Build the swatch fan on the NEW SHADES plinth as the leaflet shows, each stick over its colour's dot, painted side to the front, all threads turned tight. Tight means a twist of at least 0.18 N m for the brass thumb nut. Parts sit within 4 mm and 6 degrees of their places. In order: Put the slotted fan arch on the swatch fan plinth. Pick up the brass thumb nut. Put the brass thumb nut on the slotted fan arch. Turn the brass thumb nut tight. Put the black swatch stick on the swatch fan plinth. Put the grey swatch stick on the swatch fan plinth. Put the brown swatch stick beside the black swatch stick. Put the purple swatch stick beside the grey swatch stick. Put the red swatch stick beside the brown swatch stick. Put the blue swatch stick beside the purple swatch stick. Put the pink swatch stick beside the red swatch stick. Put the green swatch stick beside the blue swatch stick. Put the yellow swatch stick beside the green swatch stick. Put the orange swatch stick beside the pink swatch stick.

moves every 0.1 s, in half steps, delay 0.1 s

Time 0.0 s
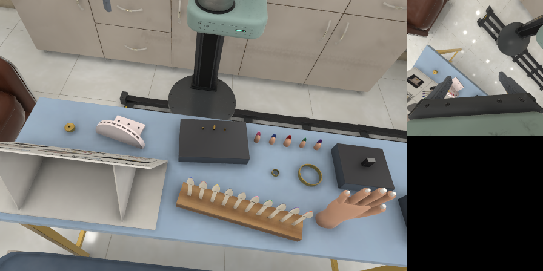C557 R458609422492600500573505568110e513525493

hold
R499510489497486500500
R499528470495464503500
R501548450492440506500
R501562435489422509500
R499568428490414512500
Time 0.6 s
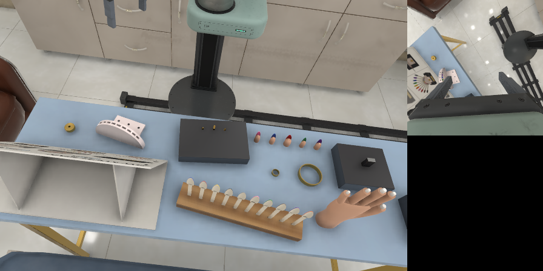C557 R458617414490599493546511588110e512526490

R500570423488412516500
R500570423487412521500
R499570425488412524500
R500570423489414528500
R500570423491416532500
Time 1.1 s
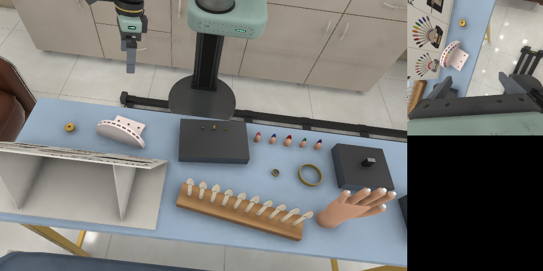C557 R458638391487595471454520587110e502533475

R500570423491416535500e438540462
R497568426491418537500e423546470
R500558436493432533500e433544474
R502544449492452525500e456538475
R502526467494472513500
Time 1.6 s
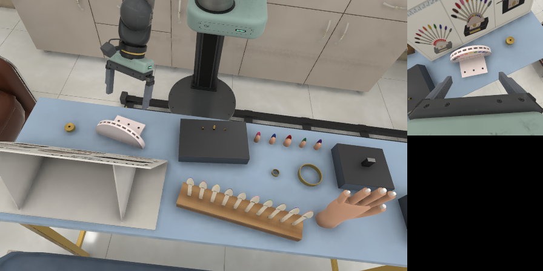C557 R459655373484588455407502536110e486545466

R500510487
hold
R499500502499500502500
hold
hold
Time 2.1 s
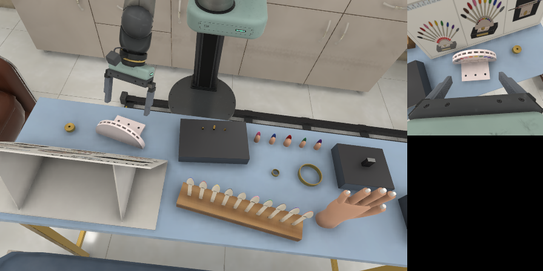C557 R459657371484587453405500532110e485546465

R500502497
R496514489
R493528478e481526479
R489538470e471538472
R486542467e475542468
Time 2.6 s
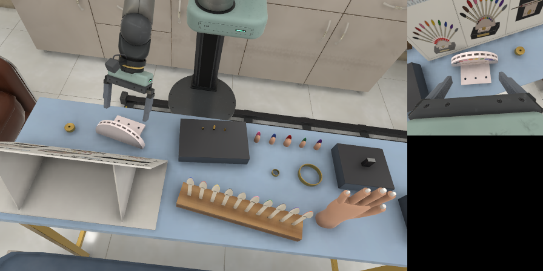C557 R457662367484587453405500532110e481551461

R488544471500502500500e486540467
R493540478e494532471
R496534486e497524476
R497528492e500518482
R498518496e501512490
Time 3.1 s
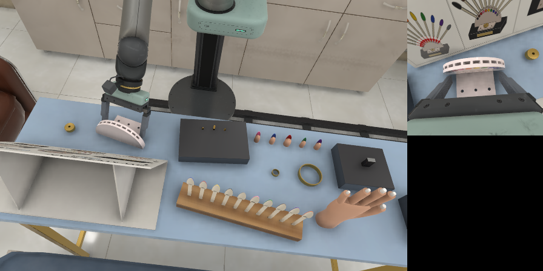C557 R455673361484587453405500532110e479560453

Re501504496
R500500500
hold
hold
R500500500500500500460
R500500500500500500460
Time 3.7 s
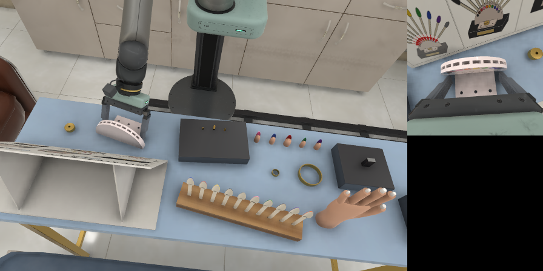C557 R455673361484587453405500532106e479560453

R500500500500500500460
R500500500500500500490
R500500500500500500490
R500500500500500500490
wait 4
R500472500
R503444500
R508418499500498500500
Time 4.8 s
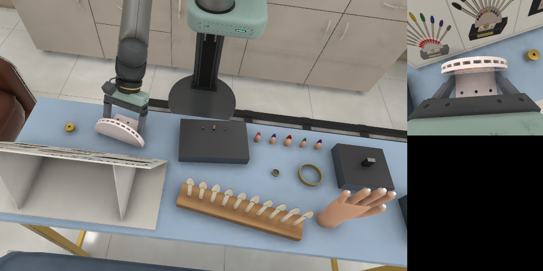C557 R456667361484587453405500533094e479557456

R523410498500496500500
R558430494500492500500
R590466491500486500500
R605490488500484500500
R608498488500484500500
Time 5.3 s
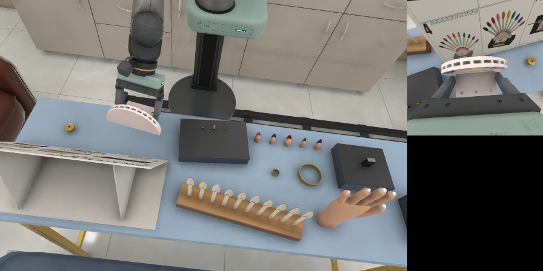C557 R474653359488587452403500523094e485548461

R608502488500484500500e550488482
R610504489498484499500e550490482
R610502489498484499500e548492484
R608502491500484500500
R607504489500484500500
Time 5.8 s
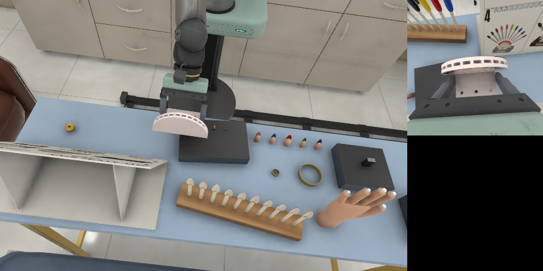C557 R504654357496587450400500508094e499546456

R600506491500486500500
R575516493500488500500
R546524495500492500500
R521518497
hold
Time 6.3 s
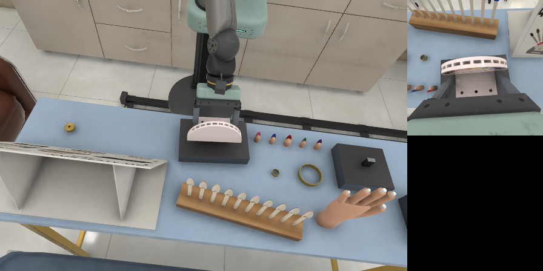C557 R522658355500587450400500499094e507548451

hold
hold
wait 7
R502504501500502500500
R502508501
R501512498
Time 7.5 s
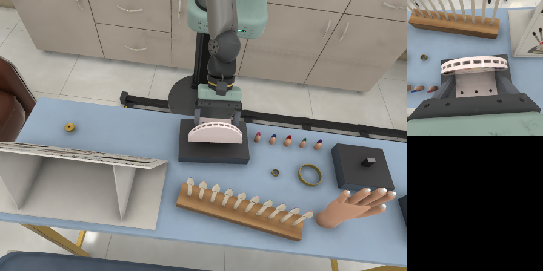C557 R522658355500587450400500500094e508548451

R500514500
R500518500
R500518500
R500512500
hold
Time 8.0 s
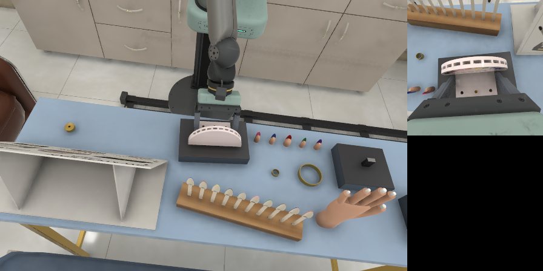C557 R522663355500587450400500500094e510550448

hold
hold
R500500500
R500502500
R500504500
R500504500
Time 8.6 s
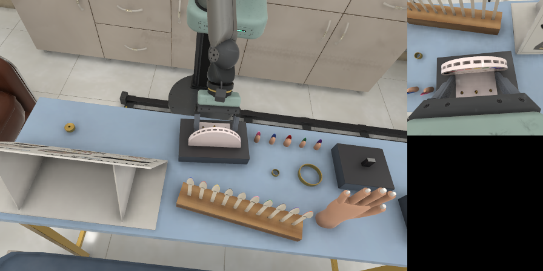C557 R522664355500587450400500500094e510550448

hold
hold
R500502500500500500517
hold
hold
R500500500
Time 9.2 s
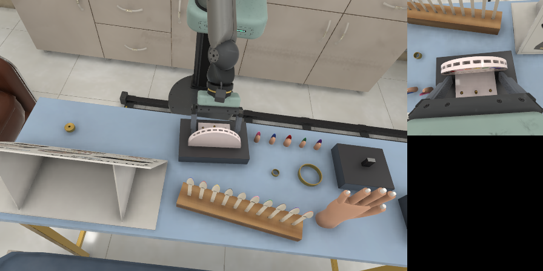C557 R522664355500587450400500500110e510550448

hold
hold
R499478510503500500500
R496454523507500501500
R478438531513500500500
R458436533517500499500
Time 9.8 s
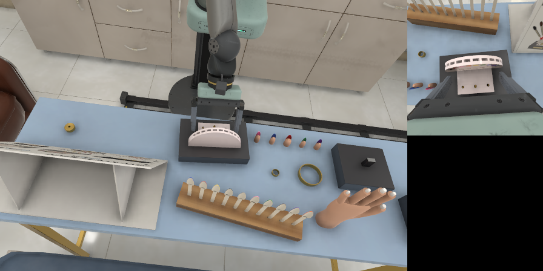C557 R520656359499589455400499500110e504546454

R431458525518506494500
R412484514518514494460
R402506503518522492460
R401514499515526489460
R399516497513528491470
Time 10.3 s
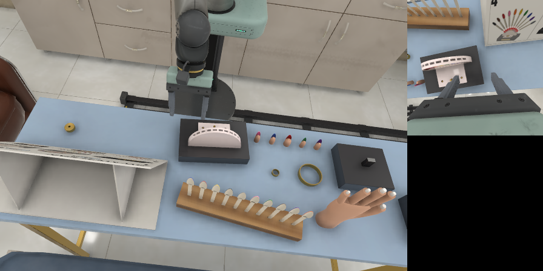C557 R496652363500595470401505515069e487550458

R401516499514528493500
R401516499514528493500
R401516499514528493500
R401516499514528493500
R402516497514530496500
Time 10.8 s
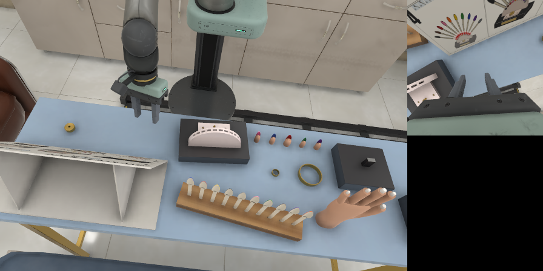C557 R469656362501599483410508542045e477561454

R401516499514530496500
R402516497513528498500
R401516499514528499500
R409514498514528499500
R425512498510522501500
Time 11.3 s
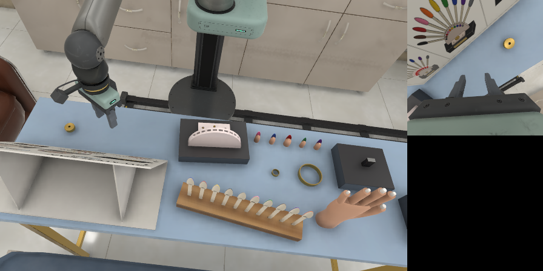C557 R441660361501600497425503567045e470579446

R446510498507514501500
R472504499
R492502501502502501500
hold
hold
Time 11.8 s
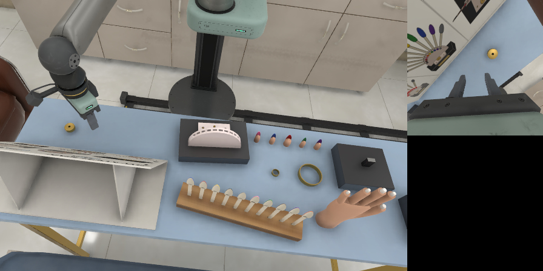C557 R434661361500600500430500571045e470587442

B500499500
B500490500
R498500499 B500475500
B500463500
B500460500
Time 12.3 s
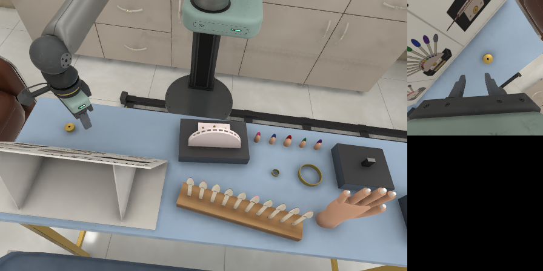C557 R424661362500600500430500571045e460587443

B500468500
B500484500
hold
hold
hold
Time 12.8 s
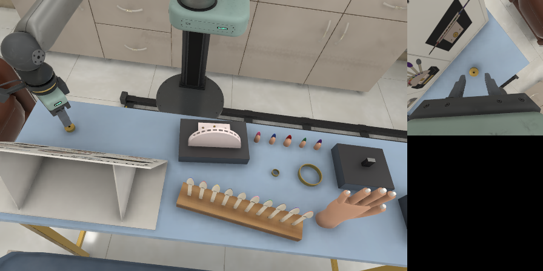C557 R416661362500600500430500571045e452587444

hold
hold
R503524500
R504548501
R504554501
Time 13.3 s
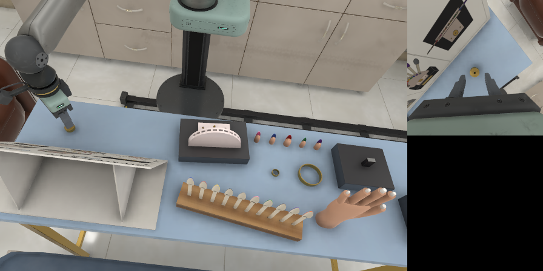C557 R417667362500600500430500571045e451588443

R502544501
R500530500
R500516500
hold
hold
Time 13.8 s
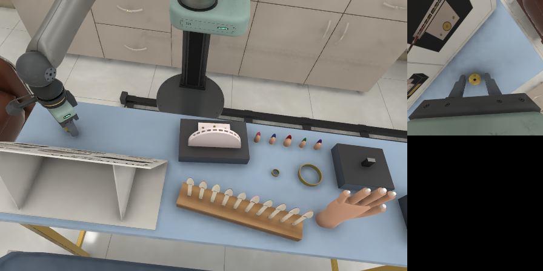C557 R417674363500600500430500571045e451591443

hold
hold
R498500499500500500460
R498500499500500500460
R500500500500500500473
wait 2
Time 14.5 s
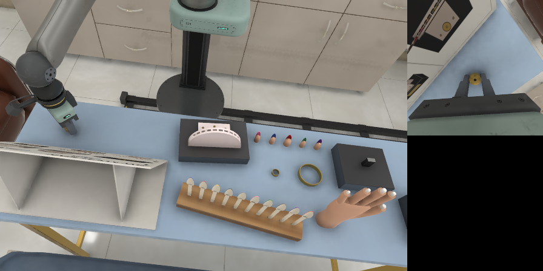C557 R417674362500600500430500571027e451591443

hold
R500474500500494500500
R503446500500488500500
R517424504500482500500
R536422507500478500500
R558438513500478500500
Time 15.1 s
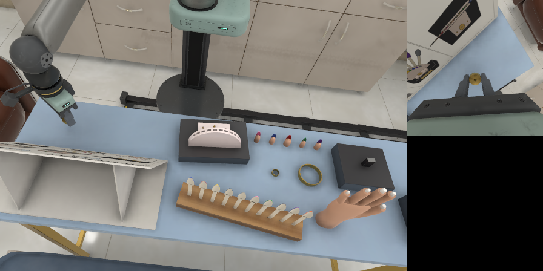C557 R421659363499600500421500562027e452581446

R573462516501478498500
R582480515501478498500
R585490515500476500500
R583496517500476500500
R582496518501478498500
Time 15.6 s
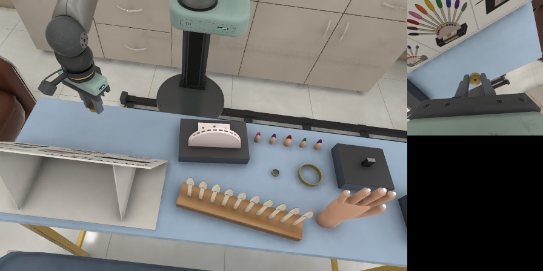C557 R443654368499600500410499543027e459565452

R572496515500484497500
R555498513498490499500
R529500506
R510498501500498500500
hold
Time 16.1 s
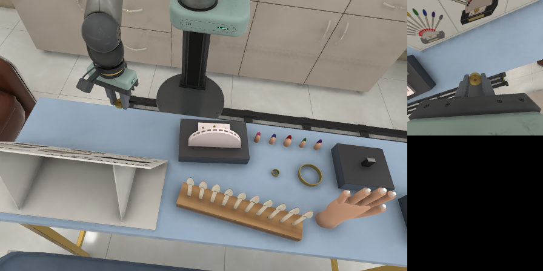C557 R455653371500600499406500534027e462559454

hold
B500503500
B500512500
B500525500
B500538500
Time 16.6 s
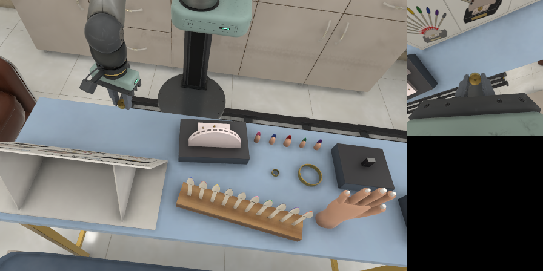C557 R460653370500600500406500534027e467559454

B500548500
B500554500
R500500500 B500559500
B500561500
B500560500
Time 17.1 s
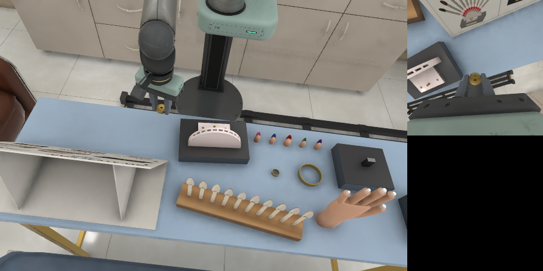C557 R491653368500600500406500534027e498559451

B500556500
B500550500
B500541500
B500530500
B500517500
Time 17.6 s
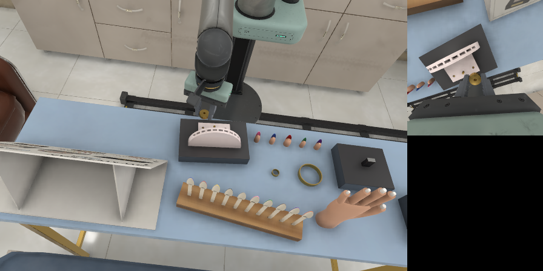C557 R515653366500600500406500534027e521559449

hold
hold
hold
hold
hold
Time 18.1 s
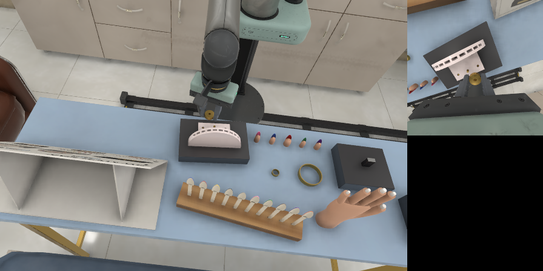C557 R517653366500600500406500534027e525559449

hold
R510510495
R518520492
R520524489
R519522490
R511514494
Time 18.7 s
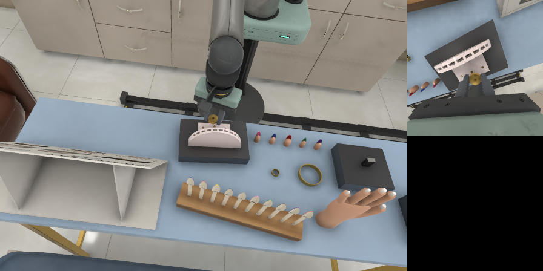C557 R521657364500600500406500534027e526562446

hold
hold
hold
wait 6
R500504500
R500510500
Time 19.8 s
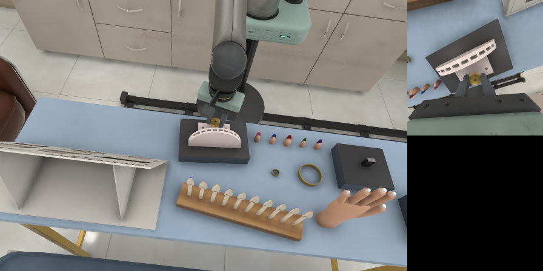C557 R522659363500600499406500534027e526562446

R500514500
R500512500
R500510500
R500510500
R500508500
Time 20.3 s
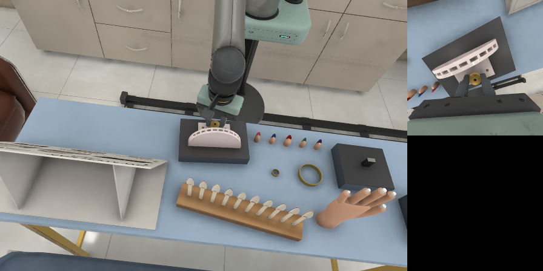C557 R522662363500600500406500534027e526564445

hold
hold
R500502500501546498500
R500502500501592498500
R500502500500604500500
R500502500500606500500
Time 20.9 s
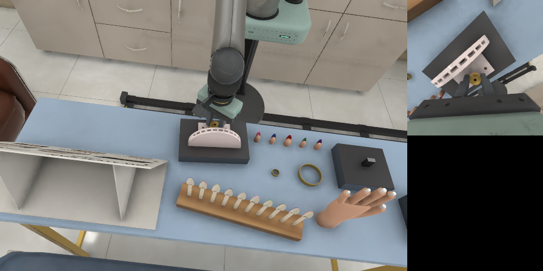C557 R522662363500600500423500564027e528563444

R500502500500606500500
R500502500500604500500
R500502500501604498500
R500502500501606498500
R500502500500606500500
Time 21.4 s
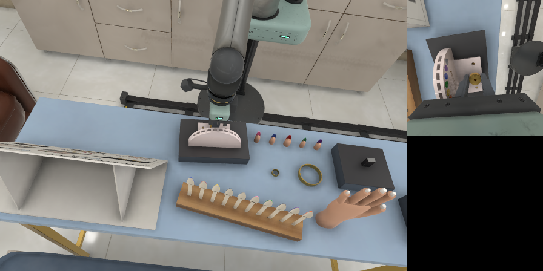C557 R522662363501600500525500597027e538560441

R500502500500606500500
R500502500500606500500
R500502500500604500500
R500502500500604500500
R500502500500606500500
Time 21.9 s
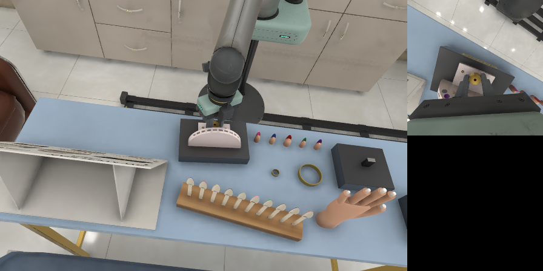C557 R522662363500600499596500530027e547559438

R500502500501606498500
R500502500501604498500
R500502500500604500500
R500502500500606500500
R500502500498606499500
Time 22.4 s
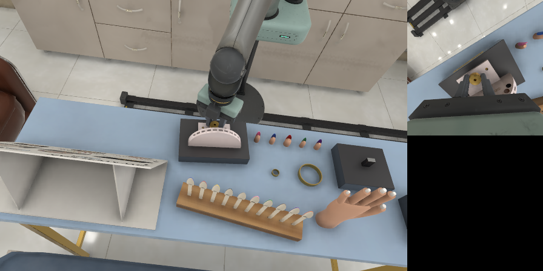C557 R522662363500600499575500434027e555560436

R500502500498606499500
R500502500500604500500
R500502500500604500500
R500502500500606500500
R500502500500606500500
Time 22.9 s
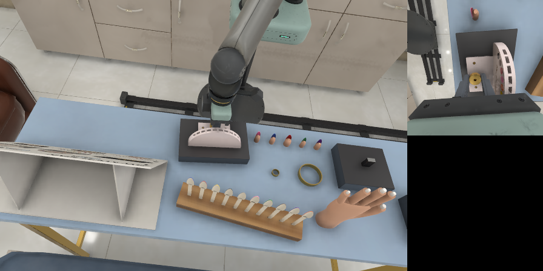C557 R522662363499600499483499402027e564562433

R500500500500604500500
R500500500500606500500
R500500500498606499500
R500500500498606499500
R500500500500606500500
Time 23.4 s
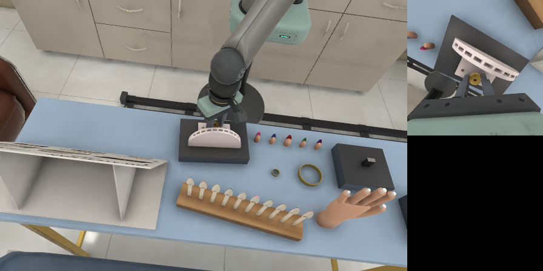C557 R522662363500600500411500454027e569565430

R500500500501604498500
R500500500501604498500e527524487
R500500500500598500500
R500500500500560500500
hold
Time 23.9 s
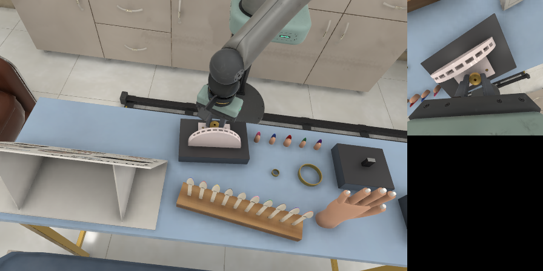C557 R522662363500600500413500550027e577571427

R500500500500502500500
hold
R500500500500500500510
R500500500500500500507
R500500500500492500500
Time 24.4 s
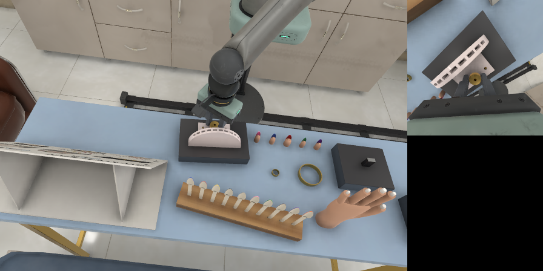C557 R522662363500600500418500557037e577571427

R500500500500456500500
R500500500500416500500
R499500502500398500500
R500500500500394500500
R500500500499394502500
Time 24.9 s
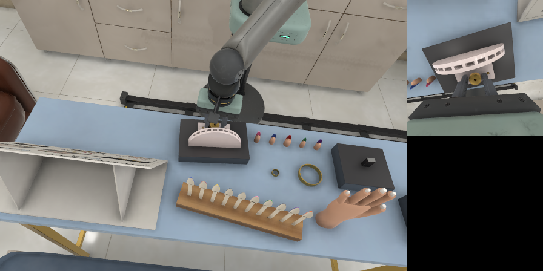C557 R522662363500600500400500496034e572567429

R500500500499394502500
R500500500500394500500
R500500500500396500500
R500500500500396500500
R500500500500394500500
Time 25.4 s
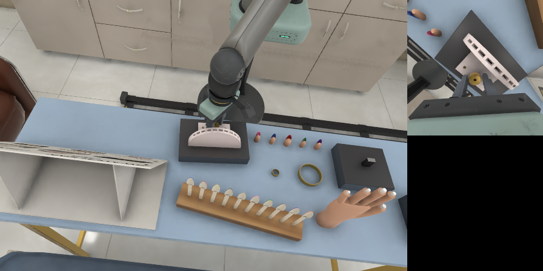C557 R522662363500600499443499418034e566563432

R500500500500394500500
R500500500500396500500
R500500500500396500500
R500498500499394502500
R500500500499394502500
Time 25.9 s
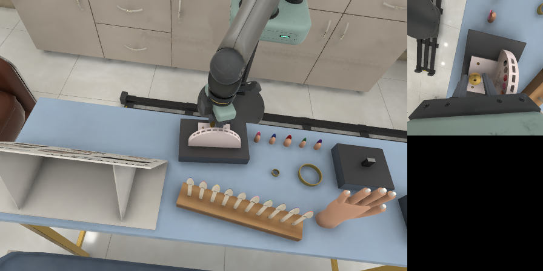C557 R522662363500600499549499413034e556560435

R500502500502396501500
R500500500502396501500
R500498500500396500500
R500500500500394500500e474500509
R500500500500394500500
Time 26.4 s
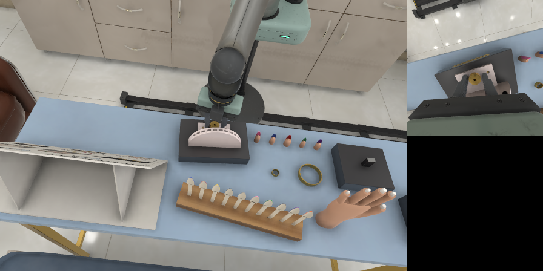C557 R522662363500600499600500496034e548559438

R502500501500394500500
R499500502500396500500
R500500500500396500500
R500500500500396500500
R500500500499396502500
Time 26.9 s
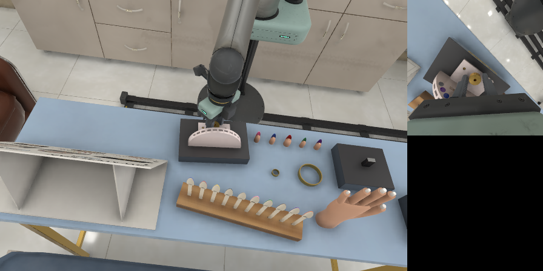C557 R522662363501600499563500578034e541559440

R500500500499394502500
R500500500500394500500
R500502500500396500500
R500500500500396500500
R500500500500394500500
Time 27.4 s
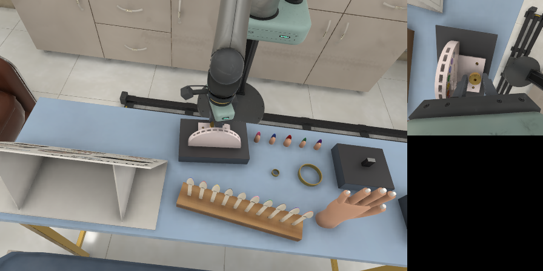C557 R522663363501600500467500594034e532561443

R500500500500394500500
R500500500500402500500
R500500500499440502500
hold
R500500500500498500500
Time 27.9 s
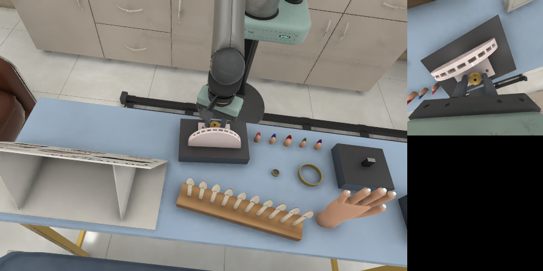C557 R522663363500600500406500534034e525564445

hold
R500500500500500500466
hold
hold
hold
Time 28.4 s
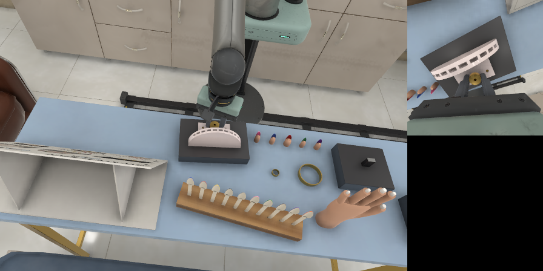C557 R522662363500600500406500534027e525564444

R500500500500526500500
R500500500501568498500
R500500500501596498500
R500500500500606500500
R500500500500606500500
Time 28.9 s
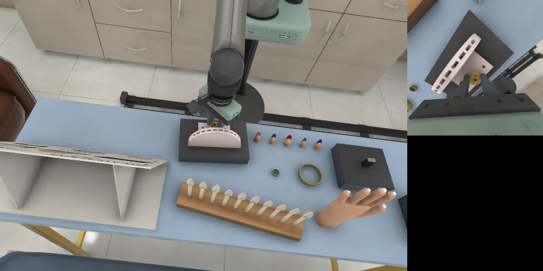C557 R522662363501600500446500584027e530562443

R500500500500604500500
R500500500500606500500
R500500500500606500500
R500500500500604500500
R500500500500604500500
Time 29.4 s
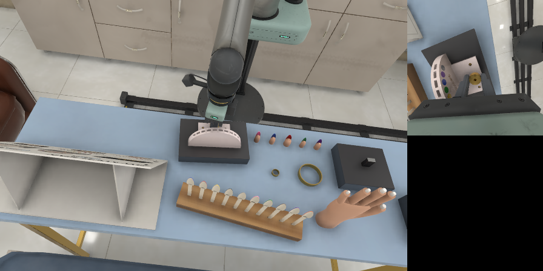C557 R522662363501600499544500590027e538560441

R500500500500606500500
R500500500500606500500
R500500500501604498500
R500500500501604498500
R500500500500606500500
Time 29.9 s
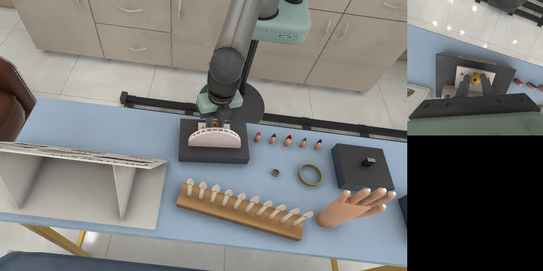C557 R522663363500600499600500510027e547559438

R500500500500606500500
R500500500500606500500
R500500500500604500500
R500500500501606498500
R500500500500606500500
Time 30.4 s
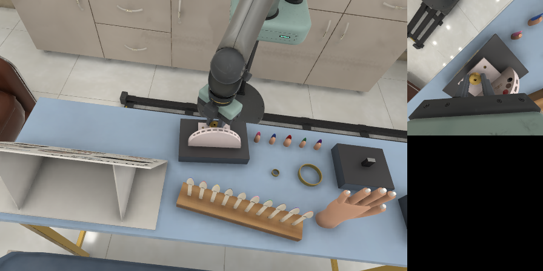C557 R522663363500600499560500420027e556560435

R500500500500604500500
R500500500500606500500e536512486
R500500500500606500500
R500500500500604500500
R500500500500604500500
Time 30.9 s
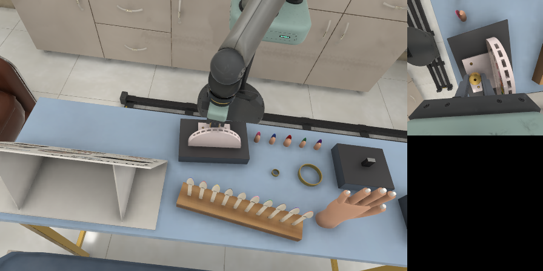C557 R522663363500600500463500407027e565563432

R500500500500606500500
R500500500500606500500
R500500500500606500500
R500500500500604500500
R500500500500606500500
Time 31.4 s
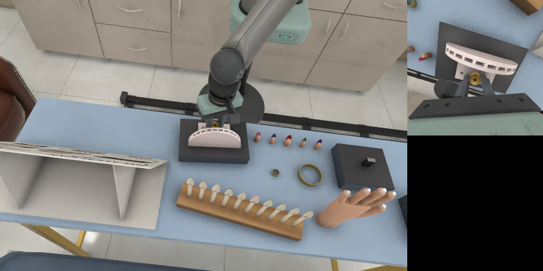C557 R522663363500600500401500483027e572567429

R500500500500606500500
R500500500500604500500
R500500500500580500500
R500500500500538500500
hold
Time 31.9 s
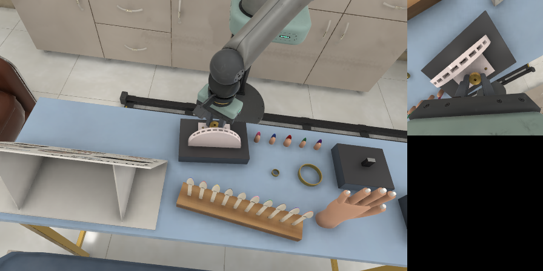C557 R522663363500600500417500556027e577571427

hold
R500500500500500500510
R500500500500500500508
hold
hold
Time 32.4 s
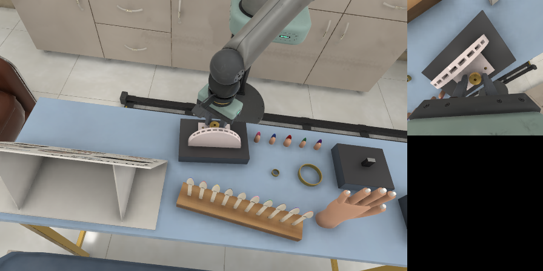C557 R522663363500600500418500558035e577571427

R500500500500492500500
R500500500500454500500
R500500500500414500500
R500500500500398500500e483486507
R500500500500396500500
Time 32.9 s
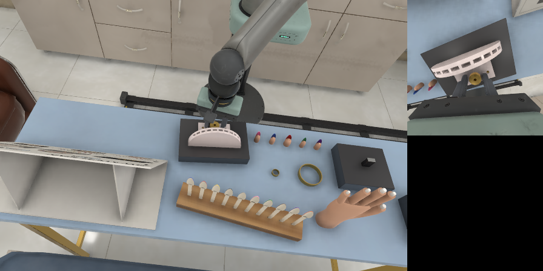C557 R522663363500600500400500506035e574569428

R500502500500394500500
R499500502500394500500
R500498500500394500500
R500500500499396502500
R500500500500396500500
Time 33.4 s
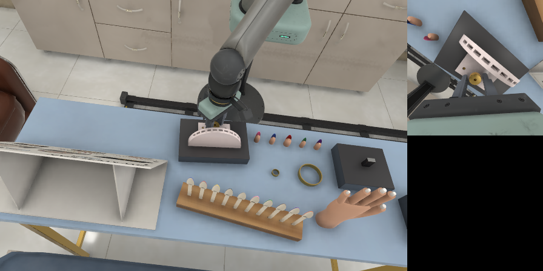C557 R522663363499600500443499418035e567564431

R500500500500394500500
R498500499500394500500
R500500500500396500500
R500500500500396500500
R500500500500394500500
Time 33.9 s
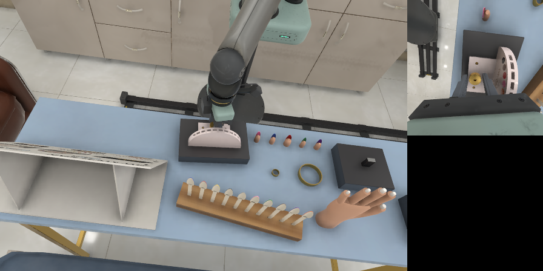C557 R522663363500600499540499408035e558561434

R500500500500394500500
R500500500500396500500
R500500500500396500500
R500500500500394500500
R500500500499394502500
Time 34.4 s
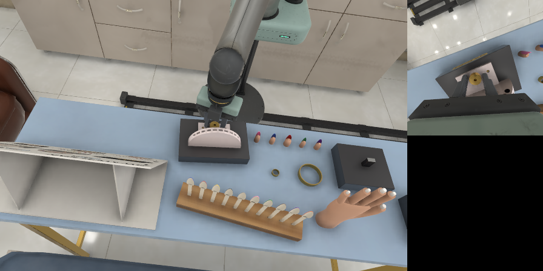C557 R522663363500600499599500487035e549559437

R500498500499396502500
R502498501500396500500
R500500500500396500500
R500502500500394500500
R500500500502394501500
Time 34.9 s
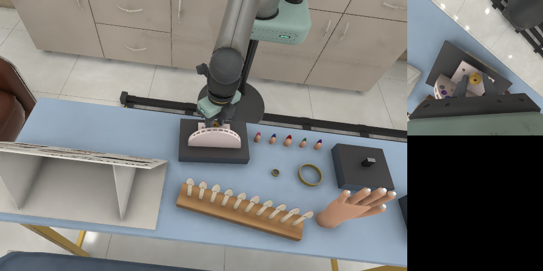C557 R522663363501600499563500578035e540559440

R500500500500396500500
R500500500500396500500
R500500500499394502500
R501500498499394502500
R500500500500396500500
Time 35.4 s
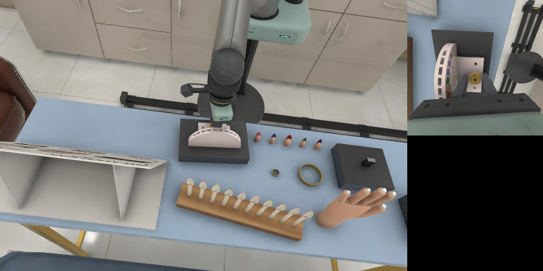C557 R522663363500600500466500594035e532561442

R500500500500396500500
R500502500500394500500
R500502500500402500500
R500500500500442500500
R500500500500482500500
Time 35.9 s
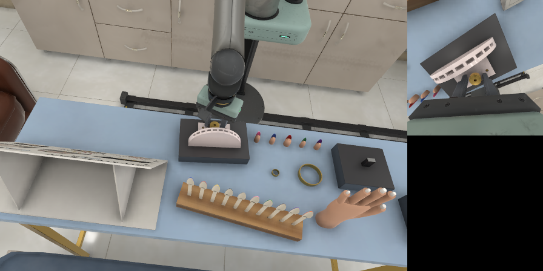C557 R522663363500600500407500536035e525564444

R500500500
R500500500500500500500
R502500501500500500466
hold
hold
hold
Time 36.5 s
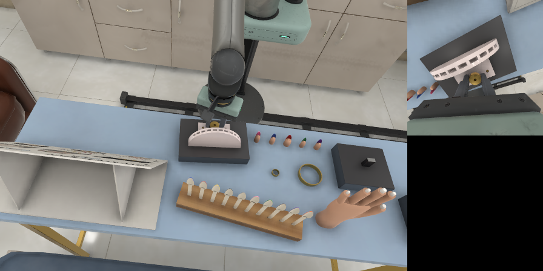C557 R522663363500600500406500534027e525564444

R500500500500508500500
R500500500500546500500
R500500500500586500500
R500500500500602500500
R500500500500604500500
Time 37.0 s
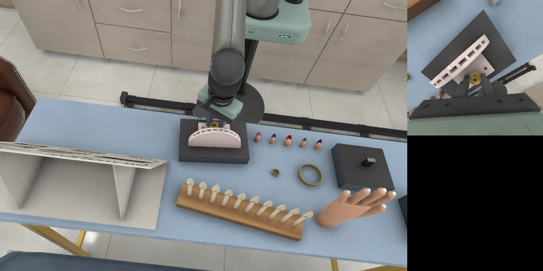C557 R522663363500600500423500564027e528563444

R500500500500606500500
R500500500500606500500
R500500500500604500500
R500500500500604500500
R500500500500606500500
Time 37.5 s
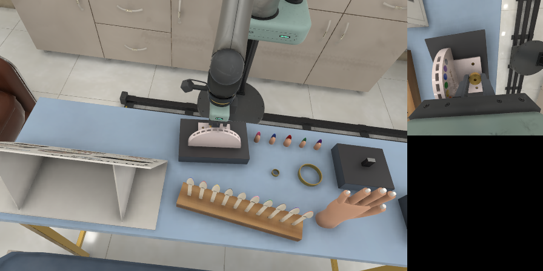C557 R522663363500600500524500597027e538560441

R500500500500606500500
R500500500500604500500
R500500500500606500500e538496490
R500500500500606500500
R500500500500604500500
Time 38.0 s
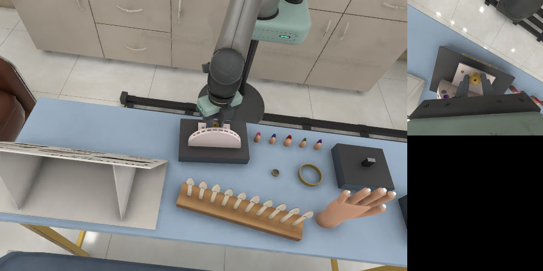C557 R522663363500600499592500539027e545559439

R500500500500604500500
R500500500500606500500
R500500500500606500500
R500500500500606500500
R500500500498604499500
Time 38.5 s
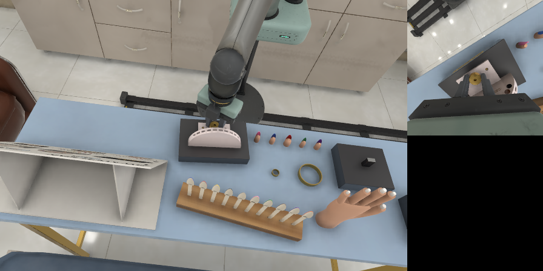C557 R522663363499600499581500442027e554560436

R500500500498604499500
R500500500500606500500
R500500500500606500500
R500500500498606499500
R500500500498604499500
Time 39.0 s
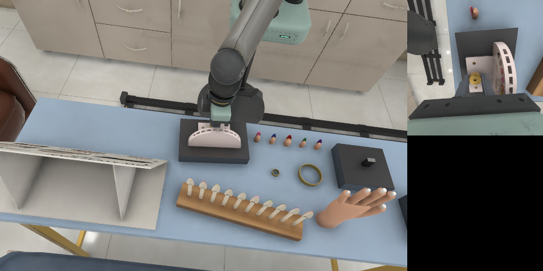C557 R522663363499600500482499402027e564563432

R500500500500604500500
R500500500500606500500
R500500500500606500500
R500500500500604500500
R500500500500604500500
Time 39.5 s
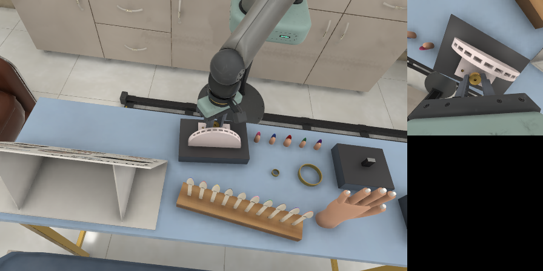C557 R522663363500600500407500464027e571567430

R500500500500604500500e530524486
R500500500500606500500
R500500500500598500500
R500500500500560500500
R500500500500520500500
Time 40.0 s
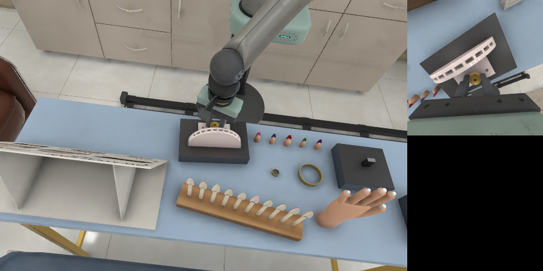C557 R522663363500600500416500554027e577572427

hold
hold
R500500500500500500510
R500500500500500500507
hold
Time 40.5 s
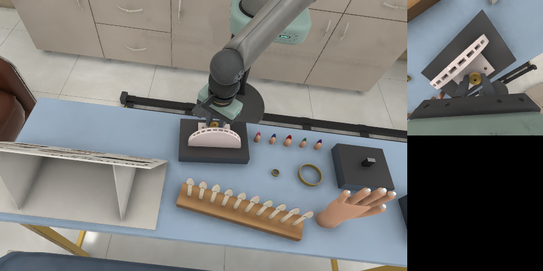C557 R522663363500600500418500558037e577572427

hold
R500500500500474500500
R500500500500432500500
R500500500500404500500
R500500500500396500500
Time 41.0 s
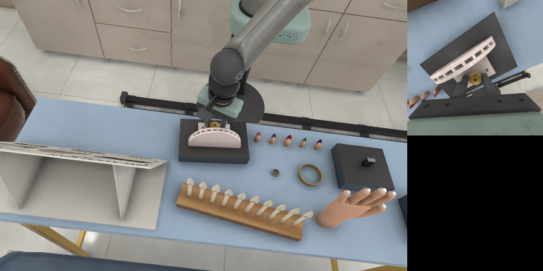C557 R522663363500600500404500526034e574569428

R500500500500396500500
R498500499500394500500
R500500500500394500500
R500498500500394500500
R500498500500394500500
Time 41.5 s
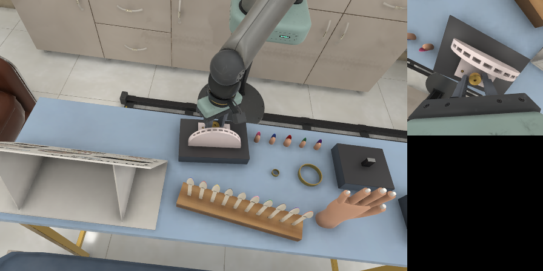C557 R522663363500600500427500431034e567564431

R500500500499396502500
R500502500500396500500
R500500500500396500500
R500500500500396500500
R502498501500394500500
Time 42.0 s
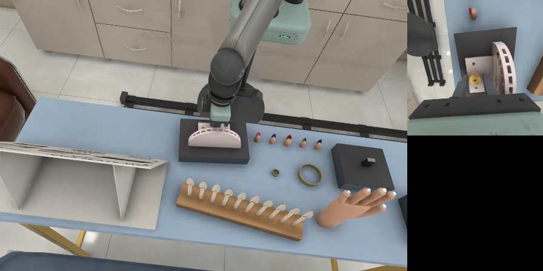C557 R522663363499600499520499402034e559561434

R500500500500394500500
R500500500500396500500
R500500500500394500500e478496507
R500500500500394500500
R500500500500396500500
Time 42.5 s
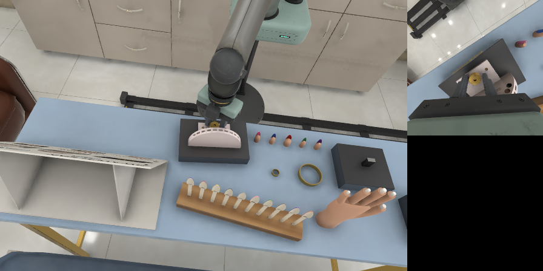C557 R522663363500600499594499467034e551559437

R500500500499396502500
R500500500499394502500
R500500500500394500500
R500500500500396500500
R500500500500396500500
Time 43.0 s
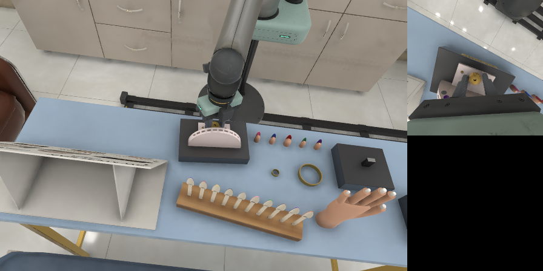C557 R522663363501600499578500563034e542559440

R500500500502394501500
R500500500499394502500
R500500500499396502500
R499500502500396500500
R500502500500394500500
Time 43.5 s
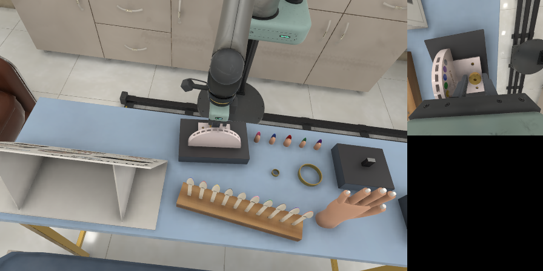C557 R522663363500600500487500599034e534561442

R500500500500394500500
R500500500500396500500
R500500500500396500500
R500500500500418500500
R500500500500462500500
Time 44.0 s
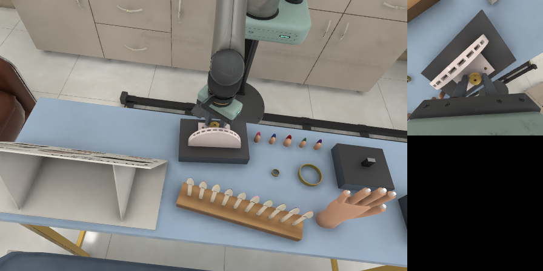C557 R522663363500600500410500543034e526564444

hold
hold
R500500500500502500466
hold
hold
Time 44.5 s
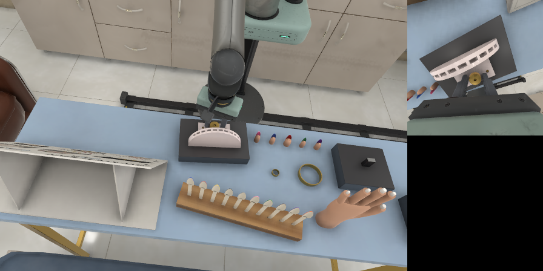C557 R522663363500600500406500534027e526564444

hold
R500500500500508500500
R500500500500546500500
R500500500500586500500
R500500500500602500500
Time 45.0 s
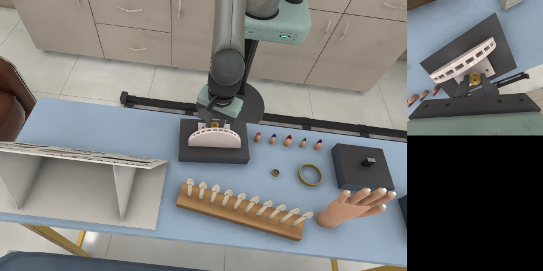C557 R522663363500600500418500557027e528563443

R500500500500606500500
R500500500500608500500
R500500500500608500500
R500500500500608500500
R500500500500606500500
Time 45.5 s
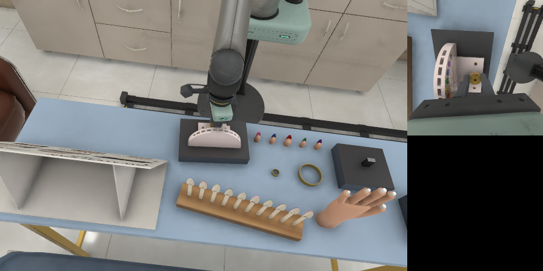C557 R522663363501600500507500600027e537560441

R500500500500606500500
R500500500500608500500
R500500500500606500500
R500500500500606500500
R500500500501608498500
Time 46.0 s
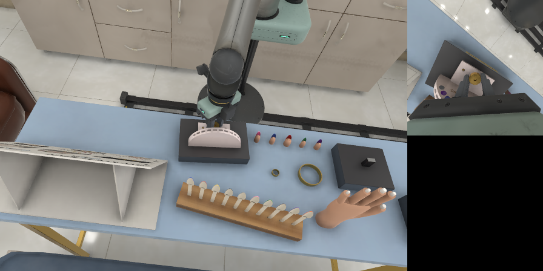C557 R522663363500600499584500554027e543559439

R500500500501606498500
R500500500500606500500
R500500500500606500500
R500500500500606500500
R500500500500608500500
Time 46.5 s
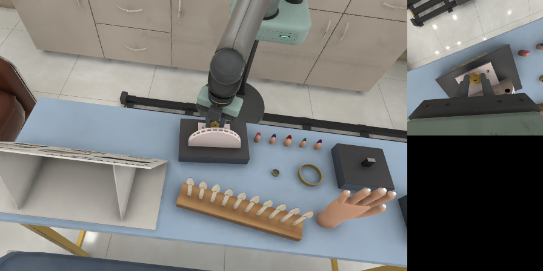C557 R522663363500600499584500446027e554560436

R500500500500608500500
R500500500500606500500
R500500500498606499500
R500500500498606499500
R500500500500608500500
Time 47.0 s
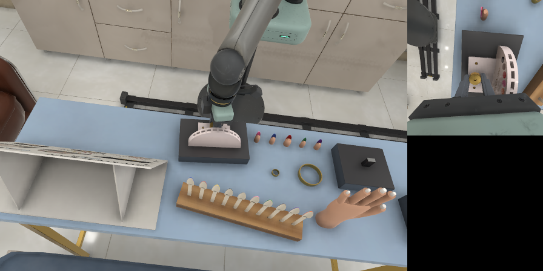C557 R522663363499600499497499400027e562562433

R500500500500608500500
R500500500500606500500
R500502500500606500500
R500500500500608500500e533522486
R500500500500604500500
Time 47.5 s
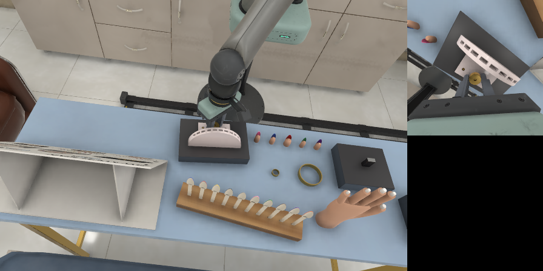C557 R522663363499600500418499443027e569565430

R500500500500590500500
R500500500500576500500
R500500500500562500500
R500502500500550500500
R500502500500530500500
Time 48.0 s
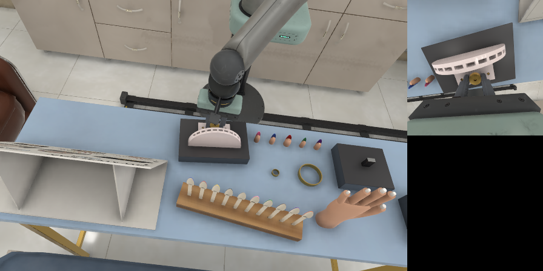C557 R522663363500600500403500524028e575570428

hold
R500500500500502500500
hold
R500500500500502500500
R500500500500514500500
R500500500500524500500
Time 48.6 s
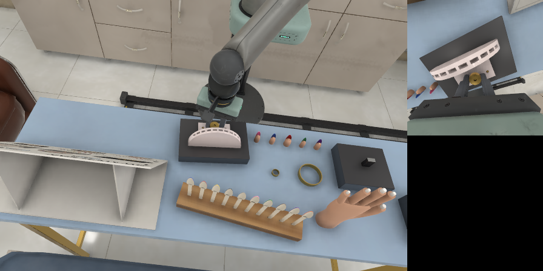C557 R522663363500600500406500533027e576570428

R500500500500518500500
hold
hold
R500502500500500500510
hold
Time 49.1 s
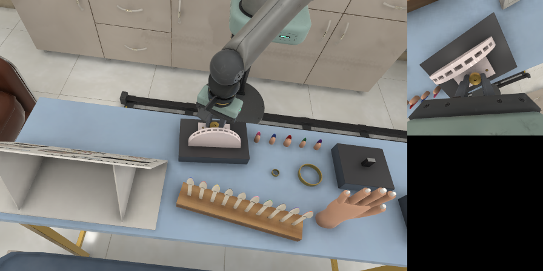C557 R522663363500600500410500544027e576571427

hold
hold
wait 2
R500498500500500500463
hold
R500500500
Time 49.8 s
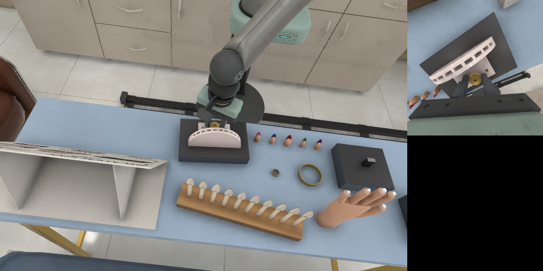C557 R522663363500600500410500544027e576571427

hold
R500500500500506500500
R500500500500518500500
R500500500500522500500
R500500500500522500500
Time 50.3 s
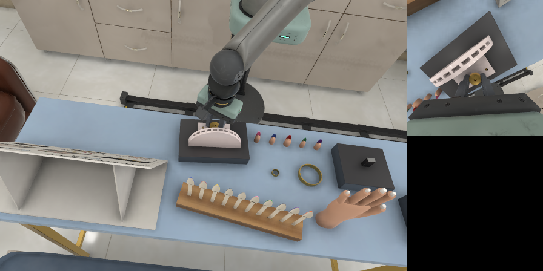C557 R522663363500600500415500552027e577571427

R500500500500518500500
hold
hold
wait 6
R500500500500504500500
hold
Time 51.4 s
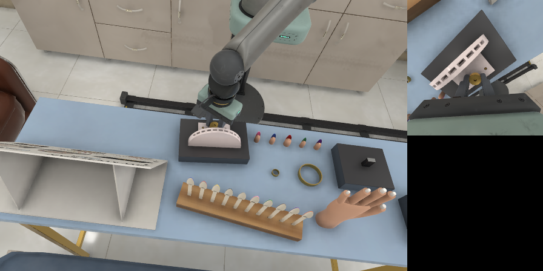C557 R522663363500600500419500559027e577572427

R500500500500504500500
hold
R500500500500504500500
hold
hold
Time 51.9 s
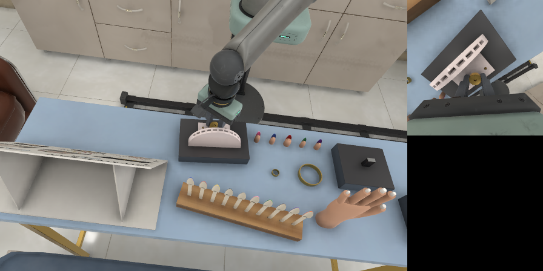C557 R522663363500600500420500560027e577572427

R500500500500502500510
hold
hold
hold
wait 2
R500476500
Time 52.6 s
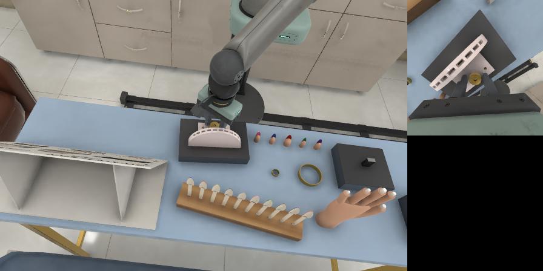C557 R522663363500600500420500560037e577572427

R500448500497498500500
R498424496490492505500
R499414489482488508500
R505422470478484510500
R509440450475482513479
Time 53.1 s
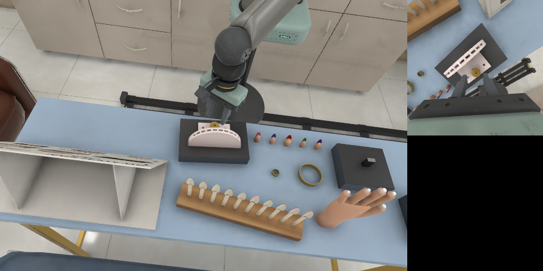C557 R522648362497600492417502556037e579563433

R512466428475480513500
R515486415475480513500
R517500407475482513500
R520506404474482512500e504530480
R516514405474482512500
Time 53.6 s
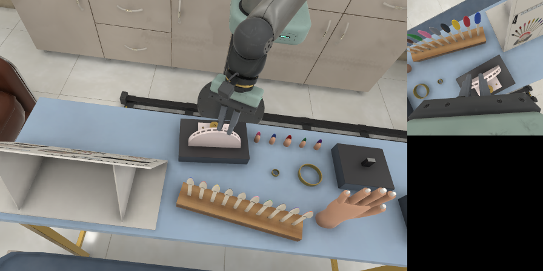C557 R526639339488593465407502538016e581564432

R514524407477484512500
R509534416481486510500
R503544426485490505500
R496546446490496502500
R496542465496498502500
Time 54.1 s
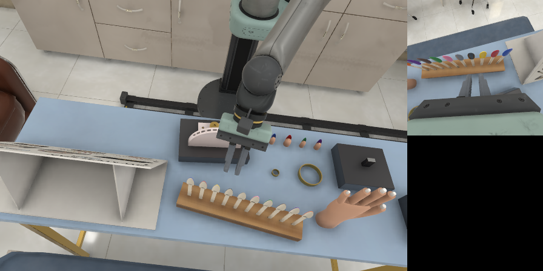C557 R529648316487585448403500525016e577578424

R499526483
hold
hold
hold
hold
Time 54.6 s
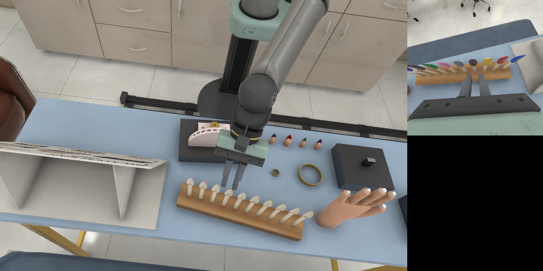C557 R529652313487584447403500525016e576581423

hold
R498500499
R497500500
R497500500
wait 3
R498510487
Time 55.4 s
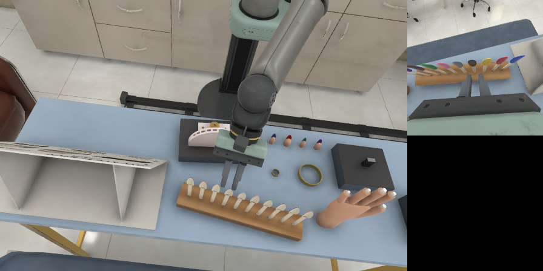C557 R528652313487584447403500525016e575581422

R497518473
R494520471
R494512474
R496506483
R498502493
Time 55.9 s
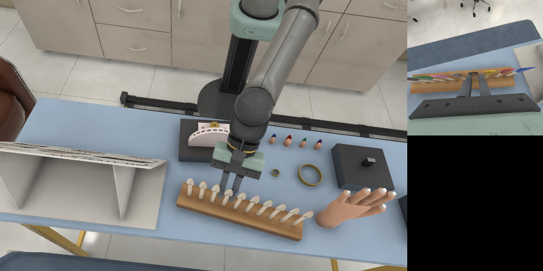C557 R527656306487584448403500525016e570590419

hold
hold
R500500500500500500484
hold
hold
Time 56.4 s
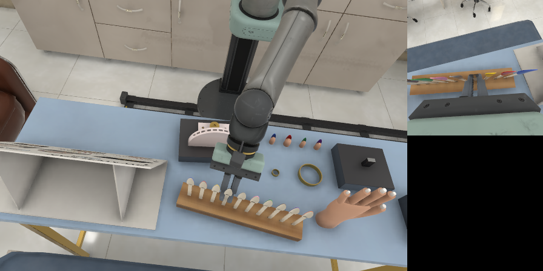C557 R527656306487584447403500525008e570591419

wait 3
R492500503
R482500506
R476500506
R483502504
R493502502
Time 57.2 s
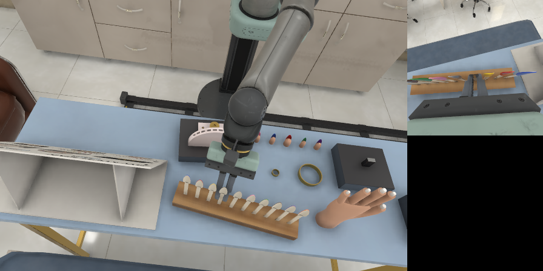C557 R524656307487584447403501525008e568590419

hold
hold
hold
hold
hold
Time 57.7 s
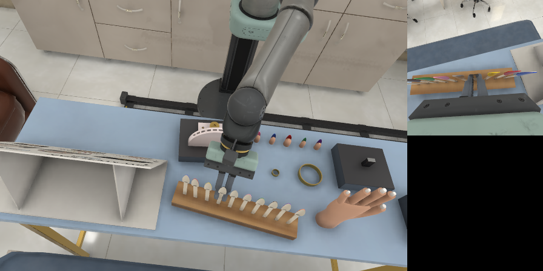C557 R524656307487584447403501525008e568590419

hold
hold
hold
hold
hold
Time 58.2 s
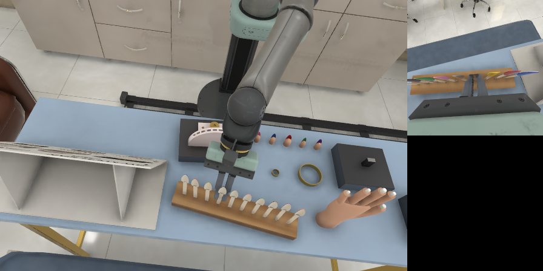C557 R524656307487584447403501525008e568590419

hold
hold
hold
hold
R497476500
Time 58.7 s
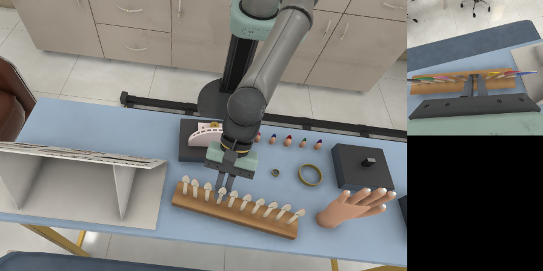C557 R524656307487584447403501525008e568590419

R502452504500500503500
R514442523501498511500
R530448542503496518500
R541460557503494527500
R544476565504490532500
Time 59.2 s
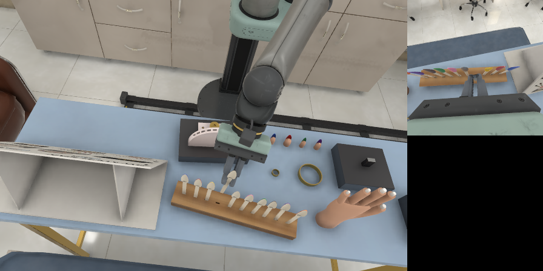C557 R529643315478582447403488522008e581576425

R547486562506490536500
R545492555506492536500
R546496550504492538500
R545498549504490538500
R545500546506490536500
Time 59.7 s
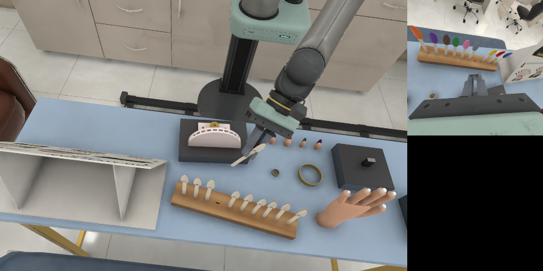C557 R541640331456572446412455511008e608569438

R545500546506492536500
R546498545504492538500
R546500545504492538500e607566547
R542500547503492537500e602576551
R536500544502492534500e585568552
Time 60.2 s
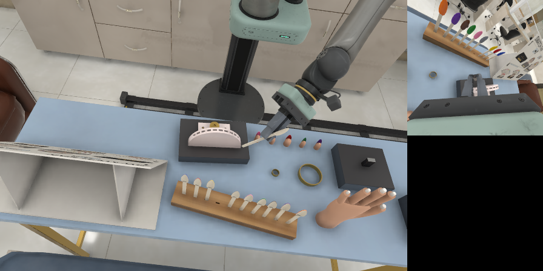C557 R552640342440557445430429503008e629578448

R513508537503494524500e549544532
R489518525501498511500e519522511
R483518514
R490510505502500501500
R493506499
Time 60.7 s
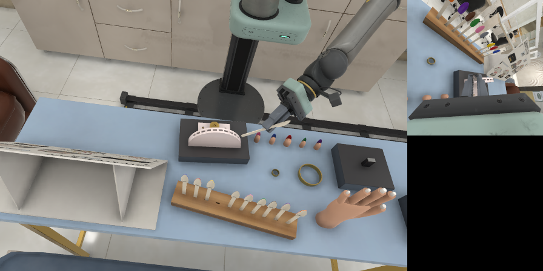C557 R553643350434548443441419500008e641588455

R493506499
hold
hold
hold
R496504499
R492508501
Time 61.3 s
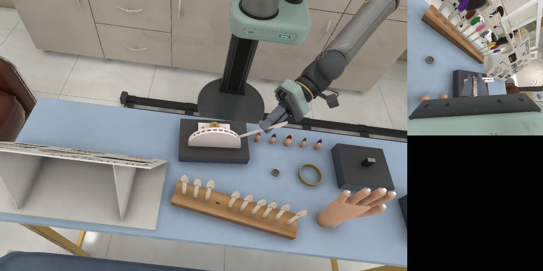C557 R551644350434548443441419500008e640588454

R487510500
R484512500499498502500
R484516500499498504500
R484516500499500507500
R490510499
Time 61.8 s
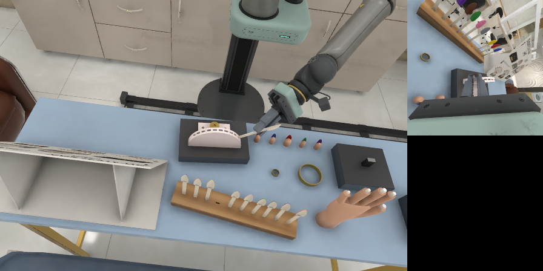C557 R547648350432546442444417500008e639591451

hold
R496502502
hold
R496502502502500501510
R496502502502502501508
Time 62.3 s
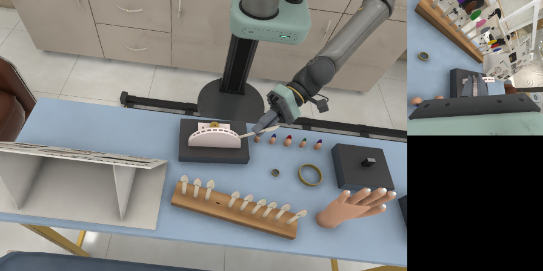C557 R547648350432545442445417500018e639592451

R498500499
hold
hold
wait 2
R507496522
R513488543500500497500
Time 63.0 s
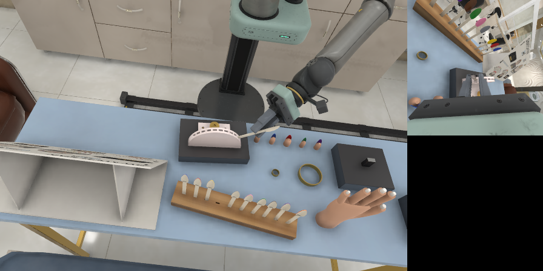C557 R547648350432545443445417500016e641592453

R506464542498502487500
R493442526498506477500
R484434510496508470500
R481440494496508468500
R480460475498508466500
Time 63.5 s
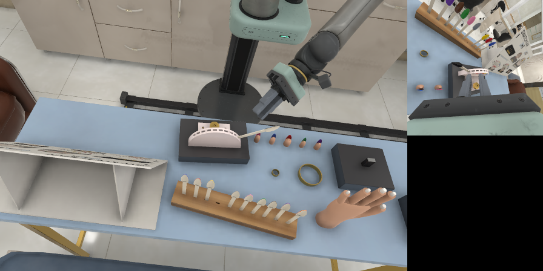C557 R547637358437554444433426504016e635572458

R480482459498508466500
R482500447496508465500
R483512440496508465500
R483516437496508465500
R482518435496508465500
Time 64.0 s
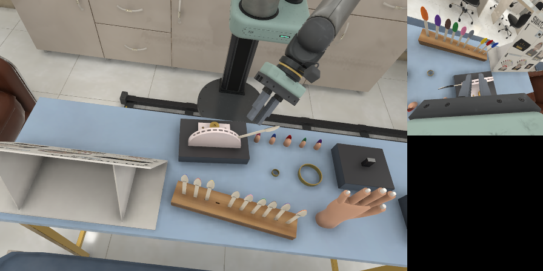C557 R541633344456572447412455512016e610560446

R484518436495508466500
R485522434495508466500
R482526432496508465500
R481534428496508468500
R482546429497506473500
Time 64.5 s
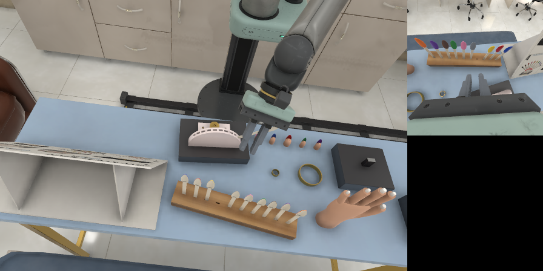C557 R536639326477582448403486522016e590568431

R485554434497504479500
R486552449498502487500
R490544465498502493500
R499528483
hold
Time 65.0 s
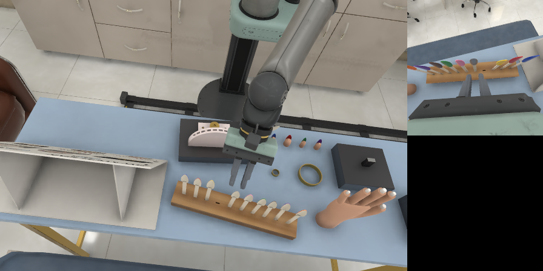C557 R533652312487584447403500525016e579582422

hold
R500500500
R500502497
R496510486
R492518475
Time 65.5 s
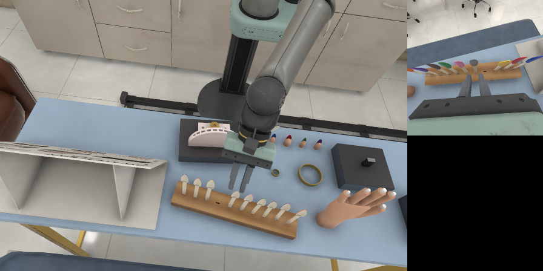C557 R533652311487584447403501525016e578584421

R491518471
R492512475499498502500
R495506485
R498502493500500500500
hold
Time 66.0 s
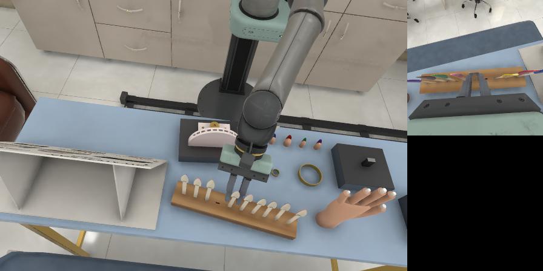C557 R531656305486584447403500524016e573592419

hold
R500500500500500500484
hold
hold
hold
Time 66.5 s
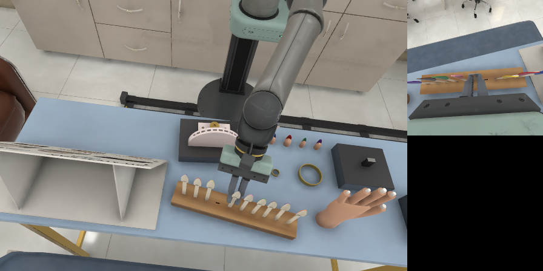C557 R531656305486584447403500525008e573592419

hold
hold
R500476500
R497452503
R488444524499498492500
R475450544497496482500
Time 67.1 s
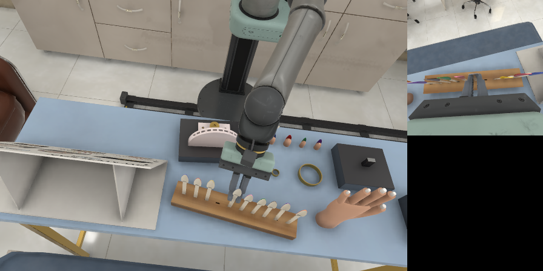C557 R531650305486584447403500525008e573589419

R459460560495494472500
R451476566495492466500
R445488564494490464500
R443494557494490464500
R440498551494492464500
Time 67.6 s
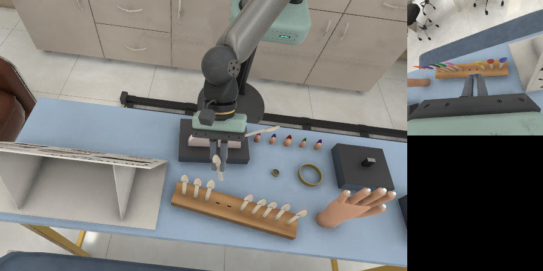C557 R518641322515581443406529517008e555569429

R438498550496492462500
R437498551494490464500
R437500551493490462500
R438498550493492462500
R437500551494492464500
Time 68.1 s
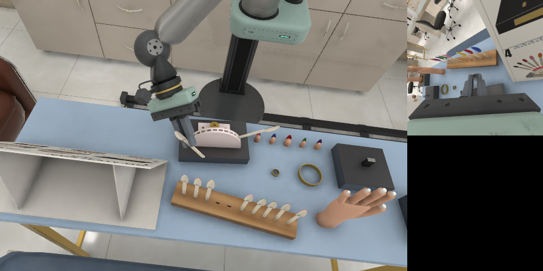C557 R503640335543569441419558509008e535573433

R440500551493490465500
R447502549495492466500
R477510539497494476500
R509516526
R518514513500500497500e511488496
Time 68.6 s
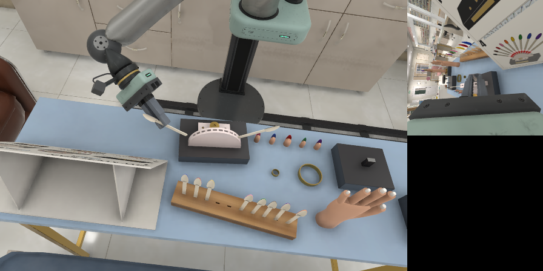C557 R489642348566549443441580500008e515584439

R512508505e511494494
R507508501
R508506499
hold
hold
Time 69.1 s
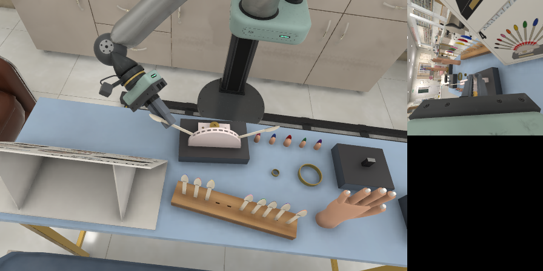C557 R492644349566548443441581500008e517583438

hold
hold
R503502500
R508506499
R513510500498500499500
R516512500
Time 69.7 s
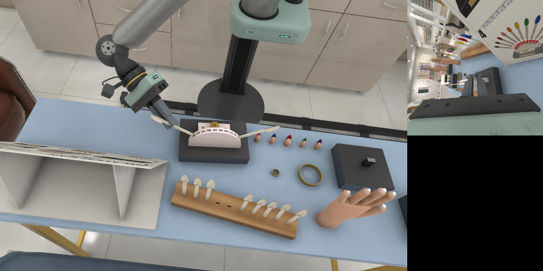C557 R493645349566548443441581500008e518582438

R516514500500500494500
R514514499501500493500
R508510499
hold
hold
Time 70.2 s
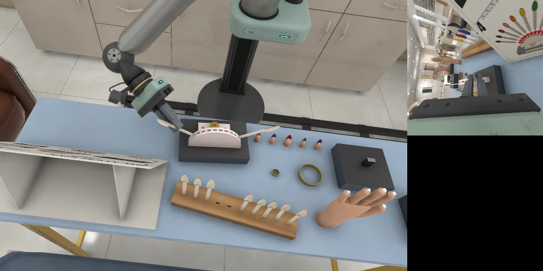C557 R497648349568546442444583500008e518583437

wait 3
R503502500
hold
hold
R501502498500498500510
R501502498500498500508
hold
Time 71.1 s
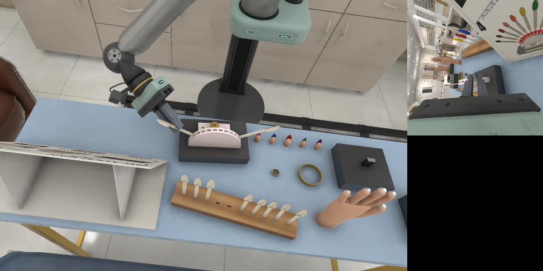C557 R497648349568545443444583499017e518583437

hold
hold
hold
R492496525
R486488546
R487456542
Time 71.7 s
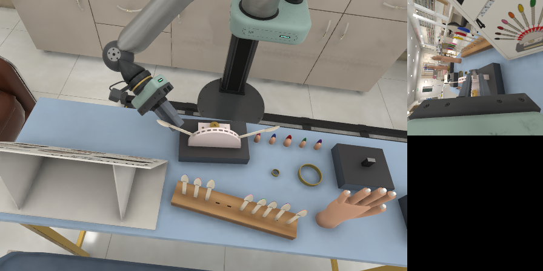C557 R495647355568545443444583500016e518580439

R499428523
R518420500501502508500
R539430476503504518500
R562464456503506527500e580442493
R573502446502508534500
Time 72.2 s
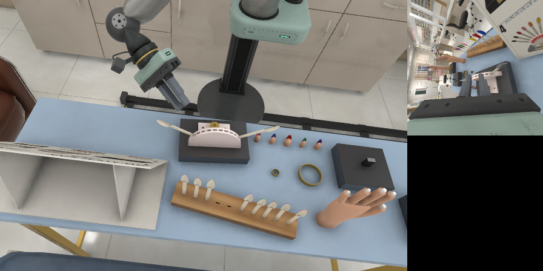C557 R503630352560554441434575502016e530563442

R577516442504510535500
R577516442504510535500
R577518442503510537500
R577516442503510537500
R575514443503510537500
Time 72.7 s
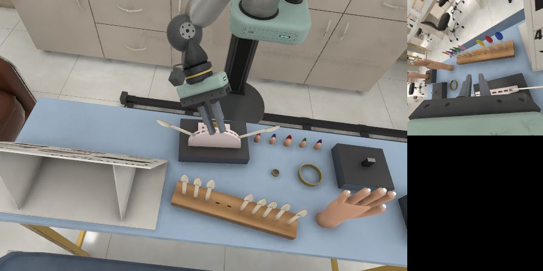C557 R523634338536570438415552510016e549556440

R575516443503510537500
R577516442504510535500
R575516441504510535500e603532475
R572518441504510535500
R569524441502510534500
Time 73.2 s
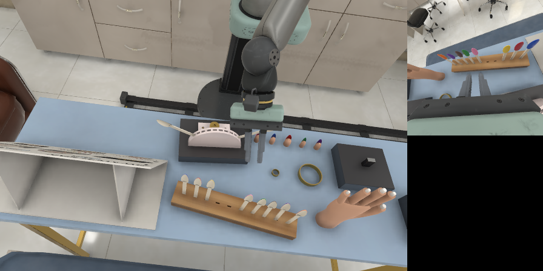C557 R544639322504579439404520519016e574559435

R554538438502508528500
R538550440500506521500
R516554451500504513500
R503544466
R497528482
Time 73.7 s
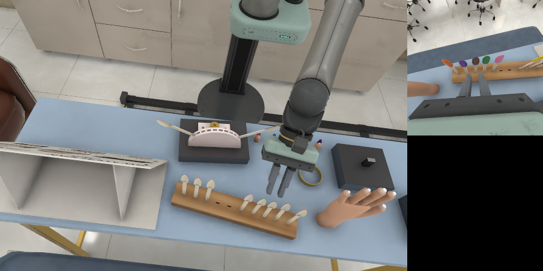C557 R555651306485579440403500525016e592582425

hold
hold
hold
R492510488
R487518475
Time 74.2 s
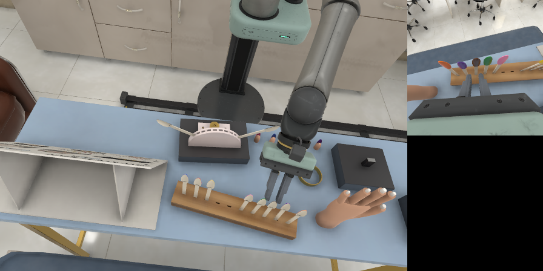C557 R554653305485578440403500525016e590585423

R488520471502500501500
R491510474
R496506483
R501502493
hold
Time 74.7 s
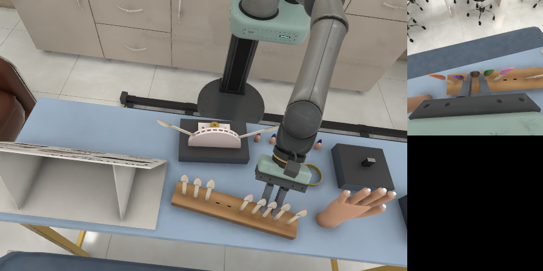C557 R552656299484579440403500525016e586593420

hold
R500500500500500500484
hold
hold
hold
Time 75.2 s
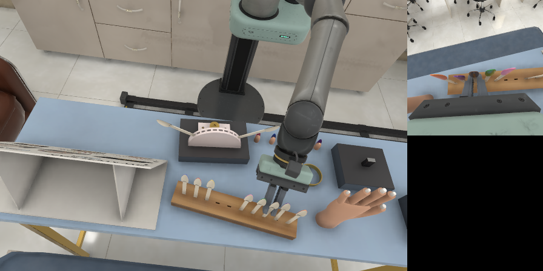C557 R553656299484579440403500525008e586593420

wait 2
R500476500
R500452503
R504436522500498503500
R506438545502496510500
R505450568503494521500
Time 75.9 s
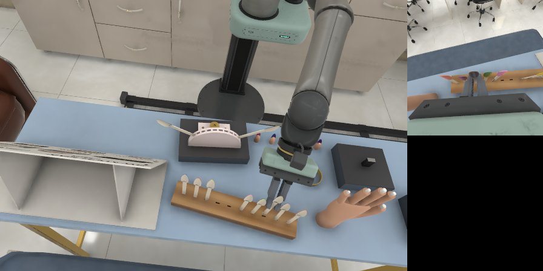C557 R553645302484578440403498524008e590582424

R500468579504490530500
R499480581504488535500
R496486575504488538500
R495488573504490538500
R495488573504490535500
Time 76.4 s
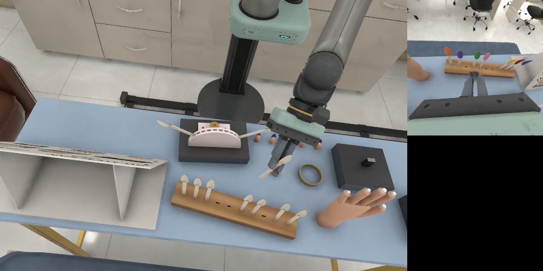C557 R553638321469573439405472514008e604568437

R495488573504488535500
R494488571503488537500
R495490570503488537500
R492494567504490532500
R482506551502494523500
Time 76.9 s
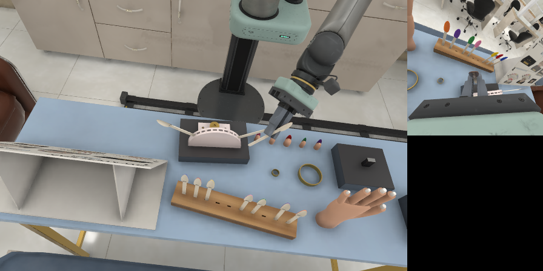C557 R551635343452560436421439502008e620560453

R478518531501498511500
R484520513
R490512505
R492508501
R493506499
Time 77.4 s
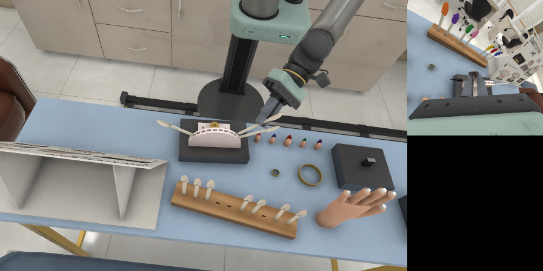C557 R548638349449557435426433500008e619559454

R497504500
hold
hold
R497504500
R493508499
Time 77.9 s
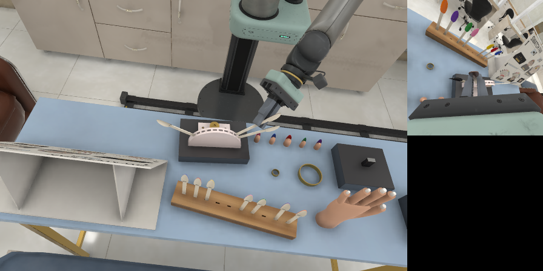C557 R546639349449557435426433500008e618559453

R490512499
R487516500500500503500
R487520500500498506500
R489518501500500506500
R494510500500500503500
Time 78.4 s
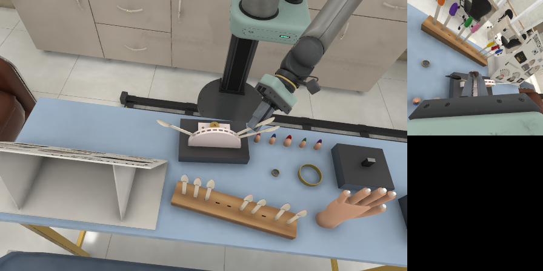C557 R543643349447555435428431500008e617562450

R497504500
hold
hold
R498504499500500500510
R498504499500500500508
hold
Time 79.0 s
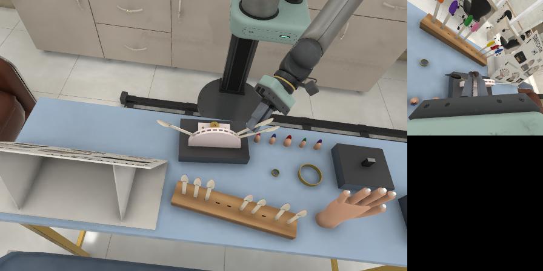C557 R543643349447554435429430500008e618562450

hold
hold
hold
R502498501
hold
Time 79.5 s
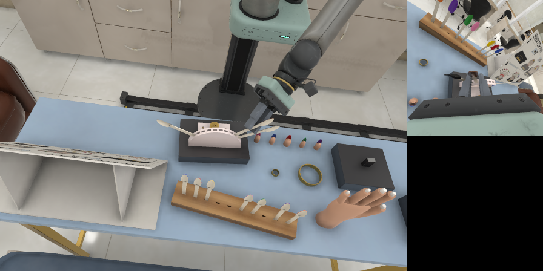C557 R543644349447555435428430500016e617562449

hold
hold
R506496524
R512484545
R511452539
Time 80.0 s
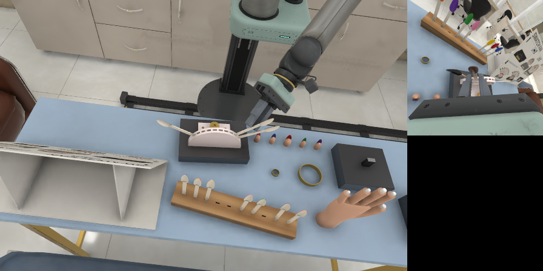C557 R544642354447555435428430499016e618559453

R506424524
R505406510501502498500
R507406492500502494500
R514444462497506482500
R521486439494510471500
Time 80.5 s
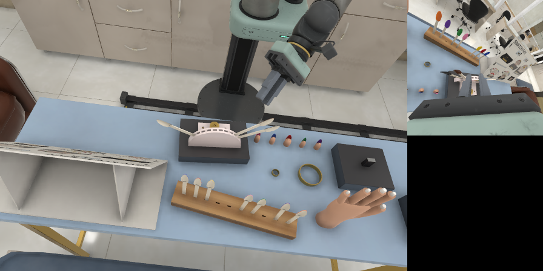C557 R547621354450558436424436502016e619552463

R527520426493510468500
R528534424493510465500
R527538426493510465500e463524445
R527538426493510465500e461526445
R528538424493510465500
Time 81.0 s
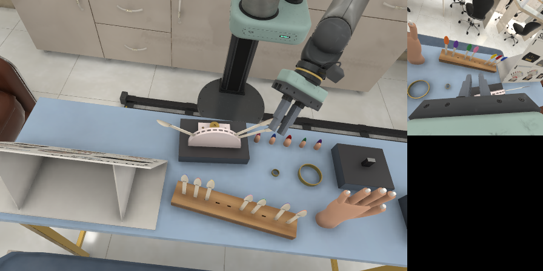C557 R555629333464569437408464513016e612559448

R530540423493510465500
R527544423493510465500
R523548422492508467500
R517556425494506474500
R511562433496506480500
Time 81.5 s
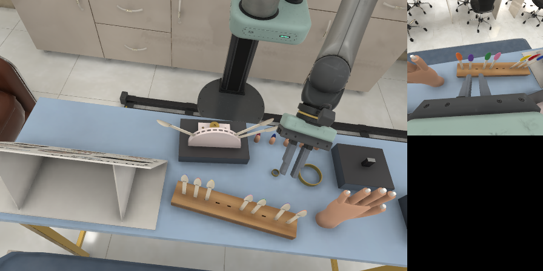C557 R562642312480574436403494523016e602574432

R502558446496504489500
R494546464497500495500
R497526482
hold
R500500500
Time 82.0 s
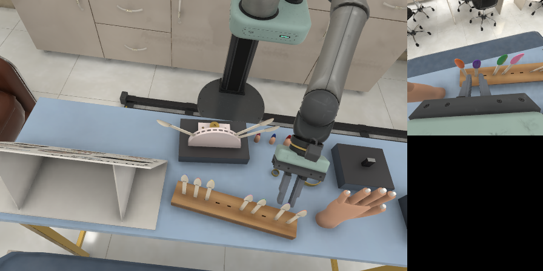C557 R562652303483574435403500525016e597585425

hold
R498502499
R494510489496500502500
R489518480493500502500
R490518475
R493512478
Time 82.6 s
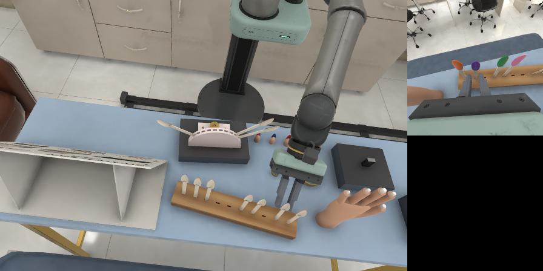C557 R560654301483572433403500524016e596587424

R496506483
R502502491
hold
hold
R500500500499500502484
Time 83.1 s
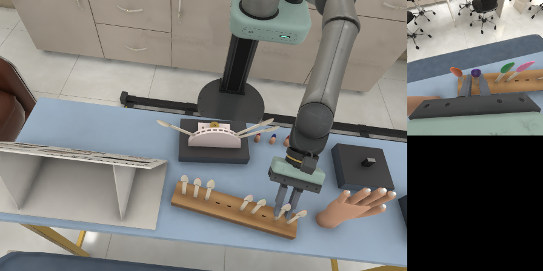C557 R560656297483572432403500524016e593592422

hold
R500500500500500500500
hold
hold
hold
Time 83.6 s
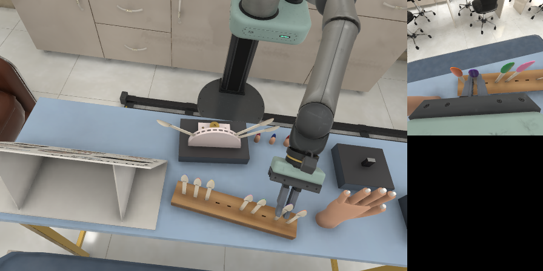C557 R560656297483571432403500524008e593592422

R500476500
R500452503
R497438521500500497500
R492440540500498494500
R466452555500496487500
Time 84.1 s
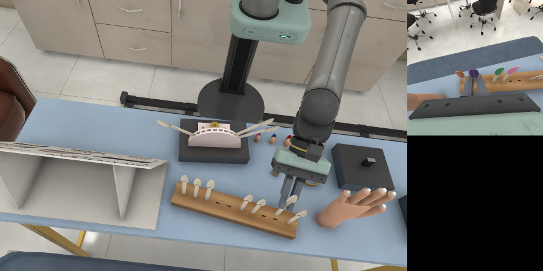C557 R559644302484571431403502524008e594580426

R438472563500494479500
R421486561498492475500
R418490558497490473500
R416492554497490473500e396456526
R415490553497490473500e407474522
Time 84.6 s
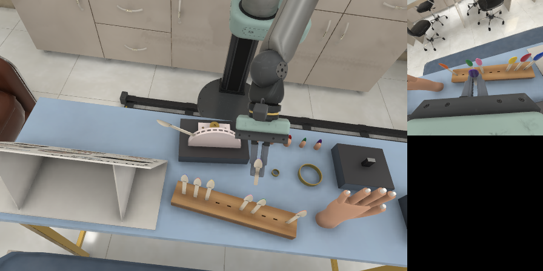C557 R540639317503571430404522518008e575562433

R415490553497490473500e412484519
R413490555497490473500
R413492555497490473500
R413492555498492472500
R413490555498492472500
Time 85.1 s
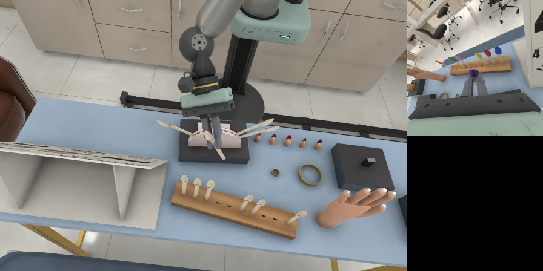C557 R514636333529564429413548508008e546558439

R416490554497490473500
R419492554495490475500
R429498552497492476500
R463508540497496485500
R499520526498498493500
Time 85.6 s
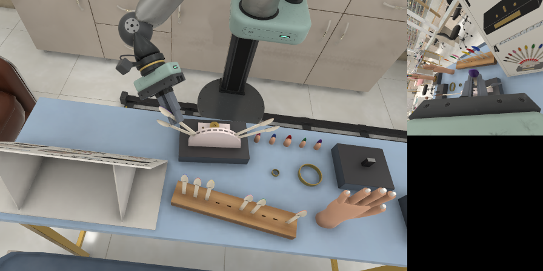C557 R495635347547554430425566500008e527564443

R514518512
R507512504
R506508500
R506508500
R504504501
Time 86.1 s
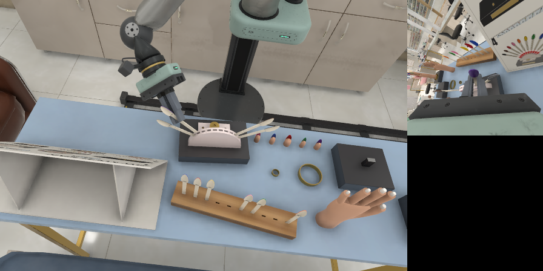C557 R497638348548553430425567499008e528564443

hold
hold
hold
R503502500
R507506501
R511512499501500498500
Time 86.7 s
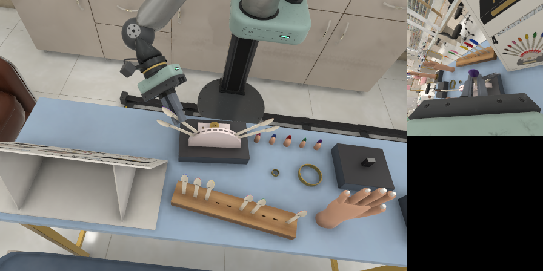C557 R498639349548553430425567500008e528564443

R511516499500500497500e505506491
R513520500500500494500
R513518500501500493500
R508512499
R503504500
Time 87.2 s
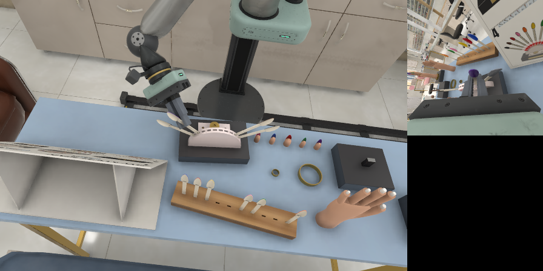C557 R501643349550551430428570500008e528565442

hold
hold
R503502500500500500510
R503502500500500500508
hold
hold
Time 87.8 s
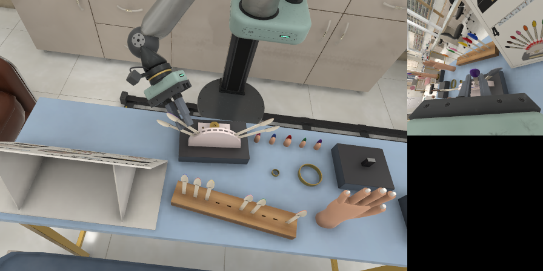C557 R502644349550551430428570500016e528565442

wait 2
R493494523
R487484542
R490458539500500503500
R497438519503500505500
R509448489507502517500
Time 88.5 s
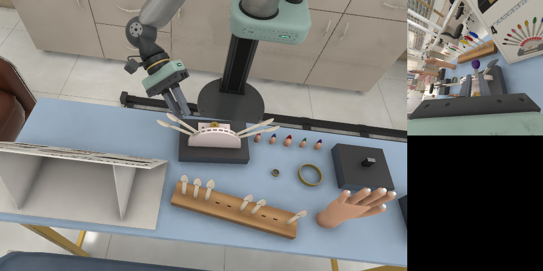C557 R500637355549552430427569500016e530558447

R516472463511506528500
R522496450512508532500
R520512449512508532500
R520518449512508532500
R519520450512508532500
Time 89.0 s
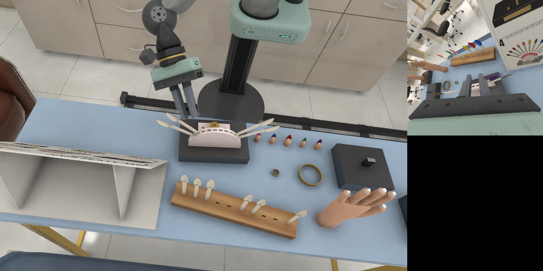C557 R504633346532568434414550510016e541554444

R519520450514508533500
R519522450514508533500
R519524445511506533500
R516532442511506533500
R513544440511508528500
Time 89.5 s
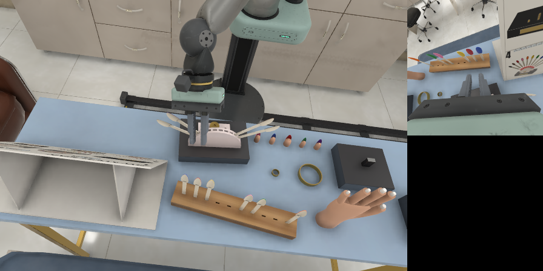C557 R510640330501582442403516520016e560563432

R510552440509506523500
R499552452505504515500
R496544468
R496524483499500502500
R500508494
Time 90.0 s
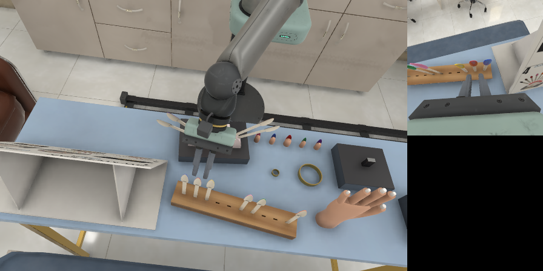C557 R511651318487584447403500525016e564578424

hold
hold
R496510489497500500500
R493518478495500503500
R492520472496500502500
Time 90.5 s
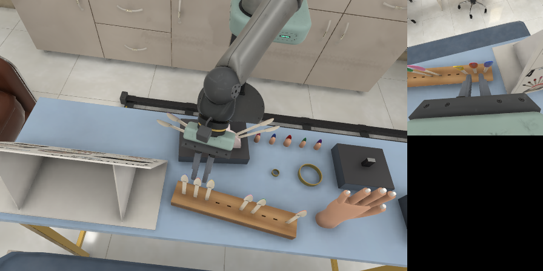C557 R510654316486583445403500524016e562581422

R495512475
R495506485
hold
hold
R500498500500500500484
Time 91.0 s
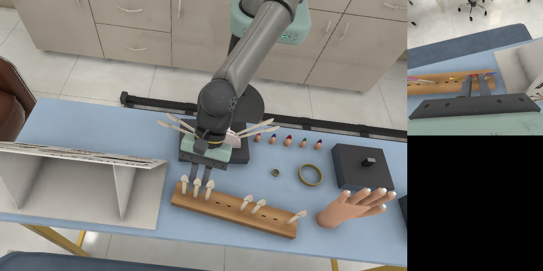C557 R509656311486582444403500524016e560586421

hold
hold
hold
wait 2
R500476500
R500452503
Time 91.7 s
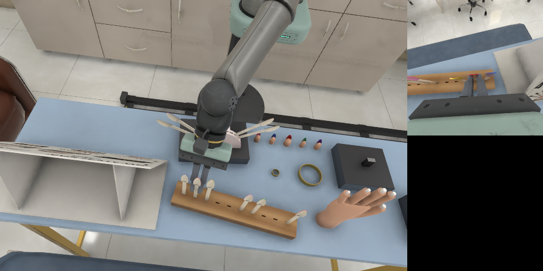C557 R509655311486582445403500524008e560585421

R509438521500500503500
R521438540500498506500e546432526
R541444557503492515500
R557458568506488524500
R569466570506486529500
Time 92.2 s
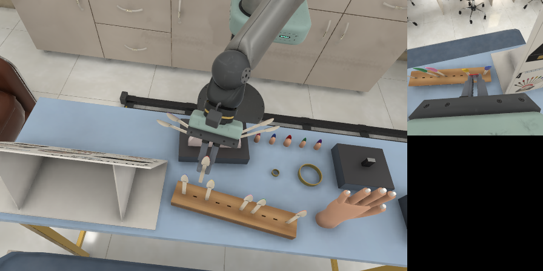C557 R516640321482581444402492520008e574566430

R573470568507486532500
R574474567505486534500
R574474567505486534500
R572474567505486534500
R564480561505486531500
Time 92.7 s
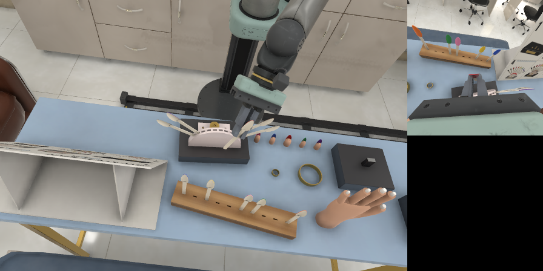C557 R536631340466575443408462506008e599552448

R535500546503490521500
R504520530502496510500
R491522513
R495512503
R497508500
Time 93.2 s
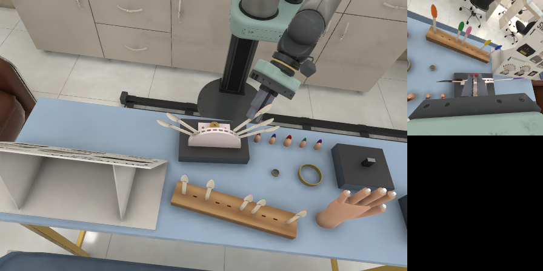C557 R541633350460571442413450500008e605550453

R496508499
hold
hold
hold
R497504500
R494510500
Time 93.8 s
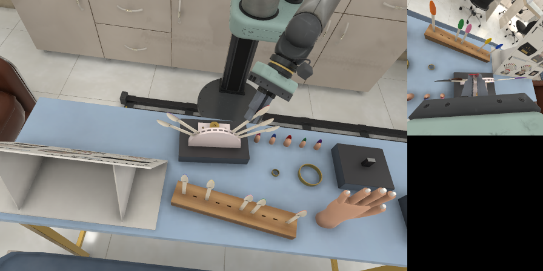C557 R540634350460571442413450500008e604550453

R493514499500500503500
R490518499
R492520501500500506500
R492520501500500506500
R496512499499500504500
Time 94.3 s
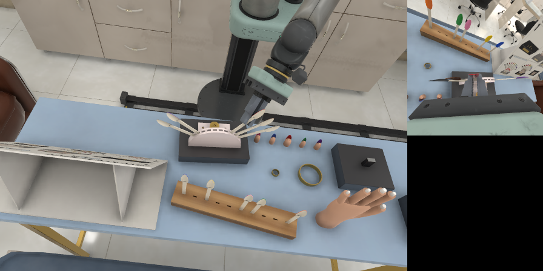C557 R538639350457570443415447499008e604552450

hold
hold
R500502500502500501510
R500502500502500501508
hold
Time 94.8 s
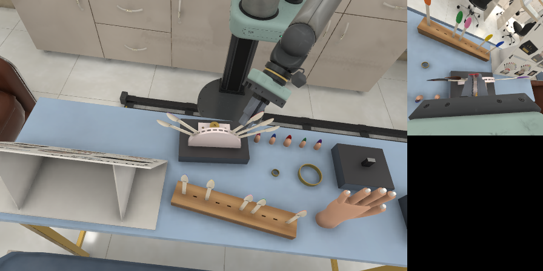C557 R538640350456569443416446500017e605553450

hold
R500500500
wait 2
R504494522
R510482543
R507452541500500497500
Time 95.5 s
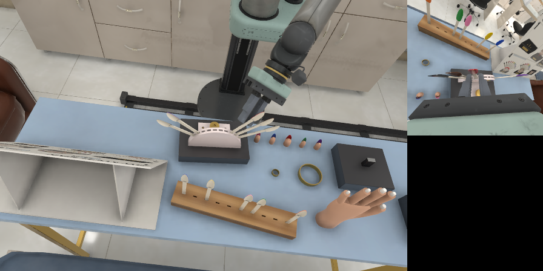C557 R539638355456569443416446499016e605550454

R497432519500502494500
R469450484499510486500
R446482453498514475500
R430512437498516469500
R430526437495518469500
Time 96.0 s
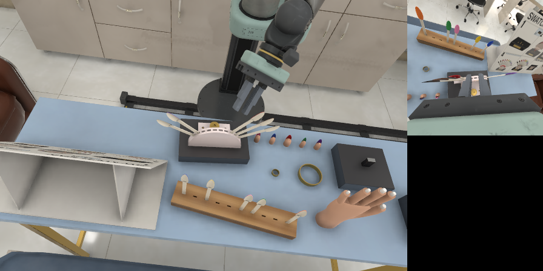C557 R531628350462575445409459507016e600547454

R433536434495518469500
R431536433496516468500
R433538434495516469500
R440544435497514473500
R450552438497510479500
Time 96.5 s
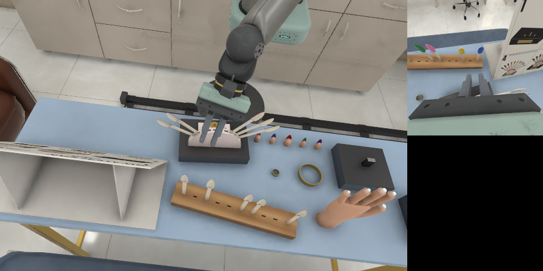C557 R511640330477583448404489525016e574565431

R458558445497508485500
R473556455498506490500
R485548466
R494526482
hold
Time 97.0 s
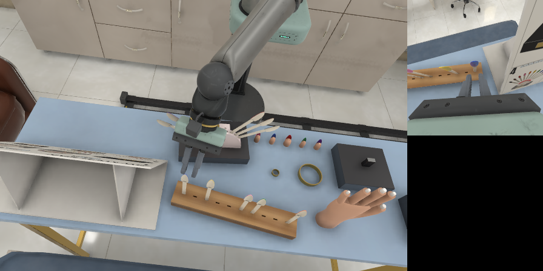C557 R504652319482584449404497529016e563581423

hold
R501500498
R500502497
R495510488496500502500
R491518479493500502500
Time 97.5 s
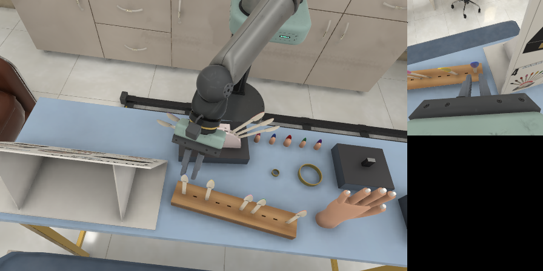C557 R504653318481583447404497529016e562582422

R490518475
R491510474497500500500
R496506483
R500502494
hold
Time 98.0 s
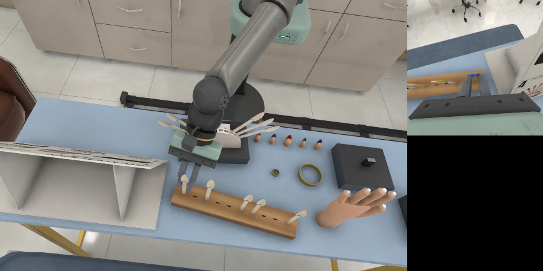C557 R502656313481582445404497529016e559588420

hold
R500500500500500500484
hold
hold
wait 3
R500476500
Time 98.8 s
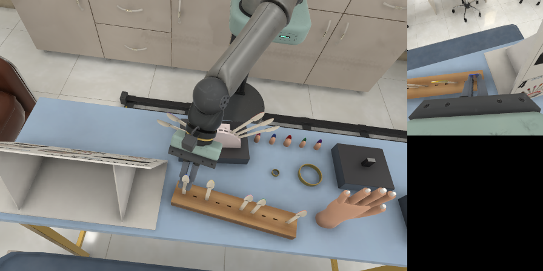C557 R502656313481582445404497529008e559588420

R500452503
R506438521500496497500
R509438539499494492500
R506444558500490482500
R501456569498486472500
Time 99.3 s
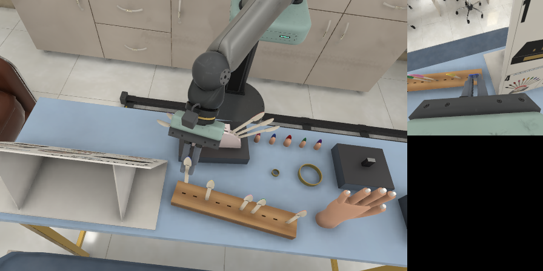C557 R503641321489582444403504525008e559573427

R495466570496484468500
R495470564496484465500
R493472560496484465500
R492472562495484466500
R495476561495484466500
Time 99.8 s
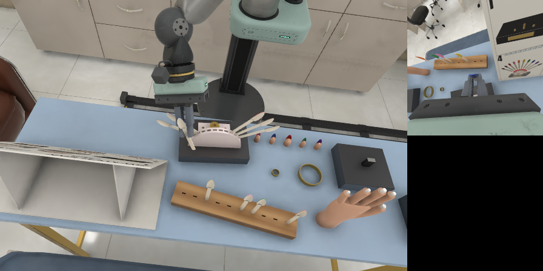C557 R502632339523578442407535510008e545559439

R497482558495486469500
R505500544497490479500
R512518526499494489500
R511522512
R506514505
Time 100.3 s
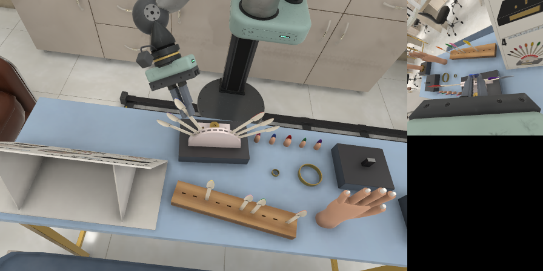C557 R503633349540571442414550502008e538557443

R504508501
R506508500
hold
R500502500
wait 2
R503504500
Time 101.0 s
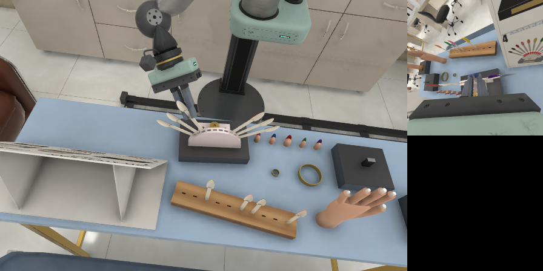C557 R504634349540571442413550502008e539557443

R504508501
R506514500
R508518499500500497500
R510520501500500494500
R508520499500500494500
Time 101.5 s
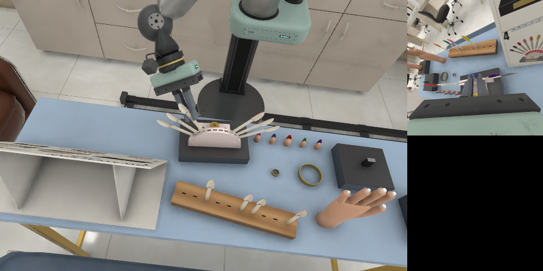C557 R506638349541571442414551502008e538558442

R504512498
R500504500e505504494
hold
hold
R500502500500500500510
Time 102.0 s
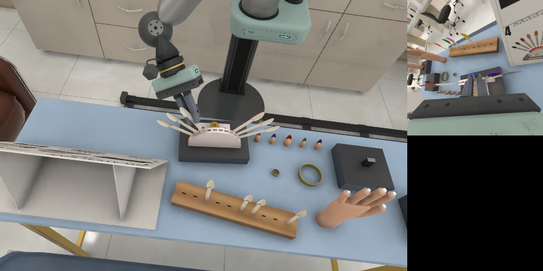C557 R506639349543569442415553502008e538559441

R500502500500500500508
hold
hold
hold
hold
R496494523
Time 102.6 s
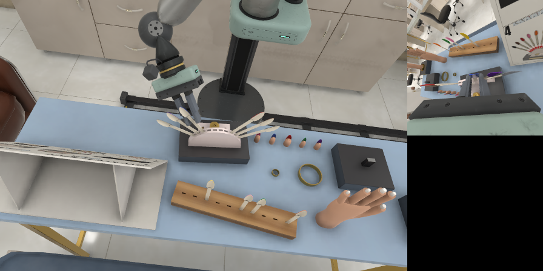C557 R506640349543569442415553502016e538559441

R492484543502500501500
R502458531502502504500
R521444500502504510500
R544458464504508520500
R559482438506510526500
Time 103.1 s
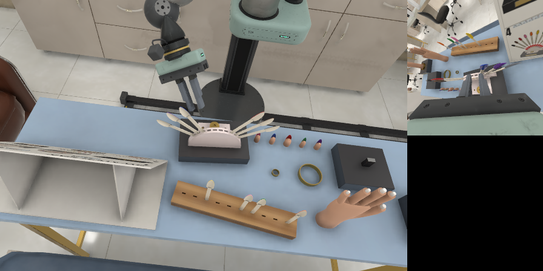C557 R510630352535574442411546506016e546550447

R568496421506510529500
R567496423506512529500
R567496423505512531500
R567498423504512530500
R564504423505512528500
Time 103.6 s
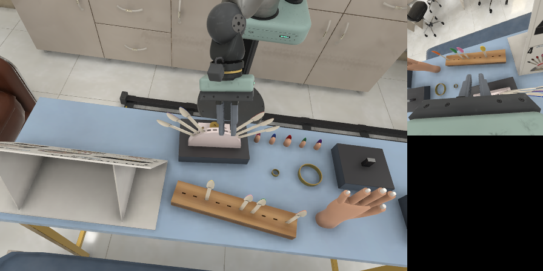C557 R529629331507583444403519517016e568554439

R560512425505510528500
R549534431503508524500
R535554441501506517500
R515572455501504508500
R502578467
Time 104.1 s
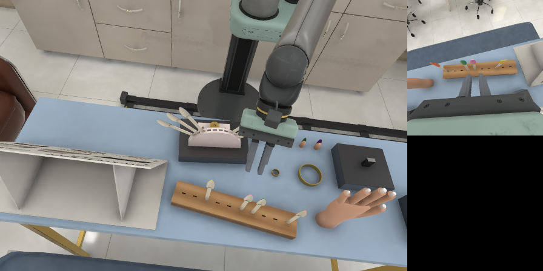C557 R541640314487584447403501524016e581572427

R496570478499502502500
R495554485
R499530492
hold
R500500500
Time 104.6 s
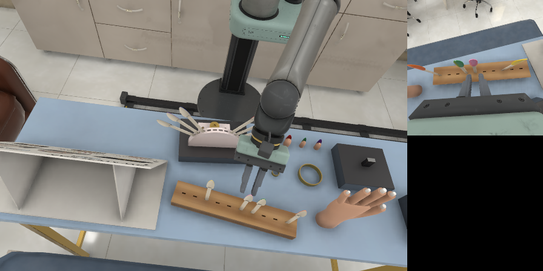C557 R540652310486583446403500525016e579581423

hold
R498502499
R495510488
R492518475
R491518471
R494512474502498501500
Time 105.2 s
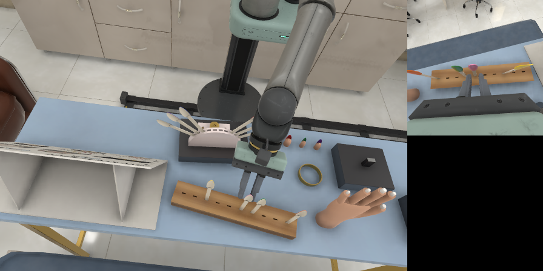C557 R539655306486583447403500525016e577585421

R496506483
R498502493500500500500
hold
hold
R500500500500500500484
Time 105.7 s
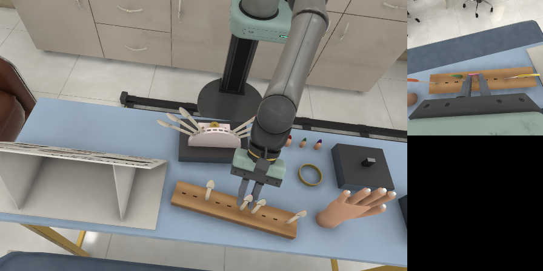C557 R538656303486584447403500525016e574591419

hold
hold
hold
hold
hold
R500478500
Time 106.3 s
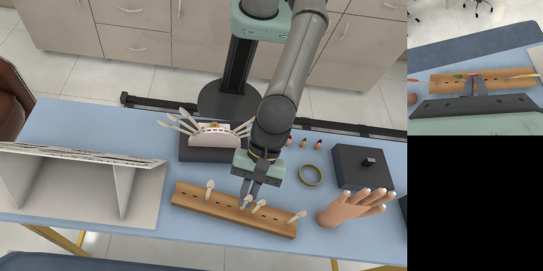C557 R538656303486584447403500525008e574591419

R500454503
R504440517
R507438535500498503500
R504438559501492508500
R499446581501488514500
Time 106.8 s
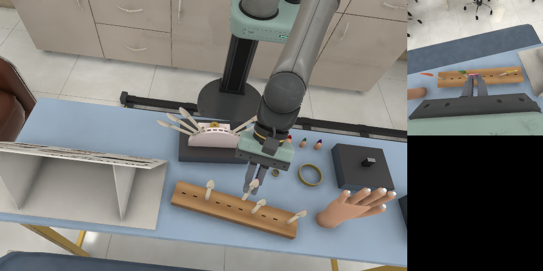C557 R539640311485583446402497522008e579575425

R495454591503486518500e546404563
R493460594503484521500
R493462594502482523500
R490462594502482523500
R488470590501484520500
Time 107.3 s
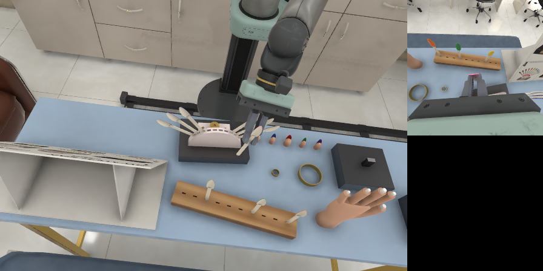C557 R537629337478579443403477506008e587549446

R489482580501486517500
R490500555502492513500
R489518525
R492520506
R495512503
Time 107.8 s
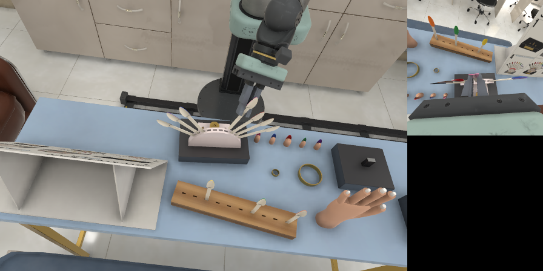C557 R534629349475578443405469500008e586542455

R497508500
R497510497
R498506499
hold
hold
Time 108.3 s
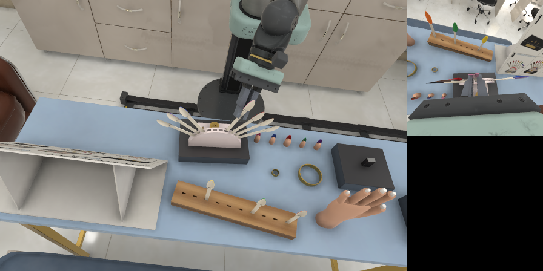C557 R533631349475578443405469500008e585542454

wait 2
R499504502
R497510500
R496516499
R494520500499498502500
R496520502499500504500
R497520500500500506500
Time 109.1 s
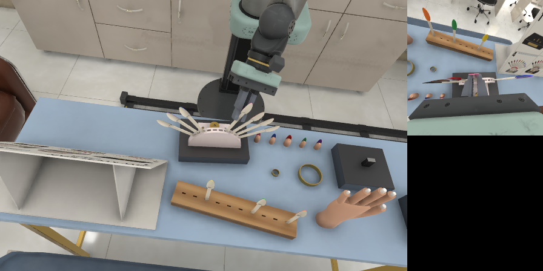C557 R532635350474577442405468499008e583543452

R498514499500500506500
hold
hold
R500502500500500500510
R500502500500500500508
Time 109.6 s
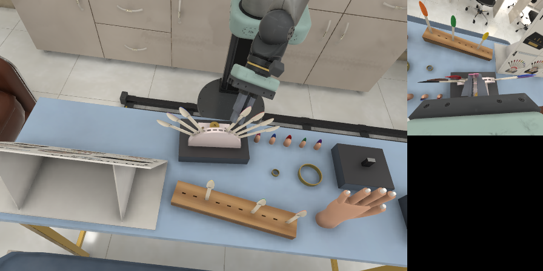C557 R532637349472576442406465499008e584544451

hold
hold
hold
hold
R503494524
R508480546
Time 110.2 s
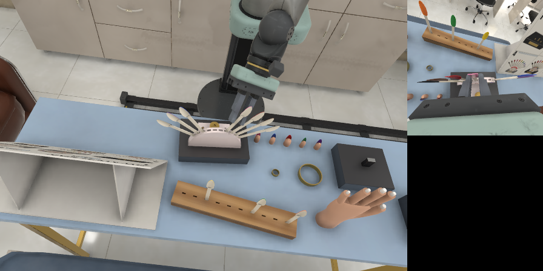C557 R532637351472577442406465499016e584542453

R506446542
R503418524
R504402511
R504400498501502498500
R512430465502506491500
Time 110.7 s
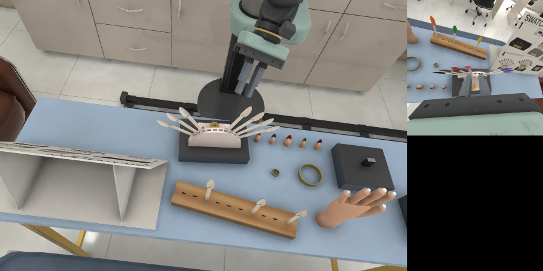C557 R534615358472577442406466500016e589535466

R522470432500512484500
R528512413499516480500
R532538408497516479500
R533548407498516477500
R532550408498514477500
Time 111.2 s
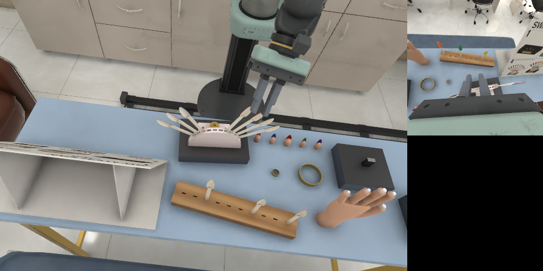C557 R542617335479581446402484513016e592550447

R529554411499514480500
R524560417497512482500
R519570429497510485500
R510576443498506490500
R502580454498504496500
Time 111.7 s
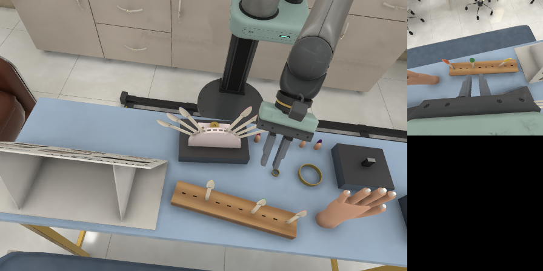C557 R548635314486584447403499524016e588571429

R496582468
R494572476498500499500
R496556483
R497530492
R500510497
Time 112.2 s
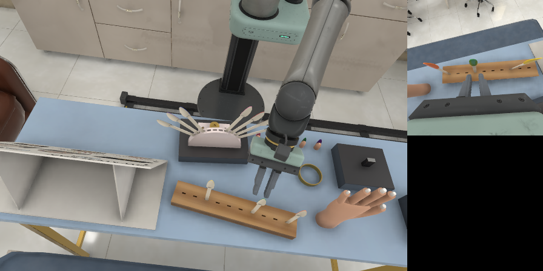C557 R547652308486584447403500525016e585583423

hold
hold
R496508486
R491516474501500498500
R489520470
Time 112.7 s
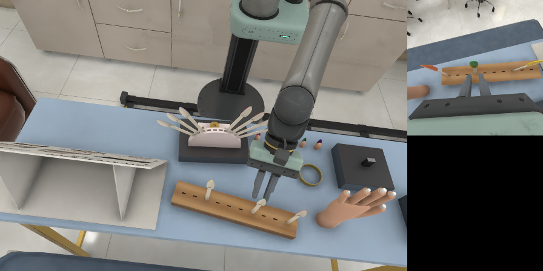C557 R546654305487584447403500525016e582588421

R492512472
R496506483500500500500
hold
hold
R503500500500500500484
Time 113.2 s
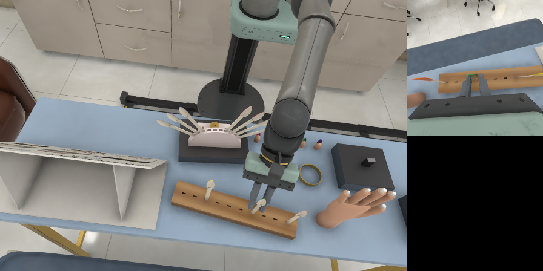C557 R545656301487584448403500525016e577594418

hold
hold
hold
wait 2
R500476500
R499450502
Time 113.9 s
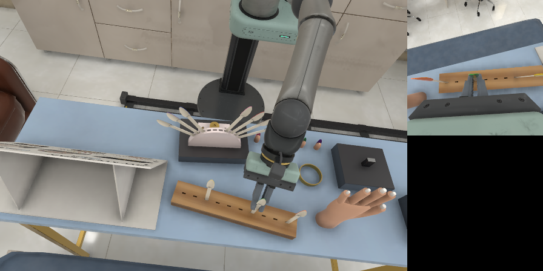C557 R546654301487584448403500525008e577593418

R494434519500498497500
R489430538500496497500e517428526
R479428555498494493500e515410537
R465436571498494490500
R453448576498492487500
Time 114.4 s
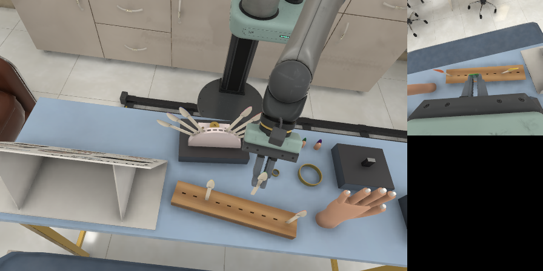C557 R541637311492584446402504521008e580578424

R445460576498488487500
R435472576497486485500
R430480575496486483500
R429484573496488483500
R430484572496488483500
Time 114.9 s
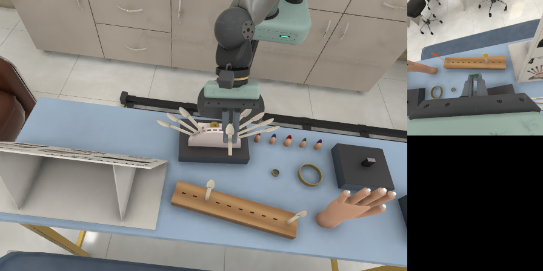C557 R522627334512581443402520509008e564554439

R433486572496486483500
R438492568497488485500
R464510551498492490500
R492526530
R504524511
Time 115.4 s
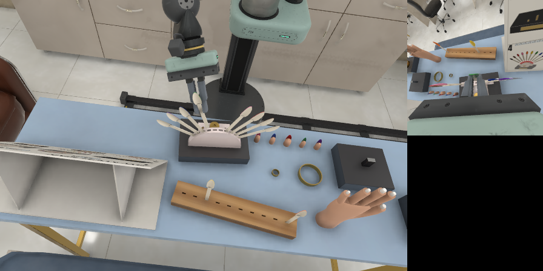C557 R510628349525578442405531500008e552549445

R503514503
R503510500
R503508500
hold
R500502500
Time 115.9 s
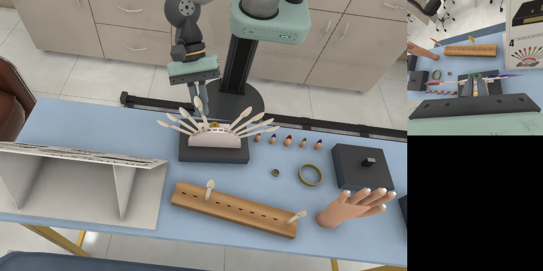C557 R511631350525578442405531500008e552550445

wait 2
R503504500
R503510500
R503516500500500497500
R504520501
R504522501500500494500
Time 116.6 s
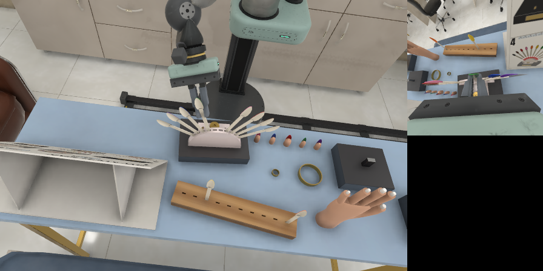C557 R511633350526577442405532500008e551551444

R504520501500500494500
R503512500501500496500
R500504500
hold
hold
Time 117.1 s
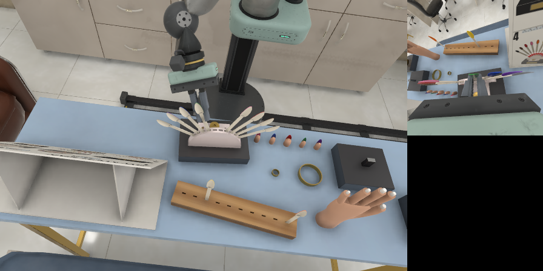C557 R512637350529576442406535500008e550552443

R500502500500500500510
R500502500500500500508e507504495
hold
hold
hold
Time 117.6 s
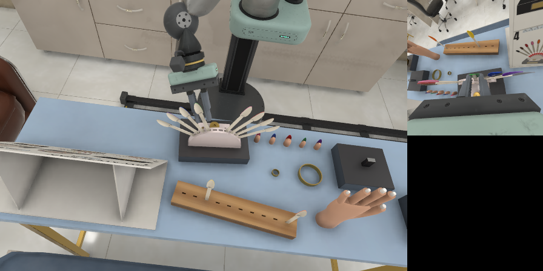C557 R512637350529576442406535500016e551552443

R500500500
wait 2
R496494523
R493480544
R493448542
R498424524
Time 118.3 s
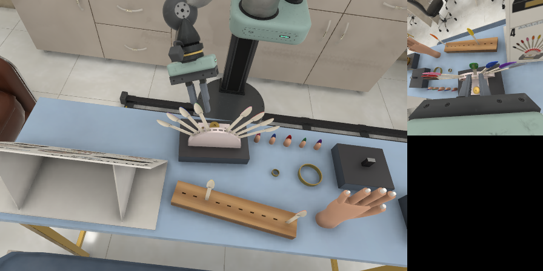C557 R511631356529576442406535500016e552547448

R503410503502500504500
R506414481503504508500
R515460446505510515500
R519508416504516522500
R524536405505518525500
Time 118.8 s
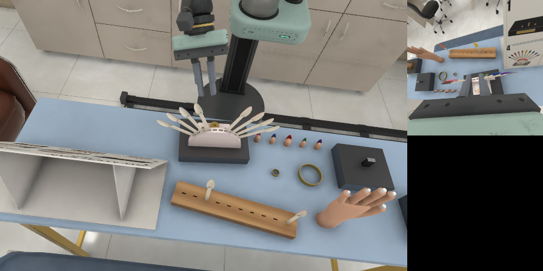C557 R514617347515581443403524508016e559546448

R522542408505518525500
R519548414505518525500
R517558419504516522500
R512566431503512515500
R505576446501508511500
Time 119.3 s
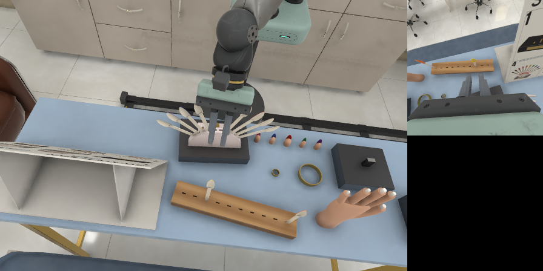C557 R519631324490584446403503523016e570563432

R498582459
R495580469500502503500
R493570478
R497556485
R499530492
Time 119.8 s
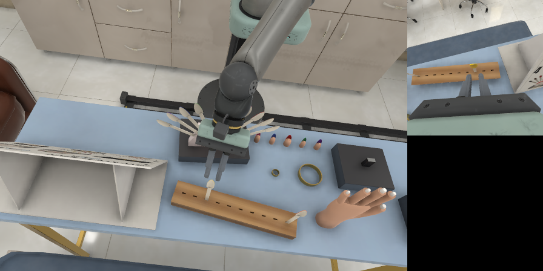C557 R518650316487584447403500525016e569576424

hold
hold
hold
R497510492494500500500
R494518482489500504500
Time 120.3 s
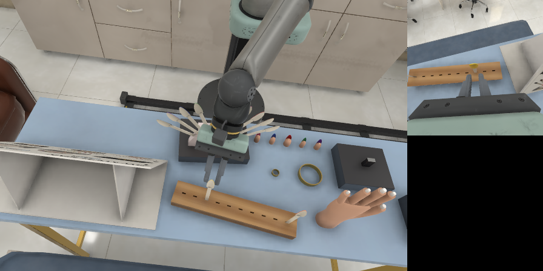C557 R518652315487583446403500525016e568579423

R492520475
R494512474
R494506482
hold
hold
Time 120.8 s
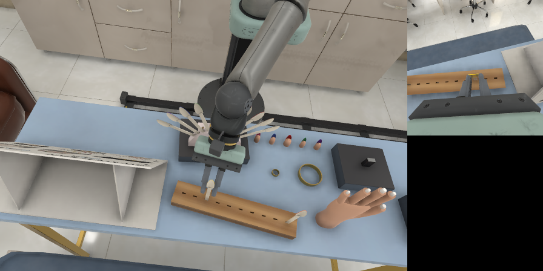C557 R517656310485581443403500525016e566585421

R500500500498500499484
hold
hold
hold
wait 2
R500478500
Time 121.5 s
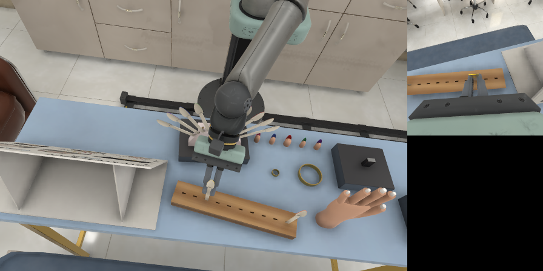C557 R517656310486580442403501525008e565584421

R500452500
R502432510e514470512
R506424518
R508416531500498500500
R506414545501496498500
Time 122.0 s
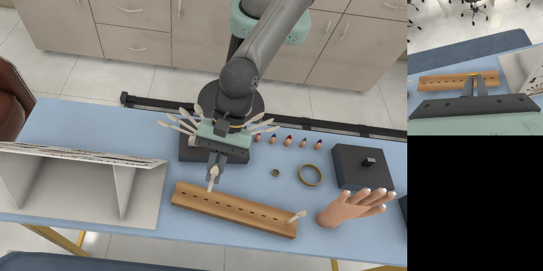C557 R517637314486580442403500524008e569573426

R507424562501492496500
R504440578502488494500
R499462589502480491500
R499482597501476490500
R497498595501476490500
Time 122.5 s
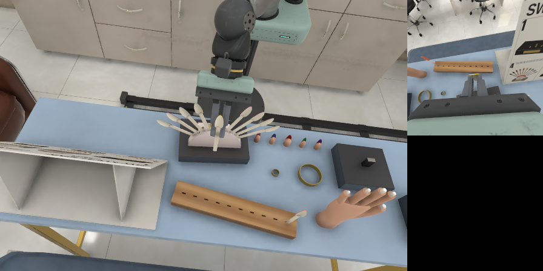C557 R518623336499581441401506510008e567550443

R501508588502478491500
R500520558502486494500
R502526528
R502524510
R502514501
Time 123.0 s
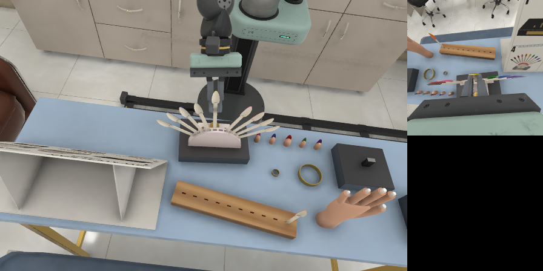C557 R518627350509581442401511499008e562544450

R500512500
R500510500
R500506500
R500502500
hold
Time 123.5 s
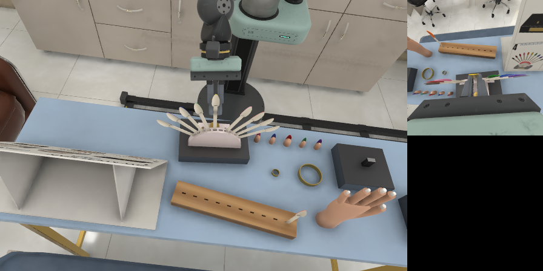C557 R518629350509581442401511499008e562544450

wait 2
R500504500
R502510501
R502516501
R500520500500500497500
R500522500500500494500
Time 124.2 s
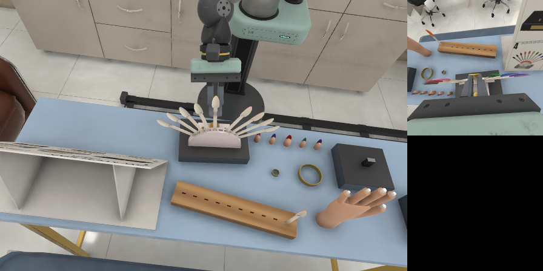C557 R519631350509581442401511499008e562545449

R500522500501500493500
R500512500
hold
R500502500
hold
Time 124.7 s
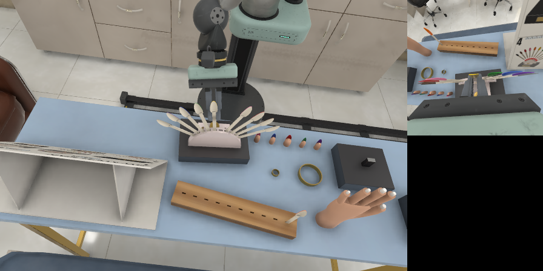C557 R518635350512581442401515499008e560546448

R500502500500500500510
R500502500500500500508
hold
hold
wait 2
R498492524
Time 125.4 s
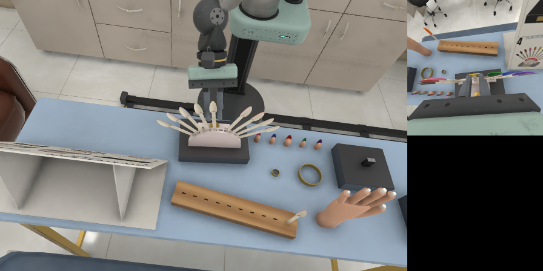C557 R518636350512581442401515499016e560546448

R500480545
R516452540499502502500
R537430521497504503500
R552418508497506503500
R559422493496508505500e551472542
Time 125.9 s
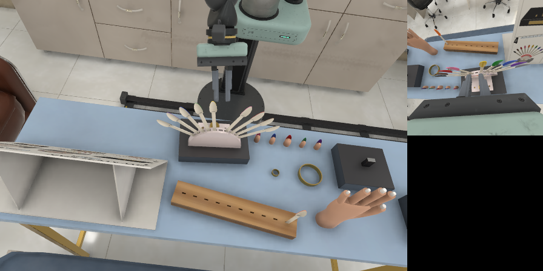C557 R524623358510580441401513501016e563538458

R565452461496508505500e552492510
R572486435498508506500e545512478
R568512421498510506500e544526459
R565522419496508505500e545538451
R563526417493508505500
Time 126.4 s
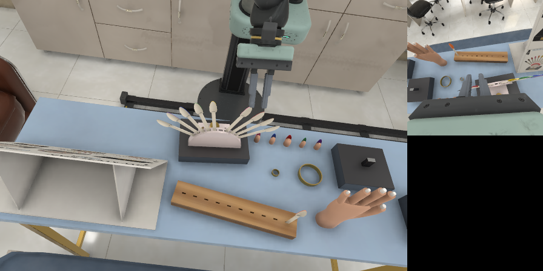C557 R544617341500578438401508510016e579540455

R563528417493508505500
R563526417496508505500
R562528419496508505500
R560534422496508505500
R554540425495506503500
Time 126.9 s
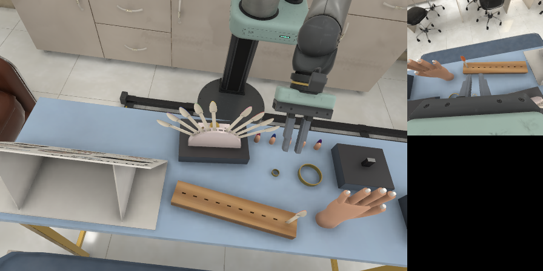C557 R562625319492576435402505517016e593558440

R540554432495504503500
R527568444497504503500
R513576458
R502580467
R497570476497500500500
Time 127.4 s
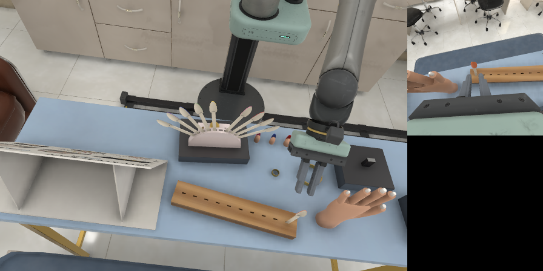C557 R569642305489574434402503520016e597574430

R497556482
R499530492
hold
R499500502
hold
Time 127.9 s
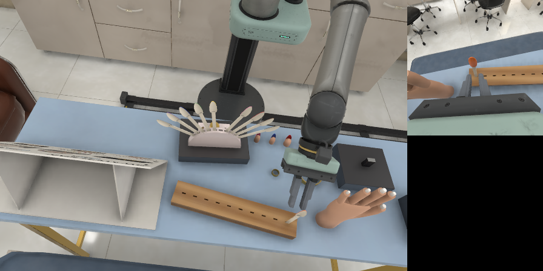C557 R568652302489574433402503520016e595583425

R498502499
R496508486503500500500
R494516474
R494518471
R494512474500500500500
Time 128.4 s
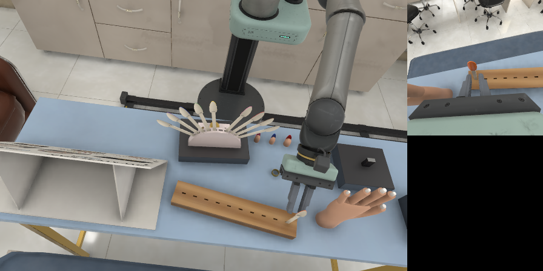C557 R567655297489575435402503520016e592590422

R496506483
R498502493
hold
hold
R500502500500500500484
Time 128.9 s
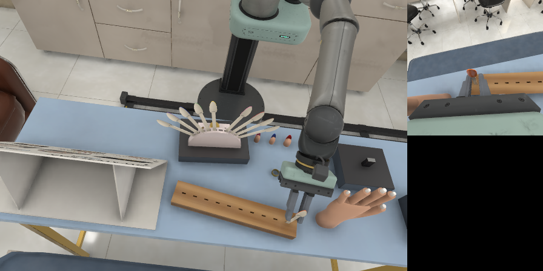C557 R567656295489575435402503520016e590593421

hold
R500500500
hold
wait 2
R500476500
R500452503e508482507
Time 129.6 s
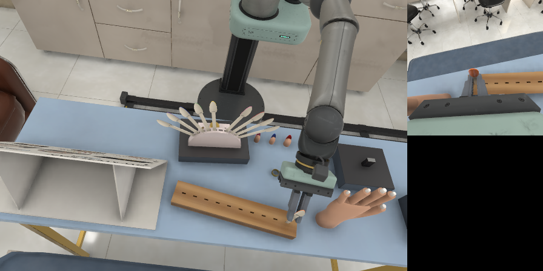C557 R567654295489575435402503520008e590593421

R495432515e515464513
R491424526
R483416541500498503500
R477416551
R468426562500496503500
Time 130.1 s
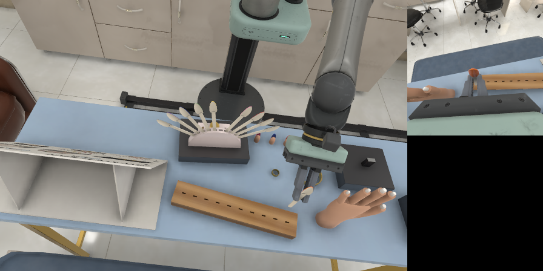C557 R563632304488574434402502519008e594575429

R455440570500492506500
R446460575500490506500
R438478578500490506500
R432492579499488507500
R432496579499488507500
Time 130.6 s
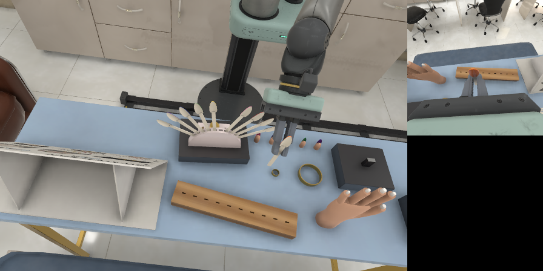C557 R547623325490573432401496510008e586551444

R432498579499488507500
R431500577500486506500
R433504574500486506500
R441508568500488506500
R463520550
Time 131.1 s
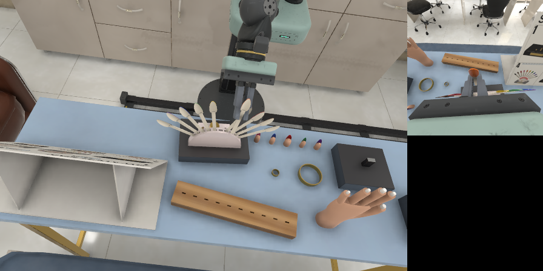C557 R529623345494572430401490498008e568538457

R482528527499498502500
R495524509
R497514503
R500512500
R500510500
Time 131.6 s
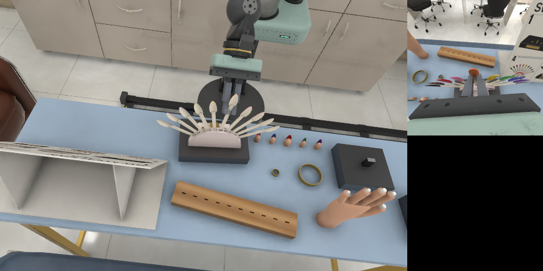C557 R526628349494571430401489497008e564538458

hold
hold
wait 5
R497504500
R497510500
R500516500
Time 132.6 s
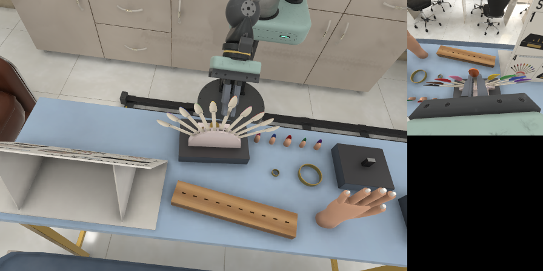C557 R526630349494571430401489497008e563538457

R500520500502500501500
R500522500500500506500
R502522501500500506500
R502514501500500506500
R500506500
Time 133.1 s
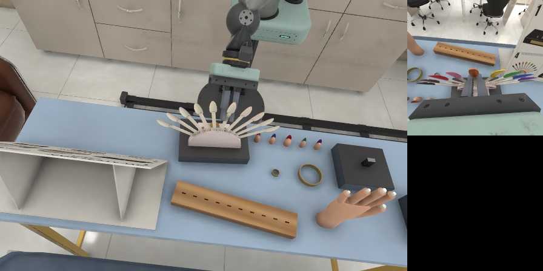C557 R526635349492571430401486497008e562539456

hold
hold
R500502500500500500510
R500502500500500500508
R500500500
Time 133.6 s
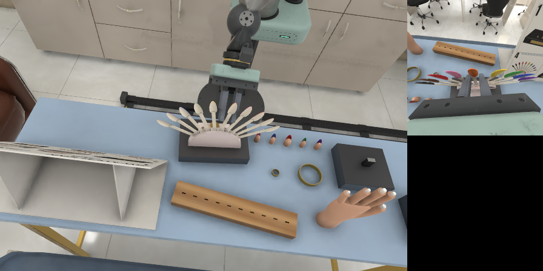C557 R526635349492571430401485497018e561540456

hold
hold
hold
R503494521
R505486544501500498500
R500480564503500497500
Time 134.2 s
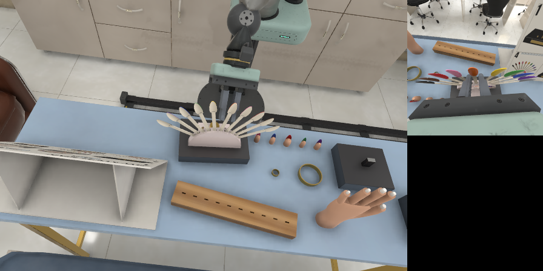C557 R526634352492571430401485497016e562537460

R495482573505502494540
R488472569512502489540e524476542
R483464559519504484540
R484470547520504483540
R484476537516504487540
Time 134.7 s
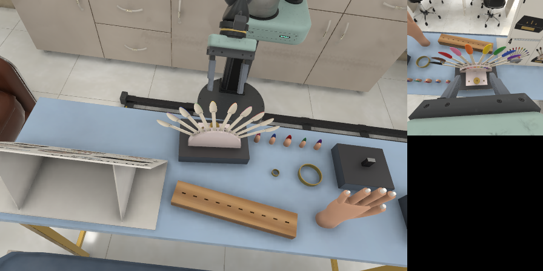C557 R524627368496577436400494498067e565531470

R490486521509502492514
hold
hold
hold
hold
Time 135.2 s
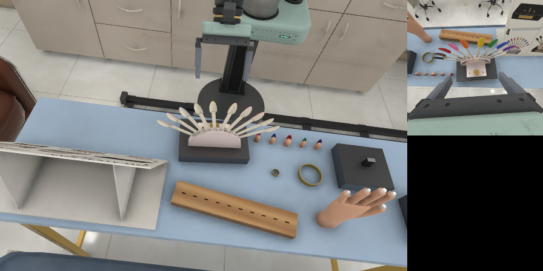C557 R522624374501582443400500499110e566530472

hold
hold
hold
hold
hold
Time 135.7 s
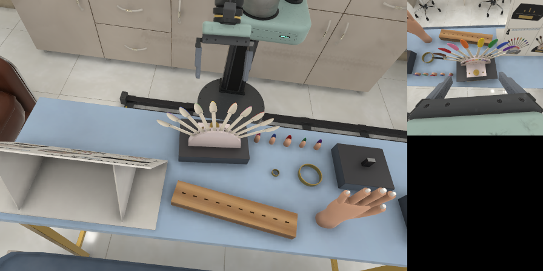C557 R522624373501582443400500499110e566530471

hold
hold
hold
hold
hold
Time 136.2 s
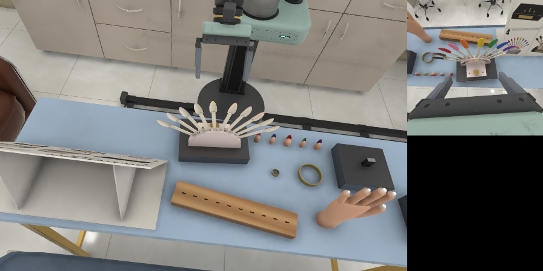C557 R522624373501582443400500499110e566530471

done
